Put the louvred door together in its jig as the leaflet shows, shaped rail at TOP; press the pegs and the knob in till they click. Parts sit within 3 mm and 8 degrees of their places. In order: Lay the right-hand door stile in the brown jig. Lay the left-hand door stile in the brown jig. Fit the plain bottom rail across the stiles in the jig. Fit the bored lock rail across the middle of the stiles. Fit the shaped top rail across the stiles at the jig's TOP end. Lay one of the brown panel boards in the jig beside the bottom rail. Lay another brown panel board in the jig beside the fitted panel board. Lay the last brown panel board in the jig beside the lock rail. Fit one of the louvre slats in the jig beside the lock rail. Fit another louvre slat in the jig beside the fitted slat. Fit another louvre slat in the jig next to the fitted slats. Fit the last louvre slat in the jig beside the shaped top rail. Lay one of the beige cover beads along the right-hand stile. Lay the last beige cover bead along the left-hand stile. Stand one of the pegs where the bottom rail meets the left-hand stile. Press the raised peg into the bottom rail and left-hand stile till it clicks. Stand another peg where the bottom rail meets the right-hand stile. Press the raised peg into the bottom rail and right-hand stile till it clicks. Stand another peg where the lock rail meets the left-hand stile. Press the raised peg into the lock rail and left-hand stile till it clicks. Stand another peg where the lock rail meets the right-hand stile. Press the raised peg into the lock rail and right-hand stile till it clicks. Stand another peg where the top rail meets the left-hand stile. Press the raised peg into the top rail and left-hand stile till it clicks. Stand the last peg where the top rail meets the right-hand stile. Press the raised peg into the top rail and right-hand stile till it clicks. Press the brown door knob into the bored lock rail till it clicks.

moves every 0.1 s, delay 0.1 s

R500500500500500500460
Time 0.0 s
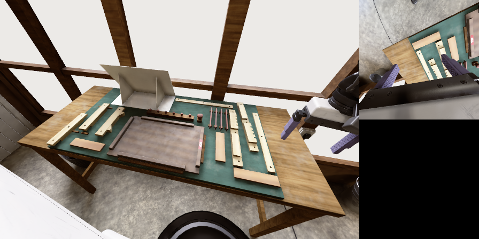C543 R590579308500600501408500540110e587546221 E524543

R500501502500503500460
R500504506500507500460
R501509514500514500500
R502514523500523500500
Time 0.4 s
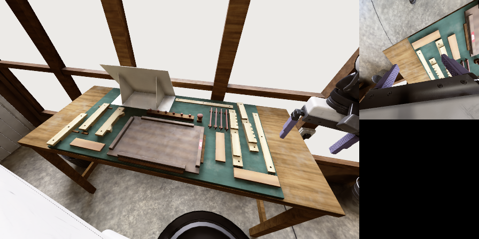C543 R590581311500600501413500549099e587545223 E524543

R503518530500532500460
R504521535500538499472e506499530
R504522537500540499500e508506533
R503523538501541500500
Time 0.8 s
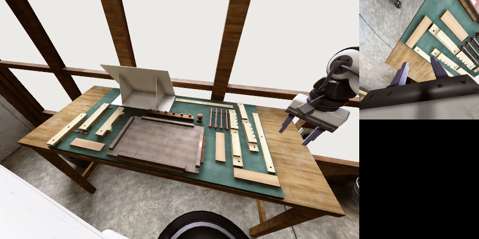C543 R591590326500600500454500589056e589545235 E524543

R503523538501541500500e505507534
R503522538501541499500e506513536
R503523538500540499500e505514536
R504523538500540499500e501508536
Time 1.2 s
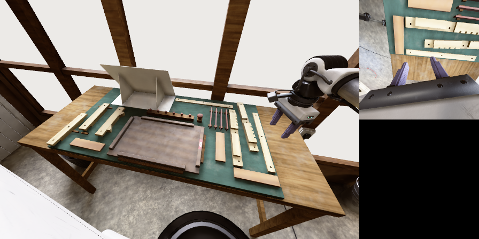C543 R592598340500600500503500600056e591549250 E524543

R504523538501541499500e498504535
R503523537501541499500e496504535
R503523537501541500500
R504522538501541500500
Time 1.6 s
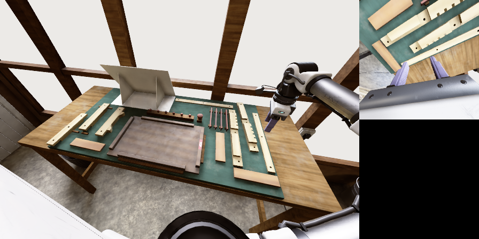C543 R594607355500600500557500582056e590551265 E524543

R504522538501541499500
R503523538501540499500
R503523538501540499500
R504523538501541500500
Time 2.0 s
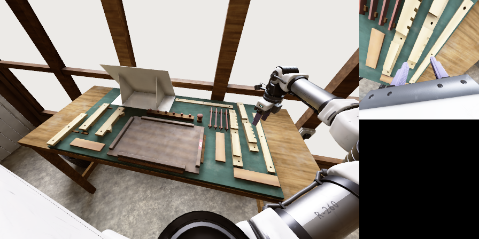C543 R595618373500600500595500530056e586556281 E524543

R504521535501538499500
R503518530500533499500
R502516522500524499500
R501516513501514500500
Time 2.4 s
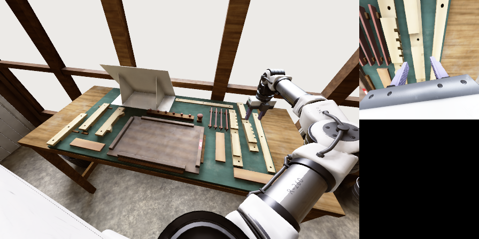C543 R596625383500600499600500491056e580562295 E524543

R501512505501506500500
hold
R500501500
hold
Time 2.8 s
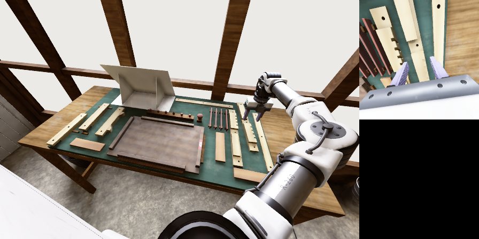C543 R596628385500600500599500486056e580563296 E524543

hold
R499504500
R499510500
R498517500
R498521501
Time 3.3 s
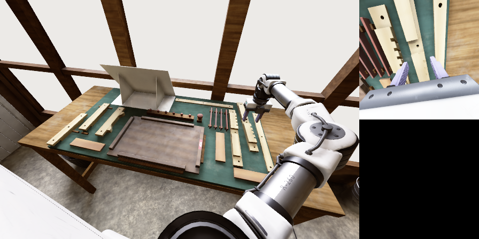C543 R596631385500600500599500486056e580565296 E524543

R499520501
R499517500500501500500
R500510500
hold
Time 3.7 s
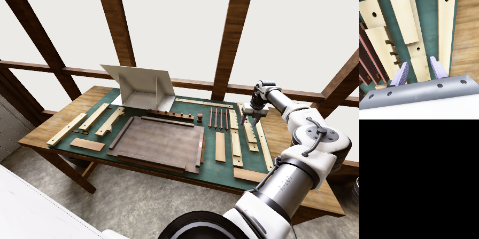C543 R595638385500600500599500485056e580569296 E524543

hold
R500500500500500500460
R500500500500500500460
R500500500500500500460
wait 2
R500500500500500500460
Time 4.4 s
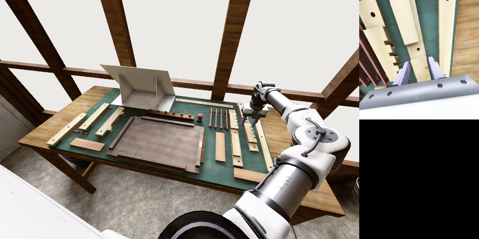C543 R595638385500600500599500485040e580569296 E524543

hold
hold
R500493500
R500483500
R498468499501499500500
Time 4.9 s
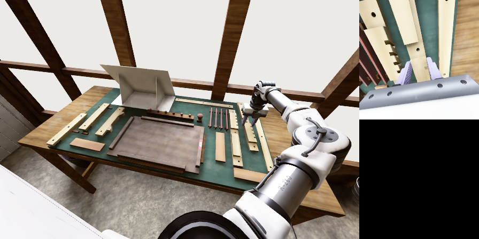C543 R595636385500600500599500485039e580567296 E524543

R493458497501497500500
R479463491500492500500
R463476486500487500500
R450489480500482501500
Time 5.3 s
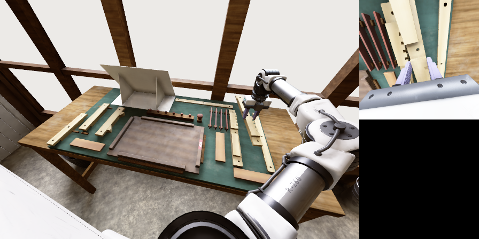C543 R587622382500600501600500495039e582558291 E524543

R442495477501480501500
R438498475501478501500
R437498475501478501500
R437499475500478501500
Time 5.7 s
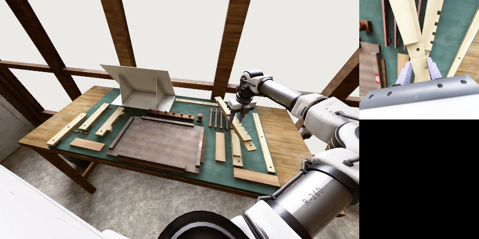C543 R563621372500600502597500525039e584552283 E524543

R437499475500478501500e503502495
R437499475500477501500e503507499
R437499475501478501500e500505504
R437498475501478501500
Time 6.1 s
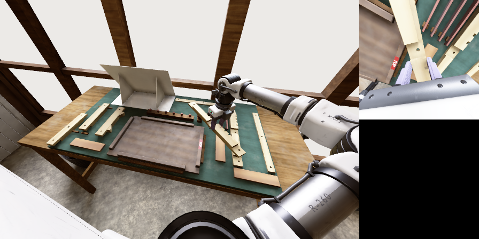C543 R538620361499600503584499554039e585553282 E524543

R436498475500478501500
R436499475500477501500
R436499475500478501500
R437498474501478502500
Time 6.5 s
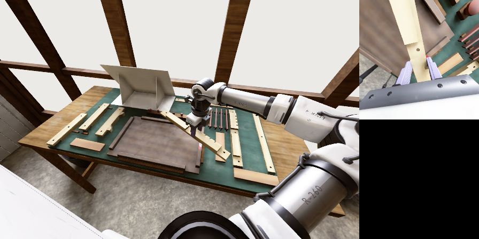C543 R509620349497600503560499580039e581552289 E524543

R438498474500478502500
R438498475500478501500
R440499476500479501500
R447505479500481501500
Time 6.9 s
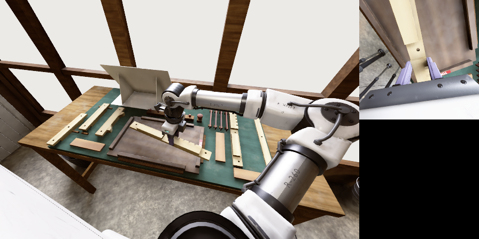C543 R487619340496600502536499593039e571551301 E524543

R459511483500485501500
R475516490500491501500
R489516495
R497510499
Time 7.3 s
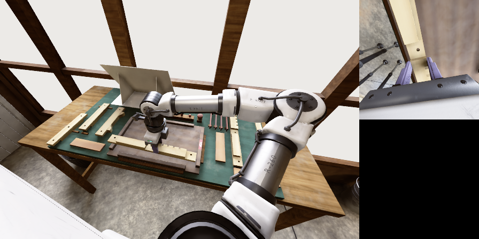C543 R475625335495600501522500598039e564553309 E524543

hold
R500500500
hold
R500501500
R500508500
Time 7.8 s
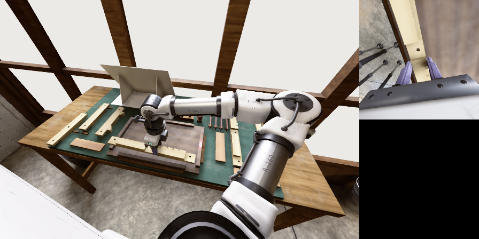C543 R475627335495600501522500597039e564554310 E524543

R500516500
R500517499
R500512500
R502506499
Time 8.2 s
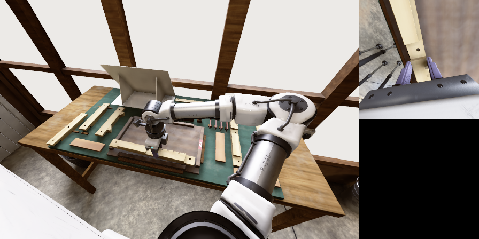C543 R475632335495600501522500597039e564557311 E524543

R503503499
R502505500500500498500
R500507500499500495500
R498506499499500495500
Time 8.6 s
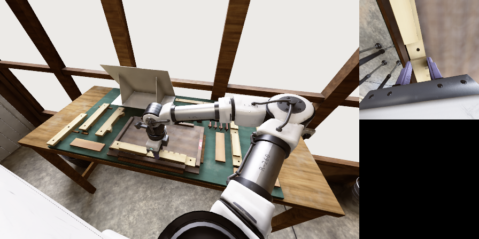C543 R475634335498600501522500597040e562556312 E524543

R498506497
R498506496
hold
hold
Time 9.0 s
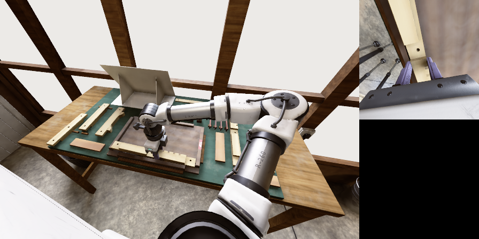C543 R475634335500600501523499597039e561555313 E524543

R499504498499499501500
R501502499
R502499501500499502500
R503498502500499501500
R501501502500500498500
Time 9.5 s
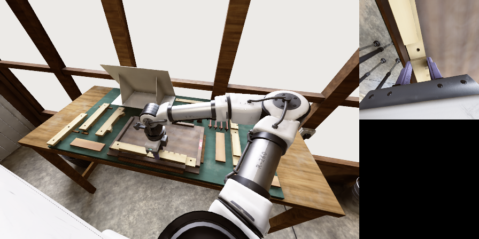C543 R476634335499600501522499598039e563556312 E524543

R499505500499500495500
R498505498499500495500
R499503497
R499500497
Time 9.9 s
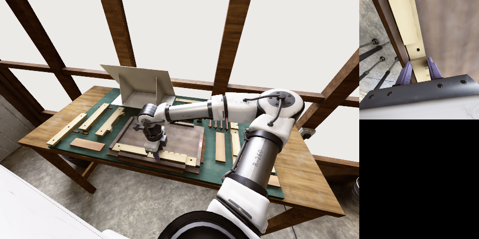C543 R476636334504600500522499598039e559555314 E524543

R500500498
hold
hold
R500500500500500500510
R500500500500500500509
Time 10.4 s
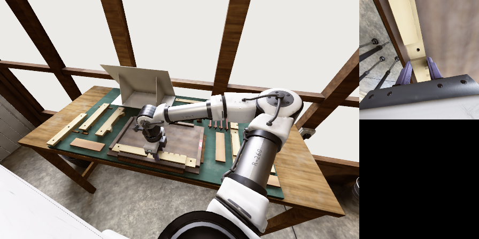C543 R476636334504600500522499598039e559555314 E524543

hold
hold
hold
hold
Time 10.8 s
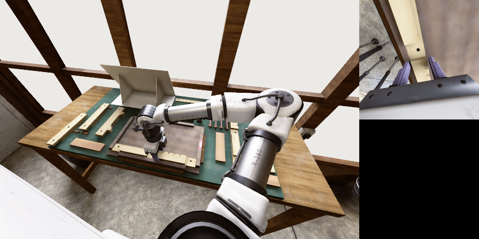C543 R476636334504600500522499598048e559555314 E524543

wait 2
R500493500
R502484501500499500500
R510476505500495500500
R520473509500491500500
R535481516500484500500
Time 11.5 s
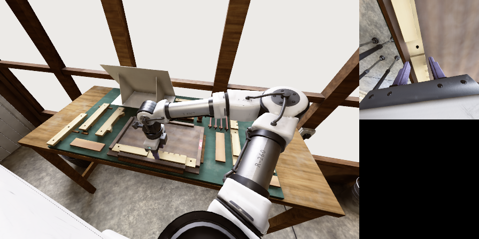C543 R478629335504600500518499598048e563552310 E524543

R546492522500479501500
R555500526499475501500
R559501527499474501500
R560500528499473500500
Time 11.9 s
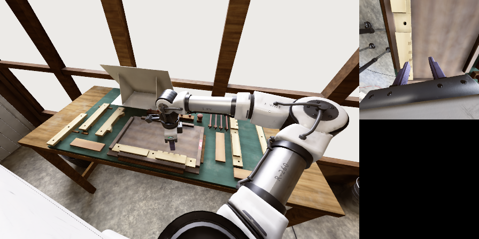C543 R498625344503600501487499599048e576556298 E524543

R560500528500472500500
R560500528500472501500
R560501527500472501500
R560500528500473500500
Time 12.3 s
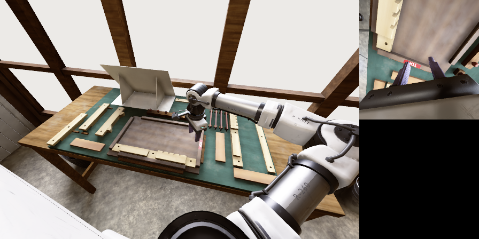C543 R522625356501600501451499587048e584562288 E524543

R559500528500473500500
R560500528499472500500
R560501527499472500500
R560500528500472499500
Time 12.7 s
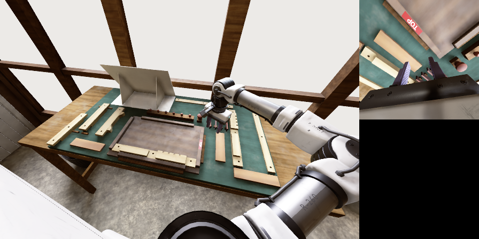C543 R550625369499600501418499558048e587566285 E524543

R558500527500473500500
R551500524500476500500
R543501520500480499500
R528505514500487499500
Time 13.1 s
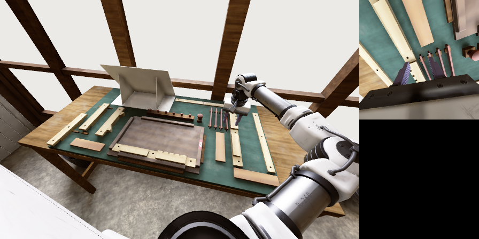C543 R570625378498600500405498530048e585569289 E524543

R514509508500493499500
R505507504
R501502502
R499500501501499500500
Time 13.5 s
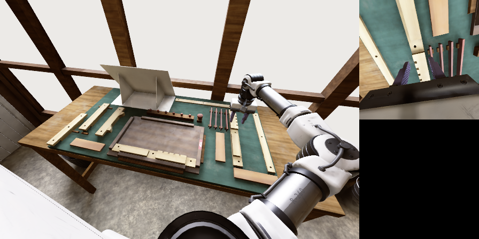C543 R576628381499600500402499521048e584571290 E524543

hold
R500500500500500500500
R500501500
R500506500
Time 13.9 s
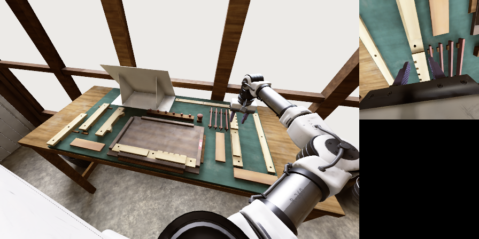C543 R576628381499600500402499521048e585571290 E524543

R500513500
R501519500
R501522500
R500520500
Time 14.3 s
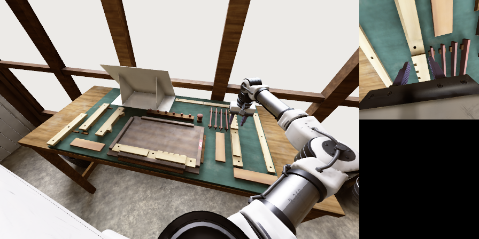C543 R576636381499600500402499521048e585574290 E524543

R500514500
R500508500
R500503500
hold
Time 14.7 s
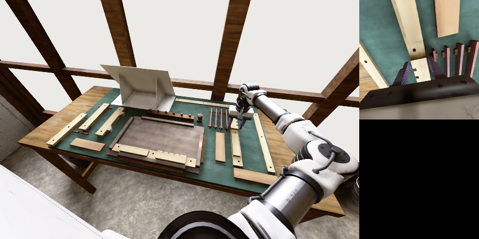C543 R576639381499600500402499521048e585576291 E524543

R500500500500500500460
R500500500500500500460
R500500500500500500460
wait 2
R500500500500500500460
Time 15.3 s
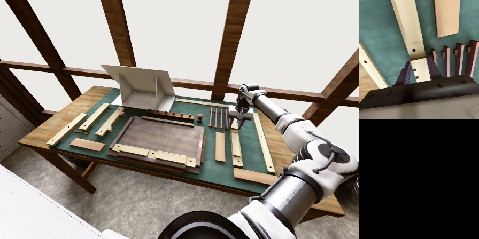C543 R576639381499600500402499521039e585576291 E524543

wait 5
R500492500
R500483500
R498468500500501500500
R492459500500504500500
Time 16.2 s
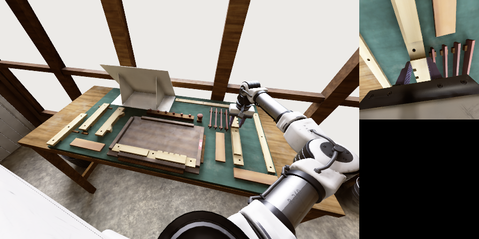C543 R576632381499600500402499521039e585573290 E524543

R477463501500512500500
R460476501499520500500
R445489501498527500500
R437495501498531501500
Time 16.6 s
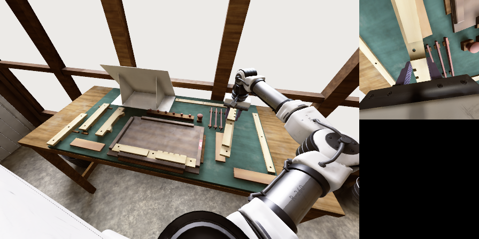C543 R561621381499600500411500546039e582566293 E524543

R433498501499533501500
R433498502499534501500
R432498502499534502500
R432498502499534502500
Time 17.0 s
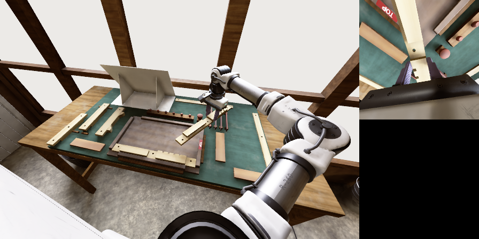C543 R533621382497600499442500582039e576564301 E524543

R433498502499534502500
R433498502500534501500
R433497503500534501500
R435498502500533502500
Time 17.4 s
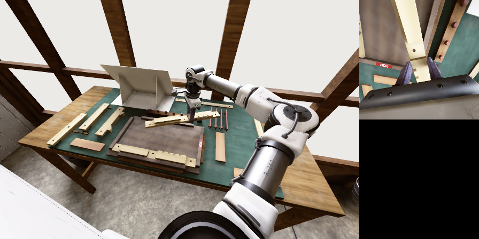C543 R502620383495600500493500600039e565561312 E524543

R444504502500529502500
R456511501500523501500
R473515501500514501500
R488516501501506501500
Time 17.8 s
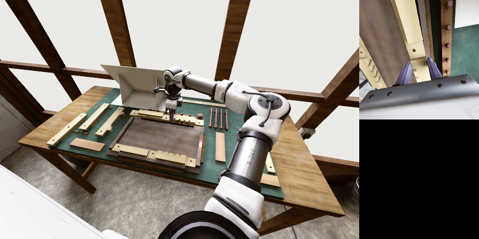C543 R487624383494600501521500598039e555561319 E524543

R498510500
R500504500
hold
hold
R500508500
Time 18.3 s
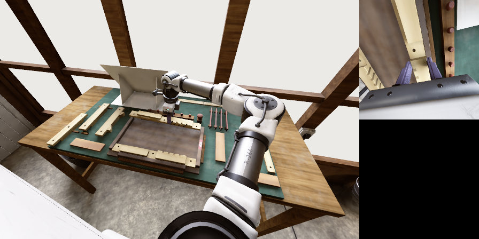C543 R486627383493600502522500598039e555562319 E524543

R499516499
R499517499
R500512500
R502506499
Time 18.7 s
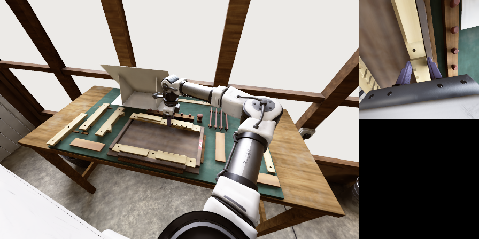C543 R486632383493600502522500598039e555565320 E524543

R503503499
R502505499500500497500
R500508500499500494500
R500507502
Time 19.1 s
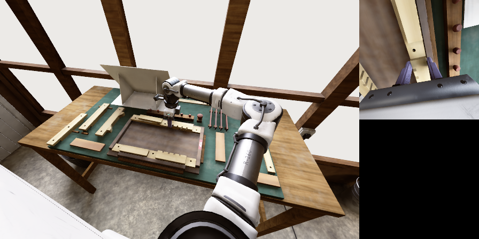C543 R487635383496600502522499598039e554565321 E524543

R500502504
R501500504
hold
hold
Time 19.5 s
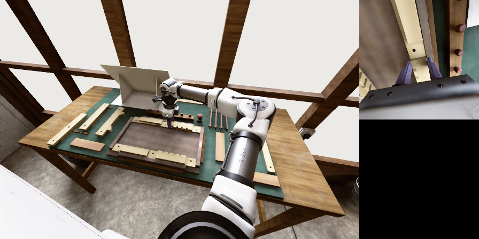C543 R487636384499600500522500598039e553565322 E524543

hold
R500500500500500500500
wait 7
R500500500500500500510
R500500500500500500509
hold
hold
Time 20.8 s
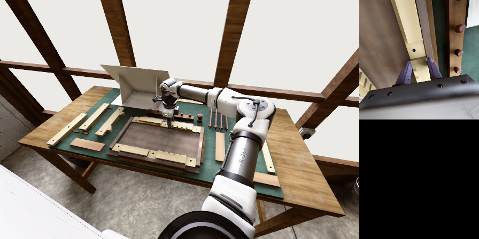C543 R487636383499600500522500598039e553565322 E524543

hold
hold
R500499500
R500495501
R500490502501500500500
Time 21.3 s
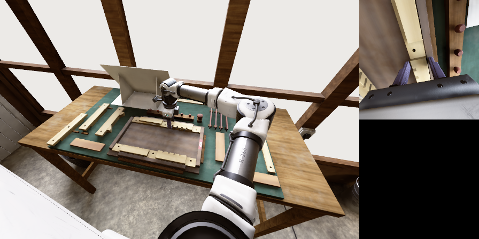C543 R487635383499600500522501598048e553565321 E524543

R500481502
R500476501
R500478500
R500486500
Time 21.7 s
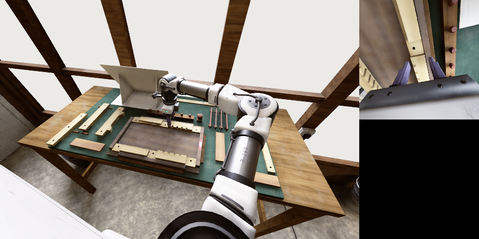C543 R487628384498600501522499598048e553561321 E524543

R500493500
hold
hold
hold
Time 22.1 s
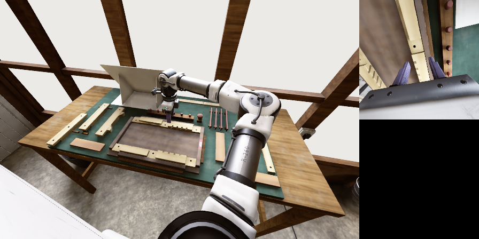C543 R487625384499600501522500598048e553560320 E524543

B500502501
B501507504
R500500501 B502515509
B502522514
B502529518
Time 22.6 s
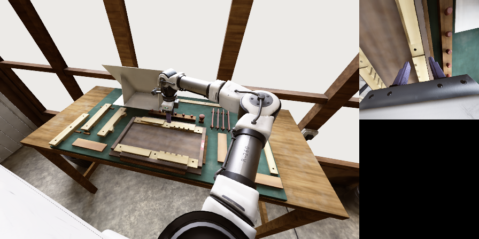C543 R487625384498600501522500598048e550560322 E524543

B502534521
B503539524
B503541525
B504542526
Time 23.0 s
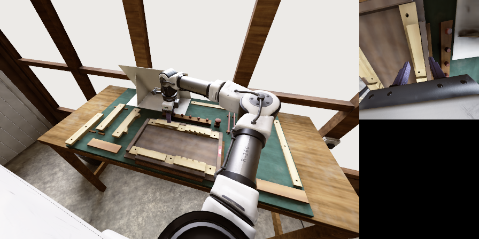C543 R487625384498600501522500598048e552560320 E524543

B503541526
B503540525
B503536523
B503532520
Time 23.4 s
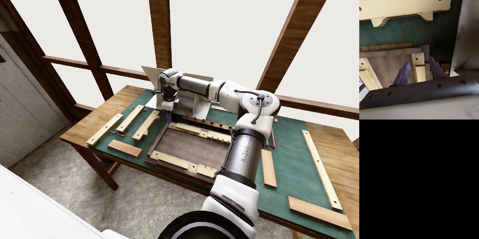C543 R487625384499600501522500598048e550560322 E524543

B502526516
B501520512
B501512507
hold
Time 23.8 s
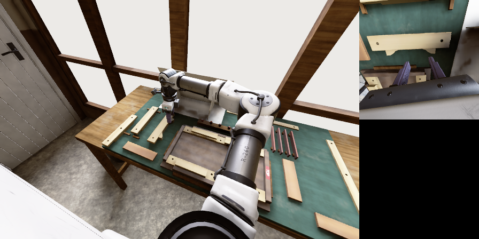C543 R487625384499600501522500598048e552560321 E524543

hold
hold
hold
hold
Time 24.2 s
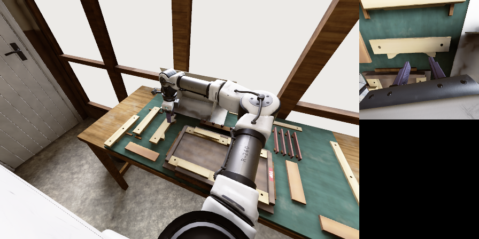C543 R487625384499600501522500598048e553560320 E524543

hold
hold
E497500
E479502
E450506
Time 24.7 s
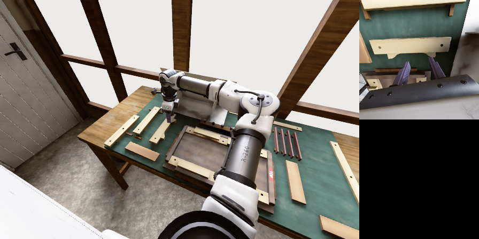C543 R484625384498600501520500598048e551560321 E523543

E422509
E412510
E426508
hold
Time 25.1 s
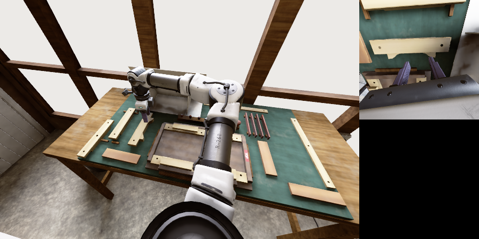C545 R442624374498600500492500600048e523559332 E506545

hold
hold
hold
hold
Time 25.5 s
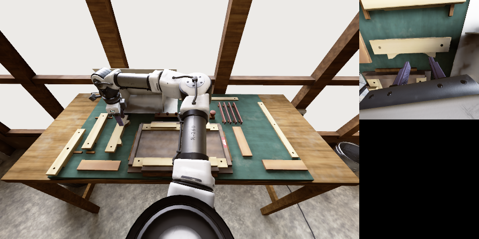C546 R426624366498600500481500598048e512559334 E500546

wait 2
R496500499500496500512
R491500499500491500500
R482500498500481500500
R475500496500473500500
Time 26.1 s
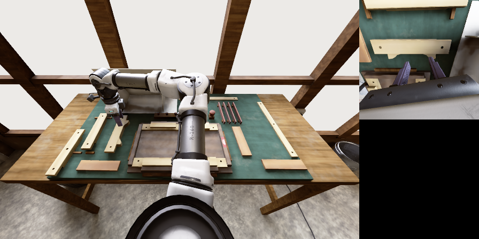C546 R423624366498600500473500596049e508560335 E500546

R468500495500466500500
R465500495500462500500
R463500494500459500500
R463500494500459500500
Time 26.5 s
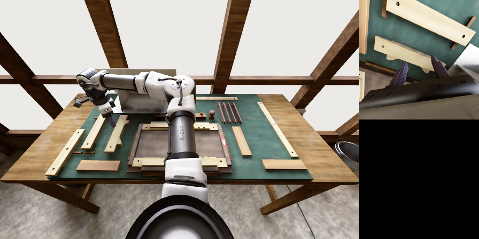C546 R410624364499600499430500571060e496563336 E500546

R462500494501459500500
R463500495501460500500
R468500495500465500500
R474501496500471500500
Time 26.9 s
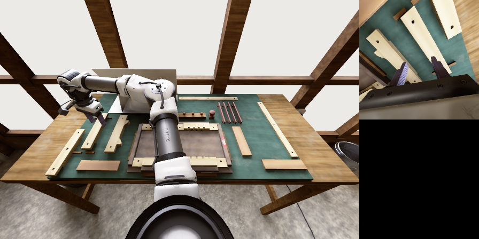C546 R394624361499600499401499517060e481566334 E500546

R483506498500480500500
R490509499501489500500
R496508500
hold
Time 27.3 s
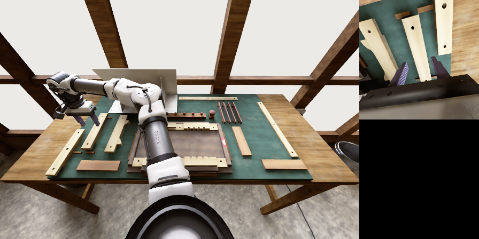C546 R389626361500600500400500497060e475568333 E500546

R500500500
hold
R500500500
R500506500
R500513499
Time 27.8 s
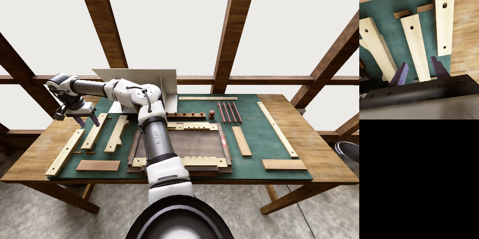C546 R389627361499600500400499497060e476568333 E500546

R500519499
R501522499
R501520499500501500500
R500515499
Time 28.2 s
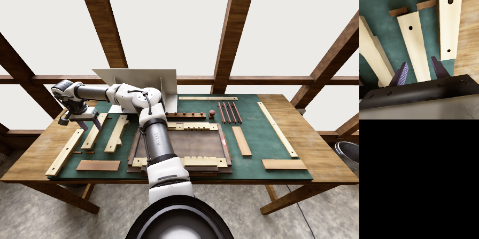C546 R389636360499600500400499498060e476572334 E500546

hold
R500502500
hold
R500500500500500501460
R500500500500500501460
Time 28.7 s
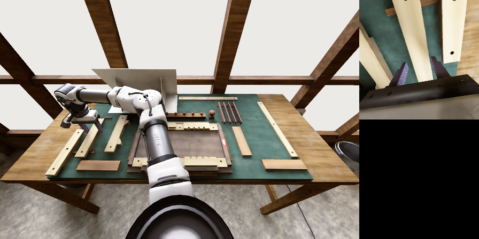C546 R389637360499600500400499498060e476573334 E500546

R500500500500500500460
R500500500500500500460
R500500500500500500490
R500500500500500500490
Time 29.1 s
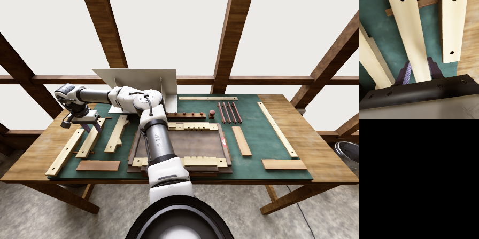C546 R389637360499600500400499498043e476573334 E500546

R500500500500500500490
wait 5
R500493500
R500485500
R501470500
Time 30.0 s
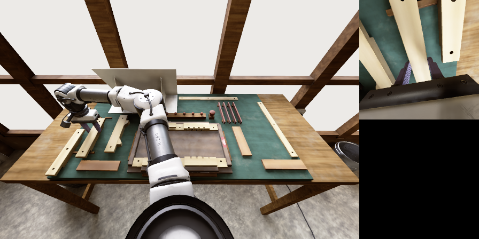C546 R389633360498600500400498498043e477572334 E500546

R505462498
R519464494
R533475489499500499500
R547487485
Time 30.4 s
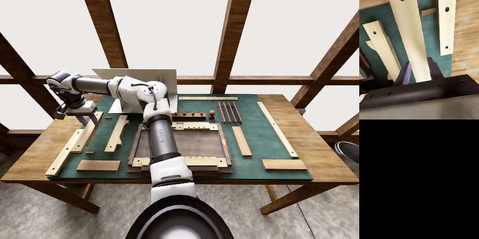C546 R396621358499600500400499498043e485564335 E500546

R555495482
R561500480499501500500
R561501479
R561500479
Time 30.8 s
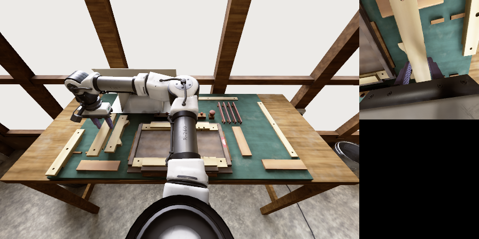C546 R419620350498600500400498499043e510562335 E500546

R561500479500501499500
R561500479
R559501480
R552504483
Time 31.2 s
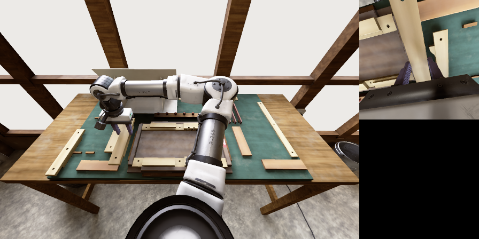C546 R444620342499600501400499500043e534560328 E500546

R541507486499501500500
R525512491
R512514496
R504510499
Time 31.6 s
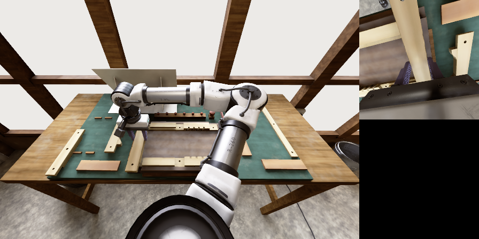C546 R456625338499600500400499501043e546562323 E500546

hold
hold
hold
R499500504
R500500510
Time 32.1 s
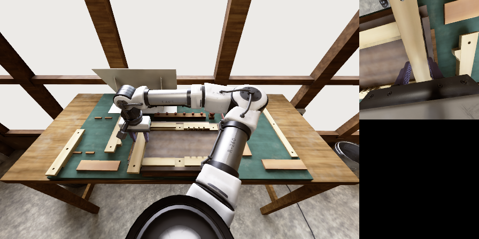C546 R456626338499600500400499501043e546562323 E500546

R500500519
R500500525500499500500
R499500522
R500499515
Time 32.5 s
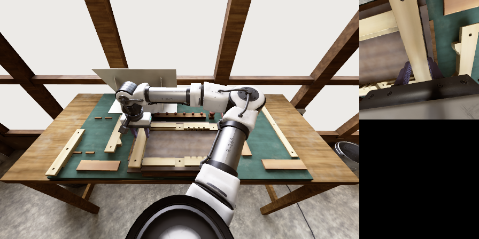C546 R456626346499600500400499500043e544563324 E500546

R500499507
hold
hold
hold
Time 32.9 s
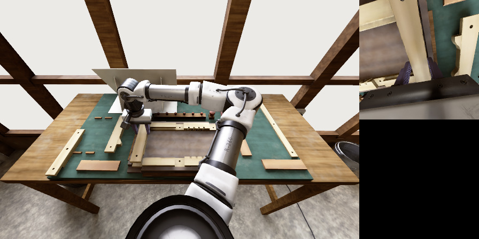C546 R456626349499600500400499500043e544563324 E500546

R500507501
R500513501
R500514500
R499510500
R498505500500499500500
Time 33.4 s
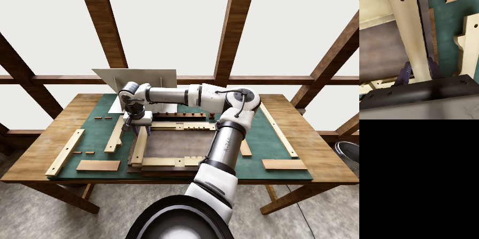C546 R456630349499600500400499500043e543566325 E500546

R496502500499499500500
R497503500496500500500
R498505501494500500500
R499505503495500500500
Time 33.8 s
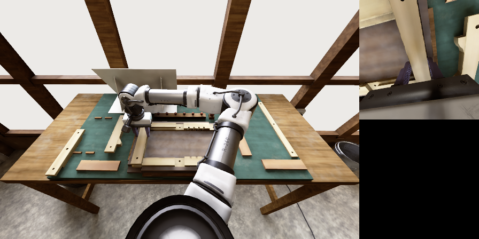C546 R455632350499600496400499500043e542567326 E500546

R500502503498500500500
R500502501503500500500
R500503500506500500500
R501504499505500500500
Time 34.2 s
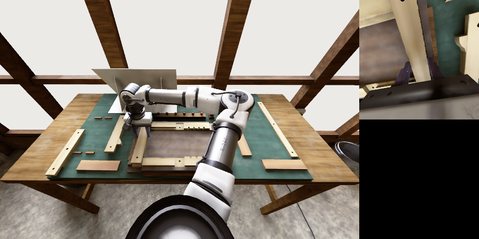C546 R455633350500600498400500500043e542567326 E500546

R501504499
R501503499
hold
hold
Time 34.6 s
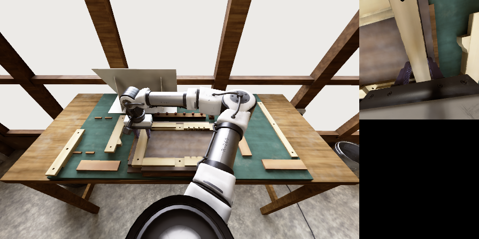C546 R455635350499600500400499500043e542568326 E500546

R500501500500500500510
hold
hold
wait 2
R500500500
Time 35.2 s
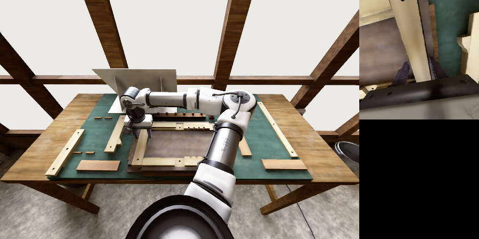C546 R455635350499600500400499500053e543568326 E500546

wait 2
R500494500
R499486500500500500503
R492476499
R482473497
R467480494
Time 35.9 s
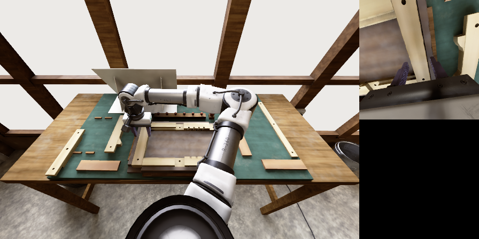C546 R453628349499600500400499500056e540564327 E500546

R455491491
R446498490
R441500489
R439500489
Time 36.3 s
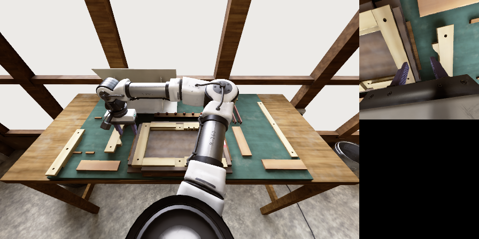C546 R431624345500600499400500500056e521562333 E500546

R439500489
R439500489501501500500
R438500488
R438500488
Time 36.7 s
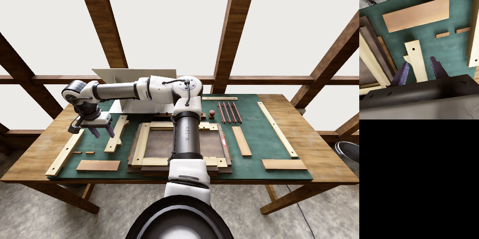C546 R406624340500600500400500501056e496563336 E500546

R439500489500500501500
R440500489
R442501490
R449502491
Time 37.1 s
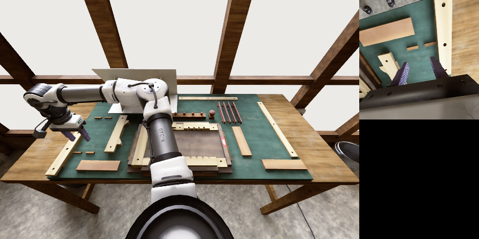C546 R384624336500600499400500501056e472565332 E500546

R460504493
R475508496501501501500
R488511499
R496508501
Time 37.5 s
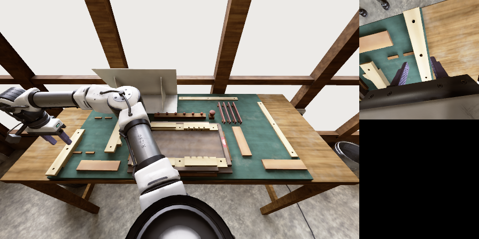C546 R369627333499600499400499502056e460567327 E500546

hold
R500500500
hold
R501501500
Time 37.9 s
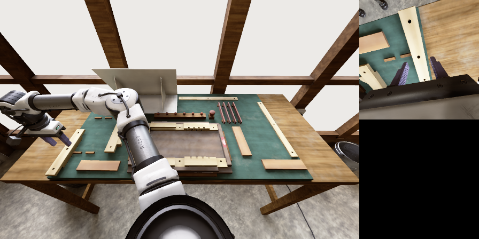C546 R369628333499600500400499502056e460568327 E500546

R501506500
R500513500
R500520500
R500523500
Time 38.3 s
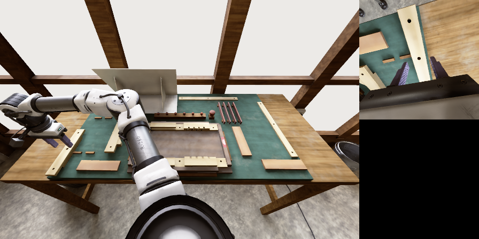C546 R369632333499600500400499502056e460570328 E500546

R501520500
R500514500
R500507500
R500503500
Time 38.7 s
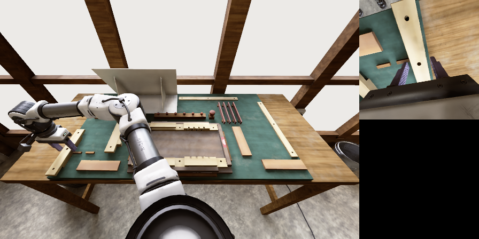C546 R369638333499600500400499502056e460573328 E500546

hold
R500500500500500500460
R500500500500500500460
R500500500500500500460
hold
R500500500500500500460
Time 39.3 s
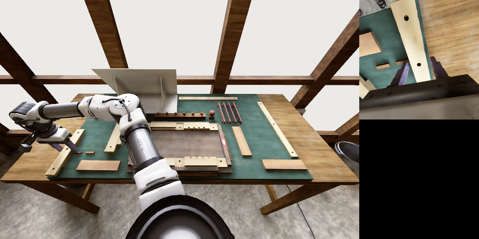C546 R369639333499600500400499502044e460573328 E500546

R500500500500500500460
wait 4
R500492500
R500483500
R502468500
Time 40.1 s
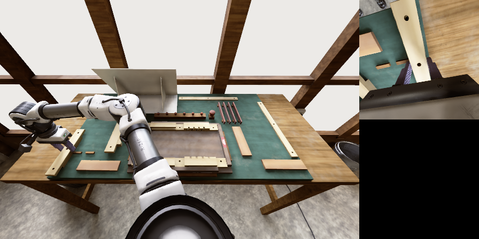C546 R369637333499600500400499502040e460571328 E500546

R508460501
R523464502500500499500
R540477503
R555489504500500498500
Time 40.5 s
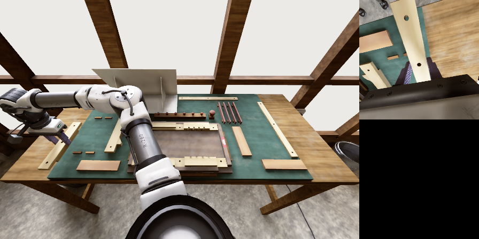C546 R375623334499600500400499502040e469564331 E500546

R563496505500500498500
R567499504500500497500
R568500504
R568500504500500497500
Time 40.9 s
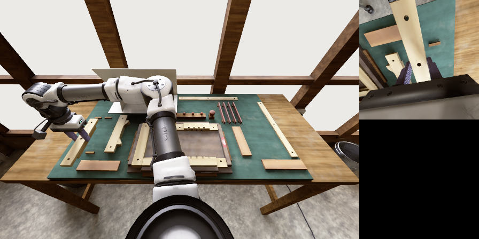C546 R401621336502600501400502502040e494560335 E500546

R568500505
R568499505500499498500
R568500505500499498500
R568500505500500497500
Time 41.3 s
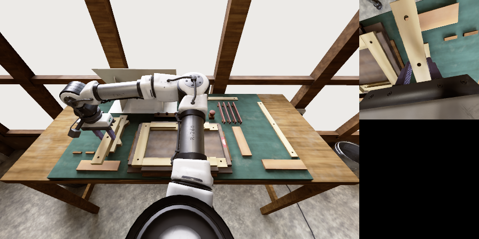C546 R428621338504600502400504501040e520558333 E500546

R568499505
R568499504500500498500
R568499504500500498500
R568499505500500497500
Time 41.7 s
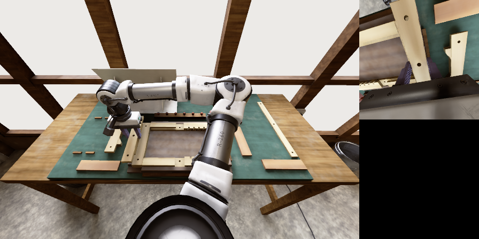C546 R456621340507600502400507501040e544557323 E500546

R568500505
R568500505500500498500
R565500504500500498500
R557504504500500498500
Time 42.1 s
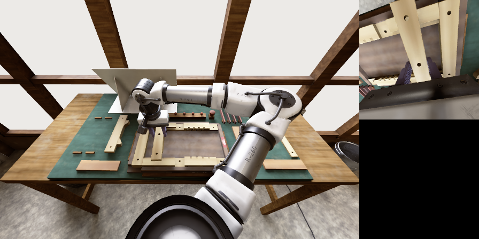C546 R484621342510600503400510501040e565558306 E500546

R545510503500500498500
R528515502
R512516501
R503511500
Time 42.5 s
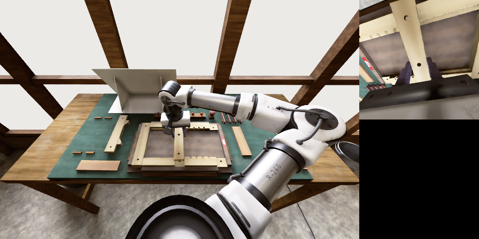C546 R500625343511599503401511501040e572561298 E500546

hold
hold
hold
R499507500
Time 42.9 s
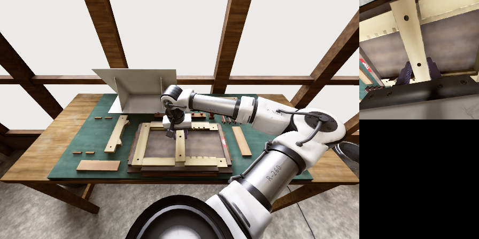C546 R500627343512599503401512501040e573562298 E500546

R499514500
R500514500501499500500
R500510500
R500505499500500500500
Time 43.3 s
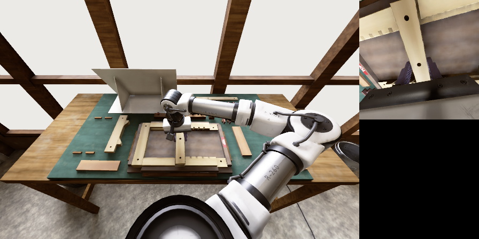C546 R500632343512599504401512501040e573564298 E500546

R500503498
R500503499498500500500
R499502499498500500500
R497502501
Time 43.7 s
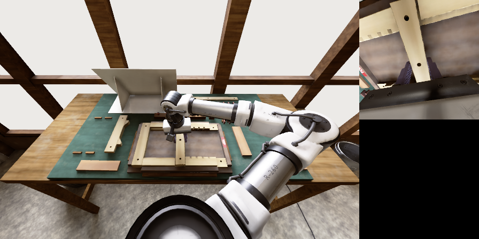C546 R500633343512599501401512500040e572564299 E500546

R495501501499500501500
R497501501500500507500
R499502501500500512500
R500505500500499510500
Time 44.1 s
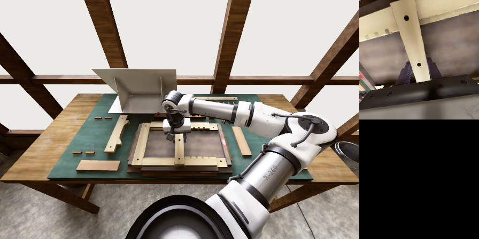C546 R499634343504600500400504501040e575568296 E500546

R500508500
R500506500500500501500
hold
hold
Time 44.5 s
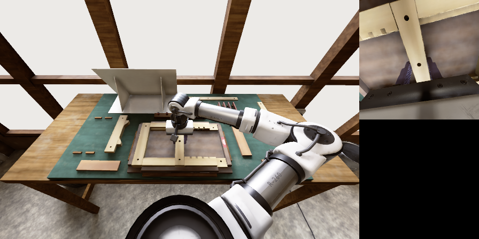C546 R499636343500600500400500501040e576570295 E500546

hold
R500500500500500500512
hold
hold
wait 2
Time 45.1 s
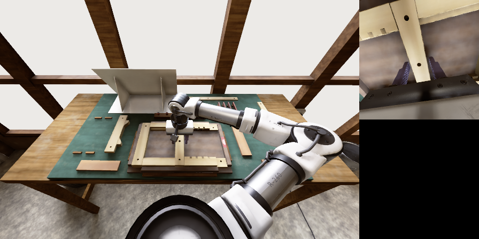C546 R499636343500600500400500501052e576570295 E500546

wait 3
R500493500
R498485500500500500508
R490474502
R479469504
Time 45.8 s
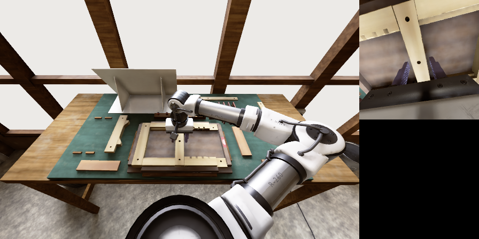C546 R498630343499600500400499501052e575567295 E500546

R463477507
R450490509
R441498510
R437500511500499500500
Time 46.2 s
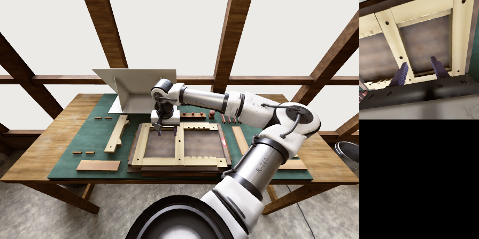C546 R479624346500600500400500500060e563563310 E500546

R435500511
R435500511
R435500511
R435500511
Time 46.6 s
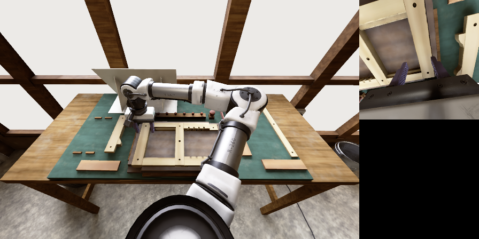C546 R449624351500600500400500500060e540563326 E500546

R435500511
R437500511
R444501510
R455501508
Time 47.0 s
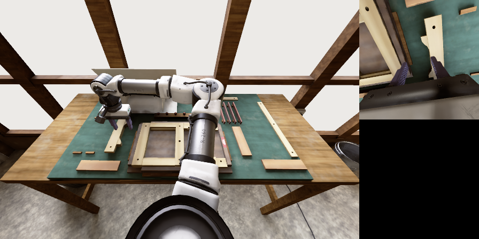C546 R427624355500600499400500500060e516563335 E500546

R471505505
R485509503
R494508502
hold
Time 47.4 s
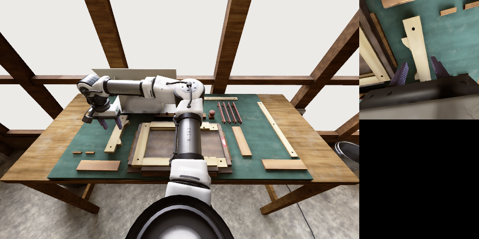C546 R418626356500600500400500500060e507565336 E500546

hold
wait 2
R500506500
R500513500
R500520500
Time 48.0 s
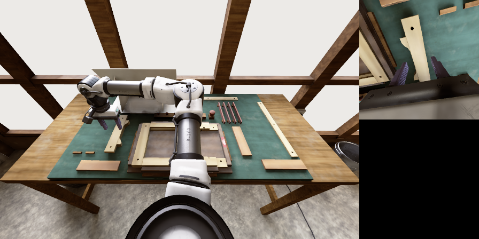C546 R418629356499600500400499500060e507566336 E500546

R500523500
R500520500
R500515500
R500508500
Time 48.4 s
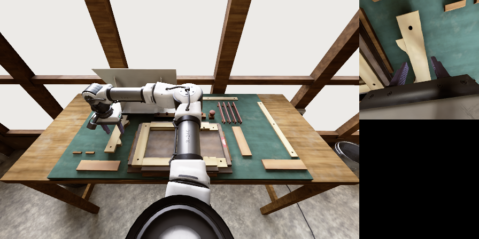C546 R418636356499600500400499500060e507570337 E500546

hold
hold
R500499500500501500460
R500499500500501500460
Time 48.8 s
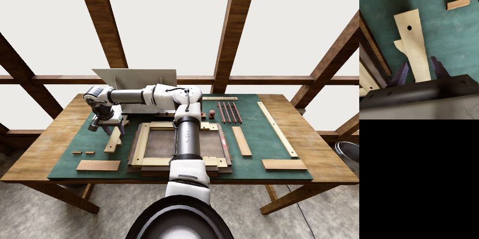C546 R418638356499600500400499500060e507571337 E500546

R500500500500500500460
hold
R500500500500500500460
R500500500500500500490
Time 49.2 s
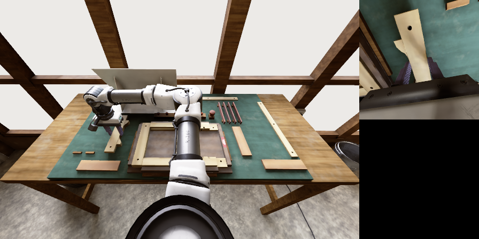C546 R418637356499600500400499500043e507571337 E500546

R500500500500500500490
R500500500500500500490
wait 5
R500492500
R501482500
R503467500500502500500
R507459499500505500500
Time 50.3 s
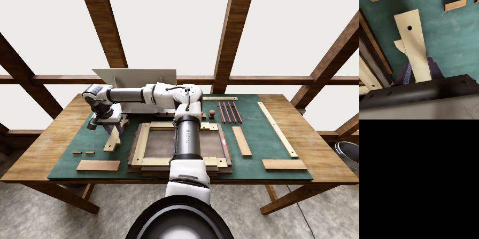C546 R419633356499600500400499500043e508567336 E500546

R520465498500515500500
R535478497500525500500
R548491496500534500500
R554497496500539500500
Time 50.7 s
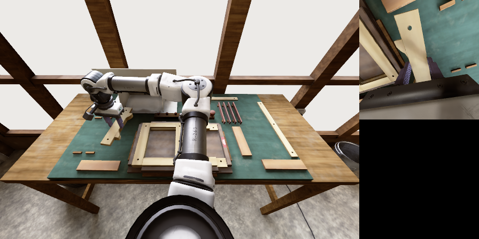C546 R429621355499600500403499526043e520560333 E500546

R557500495499541500500
R558500495499541500500
R557500495499541499500
R557500495500541499500
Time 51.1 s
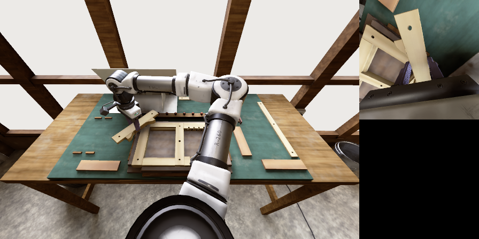C546 R455621353499600500439499580043e541556324 E500546

R557499495500542499500
R557499495500542500500
R557500495500541500500
R558500496500541500500
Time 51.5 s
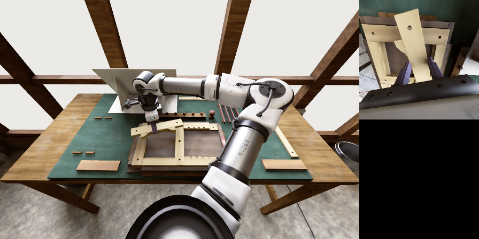C546 R475621352499600500487499599043e559552310 E500546

R557500495499541500500
R557499495499541500500
R557499495500541499500e530507461
R557500495500541499500e529513461
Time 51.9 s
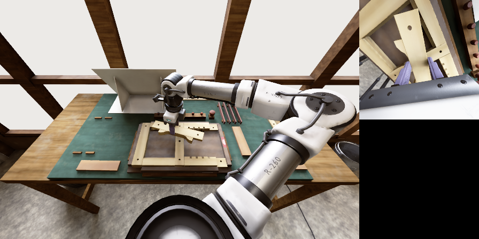C546 R499620350499600500545500590043e572550292 E500546

R557501495500541500500e524508460
R557500496500542500500
R557499496500542499500
R556500496500540499500
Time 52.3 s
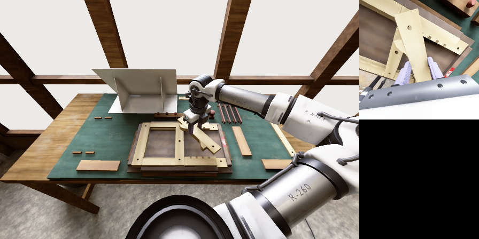C546 R526621348499600501591500542043e581551276 E500546

R550502496500535500500
R540505496500529500500
R525510498500518500500
R512514499500509500500
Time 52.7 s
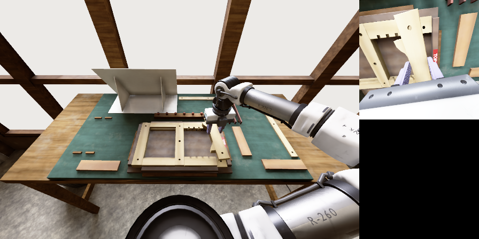C546 R541622347499600501600501504043e583551266 E500546

R504511500
R501504500
hold
hold
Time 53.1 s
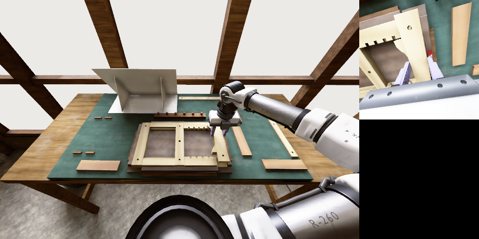C546 R543626347499600501600501499043e584552266 E500546

R499507500
R499513500
R499514500
R501509500
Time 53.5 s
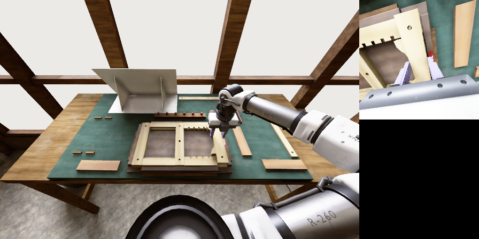C546 R543630347499600501600501499043e584554267 E500546

R503505499
R504502500499500500500
R503503501496500500500
R501505501494500499500
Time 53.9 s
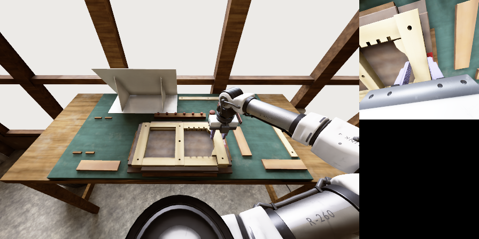C546 R544631347499600499600501500043e584555268 E500546

R501504502495500499500
R501502503
R501502502503500500500
R501503501506500499500
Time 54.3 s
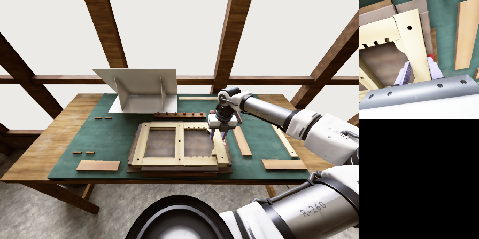C546 R544633347499600495600501500043e584555270 E500546

R500505500506500500500
R500505500503500500500
hold
R500501500
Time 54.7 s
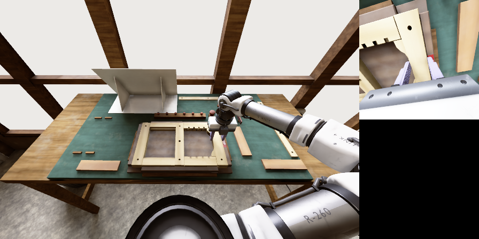C546 R544635347500600501600500500043e585556268 E500546

hold
hold
R500501500500500500510
hold
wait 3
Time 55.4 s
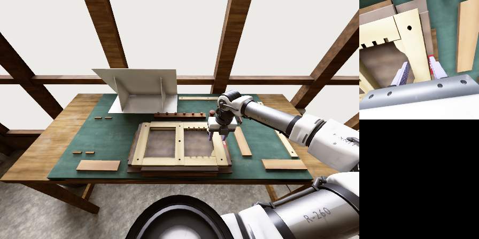C546 R544635347500600501600500500053e585556268 E500546

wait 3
R499494500
R501487500500500500508
R507477501
R515473503
R529479506
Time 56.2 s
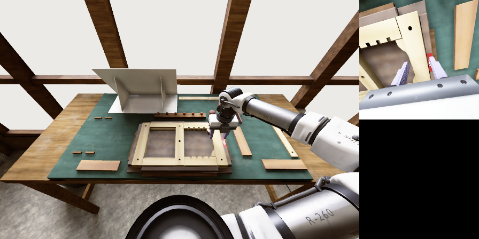C546 R547627347500600501600500500053e584552266 E500546

R540490508500499500500
R550497508
R553500509500499500500
R547503508
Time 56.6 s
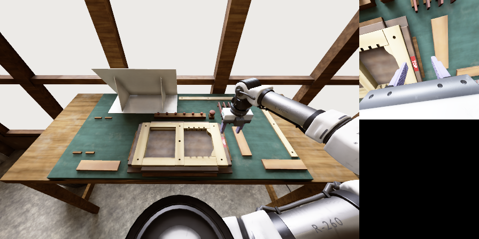C546 R563624350500600501600500501061e585554262 E500546

R537507507
R522511504
R510512502
R503508501
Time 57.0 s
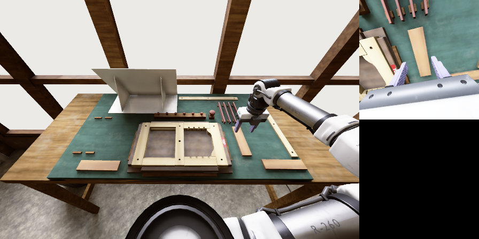C546 R576628353499600501600501501061e586558263 E500546

R501503500
hold
hold
R500507500
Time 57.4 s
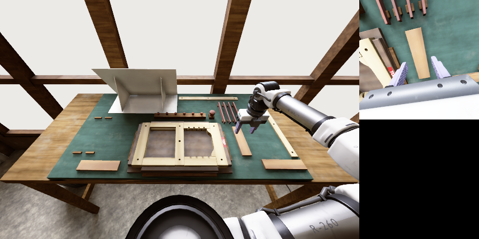C546 R576628353500600501600500501061e586558263 E500546

R500514500
R499522500
R499525500
R500522500500501500500
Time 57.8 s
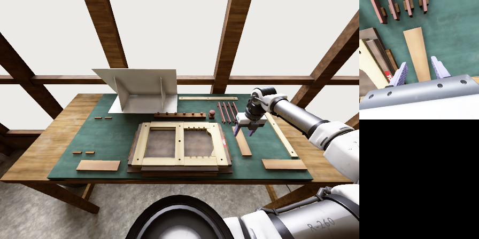C546 R576636353500600501600500501061e587562264 E500546

R500516500
R500508500
R500503500
hold
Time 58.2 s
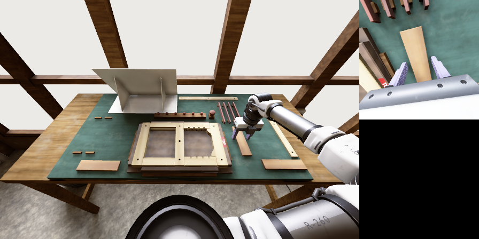C546 R576640353500600501600500500061e587564264 E500546

R500500500500500500460
R500500500500500500460
R500500500500500500460
hold
R500500500500500500460
R500500500500500500490
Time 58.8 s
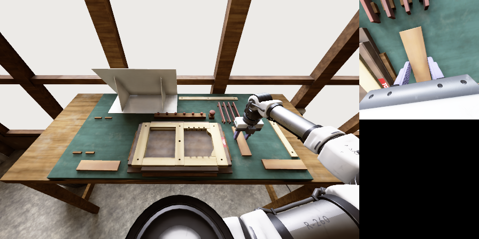C546 R576640353500600501600500500044e587564264 E500546

R500500500500500500490
R500500500500500500490
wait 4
R500493500
R500484500
R499470500
R494462499
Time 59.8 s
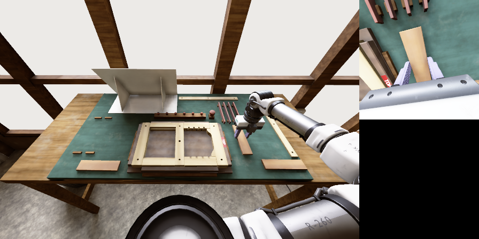C546 R576634353500600501600500500044e587561263 E500546

R480465499
R465476498499500499500
R451488497
R441495496499500499500
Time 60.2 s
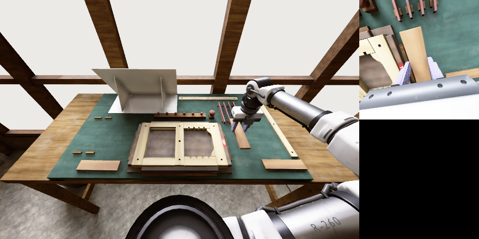C546 R560623352501600500600499500044e585553264 E500546

R437499496500500499500
R436499496500500498500e492493522
R436499496499500498500e494506528
R436500496e493510532
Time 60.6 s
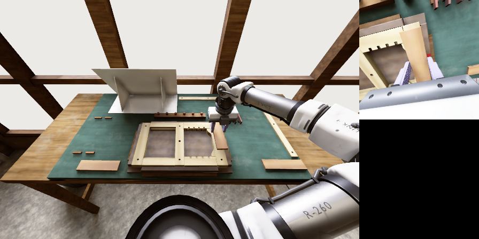C546 R534623350504600499600496500044e581551274 E500546

R437500496499500499500e487504536
R437499496
R436499496499500499500
R436499496499500499500e473496544
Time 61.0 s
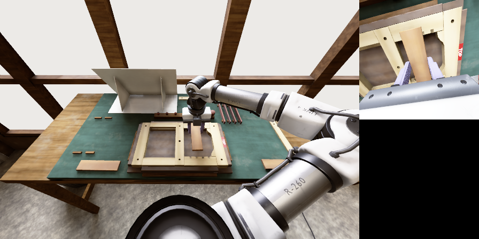C546 R511623348506600499600494500044e574550289 E500546

R436499496499500498500e473510547
R436499496e468511547
R437500496499500499500e462504544
R439500496e457497540
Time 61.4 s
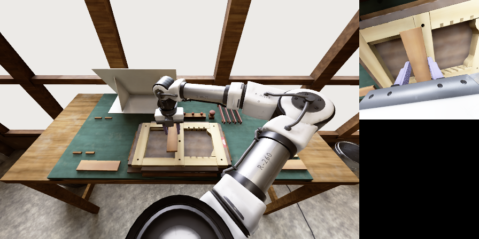C546 R485623346508600497600492500044e561553308 E500546

R446502496500500499500e459499534
R457505498500500499500
R474510499
R488513499
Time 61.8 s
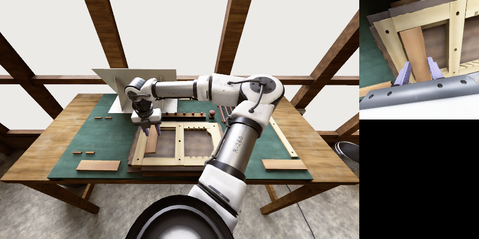C546 R467625345510599496600490500044e547553320 E500546

R497509500
hold
R500501500
hold
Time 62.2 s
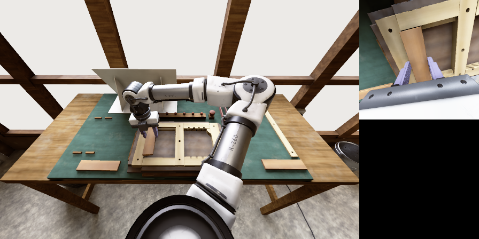C546 R466627345509600497600491500044e546554321 E500546

hold
hold
R501507500
R501514500
R499512501
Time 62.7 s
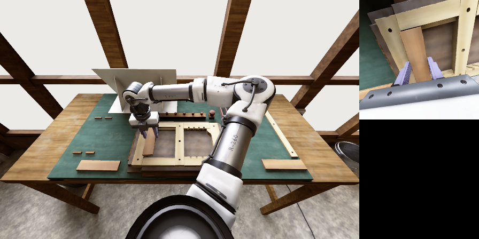C546 R466630345509600497600491500044e546555321 E500546

R498506502501500501500
R499504501503500505500
R500506500504500510500
R500504499503500508500
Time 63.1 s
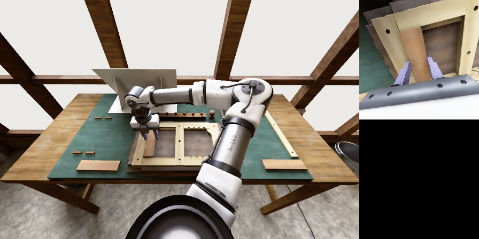C546 R466633346505600499600495499044e550558319 E500546

R500502500501500504500
hold
hold
R499501500500500499510
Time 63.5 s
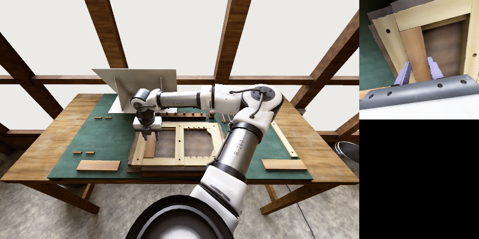C546 R466633345499600501600501499044e552559318 E500546

R499501500500500499509
hold
R500501500
hold
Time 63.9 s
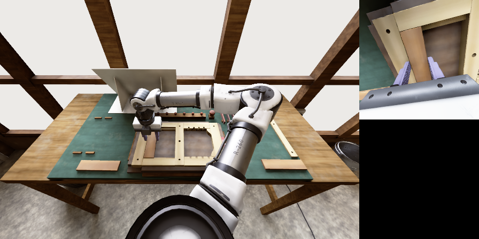C546 R466633346500600501600500499053e551559319 E500546

hold
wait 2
R500494500
R499487499500499500509
R493479497500494500500
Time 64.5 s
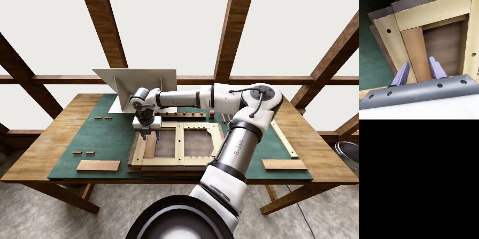C546 R466631345499600501600501500053e551557318 E500546

R486476492500489500500
R474482487500481500500
R466493482500473500500
R458499479500467500500
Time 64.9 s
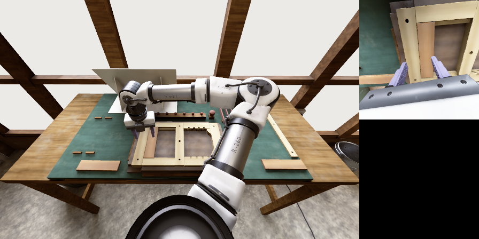C546 R456624340499600501597501525062e545555322 E500546

R454500477500464500500
R452500476500463500500
R452500475500463500500
R453500475500463500500
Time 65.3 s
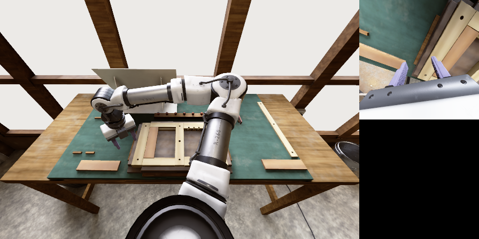C546 R435624329499600501567500575062e528557330 E500546

R453500476500463500500
R453500476499463500500
R454501477499464500500
R461503480500469500500
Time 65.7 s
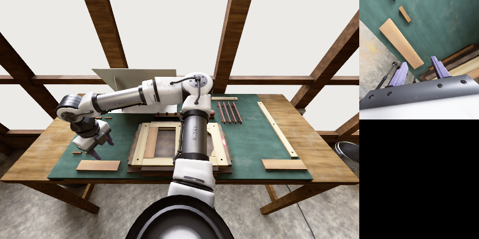C546 R418624320500600500526500596062e507560335 E500546

R469506484500476501500
R481510490500485501500e479511502
R491512496e491511502
R498509500500498500500
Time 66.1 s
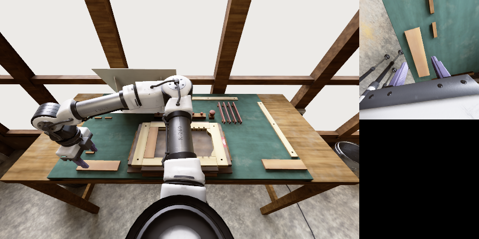C546 R409628316500600500502500600062e498563336 E500546

hold
hold
hold
R500507499
R500514499
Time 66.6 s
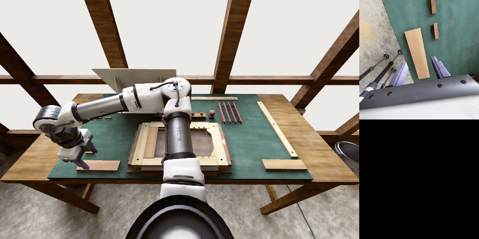C546 R409630316500600500502500600062e497564336 E500546

R501522499
R501525500
R500522499
R500516500
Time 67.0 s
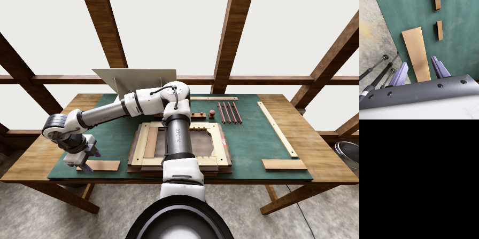C546 R409638315500600500502500600062e497569337 E500546

R500508500
hold
R500500500
R500500500500500500460
R500500500500500500460
R500500500500500500460
hold
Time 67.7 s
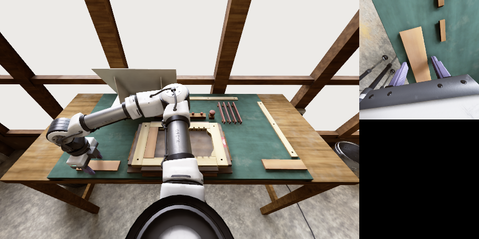C546 R409640316500600500502500600062e497570337 E500546

R500500500500500500460
R500500500500500500460
R500500500500500500490
R500500500500500500490
R500500500500500500490
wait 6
R500493500
R500483500
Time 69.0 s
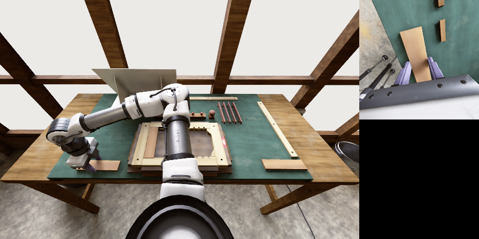C546 R409640316500600500502500600044e497569337 E500546

R502469501500502500500
R507461503500504500500
R520465509501513500500
R535476515502523499500
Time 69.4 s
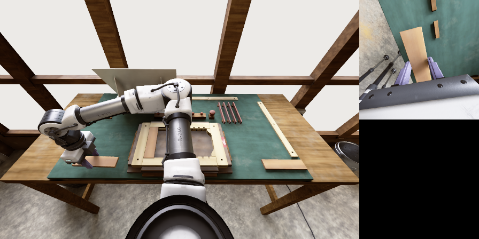C546 R411627316499600500506500600044e502562336 E500546

R548488521502532498500
R556495525501536498500
R560499526501539498500
R561499526502539497500e555494483
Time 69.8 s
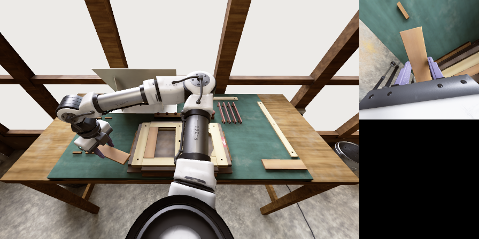C546 R431623325502600502550497587044e523556331 E500546

R561499526501539497500e552493479
R561499526501539497500e548492476
R561499525500540497500
R558499524500538497500
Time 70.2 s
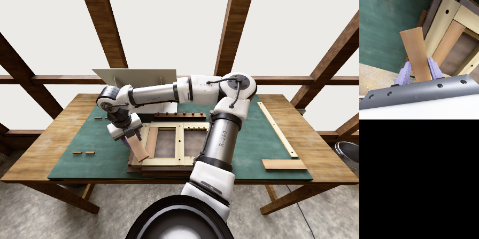C546 R456623336506600501588494546044e544554321 E500546

R551501521500534497500
R542505517500527497500
R526510511500517498500
R512513505500508499500
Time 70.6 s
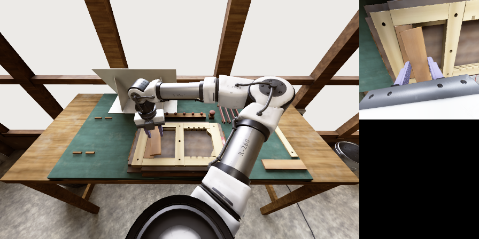C546 R476624344509600497600491503044e555552314 E500546

R503510501
hold
hold
hold
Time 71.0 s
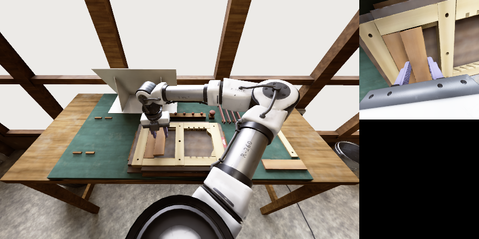C546 R477627345510599497600490499044e555553314 E500546

R499508500
R499515500
R499513501
R498506502501500501500
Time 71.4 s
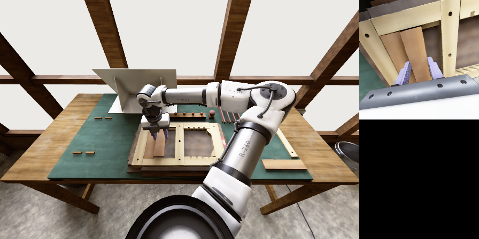C546 R477631345510599497600490500044e554555315 E500546

R499504501503500506500
R500506500504500510500
R500504500503500509500
hold
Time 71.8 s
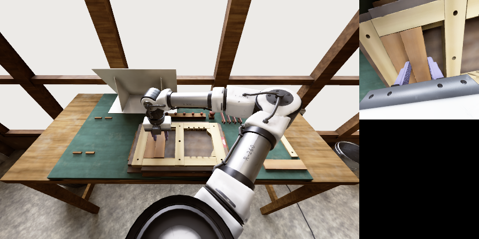C546 R477633345500600501600500499044e560558311 E500546

hold
hold
R499500500500500500510
R499500500500500500509
hold
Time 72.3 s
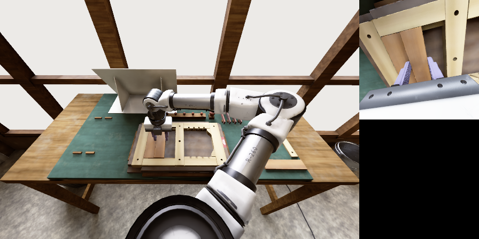C546 R477633345499600501600501500048e560558311 E500546

hold
hold
hold
hold
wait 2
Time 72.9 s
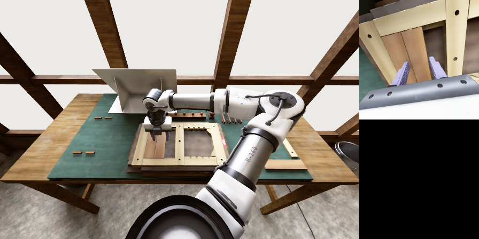C546 R477633345499600501600501500053e560559311 E500546

R500493500
R502485499500499500509
R511478497500496500500
R523477495499493500500
R538485492499488500500
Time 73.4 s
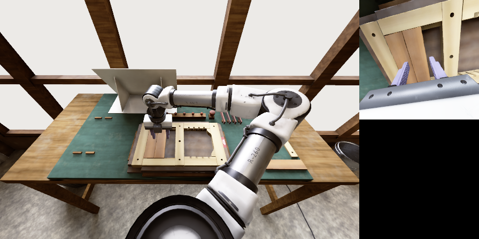C546 R480627345499600501600501503053e564555306 E500546

R551494489500483500500e534507459
R559500488500480500500
R563501487500479500500
R565500486500478499500
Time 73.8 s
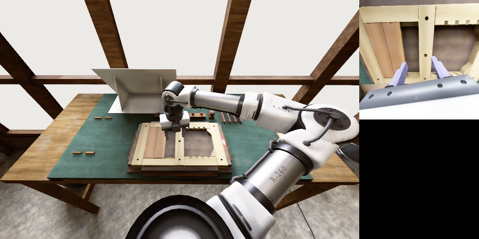C546 R504624340499600501595501531062e578558287 E500546

R565500486500478499500
R565500486499478499500
R565500487499478500500
R564500487500478500500
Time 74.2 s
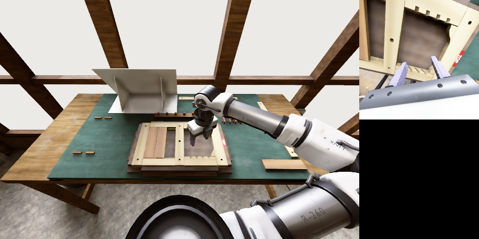C546 R528624335499600501583500555062e587563262 E500546

R564500486500478500500e508516450
R564500486500478499500e504514456
R565501487500478499500
R565501487500478499500
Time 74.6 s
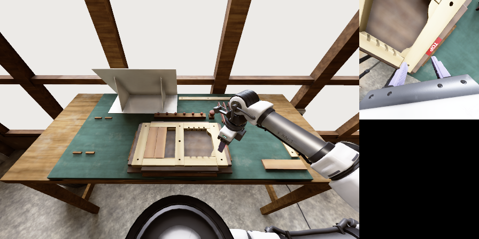C546 R557624329499600501559499581062e589568243 E500546

R565500486500478499500
R565500486500478499500
R565500486500478500500
R564500487499478500500
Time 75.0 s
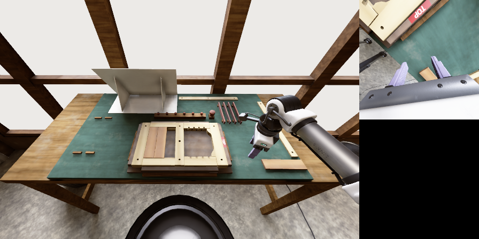C546 R581624324499600501535499594062e589571232 E500546

R562500487500478499500
R555502489500481499500
R545505491500485499500
R528510495500490499500
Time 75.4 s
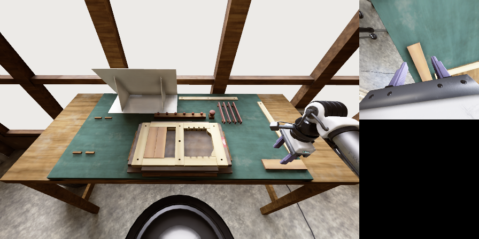C546 R605624319499600501508499600062e588573230 E500546

R513513498500495499500
R504509500
hold
hold
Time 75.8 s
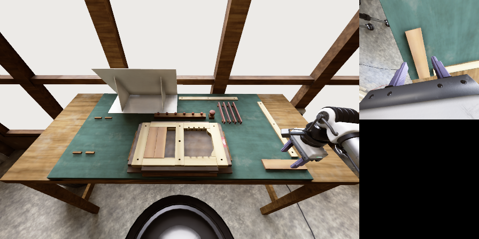C546 R611628318500600501501499600062e588575230 E500546

R499500500
R500502500
R500507500
R500514500
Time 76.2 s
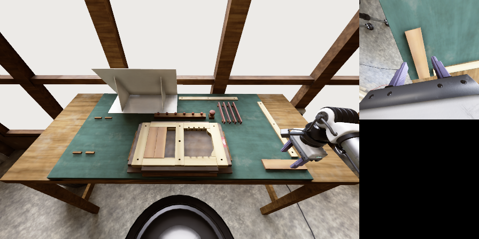C546 R611629318500600501501499600062e588575230 E500546

R500521500
R500525500
R500523500
R500516500
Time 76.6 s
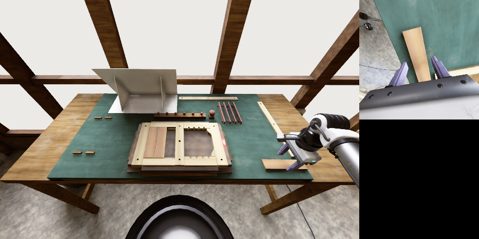C546 R611638318500600501501499600062e589579229 E500546

R500509500
hold
hold
R500499500500500500460
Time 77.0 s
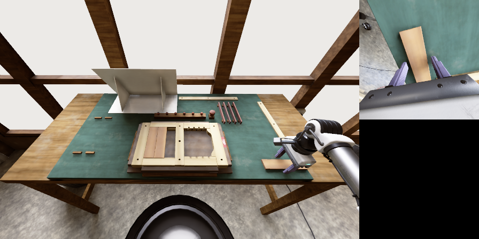C546 R611641318500600501501499600062e589580230 E500546

R500499500500500500460
R500500500500500500460
R500500500500500500460
R500500500500500500460
R500500500500500500490
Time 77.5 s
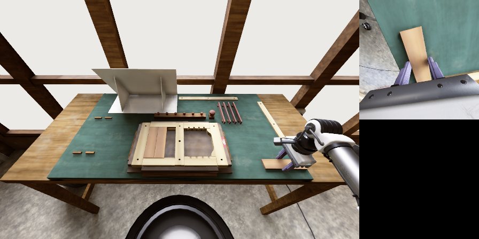C546 R611640318500600501501499600044e589580230 E500546

R500500500500500500490
R500500500500500500490
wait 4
R500493500
R500484500
R498470500
R494462501500502500500e500485501
R480465505500507500500e499485499
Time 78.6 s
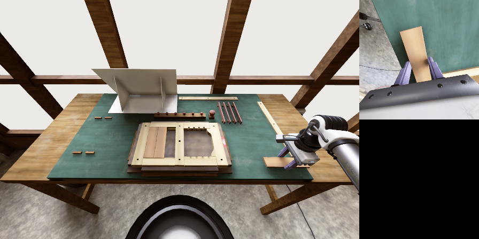C546 R610630318500600501502499600044e588576229 E500546

R464476508501513500500e499487500
R450488511501518499500e500493504
R443494514501521499500e501494507
R438500515501523500500
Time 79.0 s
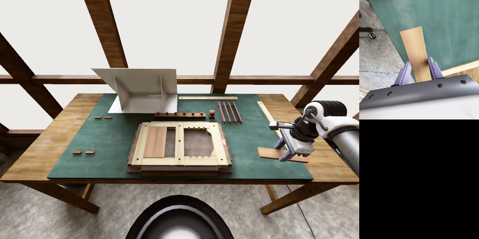C546 R591623322502600502525497597044e588572231 E500546

R437500515501523500500
R437499514501523500500
R437499514501523499500
R438500515501524499500
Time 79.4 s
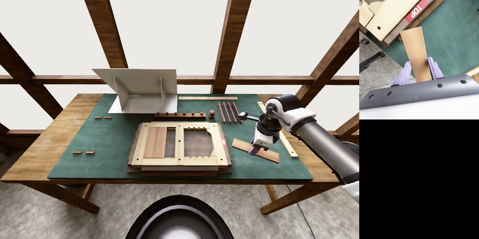C546 R569623327503600503552496586044e589568240 E500546

R437500515501524499500
R437500514501523499500
R437499514501523499500
R438499514501523499500
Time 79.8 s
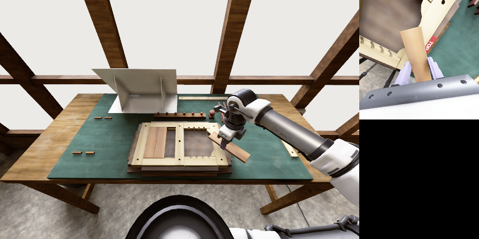C546 R543623333506600502577494564044e588562258 E500546

R438499514501524499500
R438499514501524499500
R437499514500523499500
R438499514500523499500
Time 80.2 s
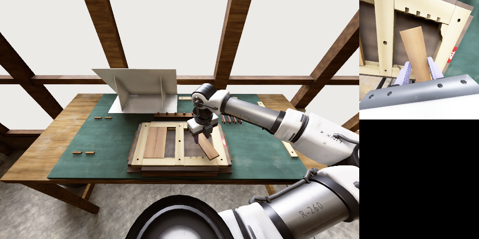C546 R514623340509600500595492532044e579556283 E500546

R439500514500523499500e465494558
R447502512500520499500
R457505509500516499500
R474510505500510500500
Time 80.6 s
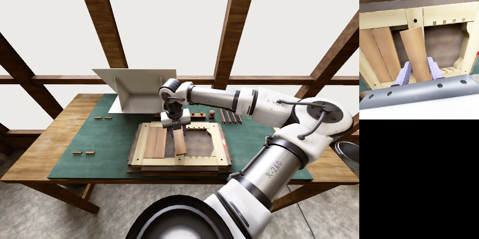C546 R494623344510599497599490506044e566554304 E500546

R488513503
R497510501
R499504500501500500500
hold
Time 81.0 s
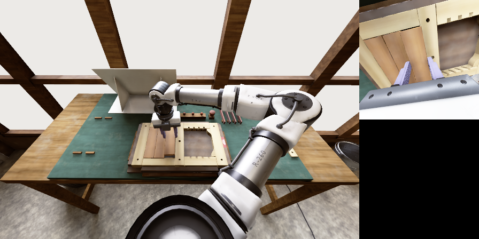C546 R488627345509600497600491500044e563556307 E500546

hold
hold
hold
R501507500499500500500
R500514500
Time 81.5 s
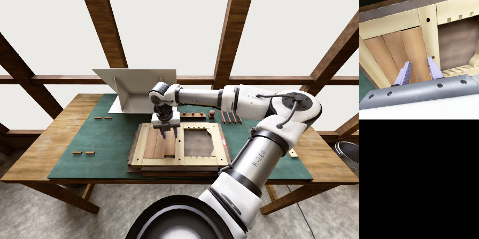C546 R489628345510599497600490500044e563556307 E500546

R499513501
R498506502500500501500
R499504501502501506500
R500506500504501510500
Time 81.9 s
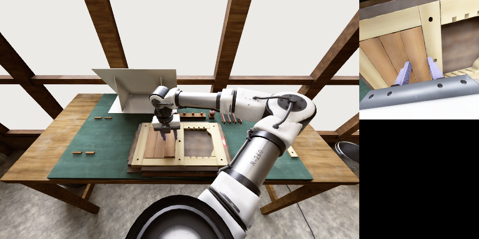C546 R488632345509600497600491500044e564559307 E500546

R500504499503500508500
R500501500
hold
R500500500500500500500
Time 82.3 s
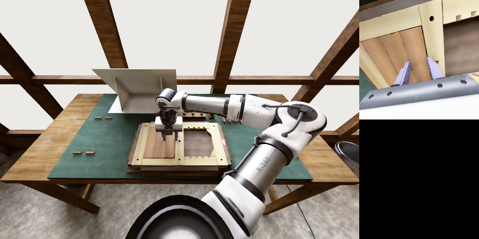C546 R488633345500600500600500499044e568562304 E500546

R500500500500500500510
R500500500500500500509
hold
hold
hold
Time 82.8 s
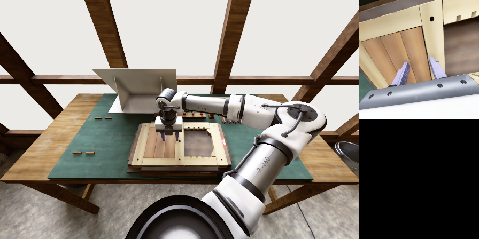C546 R488633345500600500600500499053e568562304 E500546

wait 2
R500496500
R500491500
R500484500
R500480500
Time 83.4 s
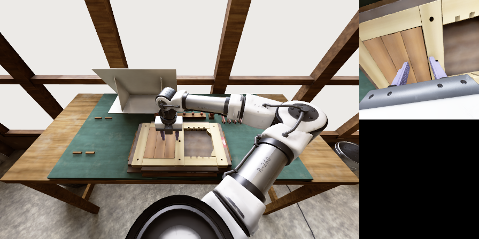C546 R488631345500600500600500500053e568560303 E500546

R500482500
R500487500
R500494500
R500498500
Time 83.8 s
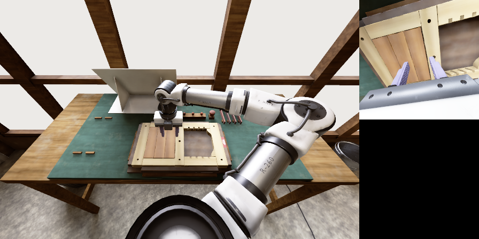C546 R488624345500600500600500500053e568557302 E500546

hold
hold
B502497500
B508490500
B516480501
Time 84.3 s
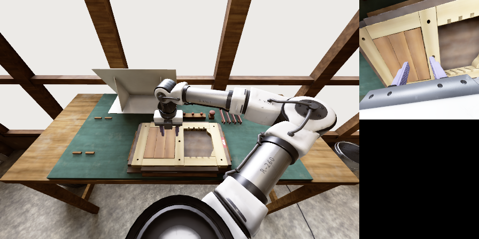C546 R488624345500600500600500500053e567557302 E500546

R501501501 B522472501
B524470501
B521474501
B513483501
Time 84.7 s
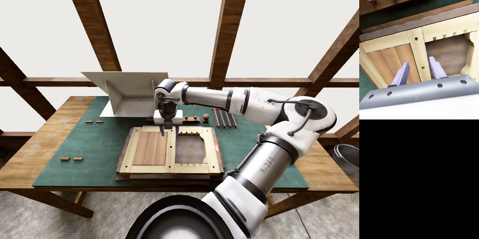C546 R488624345500600500600500500053e567557302 E500546

hold
hold
hold
hold
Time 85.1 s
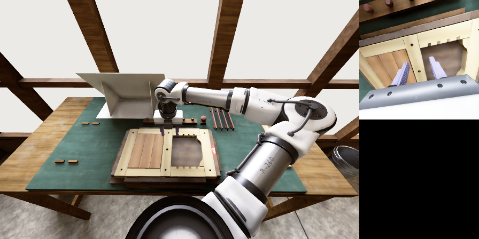C546 R488624345500600500600500500053e568557303 E500546

hold
hold
hold
R505500504500500500470
R512500509
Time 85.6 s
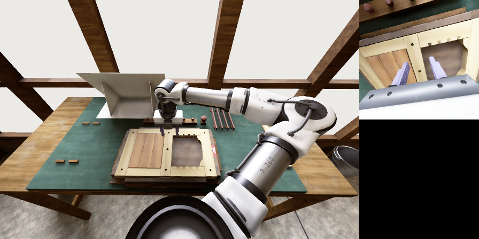C546 R488624345500600500600500500053e568557302 E500546

R523500518
R534500526
R543500533
R549500537
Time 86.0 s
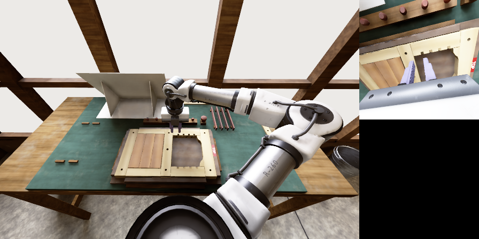C546 R499624354499600500600501500023e572559298 E500546

R551500539
R552500539
R552500539
R552500539
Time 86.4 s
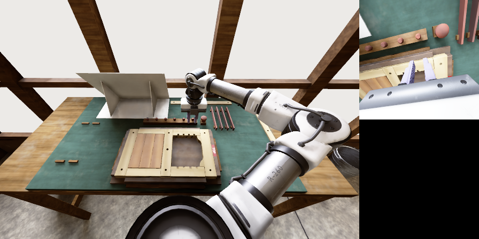C546 R520624370499600500600501500023e573562296 E500546

R551500540
R549500539
R543502534
R535505527
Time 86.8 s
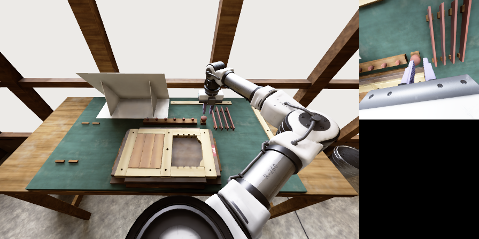C546 R542624387499600500600501499023e571565301 E500546

R521510517
R510513509
R503509503501501500500
R500503501
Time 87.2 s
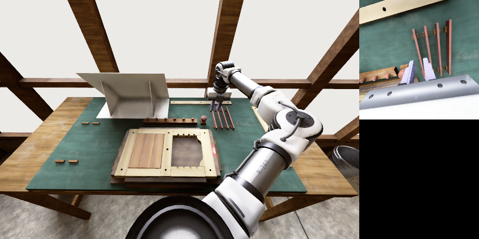C546 R549628392499600500600501499023e570568303 E500546

hold
hold
R500500500
hold
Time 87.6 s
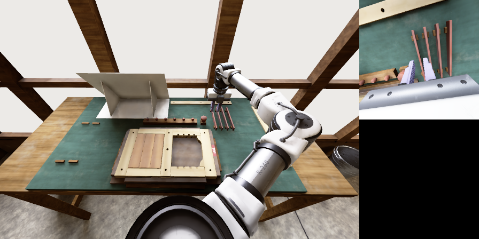C546 R548628392499600500600501499023e570568303 E500546

R500503500
R500510499
R500517499
R500522499
R500522499
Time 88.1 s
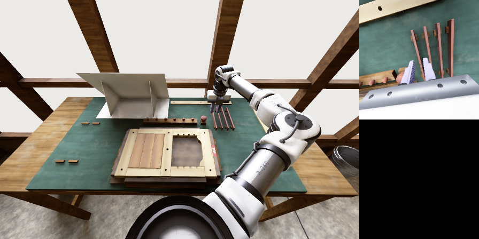C546 R548633392499600501600501499023e570570303 E500546

R500518499
R500511500
hold
hold
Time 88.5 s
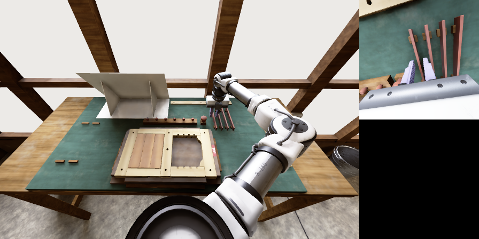C546 R548639391499600500600501499023e570573303 E500546

R500500500
R500500500500500499478
hold
hold
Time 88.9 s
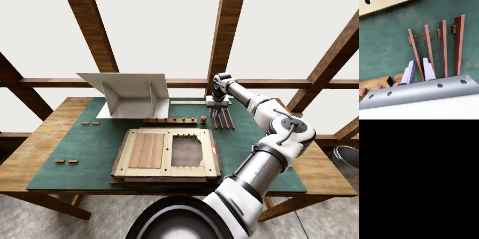C546 R548639391500600500600500499023e570573303 E500546

hold
hold
hold
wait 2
R500493500
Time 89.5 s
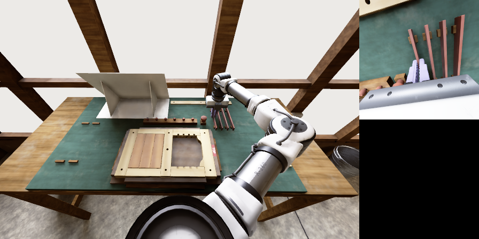C546 R548639391500600500600500499005e570573303 E500546

R500484500
R499471498500500501500
R496462495500500502500
R487465484500500506500
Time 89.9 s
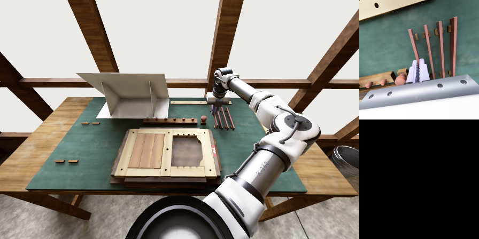C546 R548629391499600501600501499005e571568302 E500546

R476476472500500510500
R467490460500500514500e522508469
R460497453500499517500
R457501449499499519500
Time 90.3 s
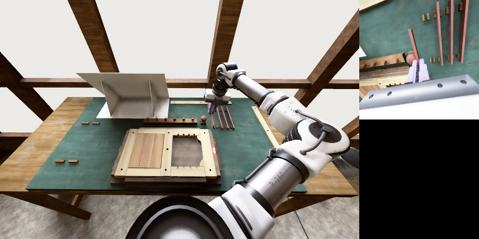C546 R536623376482598501598518499005e579569290 E500546

R456501448499500519500
R456501448499500519500
R456500448500500519500
R457500448500500519500
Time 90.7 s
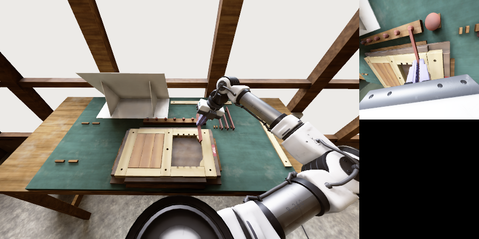C546 R516623352455589501589545499005e586578274 E500546

R458500450500500519500
R463503456499499517500
R470506465499499513500
R482511478499500508500
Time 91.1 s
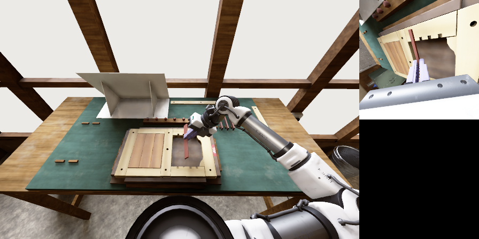C546 R504624337439579501579561500005e589590261 E500546

R491513490500500504500
R498510497
hold
hold
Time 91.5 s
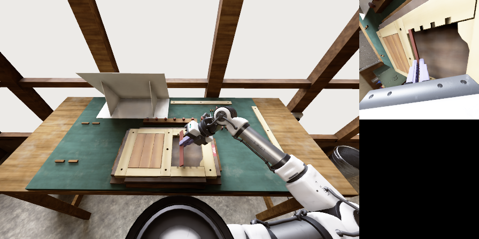C546 R502628334436577501577564500005e588594258 E500546

R499500500
R499501500
R496505501
R493508501500500501500
R492508500
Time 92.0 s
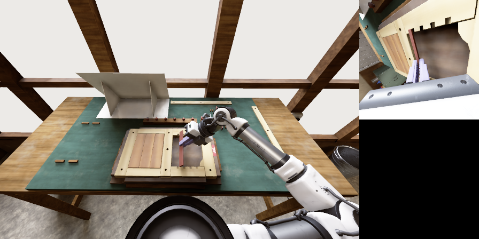C546 R501629334436577501577564500005e588595259 E500546

R496506500
R500504500
R502503500
R500504500
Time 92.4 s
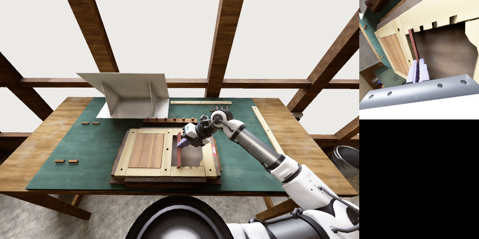C546 R499631334435576501576565500005e588596259 E500546

R498505500e499506500
R494508500
R492509500
R492509500
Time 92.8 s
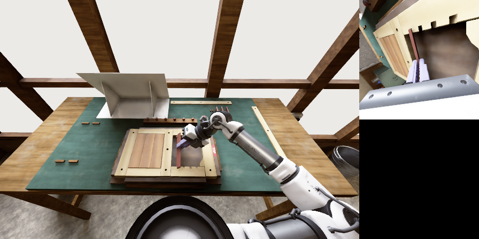C546 R497634334435576500576565499005e587598260 E500546

R494506500
R497503500
R499501500
hold
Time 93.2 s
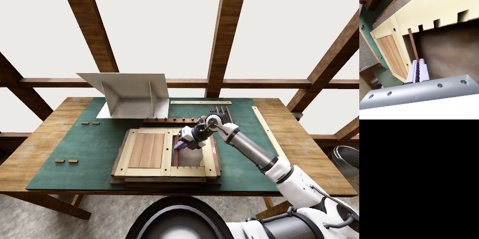C546 R496636334435576501576565499005e587599261 E500546

hold
R500500500500500500510
R500500500500500500508
hold
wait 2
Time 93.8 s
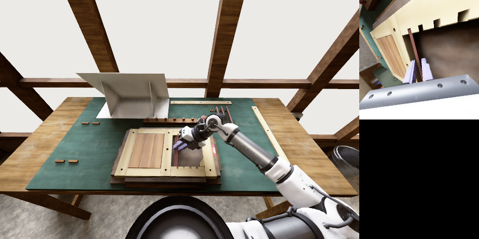C546 R496636334435576501576565499013e587599261 E500546

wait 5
R504494500
R510488501
R521478502500500499500
R529473506500500497509
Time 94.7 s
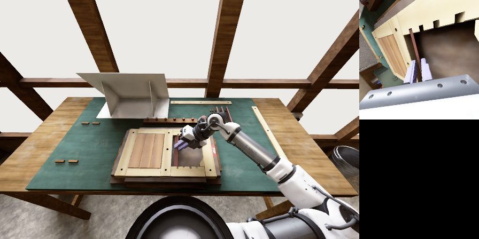C546 R498633335435576501576565499013e588596259 E500546

R536477517500500494500
R539487529500500490500
R541495541500500486500
R543499547500500483500
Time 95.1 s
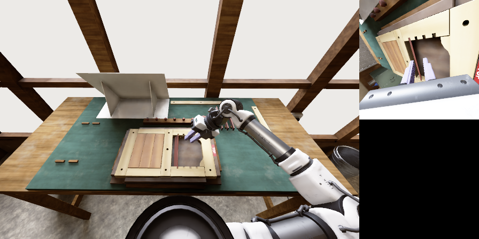C546 R513625343444583501583556499022e588586265 E500546

R544500550500500482500
R545501550500500482500
R545501551500500482500
R546500551500500481500
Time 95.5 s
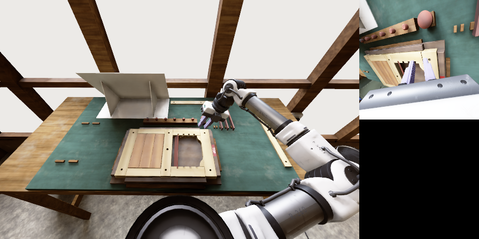C546 R531624363465594500594535500022e584574281 E500546

R546500550500500481500
R544500548501501482500
R539502543501501484500
R532505535500500487500
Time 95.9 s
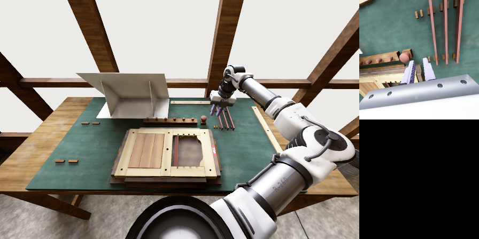C546 R549624383489599500599511499022e575567296 E500546

R520510522500500491500
R510514510501500495500
R504511503
R501505501
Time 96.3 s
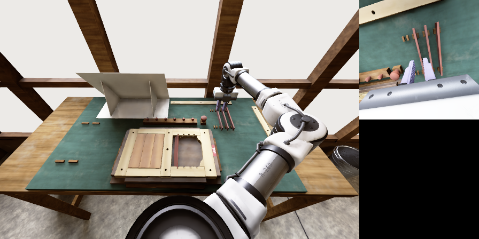C546 R556628391499600500600501499022e571568301 E500546

hold
hold
R500507500
R500514500
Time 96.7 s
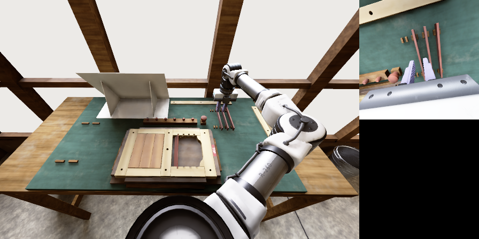C546 R556628391499600501600501499022e571569301 E500546

R500520500
R500522500
R500519500
R499515500
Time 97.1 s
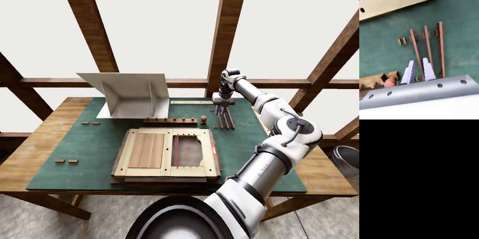C546 R556637391499600501600501499022e572573302 E500546

R500508500
hold
hold
R500500500500500500478
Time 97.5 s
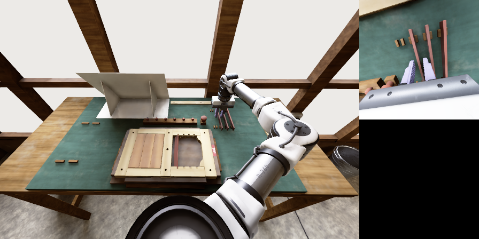C546 R556639391499600501600501499022e572574302 E500546

hold
hold
hold
hold
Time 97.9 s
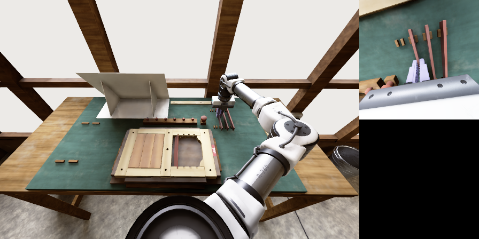C546 R556640391499600501600501499005e572574302 E500546

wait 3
R500493500
R500484500
R499470498
R495462495500500502500
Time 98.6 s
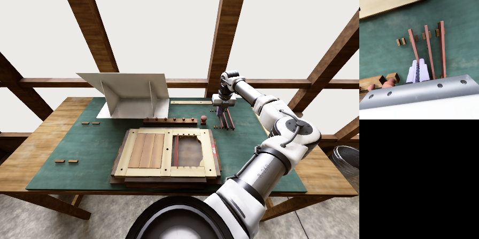C546 R556633391499600501600501499005e572571301 E500546

R486465484499500506500
R476477472499500510500
R466490460500500514500
R459497453500500517500e524516462
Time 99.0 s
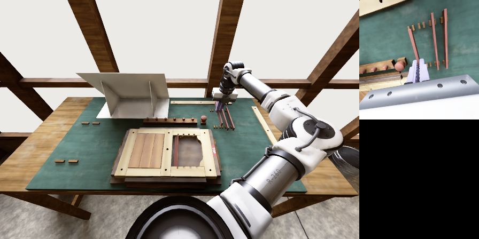C546 R547623381487599501599513499005e577567292 E500546

R456500449500500519500
R455501448500500519500
R455501448499500519500
R455500448499500519500
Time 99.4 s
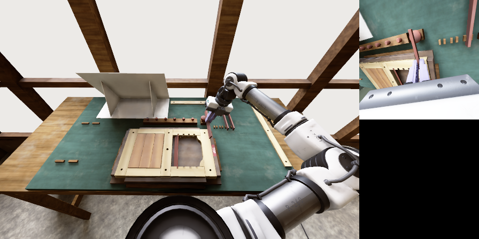C546 R527623357460592501592540499005e586576275 E500546

R456500449500500519500
R457500450500499519500
R462502456500499517500
R470506465499500513500
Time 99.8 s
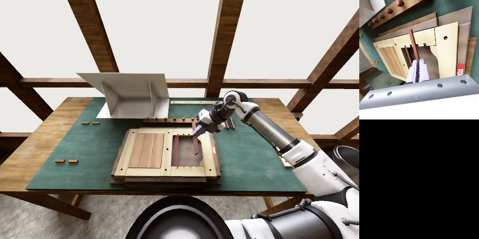C546 R513623340442581501581558500005e589588260 E500546

R481511479499500508500
R490514490500500504500
R497510497500500502500
hold
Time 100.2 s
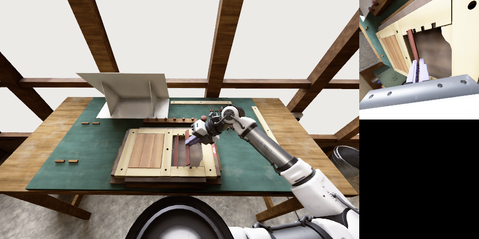C546 R508628334435576501576565499005e589594254 E500546

hold
R500500500
R499501500
R496505500
R493509501
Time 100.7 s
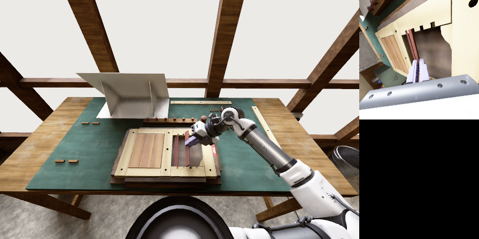C546 R507629334436576501576564499005e589595255 E500546

R493509501
R495506500
R499503500
R502503500
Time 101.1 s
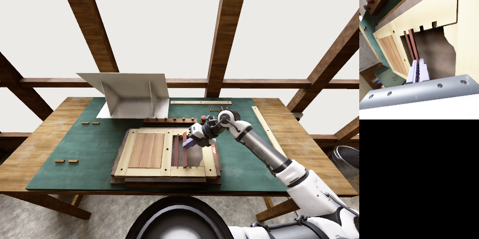C546 R505631334436576501576564499005e588596256 E500546

R501504500
R498505500
R494508500
R492510500
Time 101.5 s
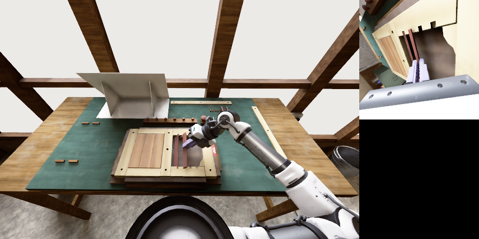C546 R505633334435576501576565499005e588597256 E500546

R492509500
R495506500
R497503500
hold
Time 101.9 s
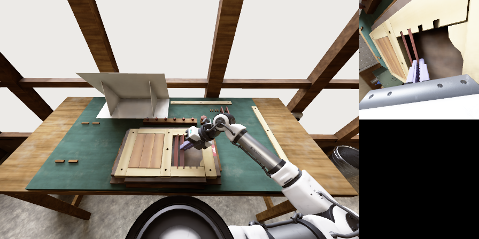C546 R502636334436577501577564499005e588598257 E500546

hold
hold
R500500500500500500510
R500500500500500500508
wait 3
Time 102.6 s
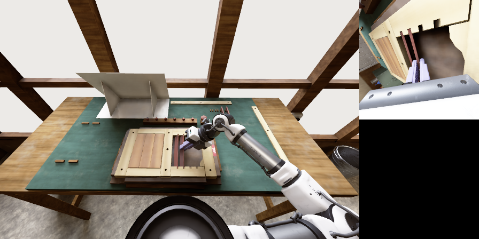C546 R502636334436576501576564499015e588598257 E500546

hold
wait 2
R505495500
R511488500
R521478502500500499500e502492494
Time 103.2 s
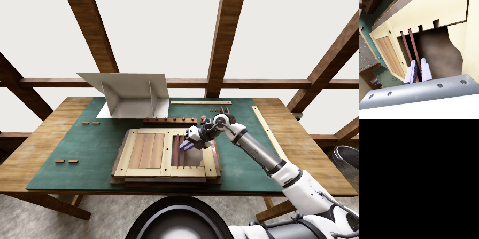C546 R505633334436577501577564499013e588597256 E500546

R529472506500500498509
R536477518500499494500
R539486530500499489500
R541495541500500486500
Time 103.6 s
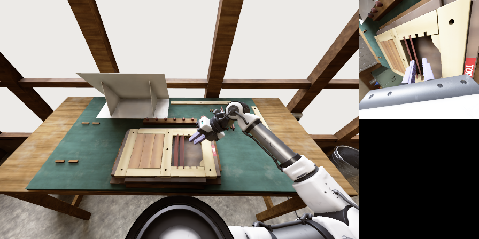C546 R520625343444583501583556500022e589589259 E500546

R544499546500500484500
R546501549500500482500
R546501550500500481500
R546501550500500481500
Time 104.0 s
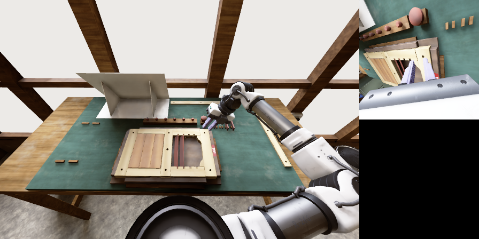C546 R536624361463593500593537499022e586578274 E500546

R546500550500500482500
R546500550500500482500
R545500549501500482500
R540502543501500484500
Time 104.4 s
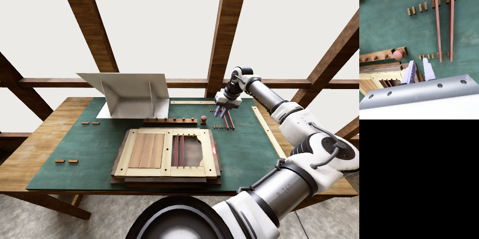C546 R554624381486599500599514500022e578570292 E500546

R533505535501501487500
R521510522500501491500
R510514511500500495500
R503511503
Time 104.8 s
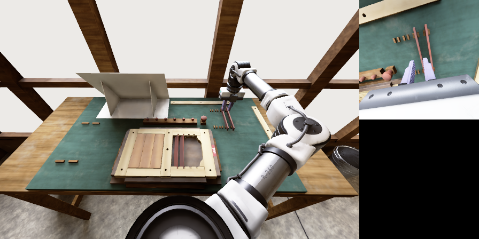C546 R563627391498600500600502499022e572569301 E500546

hold
hold
hold
R501507500
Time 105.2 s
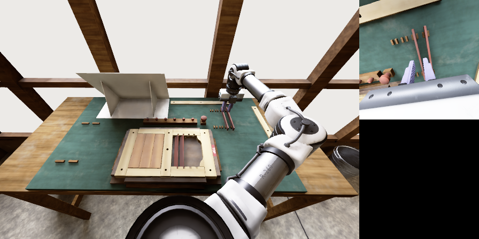C546 R564628391499600500600501499022e572570301 E500546

R501514500
R500521500
R500522500
R500519500
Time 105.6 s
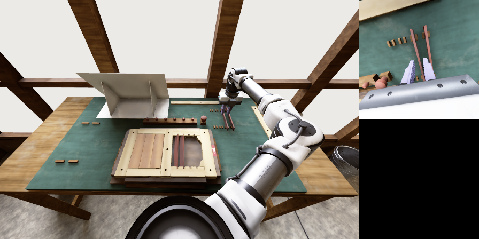C546 R564637391499600500600501499022e572573301 E500546

R500514500
R500508500
hold
hold
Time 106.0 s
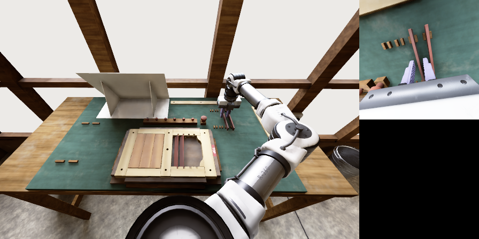C546 R564640391499600500600501499022e572575301 E500546

R500500500500500500478
hold
hold
hold
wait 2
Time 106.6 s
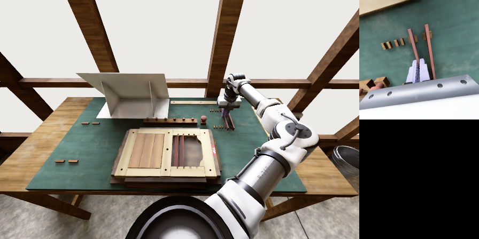C546 R564640391499600500600501499005e572575301 E500546

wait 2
R500492500
R500483500
R499470499
R496462495500500501500
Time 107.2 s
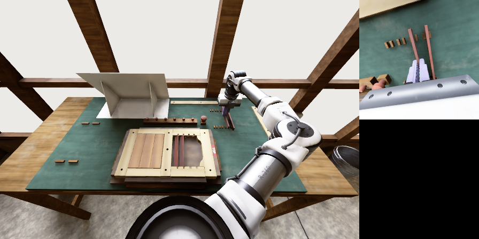C546 R564633391499600500600501499005e572572300 E500546

R485466484500500506500
R474477471500500510500
R465490460500500514500
R459497453500500517500
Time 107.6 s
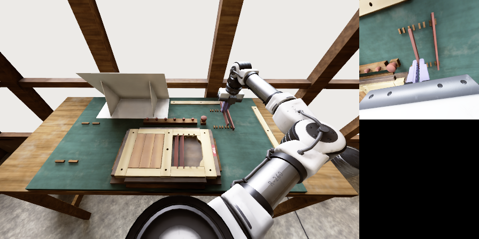C546 R555623381488599501599512499005e578568291 E500546

R455501449499500519500
R454501448499500519500
R454501448499500519500
R454501448500500519500
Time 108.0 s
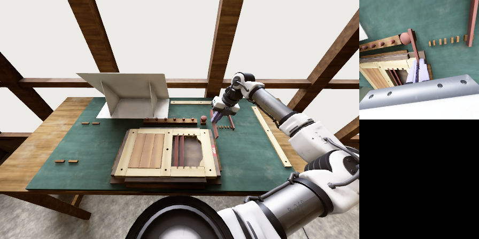C546 R537623360464593501593536499005e586576273 E500546

R454500449500499520500e510534458
R456500450499499519500e506536461
R461502457499500516500
R469505465500500513500
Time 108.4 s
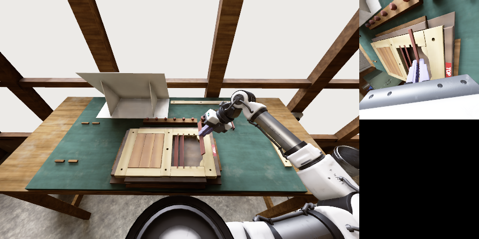C546 R520623340442582501582558499005e589589257 E500546

R480511478500500509500
R490514490
R497511497
hold
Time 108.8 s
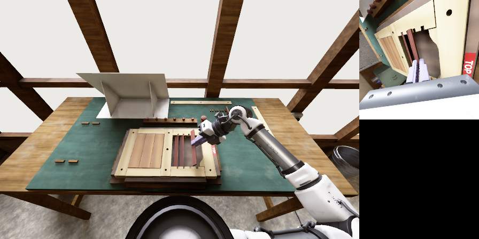C546 R514628334436577501577564499005e589595251 E500546

hold
hold
R496505500
R492509500500499501500
R492508500
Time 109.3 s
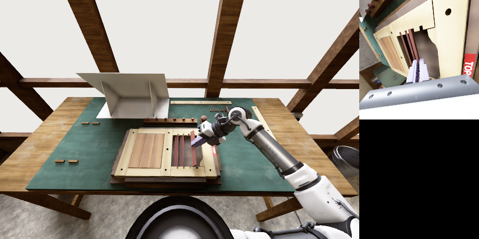C546 R513629334436577501577564499005e589596252 E500546

R496505501500500500500
R500504500
R502504500
R500504500
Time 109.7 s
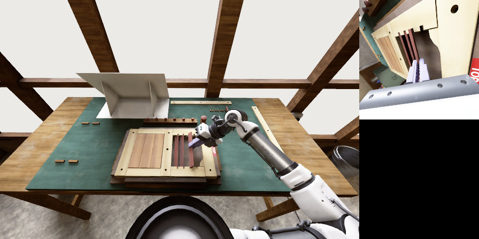C546 R512632334436576500576564499005e588597252 E500546

R498505500
R494508500
R492509500
R492509500
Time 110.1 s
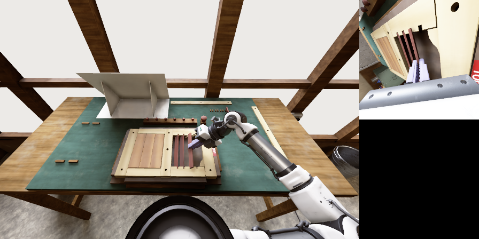C546 R511634334435576500576565499005e588598253 E500546

R495507500
R497503500
hold
hold
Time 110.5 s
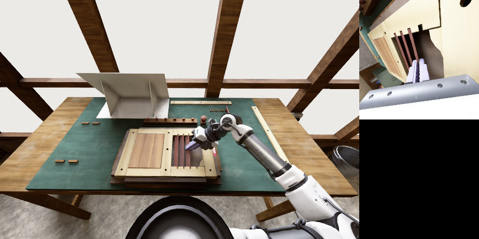C546 R509636334436577500577564499005e588599254 E500546

hold
R500500500500500500510
R500500500500500500508
hold
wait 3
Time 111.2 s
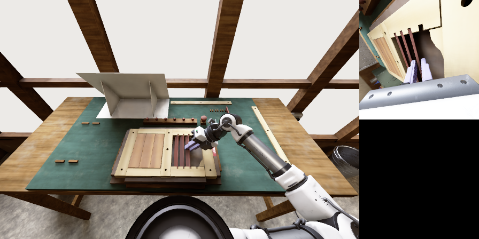C546 R509636334436577500577564499013e588599254 E500546

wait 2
R505495500
R511488501
R521478503
R530472506500500498509
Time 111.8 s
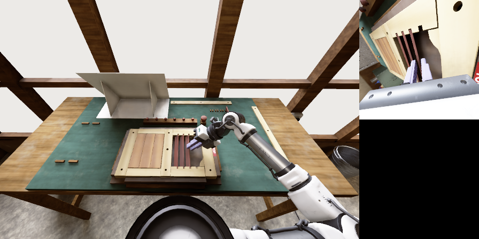C546 R513631335436577500577564500013e588597252 E500546

R537476517500500494500
R540486530500500489500
R542495541500500485500
R545499547500500483500
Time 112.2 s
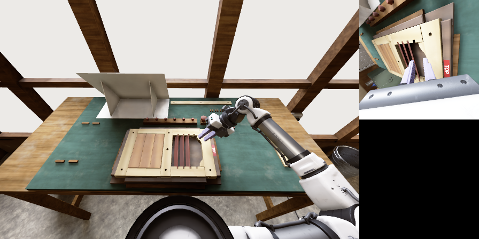C546 R529624345447585501585553500022e589586259 E500546

R547501549500500482500
R547501550500500482500
R547501550500500482500
R548501551500500482500
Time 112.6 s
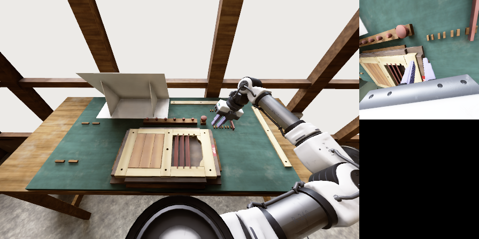C546 R548624366468595500595532500022e585575277 E500546

R548501550500501481500
R546500549501501481500
R541501542501500484500
R533504534501500487500
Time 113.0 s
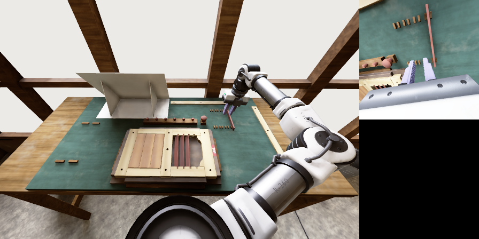C546 R566624385491600500600509499022e576569294 E500546

R522511522500500491500
R511515512500500495500
R504512504
hold
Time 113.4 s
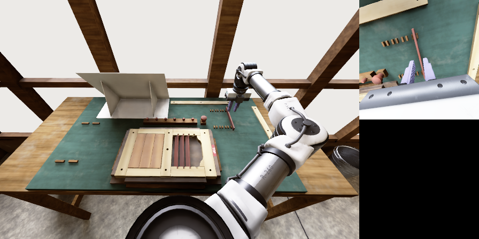C546 R572628391499600500600501499022e572570300 E500546

R500500500501500499500
R500500500
hold
R500501500
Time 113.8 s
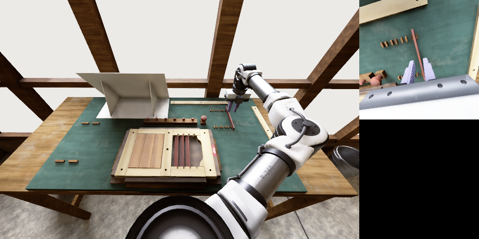C546 R572628391499600501600501499022e573570300 E500546

R500506500
R500513500
R500520500
R500523500
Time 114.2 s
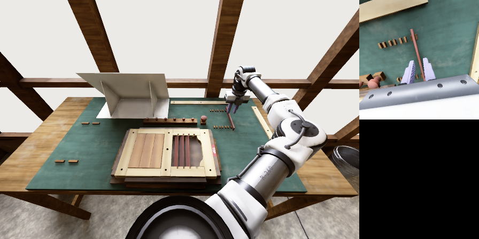C546 R572633391499600501600501499022e573572300 E500546

R499520500
R500514500
R500508500
hold
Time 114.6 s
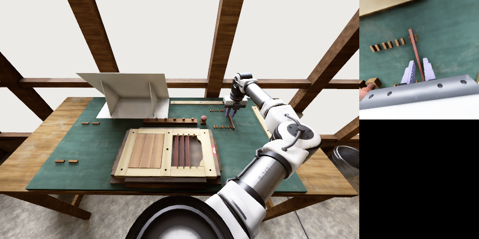C546 R572639391499600501600501499022e573575300 E500546

hold
R500499500500500500478
hold
hold
hold
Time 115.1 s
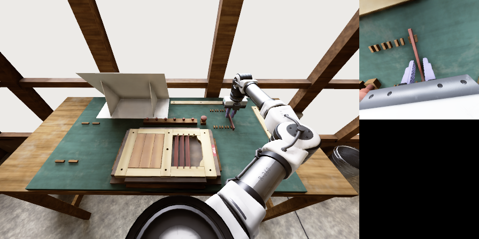C546 R572639391499600501600501499008e573575300 E500546

hold
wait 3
R500493500
R500484500
R499470499
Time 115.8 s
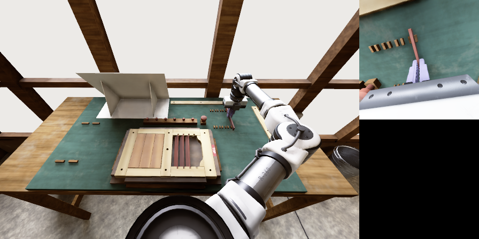C546 R572638391499600501600501499005e573574300 E500546

R495462495500500502500
R485465484500500506500
R474477471500500510500
R464490459499500515500
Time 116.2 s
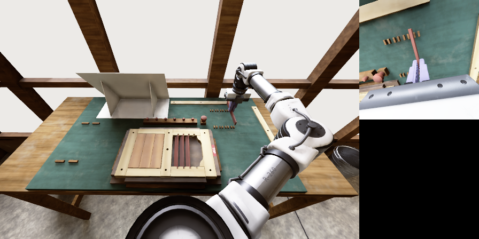C546 R566624385493600502600507499005e577568294 E500546

R458498452499500518500e524515457
R455501449499500519500e522522456
R454501449500500519500
R453500449500500519500
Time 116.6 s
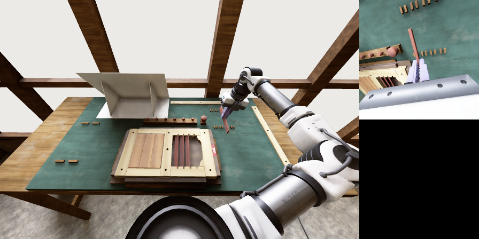C546 R551622368472596501596528499005e585574276 E500546

R453499449500500519500
R453500449499500519500
R455500450499499518500
R461503456500499516500
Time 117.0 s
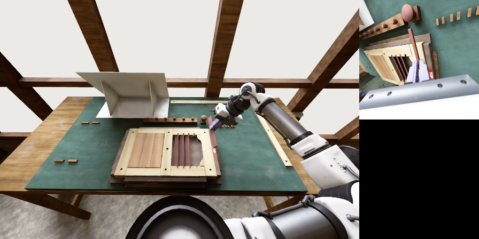C546 R532622347449586501586551499005e589585258 E500546

R468506465500500514500
R480511478499500509500
R490514490
R497510497500500501500
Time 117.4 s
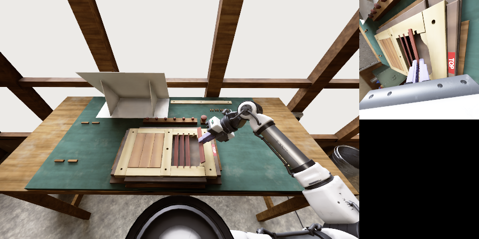C546 R521626334436577501577564499005e589593249 E500546

R499504499500500501500
hold
hold
R496505501
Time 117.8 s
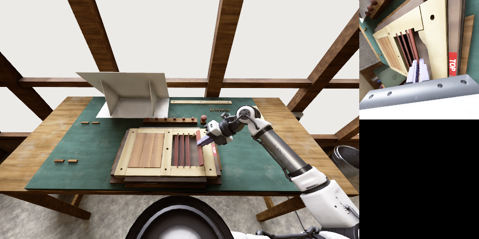C546 R521627334435576501576565499005e589594249 E500546

R493509501
R493509500
R496506500
R499504500
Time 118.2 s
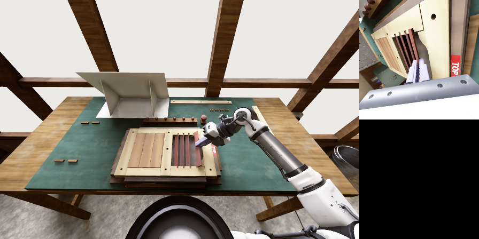C546 R519630334436576501576564499005e589596249 E500546

R501503500
R501504500
R498505500
R494508500
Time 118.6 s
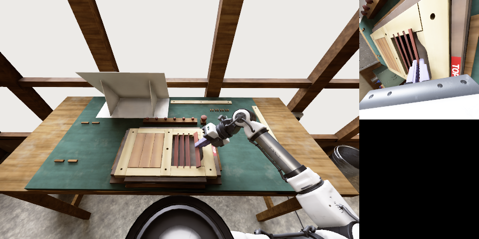C546 R519631334435576501576565499005e589597249 E500546

R492510500
R493509500
R495507500
R497504500
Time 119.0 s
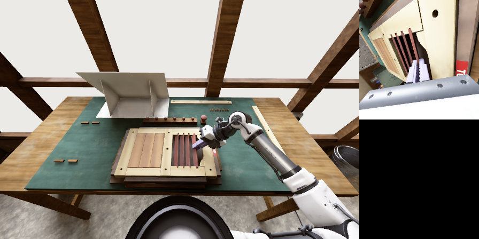C546 R516634334436576501576564499005e588598250 E500546

hold
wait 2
R500500500500500500510
R500500500500500500508
hold
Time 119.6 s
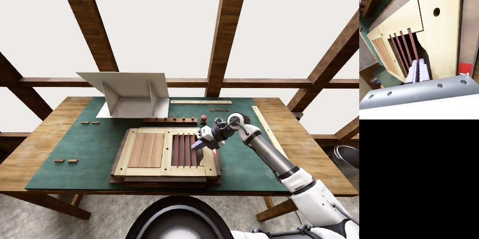C546 R515635334435576501576565499005e588598250 E500546

hold
hold
hold
R502497500
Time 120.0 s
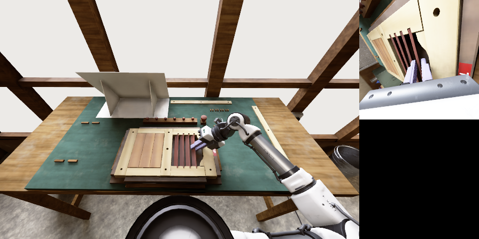C546 R515635334435576501576565499013e588598250 E500546

R507492500
R514485500
R520477500
R521475500
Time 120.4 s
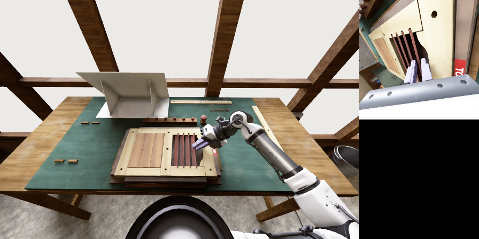C546 R519631334436576501576564499013e589595249 E500546

R517480500
R510488500
hold
R501499500
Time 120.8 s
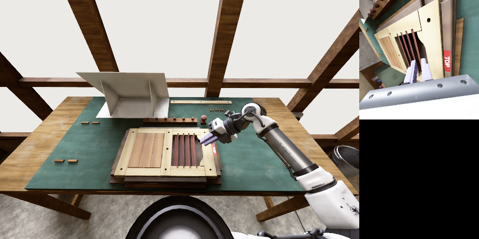C546 R525623334435576501576565499013e589592248 E500546

hold
hold
B500499500
B501495500
B503489500
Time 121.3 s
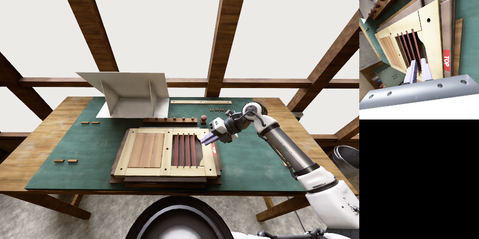C546 R525623334436576501576564499013e589592248 E500546

B506482500
B508476500
B509470500
B510466500
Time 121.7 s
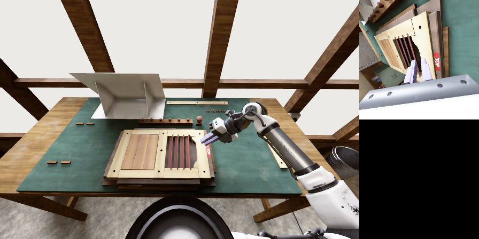C546 R525623334436576501576564499013e588592247 E500546

B511462500
B513460500
B513457499
B513456499
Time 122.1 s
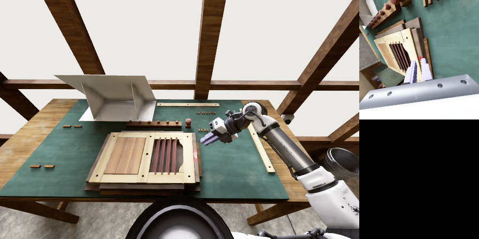C546 R525623334436576501576564499013e589592248 E500546

B513456500
B514457500
B513459500
B512462500
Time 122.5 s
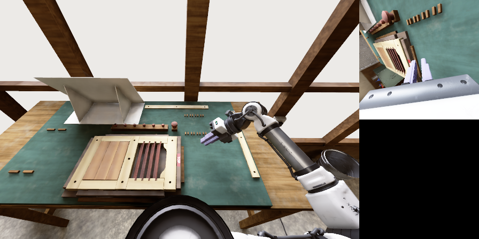C546 R525623334435576501576565499013e587592247 E500546

B510465500
B509469500
B508474500
B507479500
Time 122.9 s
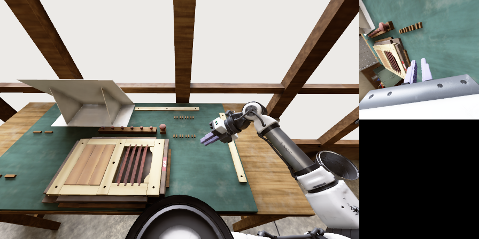C546 R525623334435576501576565499013e588592247 E500546

B505485500
B502492500
hold
hold
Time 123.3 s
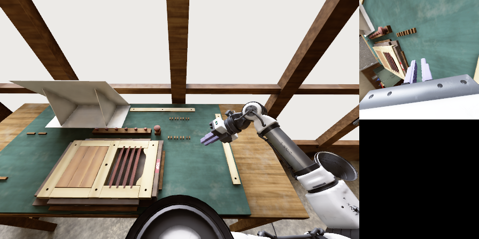C546 R525623334435576501576565499013e589592248 E500546

hold
hold
hold
hold
R504500502500500497533
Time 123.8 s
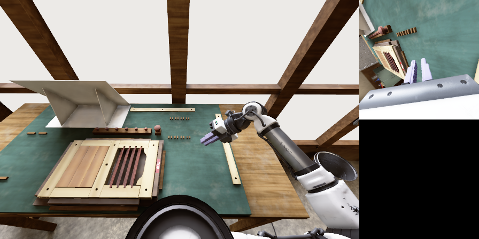C546 R525623334435576501576565499013e589592248 E500546

R509500504500500494500
R519501508500500488500
R527501511500500483500
R535500514500500478500
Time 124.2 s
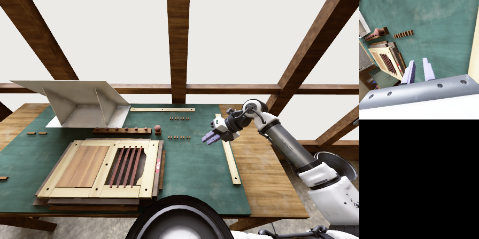C546 R531624336445584501584555499036e590585251 E500546

R539500516500500475500
R541500517500500474500
R540500516500500475500
R536500514500500477500
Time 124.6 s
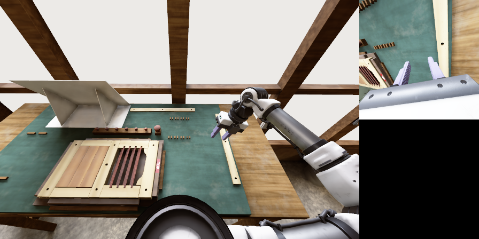C546 R546624343476597501597524499046e589570258 E500546

R529502512500501481500
R518509508500501488500
R509513504500500494500
R503511501
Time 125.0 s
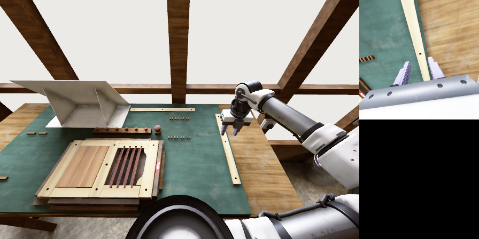C546 R556626347499600500600501498046e588565262 E500546

hold
hold
hold
R499507499
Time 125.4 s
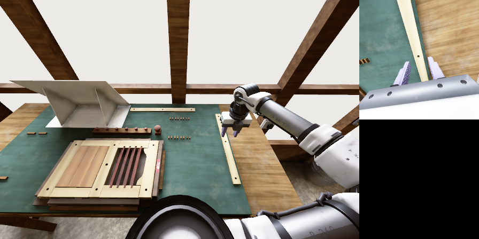C546 R557628347500600501600500499046e588565262 E500546

R499516499
R498524498
R498527499
R499524499
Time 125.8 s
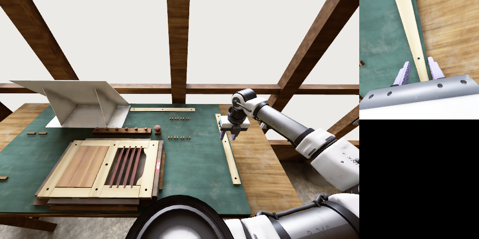C546 R556638347500600500600500499046e588569262 E500546

R500517499
R500508500
R500503500
hold
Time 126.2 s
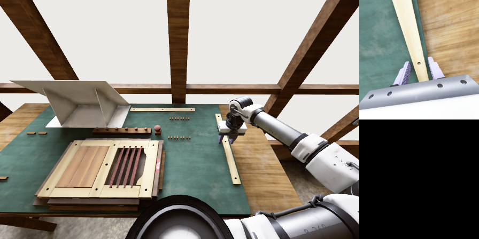C546 R556641347500600500600500499046e589571262 E500546

R500500500500500500460
R500500500500500500460
R500500500500500500460
hold
R500500500500500500470
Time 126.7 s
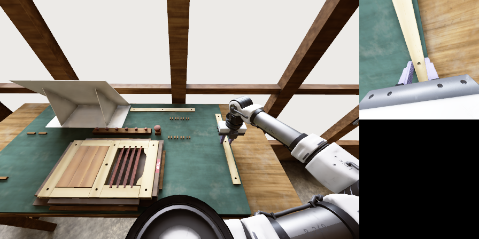C546 R556641347500600500600500499030e589571262 E500546

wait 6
R500492500
R500483500
R498469499500499500500
R493460498500497500500
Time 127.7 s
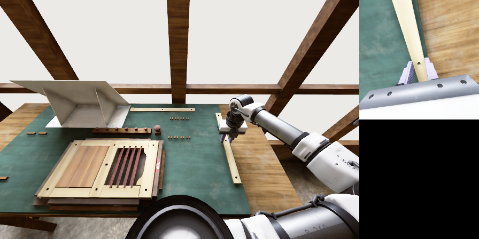C546 R556636347500600500600500499029e588568262 E500546

R478465495500493500500
R461478492500489500500e497491508
R447490488499484500500
R439497486499482500500
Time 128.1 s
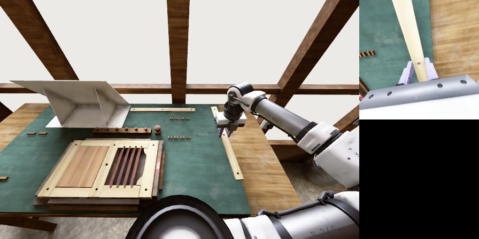C546 R545624344500600501599500510029e587563264 E500546

R435500485500481500500
R435500485500480501500
R435500484500480501500
R435500483500480501500
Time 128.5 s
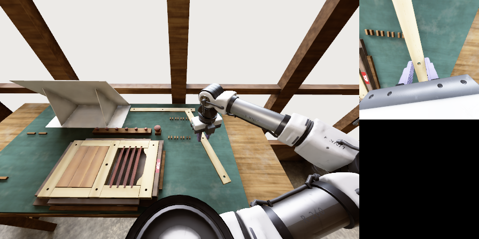C546 R519624338500600500593500538029e583561277 E500546

R435500482500480500500
R436500481499480500500
R437500480499480501500
R437500478500480501500e465500550
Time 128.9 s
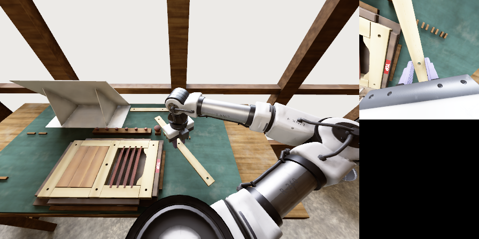C546 R489624329500600500576500565029e573559296 E500546

R438500476500479501500
R438500474500479500500
R439500472500479500500
R441500470500479501500
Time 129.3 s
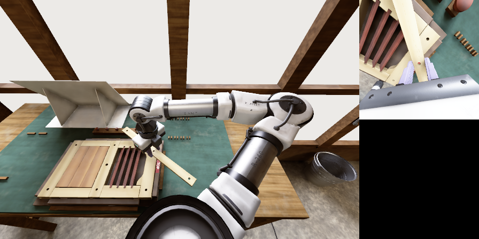C546 R467624320501600500557499582029e553558317 E500546

R443500467499479501500
R444499465499479501500
R445499462500478500500
R449500460500478500500
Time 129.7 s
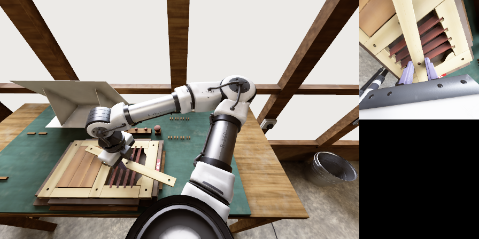C546 R440624303500600500525500597029e526556330 E500546

R456500461500481501500
R465501466500485501500
R478505477500490501500
R488508488500494500500
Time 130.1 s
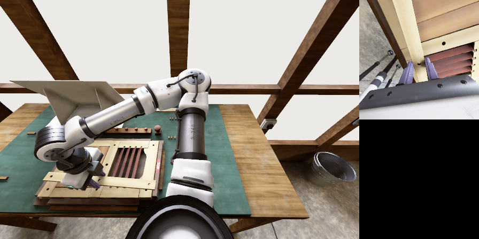C546 R426625290500600500504500600029e504556334 E500546

R496506496
R499502499
hold
hold
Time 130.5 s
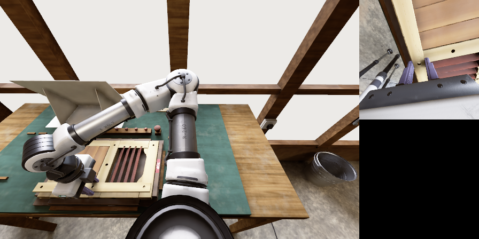C546 R425627289500600500501500600029e502557335 E500546

R500508500
R500515500
R500515500
R500509501500500501500
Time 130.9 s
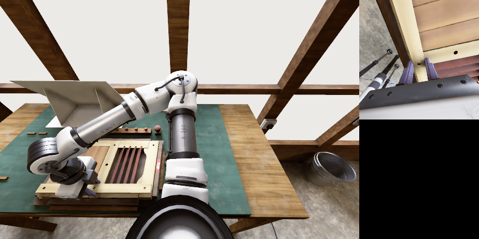C546 R424632289500600500501500600029e501559335 E500546

R500504501
R500502500
hold
hold
R500500500500500500510
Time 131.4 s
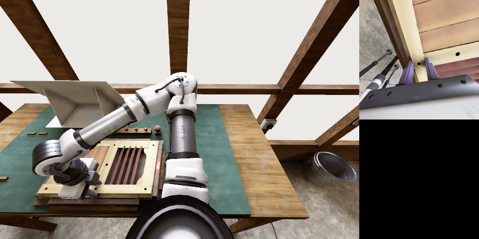C546 R424632289500600500501500600029e501559335 E500546

R500500500500500500509
hold
hold
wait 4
R500493500
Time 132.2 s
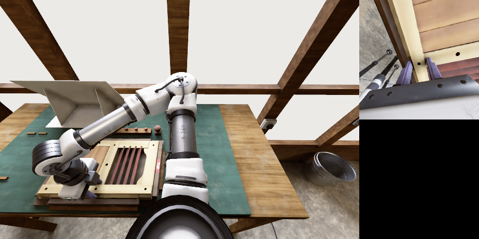C546 R425632289500600500501500600038e501559335 E500546

R500485502500500500508
R504479511e514495498
R510479523
R516486538
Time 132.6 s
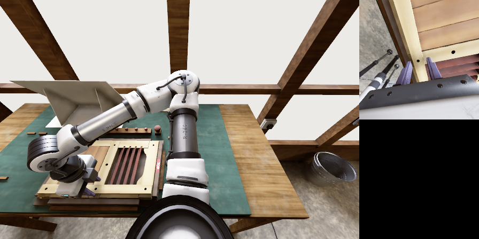C546 R426626292499600500501500600046e507557334 E500546

R521494550
R524499557
R526500561
R526500562
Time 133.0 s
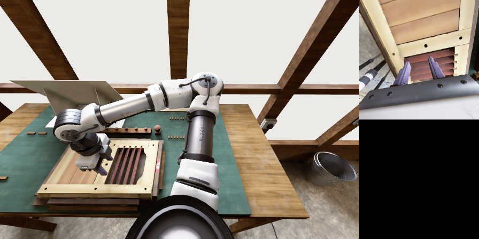C546 R434623312499600500501500600046e525559331 E500546

R526501562
R526501563
R526500563
R526500563e513509496
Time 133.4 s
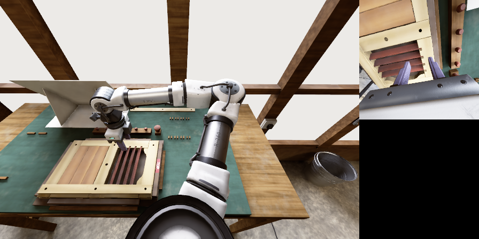C546 R445623338499600500501500600046e536562328 E500546

R526500562
R526500562
R525500563
R525500563
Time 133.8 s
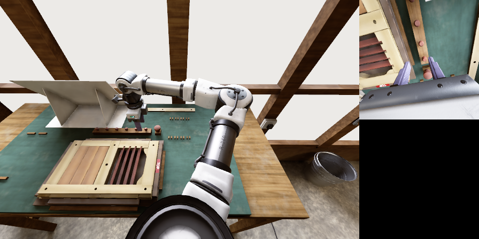C546 R457623367499600500501500600046e539565327 E500546

R525501562
R525500562
R524500561
R522501555
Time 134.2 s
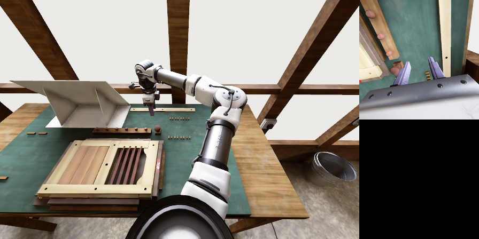C546 R466623390499600499501501600046e533568330 E500546

R517504545
R510510528
R504514514
R500510505
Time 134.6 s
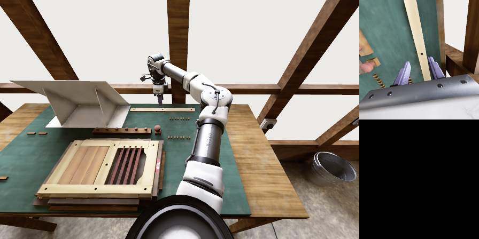C546 R473626405499600500501500600046e527570333 E500546

hold
R499500500
hold
R500501500
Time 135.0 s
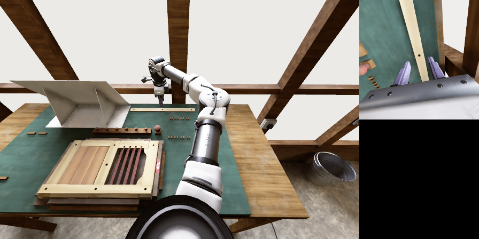C546 R473628406499600500501500600046e527571333 E500546

R500507500
R500516500
R500524500
R500528501500501500500
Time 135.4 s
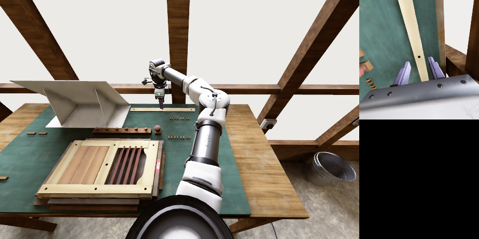C546 R473633406499600500501500600046e527574333 E500546

R500524501
R500518500
R500508500500500500500
hold
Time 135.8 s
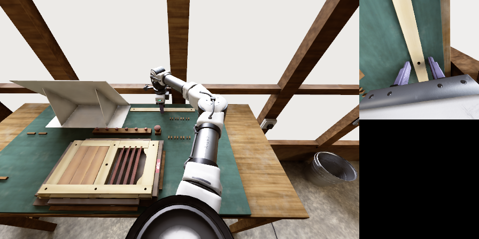C546 R473641406499600500502500600046e527577333 E500546

R500500500
R500500500500500500460
R500500500500500500460
R500500500500500500460
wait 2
R500500500500500500466
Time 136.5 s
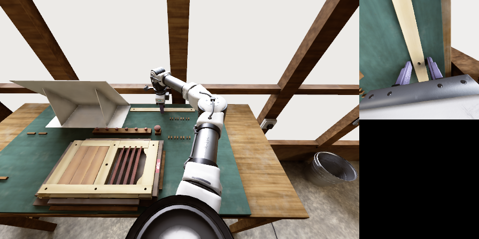C546 R473641406499600500502500600030e527577333 E500546

hold
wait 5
R502493500
R504484500
R507469498
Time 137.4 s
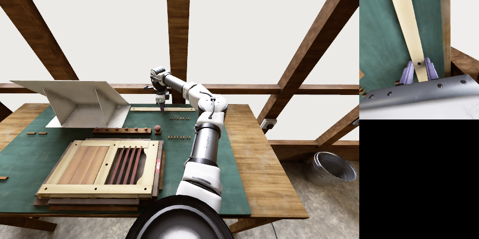C546 R474637406499600500502500600029e527576333 E500546

R508460493500499500500
R508464478500498500500
R505476463500496500500
R496489449499495500500
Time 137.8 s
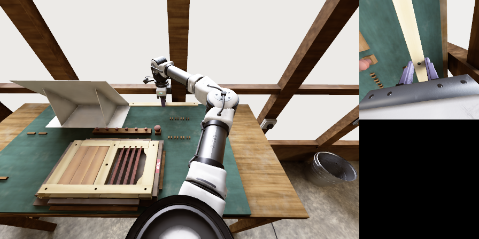C546 R476624396499600501498499600029e536568329 E500546

R484497441499496500500
R470500440499497500500e515500492
R461500443499497500500e501498499
R453501448e488498506
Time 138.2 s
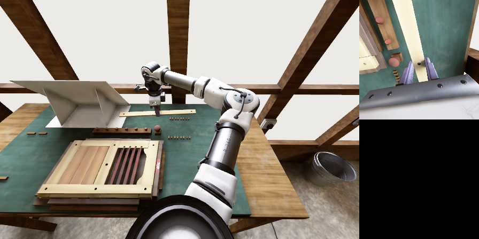C546 R466624375500600501494499600029e543566325 E500546

R450501451
R447500453499501500500
R448500455500502500500
R448500456500503501500
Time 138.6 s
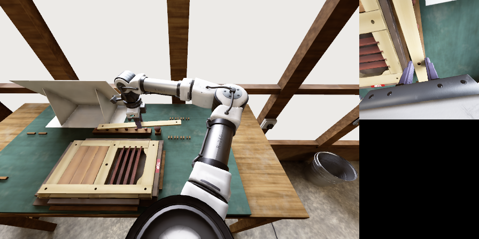C546 R446624355500600500494500600029e533564330 E500546

R451500458500504501500
R457500462499504500500
R465501469500503500500
R477505479500502500500
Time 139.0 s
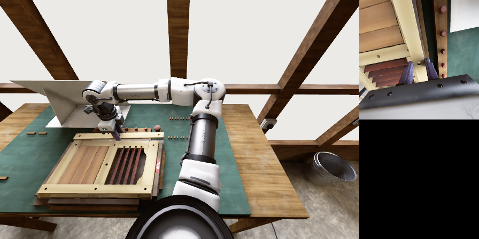C546 R427624338500600500500500600029e519563334 E500546

R487508488
R495507495
hold
hold
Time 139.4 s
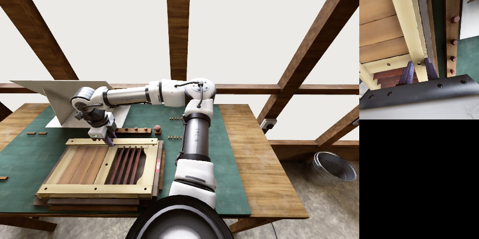C546 R425626336500600500500500600029e515564335 E500546

hold
R500508501
R500514501
R500514500500501501500
R500508500
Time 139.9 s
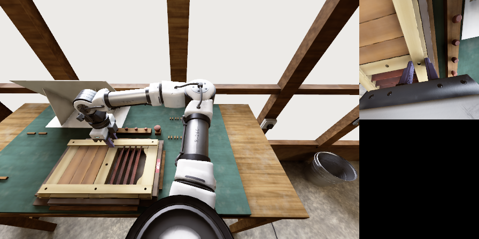C546 R425630336500600500501500600029e515566335 E500546

R500505500500500500500
hold
R500501500
hold
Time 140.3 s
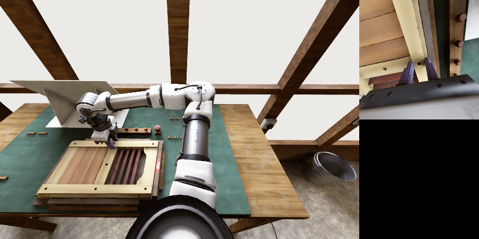C546 R425632337500600500501500600029e515566335 E500546

hold
R500500500500500500510
R500500500500500500509
hold
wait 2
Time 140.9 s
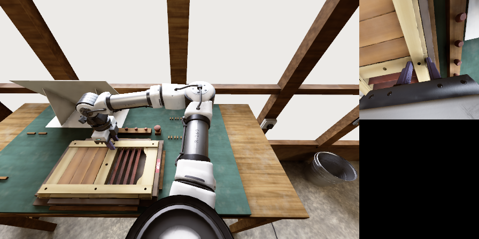C546 R425632337500600500501500600038e515566335 E500546

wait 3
R500494500
R499487500500500500493
R494479505
R486477511
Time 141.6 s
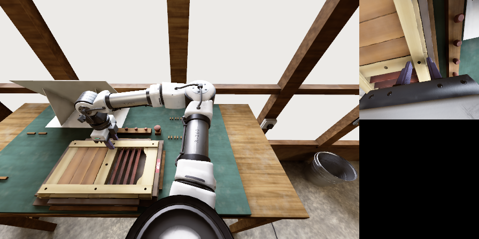C546 R424627337499600500501500600038e515564335 E500546

R475483520
R466493527
R458498534
R455499536
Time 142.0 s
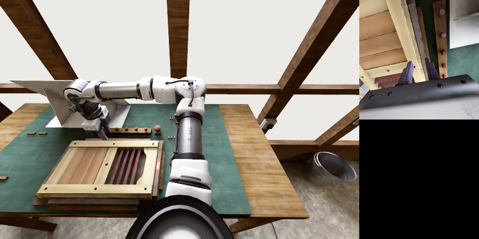C546 R413622346500600499501501600031e501563336 E500546

R457499535
R462500530
R473500522
R483500514
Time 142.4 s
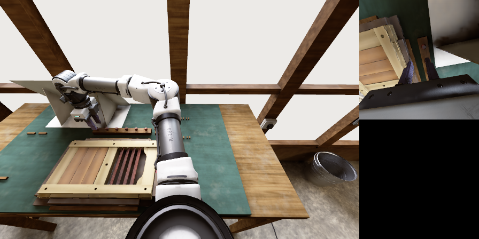C546 R397622359500600499501501600031e483566335 E500546

R492500508
hold
hold
hold
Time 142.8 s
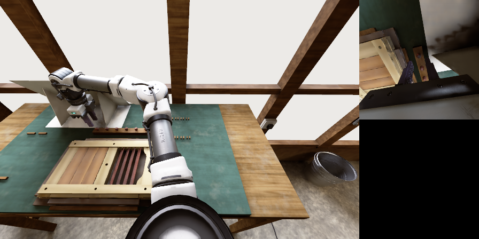C546 R393622361499600500501500600031e480566334 E500546

R500506500
R500513500
R500520500
R500522500
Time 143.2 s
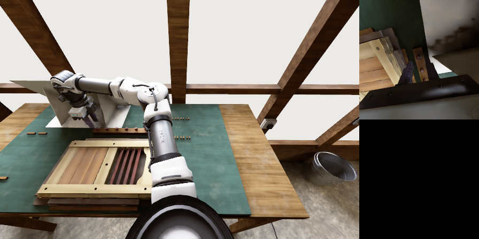C546 R393627361499600500501500600031e480568335 E500546

R500520500
R500515499
R500507500
R500502500
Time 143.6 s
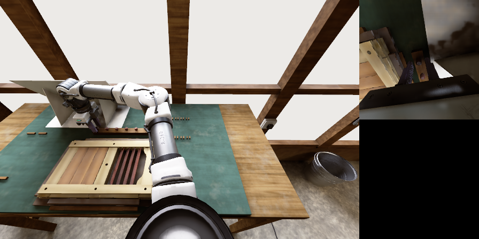C546 R393633361499600500501500600031e481571335 E500546

hold
R500500500500500500469
R500500500
hold
hold
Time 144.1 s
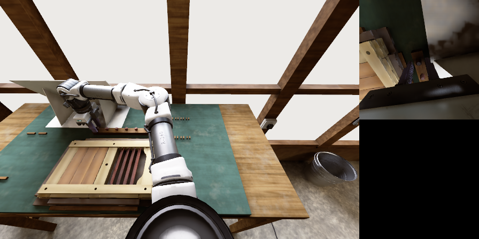C546 R393633361499600500501500600014e481571335 E500546

hold
hold
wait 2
R500494500
R500487500
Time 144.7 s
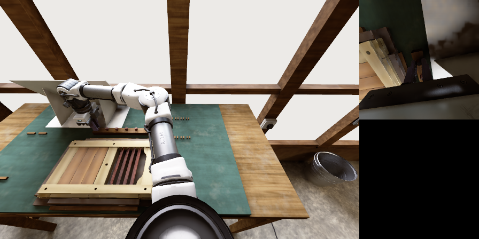C546 R393632361499600500501500600014e481571335 E500546

R499474499
R498465497
R493465487
R487472475
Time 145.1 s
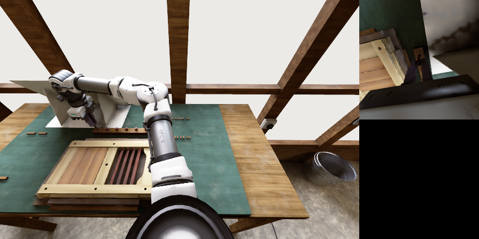C546 R392619358499600500501500600014e480565334 E500546

R480485464
R477494457
R478500458
R481500465
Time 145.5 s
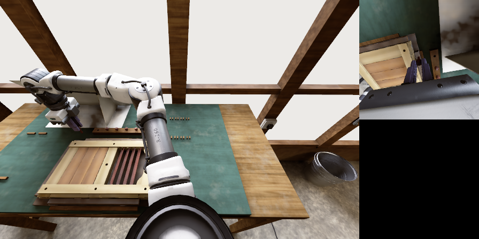C546 R384616343500600500501500600014e474562332 E500546

R488503477
R493505487
R497505495
R499502499
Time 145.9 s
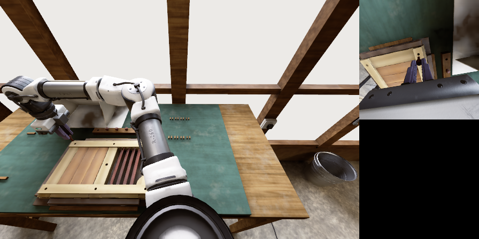C546 R380617336500600500501500600014e471562331 E500546

hold
hold
R500507500
R500513500501500500500
R500515500
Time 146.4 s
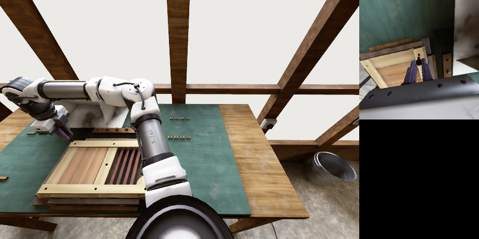C546 R380619336499600500501500600014e471563331 E500546

R500511500
R500506500
hold
hold
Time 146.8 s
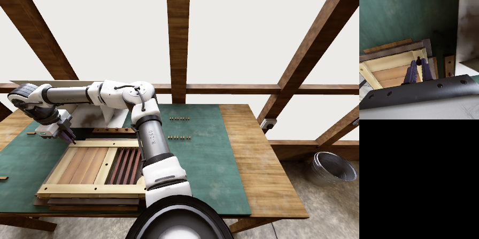C546 R380623336499600500501500600014e471565331 E500546

hold
R500501500
R500503500
R500507500
R500511500
R500513500
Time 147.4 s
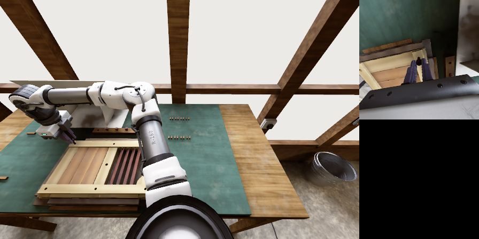C546 R380625337499600501501499600014e471566332 E500546

R500516500
R500516500
R500519500
R500516500
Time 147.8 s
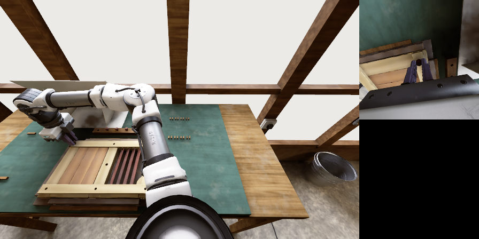C546 R380628337499600501501499600014e471568332 E500546

hold
hold
R501504500500500500510
R501501500
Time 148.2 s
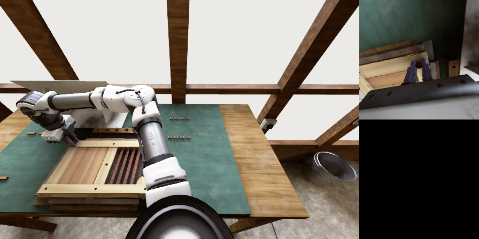C546 R380630337499600501501499600014e471568332 E500546

R501500500
R500498500
R500489500
R499480500499500500500
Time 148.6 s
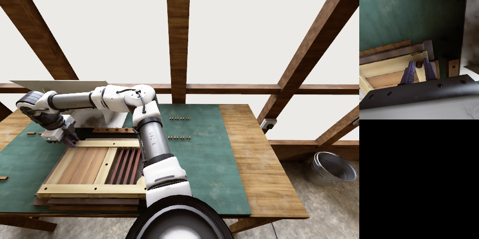C546 R380628336499600501501499600024e471567332 E500546

R499483500
R499492500
hold
hold
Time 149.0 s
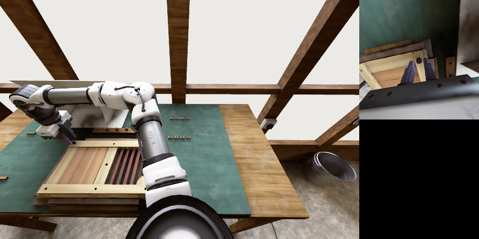C546 R380624336499600500501500600024e471565331 E500546

R500500500500500500476
hold
hold
hold
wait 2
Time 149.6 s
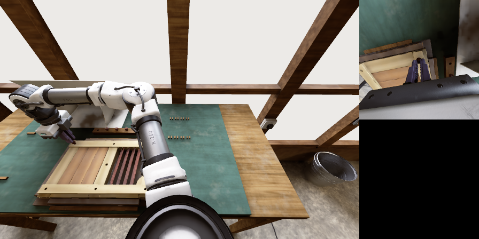C546 R380624336499600500501500600000e471565331 E500546

R500501500
R500505500
R500510500
R500513500
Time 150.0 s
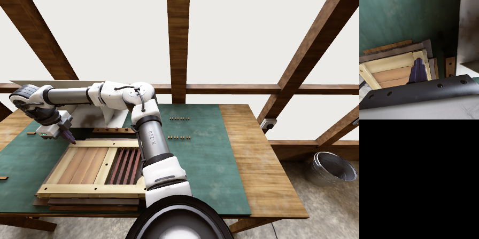C546 R380625336499600500501500600000e471566332 E500546

R501516500
R501516500
hold
hold
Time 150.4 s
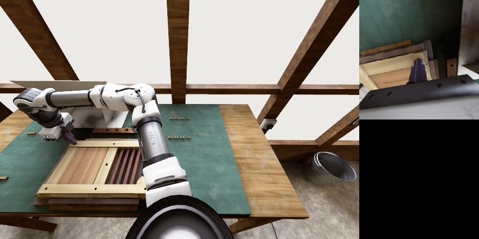C546 R380627337498600500501500600000e471567332 E500546

R500502499
R501497500499500499531
R505490504
R511485510
R520489518
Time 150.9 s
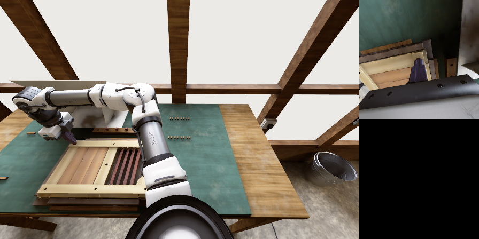C546 R381625338499600500501500600000e473565332 E500546

R527495526
R535498534
R539498537
R538499535
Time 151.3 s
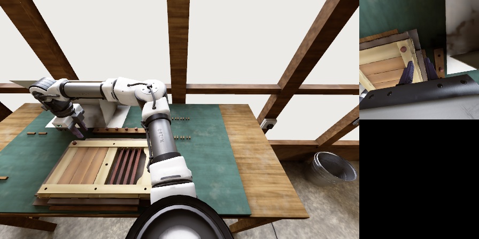C546 R393622349499600500501500600031e485564335 E500546

R533499530
R523500522
R514500514
R506500506
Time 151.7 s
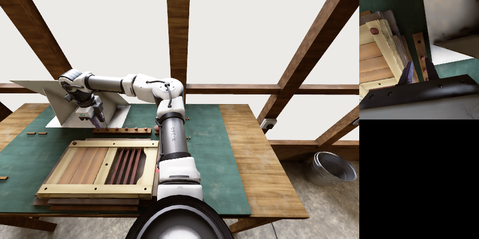C546 R405622360499600500501500600031e493564336 E500546

R503500502
hold
R500500500
R500501500
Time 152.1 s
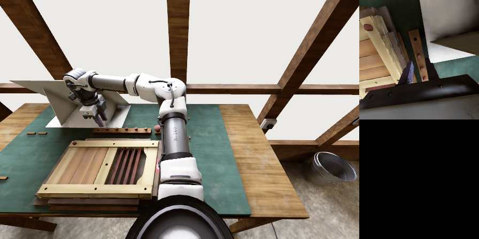C546 R406622361499600500501500600031e494564336 E500546

R500506500
R500513500
R500519500
R500522500
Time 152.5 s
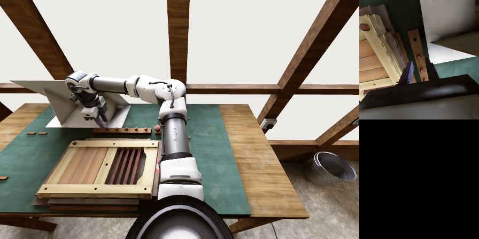C546 R406626361499600500501500600031e494566336 E500546

R500520499
R500515499
R500508500
hold
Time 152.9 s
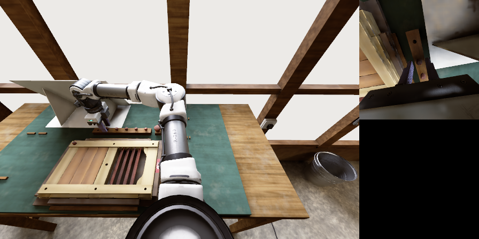C546 R406633361499600500501500600031e494570337 E500546

hold
R500500500500501500469
hold
hold
hold
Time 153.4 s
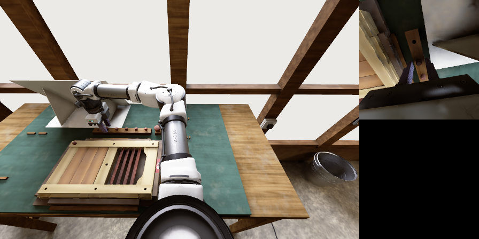C546 R406633361499600500502500600031e494570337 E500546

hold
hold
hold
hold
R500492500
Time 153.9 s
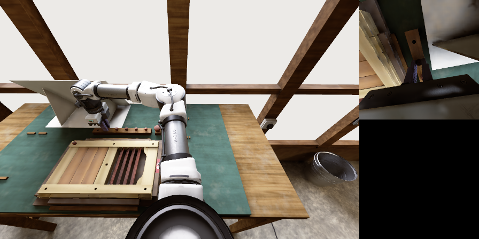C546 R406633361499600500502500600014e494570337 E500546

R500483499e500497500
R499469498e502489498
R497462494
R492466480
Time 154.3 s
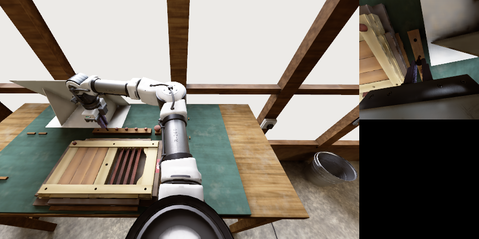C546 R406622360499600500502500600014e494565336 E500546

R487478463
R482490450
R479496443
R477500439
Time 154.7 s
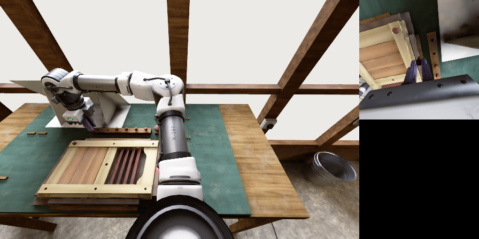C546 R399616342499600500502500600014e490560335 E500546

R477500438
R478500437
R478500437
R478500438
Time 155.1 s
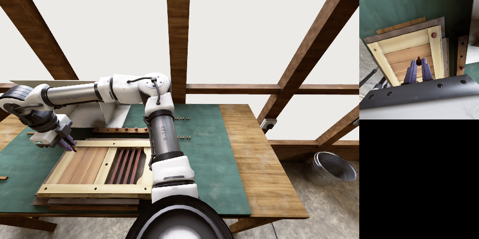C546 R390616316500600500502500600014e479558333 E500546

R478500439
R480500445
R483501454
R489503469
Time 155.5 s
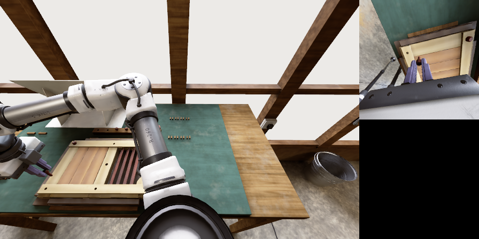C546 R382616293500600500502500600014e466557328 E500546

R494505483
R497504493
R499502498
hold
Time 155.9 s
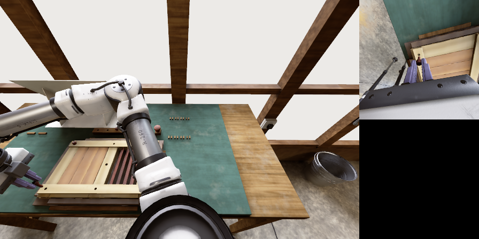C546 R380618288500600499502501600014e463557327 E500546

hold
R500507500
R500513500
R500514500
R500510500500499500500
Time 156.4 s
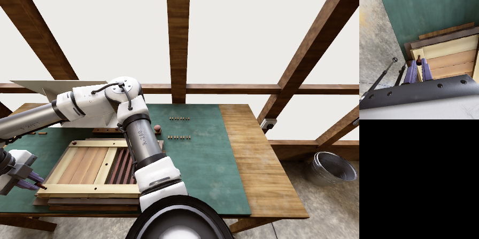C546 R380622288500600499502501600014e463559327 E500546

R500506500
hold
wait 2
R500501500
R500503501
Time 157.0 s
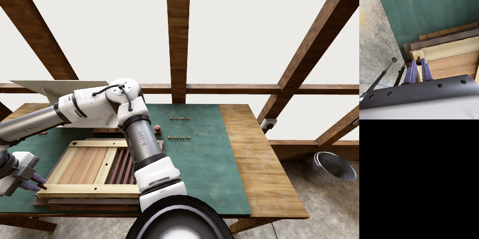C546 R380623288500600499501501600014e463560327 E500546

R500508500
R500511500500500500510
R500508500
R500505500
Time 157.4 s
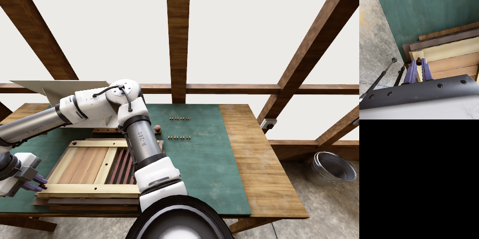C546 R380626289500600499501501600014e462561327 E500546

hold
hold
R499495500
R499492500
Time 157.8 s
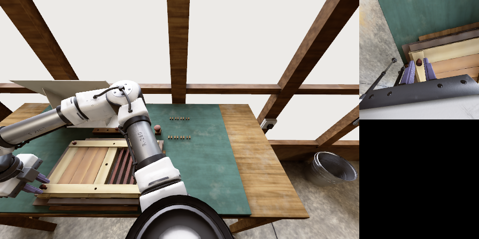C546 R380627289500600499501501600024e462561327 E500546

R499492500
R500496500
R500498500
hold
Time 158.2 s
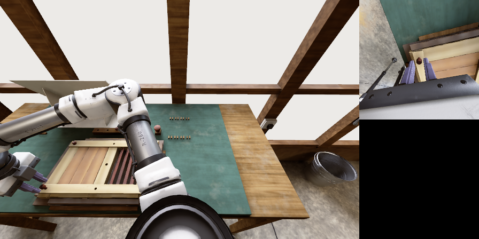C546 R380624289500600499501501600024e462560327 E500546

R500500500500500501476
hold
hold
hold
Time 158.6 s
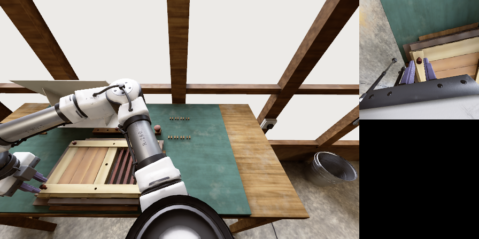C546 R380624289499600499501501600024e463560327 E500546

hold
hold
R500503500
R500507500
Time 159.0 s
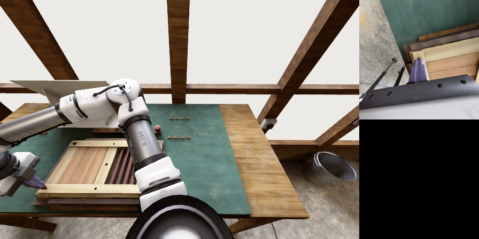C546 R380624289499600499501501600000e463560327 E500546

R500512500
R500516500
R500517500500500499500
hold
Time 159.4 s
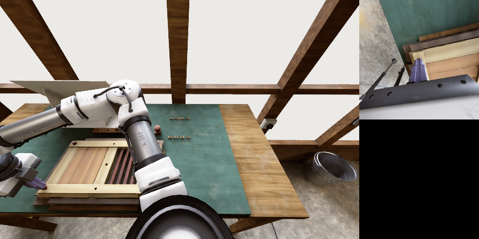C546 R380627289498600500501500600000e462562328 E500546

hold
R501501500
R501495502500500499531
R505489508
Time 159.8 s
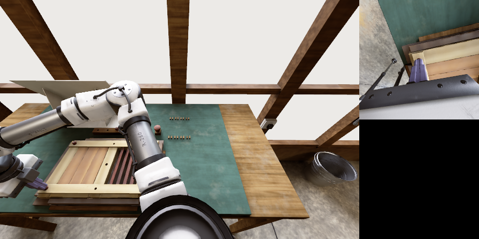C546 R380626289500600500501500600000e463561327 E500546

R509486517
R516491530
R522497542
R527499550
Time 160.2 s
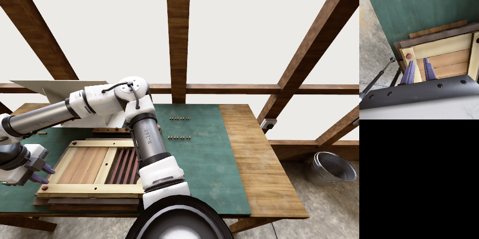C546 R386623300499600500501500600031e472559331 E500546

R530499554
R531499556
R530500556
R530500556e536507506
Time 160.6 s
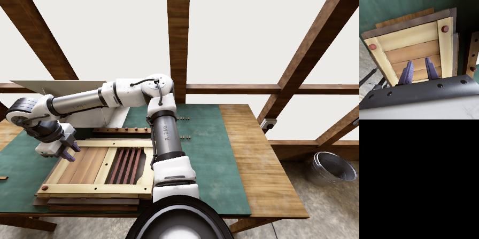C546 R399622326499600500501500600031e488560335 E500546

R530500556
R530499556
R530499555
R528499551
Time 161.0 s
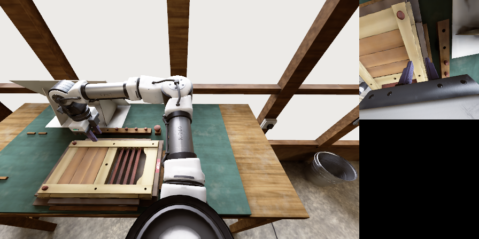C546 R410622346499600500501500600031e501563336 E500546

R525500545
R518500533
R511500521
R504500510
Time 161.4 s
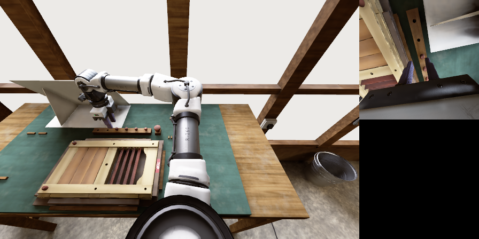C546 R418622361499600500501500600031e506564336 E500546

hold
R500500500
hold
R500501500
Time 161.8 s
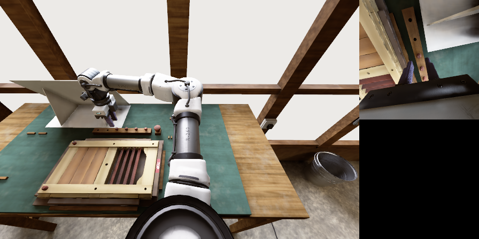C546 R418622361499600500501500600031e506564336 E500546

R500506500
R500513500
R500519499
R500522499
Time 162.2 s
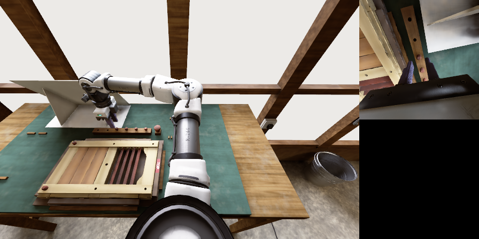C546 R418627361499600500501500600031e506566336 E500546

R500520500
R500515500
R500507500
hold
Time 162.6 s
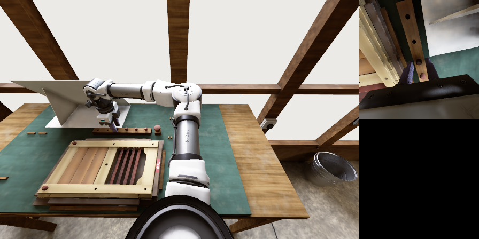C546 R418633361499600500501500600031e506569337 E500546

hold
R500500500500500501469
hold
hold
hold
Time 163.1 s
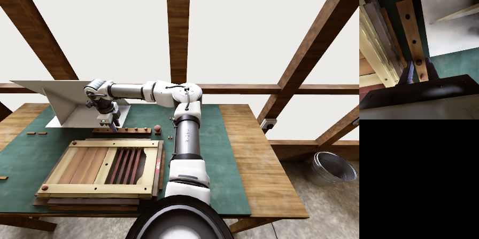C546 R418633361499600500501500600015e506569337 E500546

hold
hold
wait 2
R500492500
R500482500
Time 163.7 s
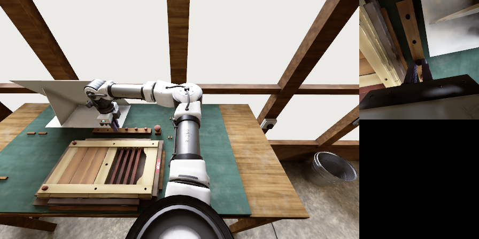C546 R418631361498600500501500600013e507568336 E500546

R501468497
R502460492
R506466476
R510479460
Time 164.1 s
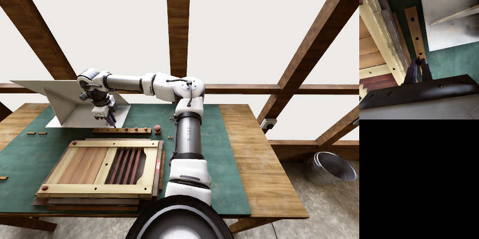C546 R420617354499600500501500600013e509561335 E500546

R513491451
R512498452
R509503464
R505505479
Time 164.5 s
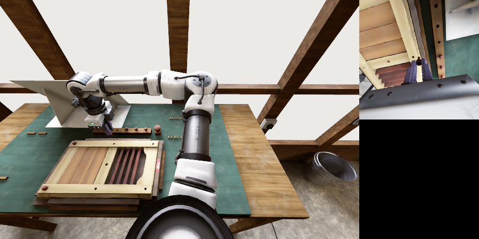C546 R425617338499600501501499600013e516558333 E500546

R502505492
hold
hold
hold
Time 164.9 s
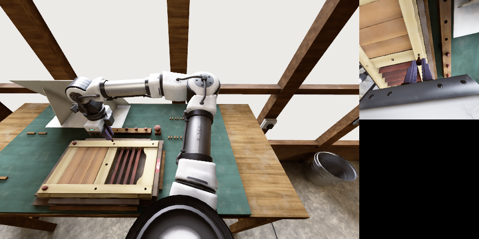C546 R425618337499600500501500600013e516558333 E500546

R500506500
R499513500
R499515500
R500511499
R501506499
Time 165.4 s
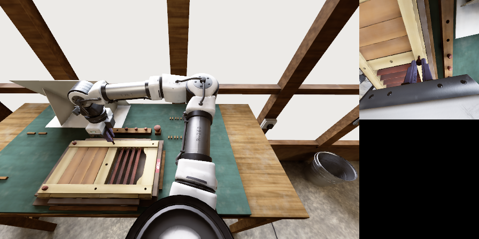C546 R425622337499600500501500600013e516560334 E500546

R500502500
hold
hold
R500501500
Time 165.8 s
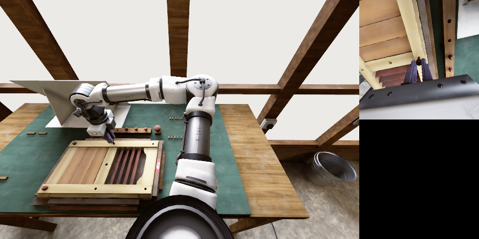C546 R425623337499600500501500600013e516561334 E500546

R500503499
R500508499
R500511500500500500511
R500508500
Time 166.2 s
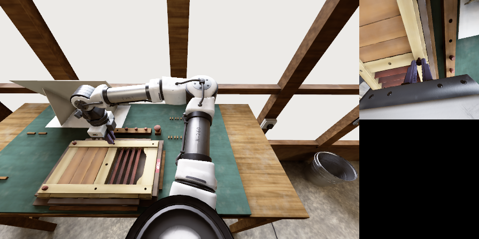C546 R424626336499600500501500600013e516562334 E500546

R500505500
hold
R500499500
R500496500
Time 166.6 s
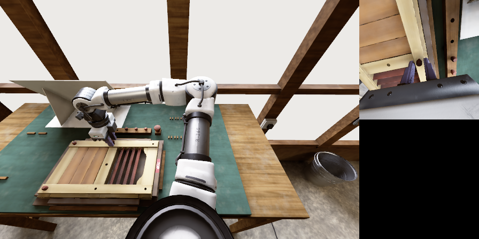C546 R424626336499600500501500600024e516562334 E500546

R500493500
R500493501
R500495500
R500498500
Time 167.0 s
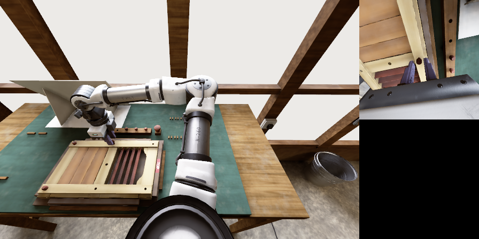C546 R424624336499600500501500600024e516561334 E500546

hold
R500500500500500500476
hold
hold
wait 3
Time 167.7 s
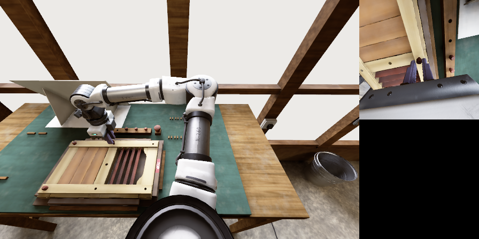C546 R424624336499600500501500600002e516561334 E500546

R500501500
R500505500
R500510500
R500514500
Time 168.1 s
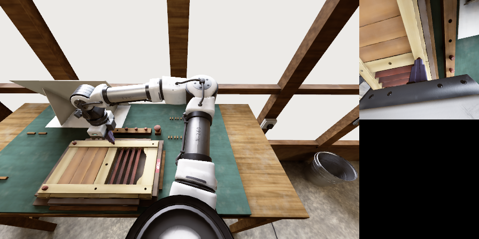C546 R424625337499600500501500600000e516561334 E500546

R500517500
R500515500499500499500
hold
hold
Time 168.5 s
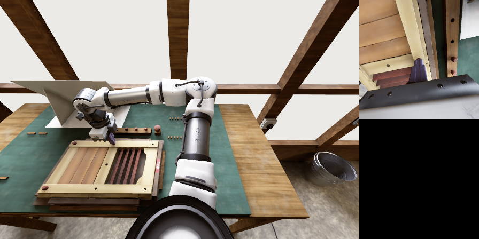C546 R424627337499600500501500600000e515563335 E500546

R500502500
R500496501500500500531
R502490507
R504485515
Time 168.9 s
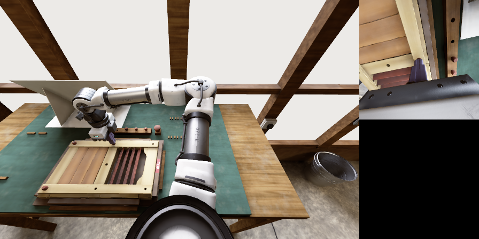C546 R425626337499600500501500600000e516561334 E500546

R507489528e507501499
R510495539e506506500
R512499544
R512499542
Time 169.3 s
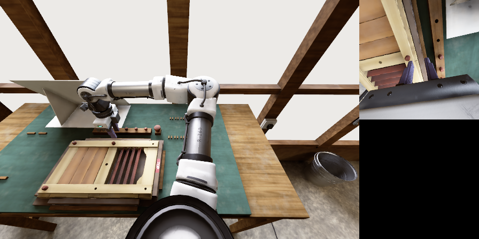C546 R428622349499600500501500600031e518562334 E500546

R509499532
R506500520
R502500509
hold
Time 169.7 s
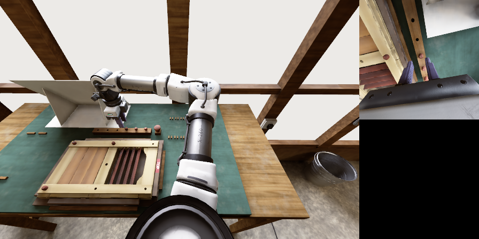C546 R431622361499600500501500600031e518563334 E500546

hold
R500500500
R500501500
R500506500
R500513500
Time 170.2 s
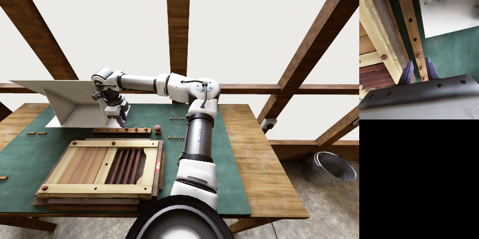C546 R431622361499600500501500600031e518564334 E500546

R500519500
R500522500
R500520500
R500515500
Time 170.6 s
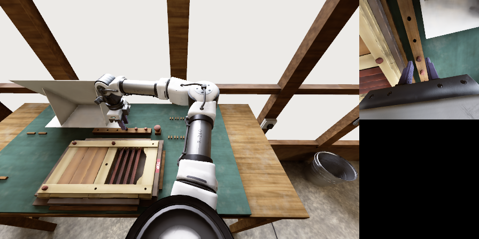C546 R431630361499600500501500600031e518568335 E500546

R500507500
hold
hold
R500500500500500500469
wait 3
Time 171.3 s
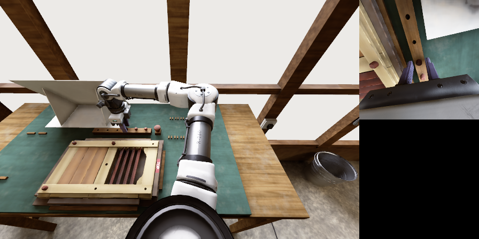C546 R431633361499600500501500600031e518568335 E500546

hold
hold
hold
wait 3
R500493500
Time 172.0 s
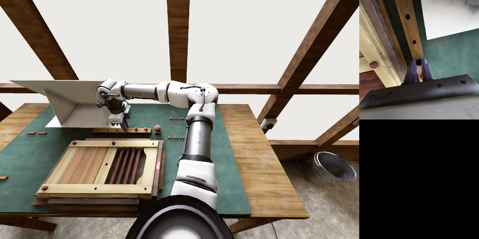C546 R431633361499600500501500600014e518568335 E500546

R500485500
R500471499
R499463495
R498465481
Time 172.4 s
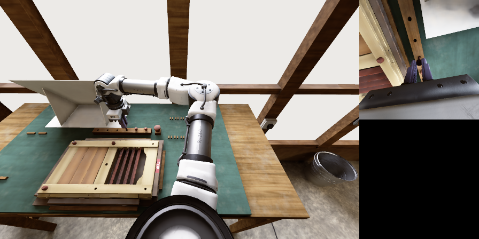C546 R431622360499600500501500600014e518563334 E500546

R497476465
R496488451
R494496443
R494499438
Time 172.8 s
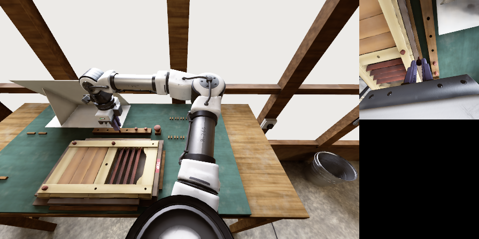C546 R429616339499600501501499600014e520558332 E500546

R494500437
R494500436
R494500436
R494500436499500500500
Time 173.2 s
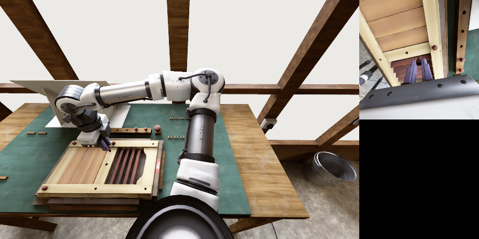C546 R427616313499600501501499600014e517554332 E500546

R494501437
R494500444
R495500454
R497503469e483500502
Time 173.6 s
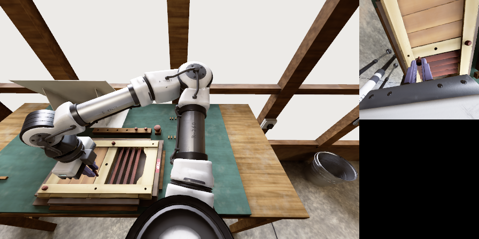C546 R425616293499600500501500600014e507550332 E500546

R499505483
R500504493
R500502498
hold
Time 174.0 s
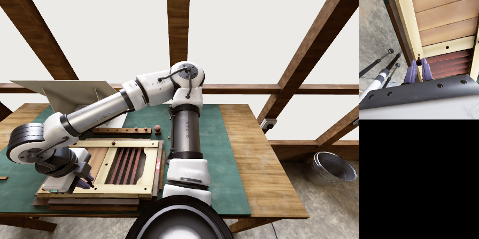C546 R425618289499600500501500600014e504551333 E500546

hold
R499507501
R499513500
R499514500501500500500
R500511500
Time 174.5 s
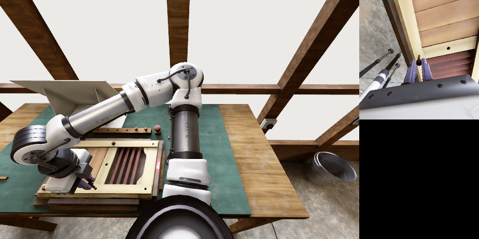C546 R425621289500600500501500600014e503552333 E500546

R500506500
hold
hold
hold
R500501500
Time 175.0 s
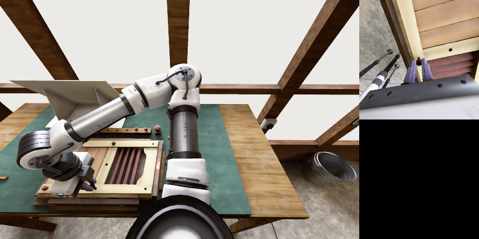C546 R424623289499600501501499600014e503553333 E500546

R500504500
R500508500
R500510500500500500510
R500508500
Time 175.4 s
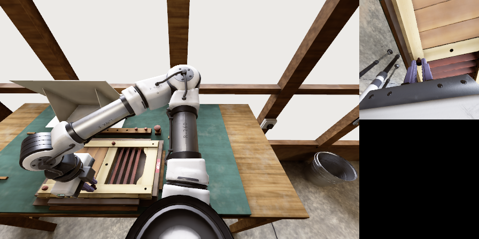C546 R424626289499600501501499600014e502554334 E500546

hold
hold
hold
R499495500
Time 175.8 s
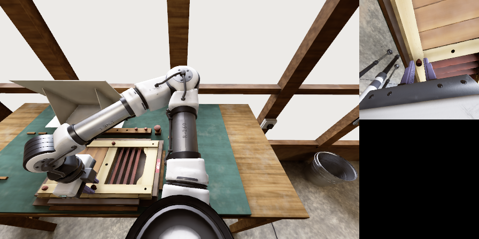C546 R425627289500600501501499600024e502554334 E500546

R499492500499500500500
R500493500
R500496500
hold
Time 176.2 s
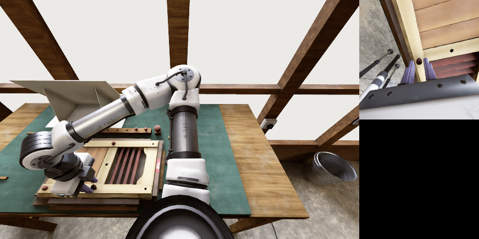C546 R424624289500600500501500600024e503553334 E500546

hold
R500500500500500500476
hold
hold
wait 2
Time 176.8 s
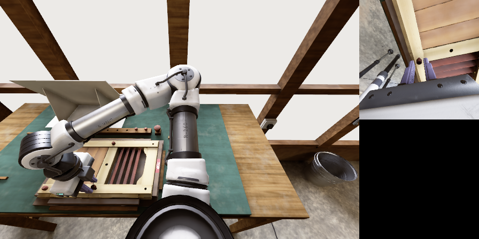C546 R424624289499600500501500600005e503553334 E500546

hold
R500501500
R500505500
R500510500
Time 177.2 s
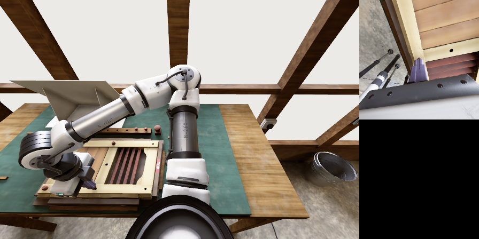C546 R424625289499600500501500600000e502553334 E500546

R500514500
R501516500
R501514500
hold
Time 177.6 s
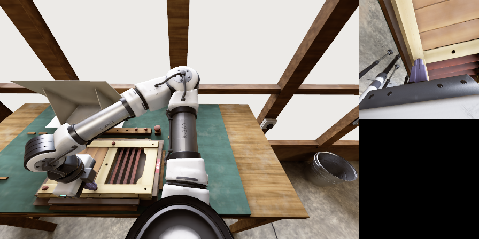C546 R424627289499600500501500600000e502555334 E500546

hold
R500501501
R501494502500500499531
R503488511500500500500
R506487521
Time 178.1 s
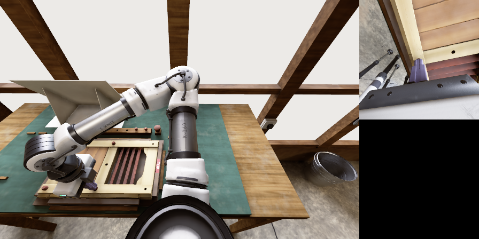C546 R425626289500600500501500600000e504553333 E500546

R510492538
R514497551
R517499560
R517499564
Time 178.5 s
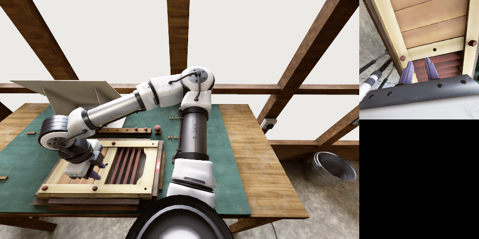C546 R429623306499600500501500600031e518555332 E500546

R517499565
R517500565
R518500565
R518500565
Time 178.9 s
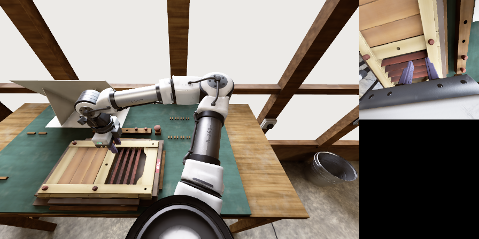C546 R436622333499600499501501600031e528559330 E500546

R516499561
R514499554
R511500539
R507500525
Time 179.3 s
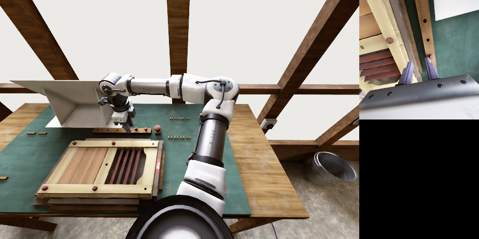C546 R442622357499600499501501600031e530561330 E500546

R502500512
hold
hold
hold
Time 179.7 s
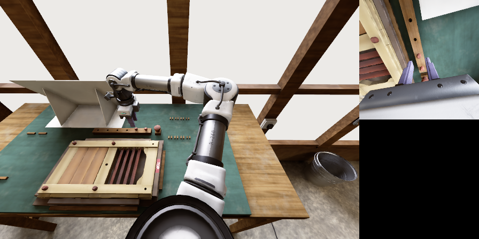C546 R443622361499600500501500600031e529561331 E500546

hold
hold
R500506500
R500513500
R500519499
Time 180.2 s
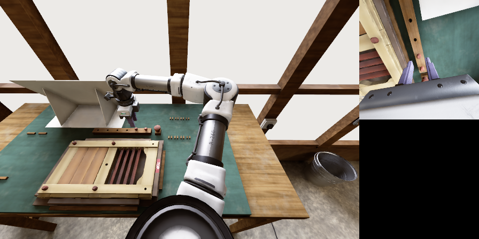C546 R443625361499600500501500600031e529562331 E500546

R500522499
R500520500e501513502
R500515500e500512502
hold
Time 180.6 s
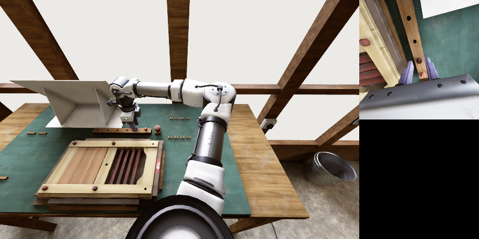C546 R443632361499600500501500600031e529567332 E500546

R500503500
hold
R501500500500500500469
hold
hold
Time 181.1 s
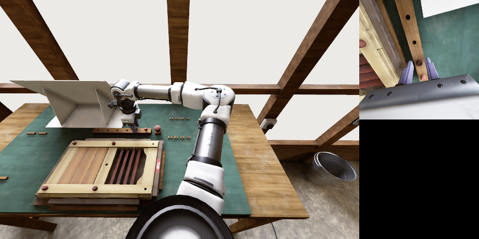C546 R443633361499600500501500600031e530567332 E500546

hold
hold
hold
hold
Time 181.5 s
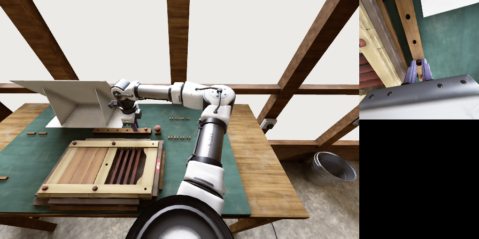C546 R443633361499600500501500600014e530567332 E500546

hold
R500493500
R500484500
R501470499
R504461496
R515465485
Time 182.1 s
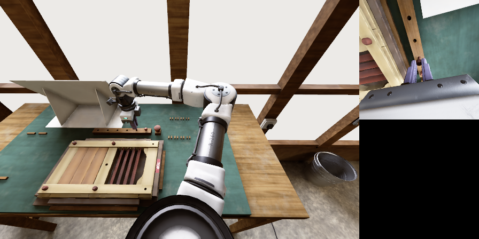C546 R444624361499600500501500600014e530562330 E500546

R527477474
R538490464
R543497459
R541500460
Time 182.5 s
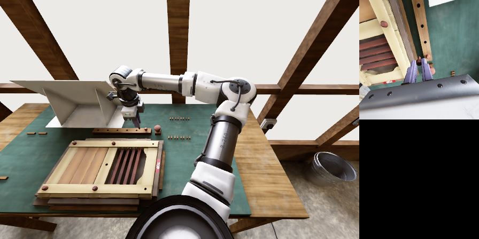C546 R456616349499600501501499600014e546558322 E500546

R535501466
R524503476
R514506486
hold
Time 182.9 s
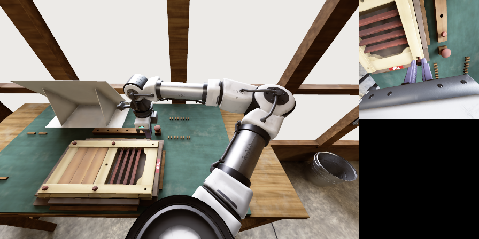C546 R468617337499600501501499600014e557558314 E500546

hold
R500500500
hold
R500501500
R500507500
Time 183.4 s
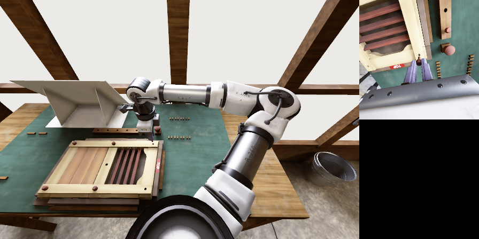C546 R469618337499600500501500600014e557558313 E500546

R500513500499500500500
R500514500
R500511500
R500506500
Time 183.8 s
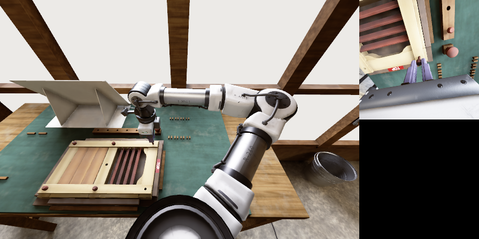C546 R469623336499600499501501600014e557560314 E500546

hold
hold
R500501500
R500503500
R500508499
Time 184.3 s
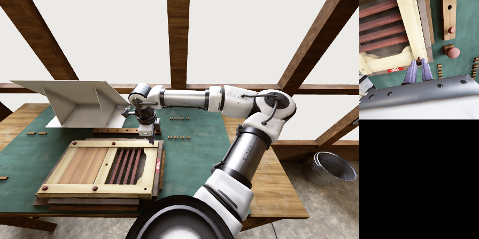C546 R469624337499600499501501600014e557561314 E500546

R500511499500500499510
R500508500
R500506500
hold
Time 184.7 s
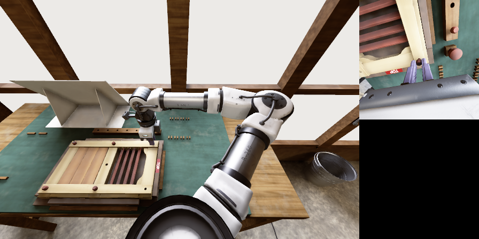C546 R469627336500600499501501600024e557562315 E500546

hold
R500496500
R500492500501500501500
R500492500
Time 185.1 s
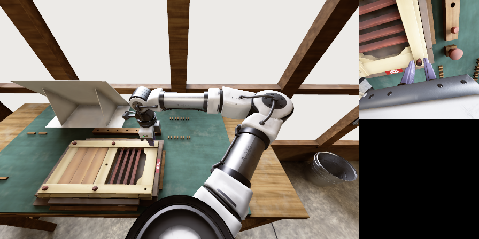C546 R469625336499600500501500600024e557561314 E500546

R500495500
hold
hold
R500500500500500500476
hold
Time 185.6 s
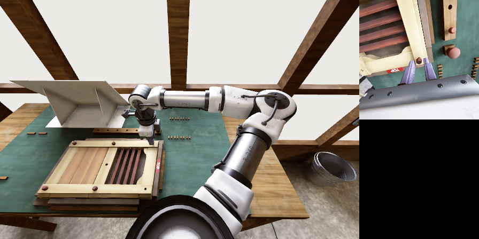C546 R469624336499600500501500600024e557560314 E500546

hold
hold
hold
hold
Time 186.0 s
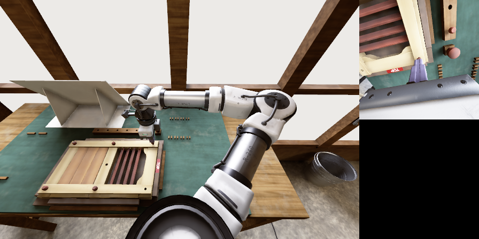C546 R469624336499600500501500600000e557560314 E500546

R500501500
R500505500
R500510500
R500514500
R501516500
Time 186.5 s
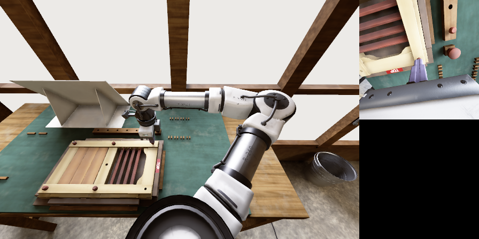C546 R469626337499600501501499600000e557562315 E500546

R501514500
hold
hold
R500502500
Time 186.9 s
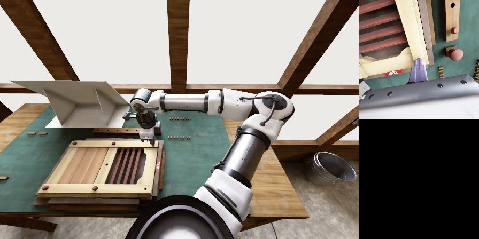C546 R469628337499600501501499600000e557562315 E500546

R500496500
R500490500
R501486500
R500490500
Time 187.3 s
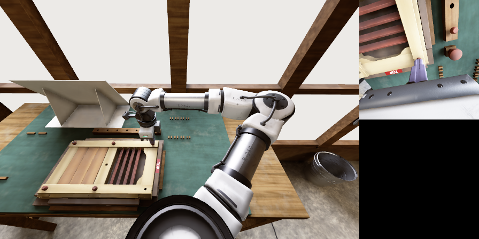C546 R469624336499600500501500600000e557560314 E500546

hold
R500500500
hold
B499500500
B492496500
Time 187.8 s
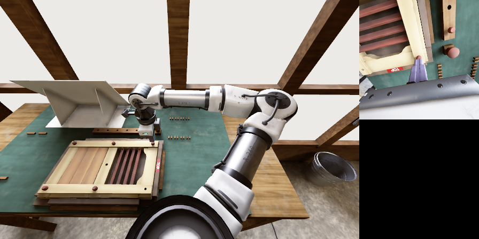C546 R469623336499600500501500600000e557560314 E500546

B479489500
B465481500
B455475500
B451473500
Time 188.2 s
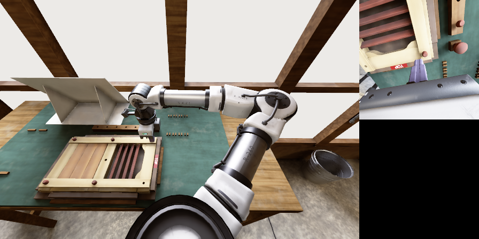C546 R469623336499600500501500600000e559560311 E500546

B453475501
B461480501
B475487500
B490494500
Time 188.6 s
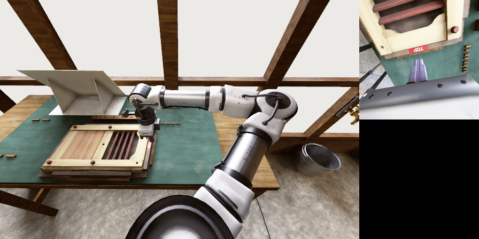C545 R469623337499600501501499600000e557560315 E500546

hold
hold
hold
hold
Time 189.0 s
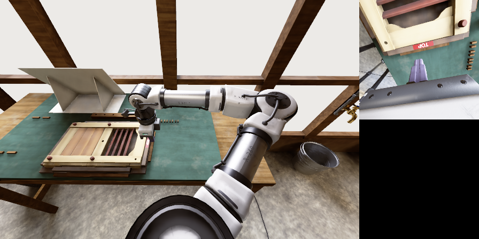C546 R469623336499600500501500600000e558560314 E500546

hold
R500500501500500500531
R497500505
R494500511
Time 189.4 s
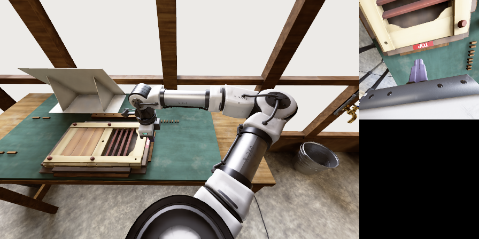C546 R469623337499600500501500600000e557560314 E500546

R488500521
R483500532
R477499543
R474499549
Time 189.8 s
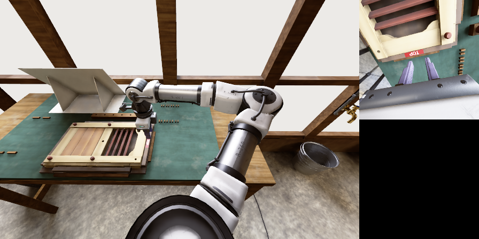C546 R462623349499600500501500600031e549561321 E500546

R472499552
R472500553
R471499553
R472499552
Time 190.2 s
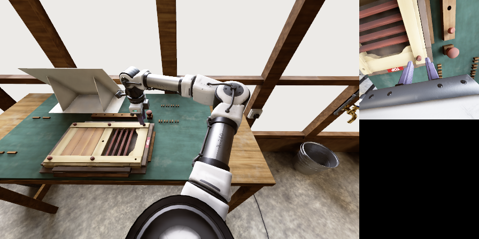C546 R451623371499600499501501600031e532563330 E500546

R474499548
R478500541
R484500530
R490500519
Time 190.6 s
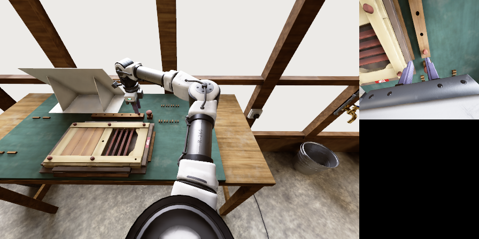C546 R441622387499600499501501600031e516565335 E500546

R496499509
hold
hold
R500500500
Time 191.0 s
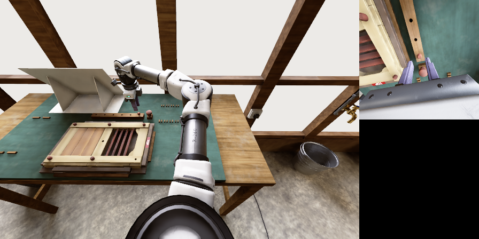C546 R440622390499600500501500600031e514565335 E500546

hold
hold
R499500501
hold
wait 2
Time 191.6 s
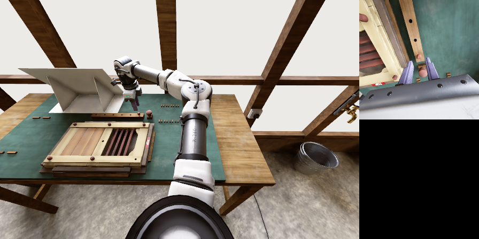C546 R440622390499600500501500600031e513565335 E500546

R500506500
R501513500
R501520500
R501523500
R500520500
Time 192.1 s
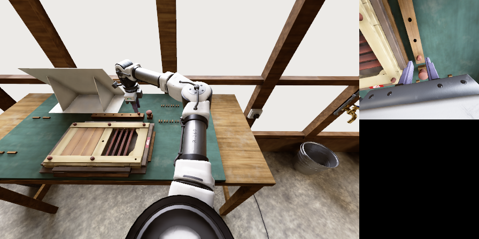C546 R440628390499600500501500600031e514569336 E500546

R500514500
R500507500
hold
hold
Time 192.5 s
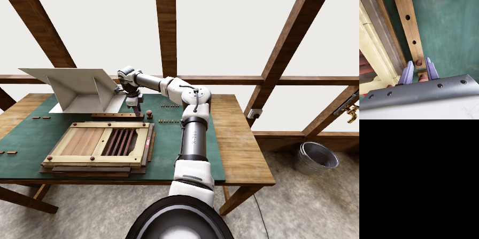C546 R440633390499600500501500600031e514571336 E500546

R500500500500500500469
hold
hold
hold
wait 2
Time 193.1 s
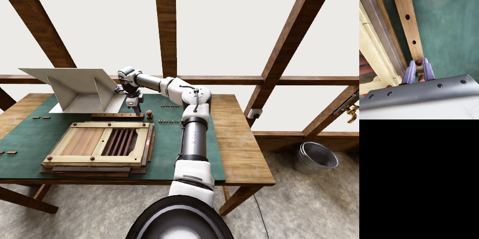C546 R440633390499600500501500600014e514571336 E500546

hold
hold
R500493500
R500485500
R500471499
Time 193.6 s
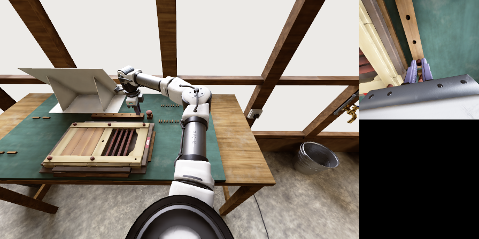C546 R440630390499600500501500600014e514569336 E500546

R501462494
R504465480
R506477465
R509489452
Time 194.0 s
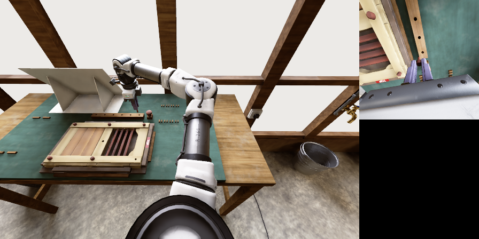C546 R442617380499600501501499600014e519562334 E500546

R510496443
R511499438
R511500436
R511501435
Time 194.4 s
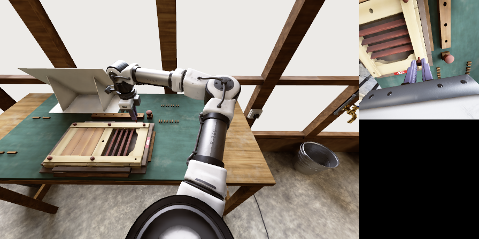C546 R446616358499600501501499600014e533558328 E500546

R512501435
R511500436e522498489
R511500437e518498490
R509501444e513495491
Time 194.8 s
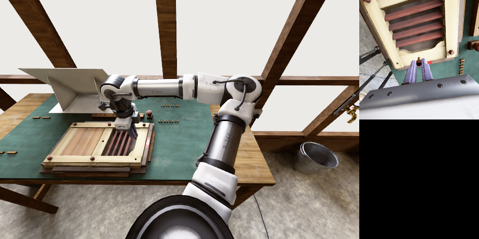C546 R451616332499600501501499600014e542556323 E500546

R508501453
R506503468
R503505482
R501505493
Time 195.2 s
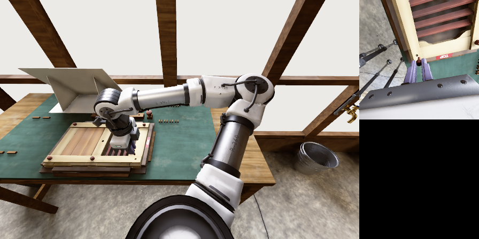C546 R454618318499600500501500600014e545554321 E500546

hold
hold
hold
R499507500
R499513500501500500500
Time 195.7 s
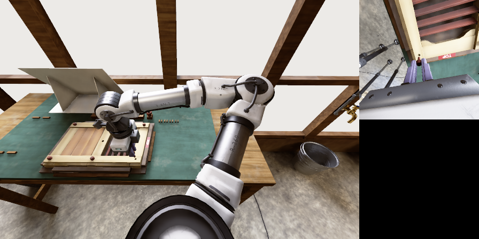C546 R454619318499600500501500600014e544554322 E500546

R500514500
R500510500
R500506500
hold
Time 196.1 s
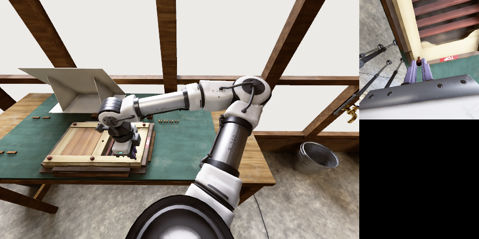C546 R454623318499600501501499600014e544556322 E500546

hold
hold
R500501500
R500503500
R500508500
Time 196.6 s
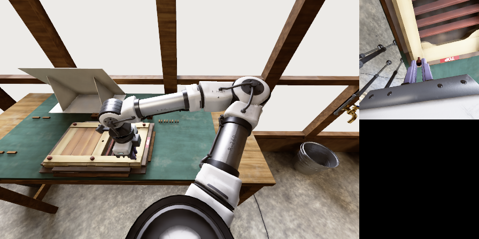C546 R454624318499600501501499600014e544556322 E500546

R500511500500500500510
R500509500
hold
R500502500
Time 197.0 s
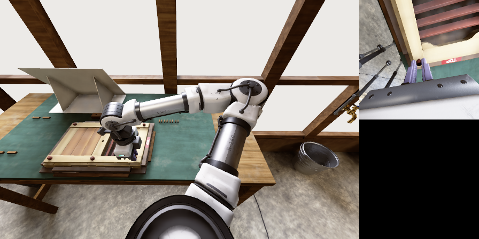C546 R454627318499600501501499600023e544557323 E500546

hold
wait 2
R500496500
R500492500499500500500
R500492500
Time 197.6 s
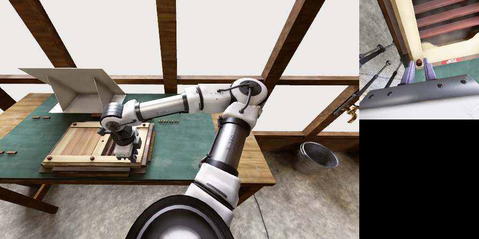C546 R453626318499600501501499600024e544557323 E500546

R501495500
hold
hold
hold
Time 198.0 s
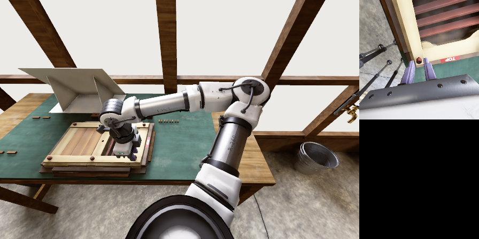C546 R454624318499600500501500600024e544556322 E500546

R499500500500500500476
hold
hold
hold
hold
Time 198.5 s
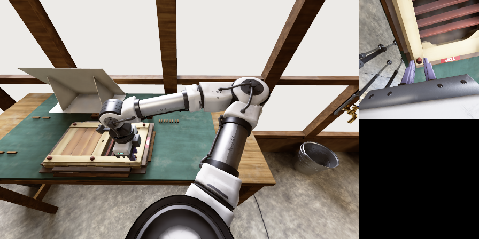C546 R453624318499600500501500600008e544556322 E500546

hold
hold
hold
R500503500
R500508500
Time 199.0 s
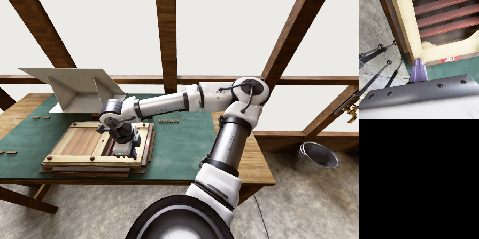C546 R453624318499600500501500600000e544556322 E500546

R500512500
R501516500
R501516500
R501511500
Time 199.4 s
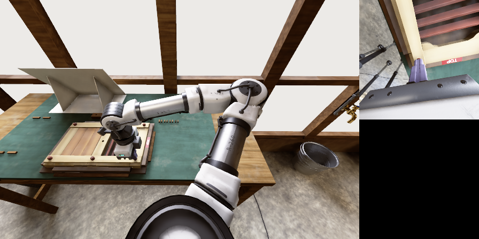C546 R453627318499600500501500600000e544558323 E500546

hold
hold
R501501501
R501495502500500499540
R501489510500500499540
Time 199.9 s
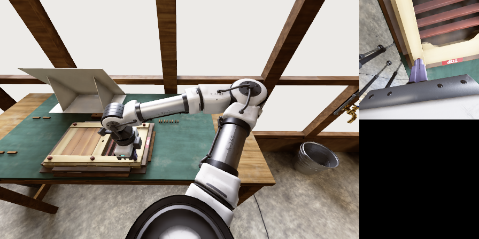C546 R454627318500600500501500600000e544557323 E500546

R501487521500500500540
R501491537500500500540
R501497551500500500540
R501499560500500500539
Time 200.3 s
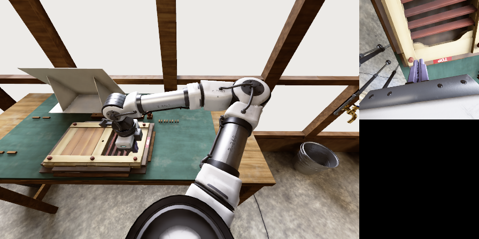C546 R454623329500600500501500600016e544557323 E500546

R502499564
R503499566
R503499566
R502499566
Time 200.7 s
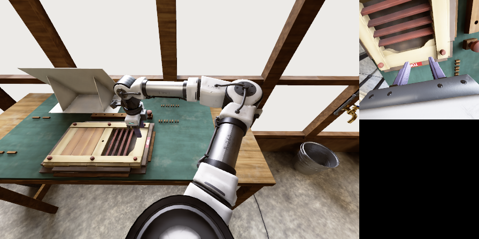C546 R455622355499600499501501600048e540560326 E500546

R502499565
R502499562
R501499555
R501499541
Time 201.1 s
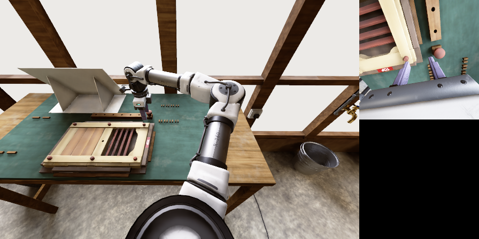C546 R455622381499600499501501600048e530563331 E500546

R500500526
R500500512
R500500504
hold
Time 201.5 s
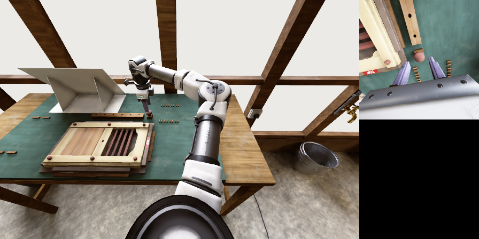C546 R456622390499600500501500600048e526564332 E500546

hold
R500506500
R500512500
R500519500
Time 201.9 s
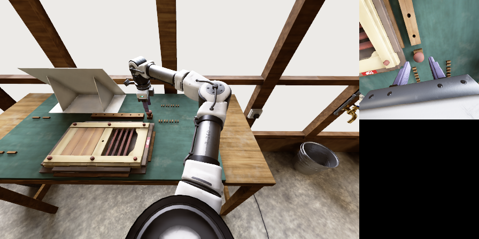C546 R456624390499600500501500600048e526565332 E500546

R500522500
R500520500
R499515500
hold
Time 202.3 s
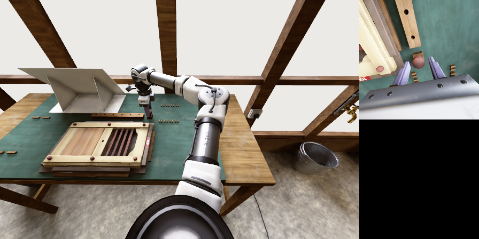C546 R455632390499600500501500600048e526569333 E500546

R500503499
hold
R500500500500500500460
R500500500500500500460
R500500500500500500460
hold
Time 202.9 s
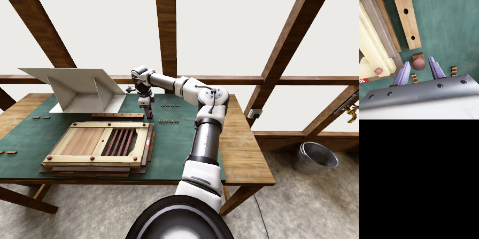C546 R455632390499600500501500600048e526569333 E500546

hold
hold
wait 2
R500500500500500500466
hold
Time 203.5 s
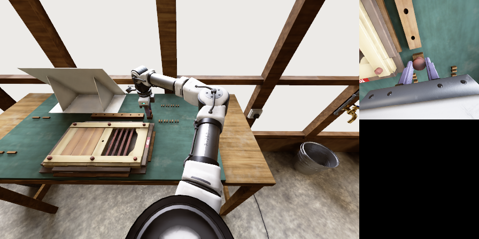C546 R455632390499600500501500600031e526569333 E500546

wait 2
R500494500
R500486500
R499473499
R497464497
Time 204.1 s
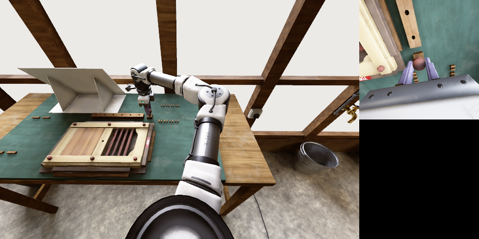C546 R455627390499600500501500600031e526566332 E500546

R488466488
R478476478
R468488468
R462496462
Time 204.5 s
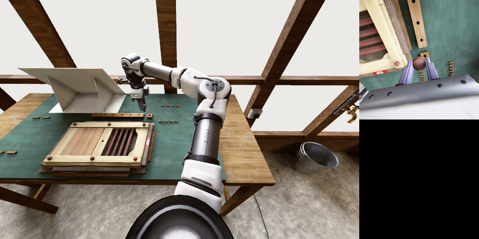C546 R447616382499600500501500600031e524560332 E500546

R458500457
R457500456
R457500455
R457500456
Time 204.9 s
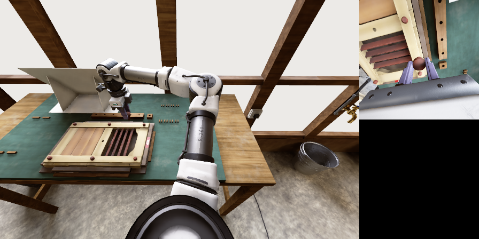C546 R430616364500600500501500600031e516558333 E500546

R457500456
R459500458
R464501463
R472503470
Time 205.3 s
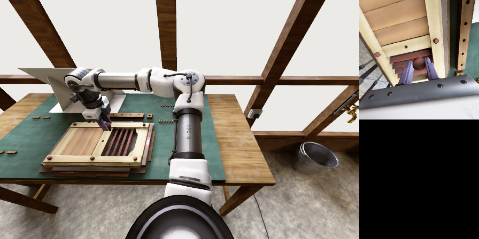C546 R414617347500600500501500600031e504557335 E500546

R482507481
R491511491
hold
R499504500
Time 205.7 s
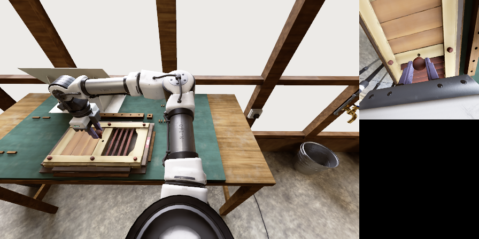C546 R409620341499600500501500600031e500558335 E500546

R500500500
hold
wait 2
R500507500
R500513500
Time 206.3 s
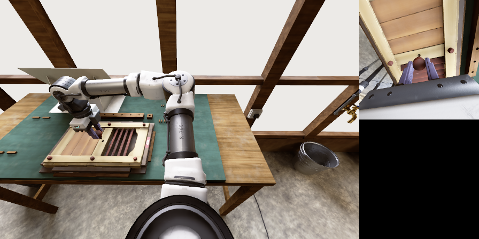C546 R409622342499600500501500600031e500558335 E500546

R500515500
R500510500
R500506500
hold
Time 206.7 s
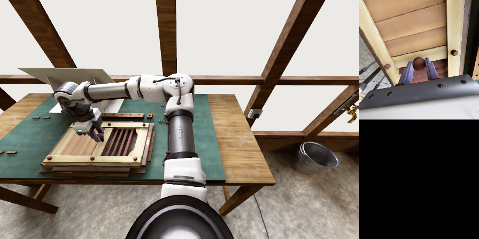C546 R409625342499600500501500600031e499561335 E500546

hold
hold
R500501500
R500503500
R500507500
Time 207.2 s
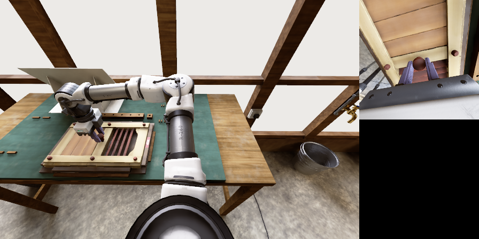C546 R409626342499600500501500600031e499561336 E500546

R500510500
R500511500
R500511500
R500512500
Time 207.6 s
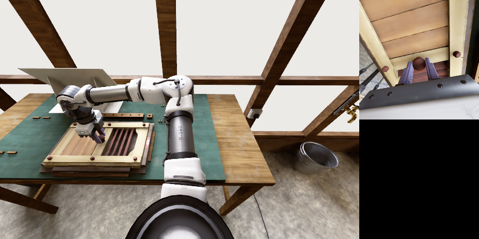C546 R408628342499600500501500600031e499562336 E500546

hold
hold
hold
R500504501500500499513
R500501501
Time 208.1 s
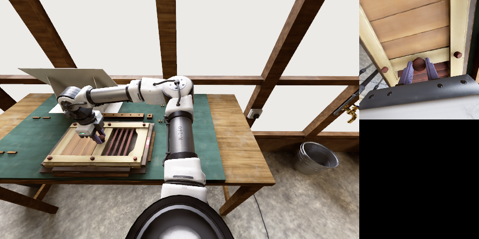C546 R408629342499600500501500600031e499562336 E500546

R500500500
R500499500
R500494500e502500500
R500487500500500500540
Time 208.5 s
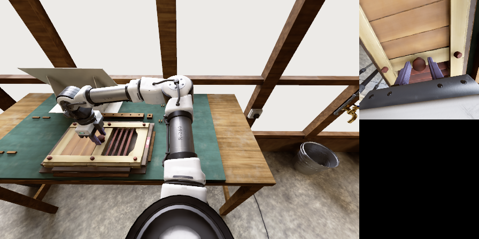C546 R409628341500600500501500600044e499562336 E500546

R500479498500500500540
R500472494500500500532
R500464488
R500459484
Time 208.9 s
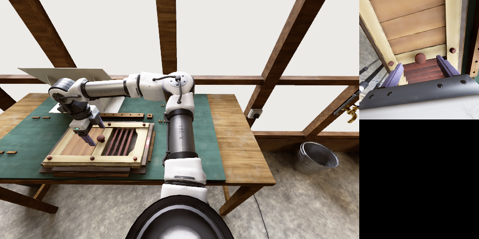C546 R409617339500600500501500600090e500557335 E500546

R500457483
R500459483
R500469487
R499481491
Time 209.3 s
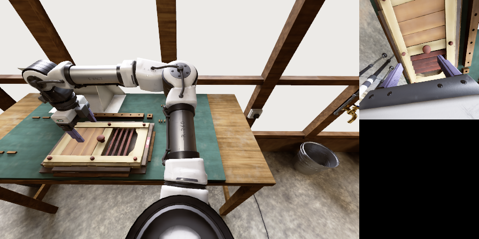C546 R409601332500600501501499600090e500549332 E500546

R499492496499500500500
hold
hold
hold
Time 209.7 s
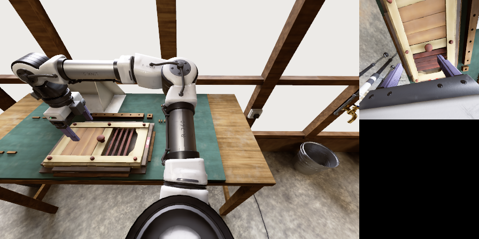C546 R409599331500600500501500600090e499548332 E500546

hold
hold
hold
hold
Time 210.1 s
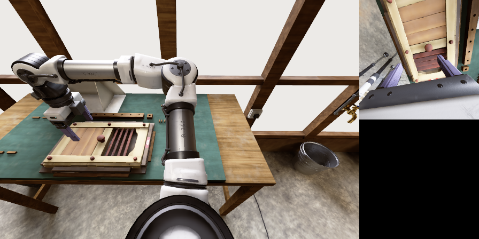C546 R409599331500600500501500600090e499548332 E500546

hold
hold
hold
hold
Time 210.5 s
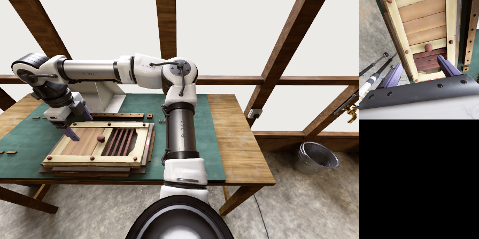C546 R409599331500600500501500600090e499548332 E500546

done
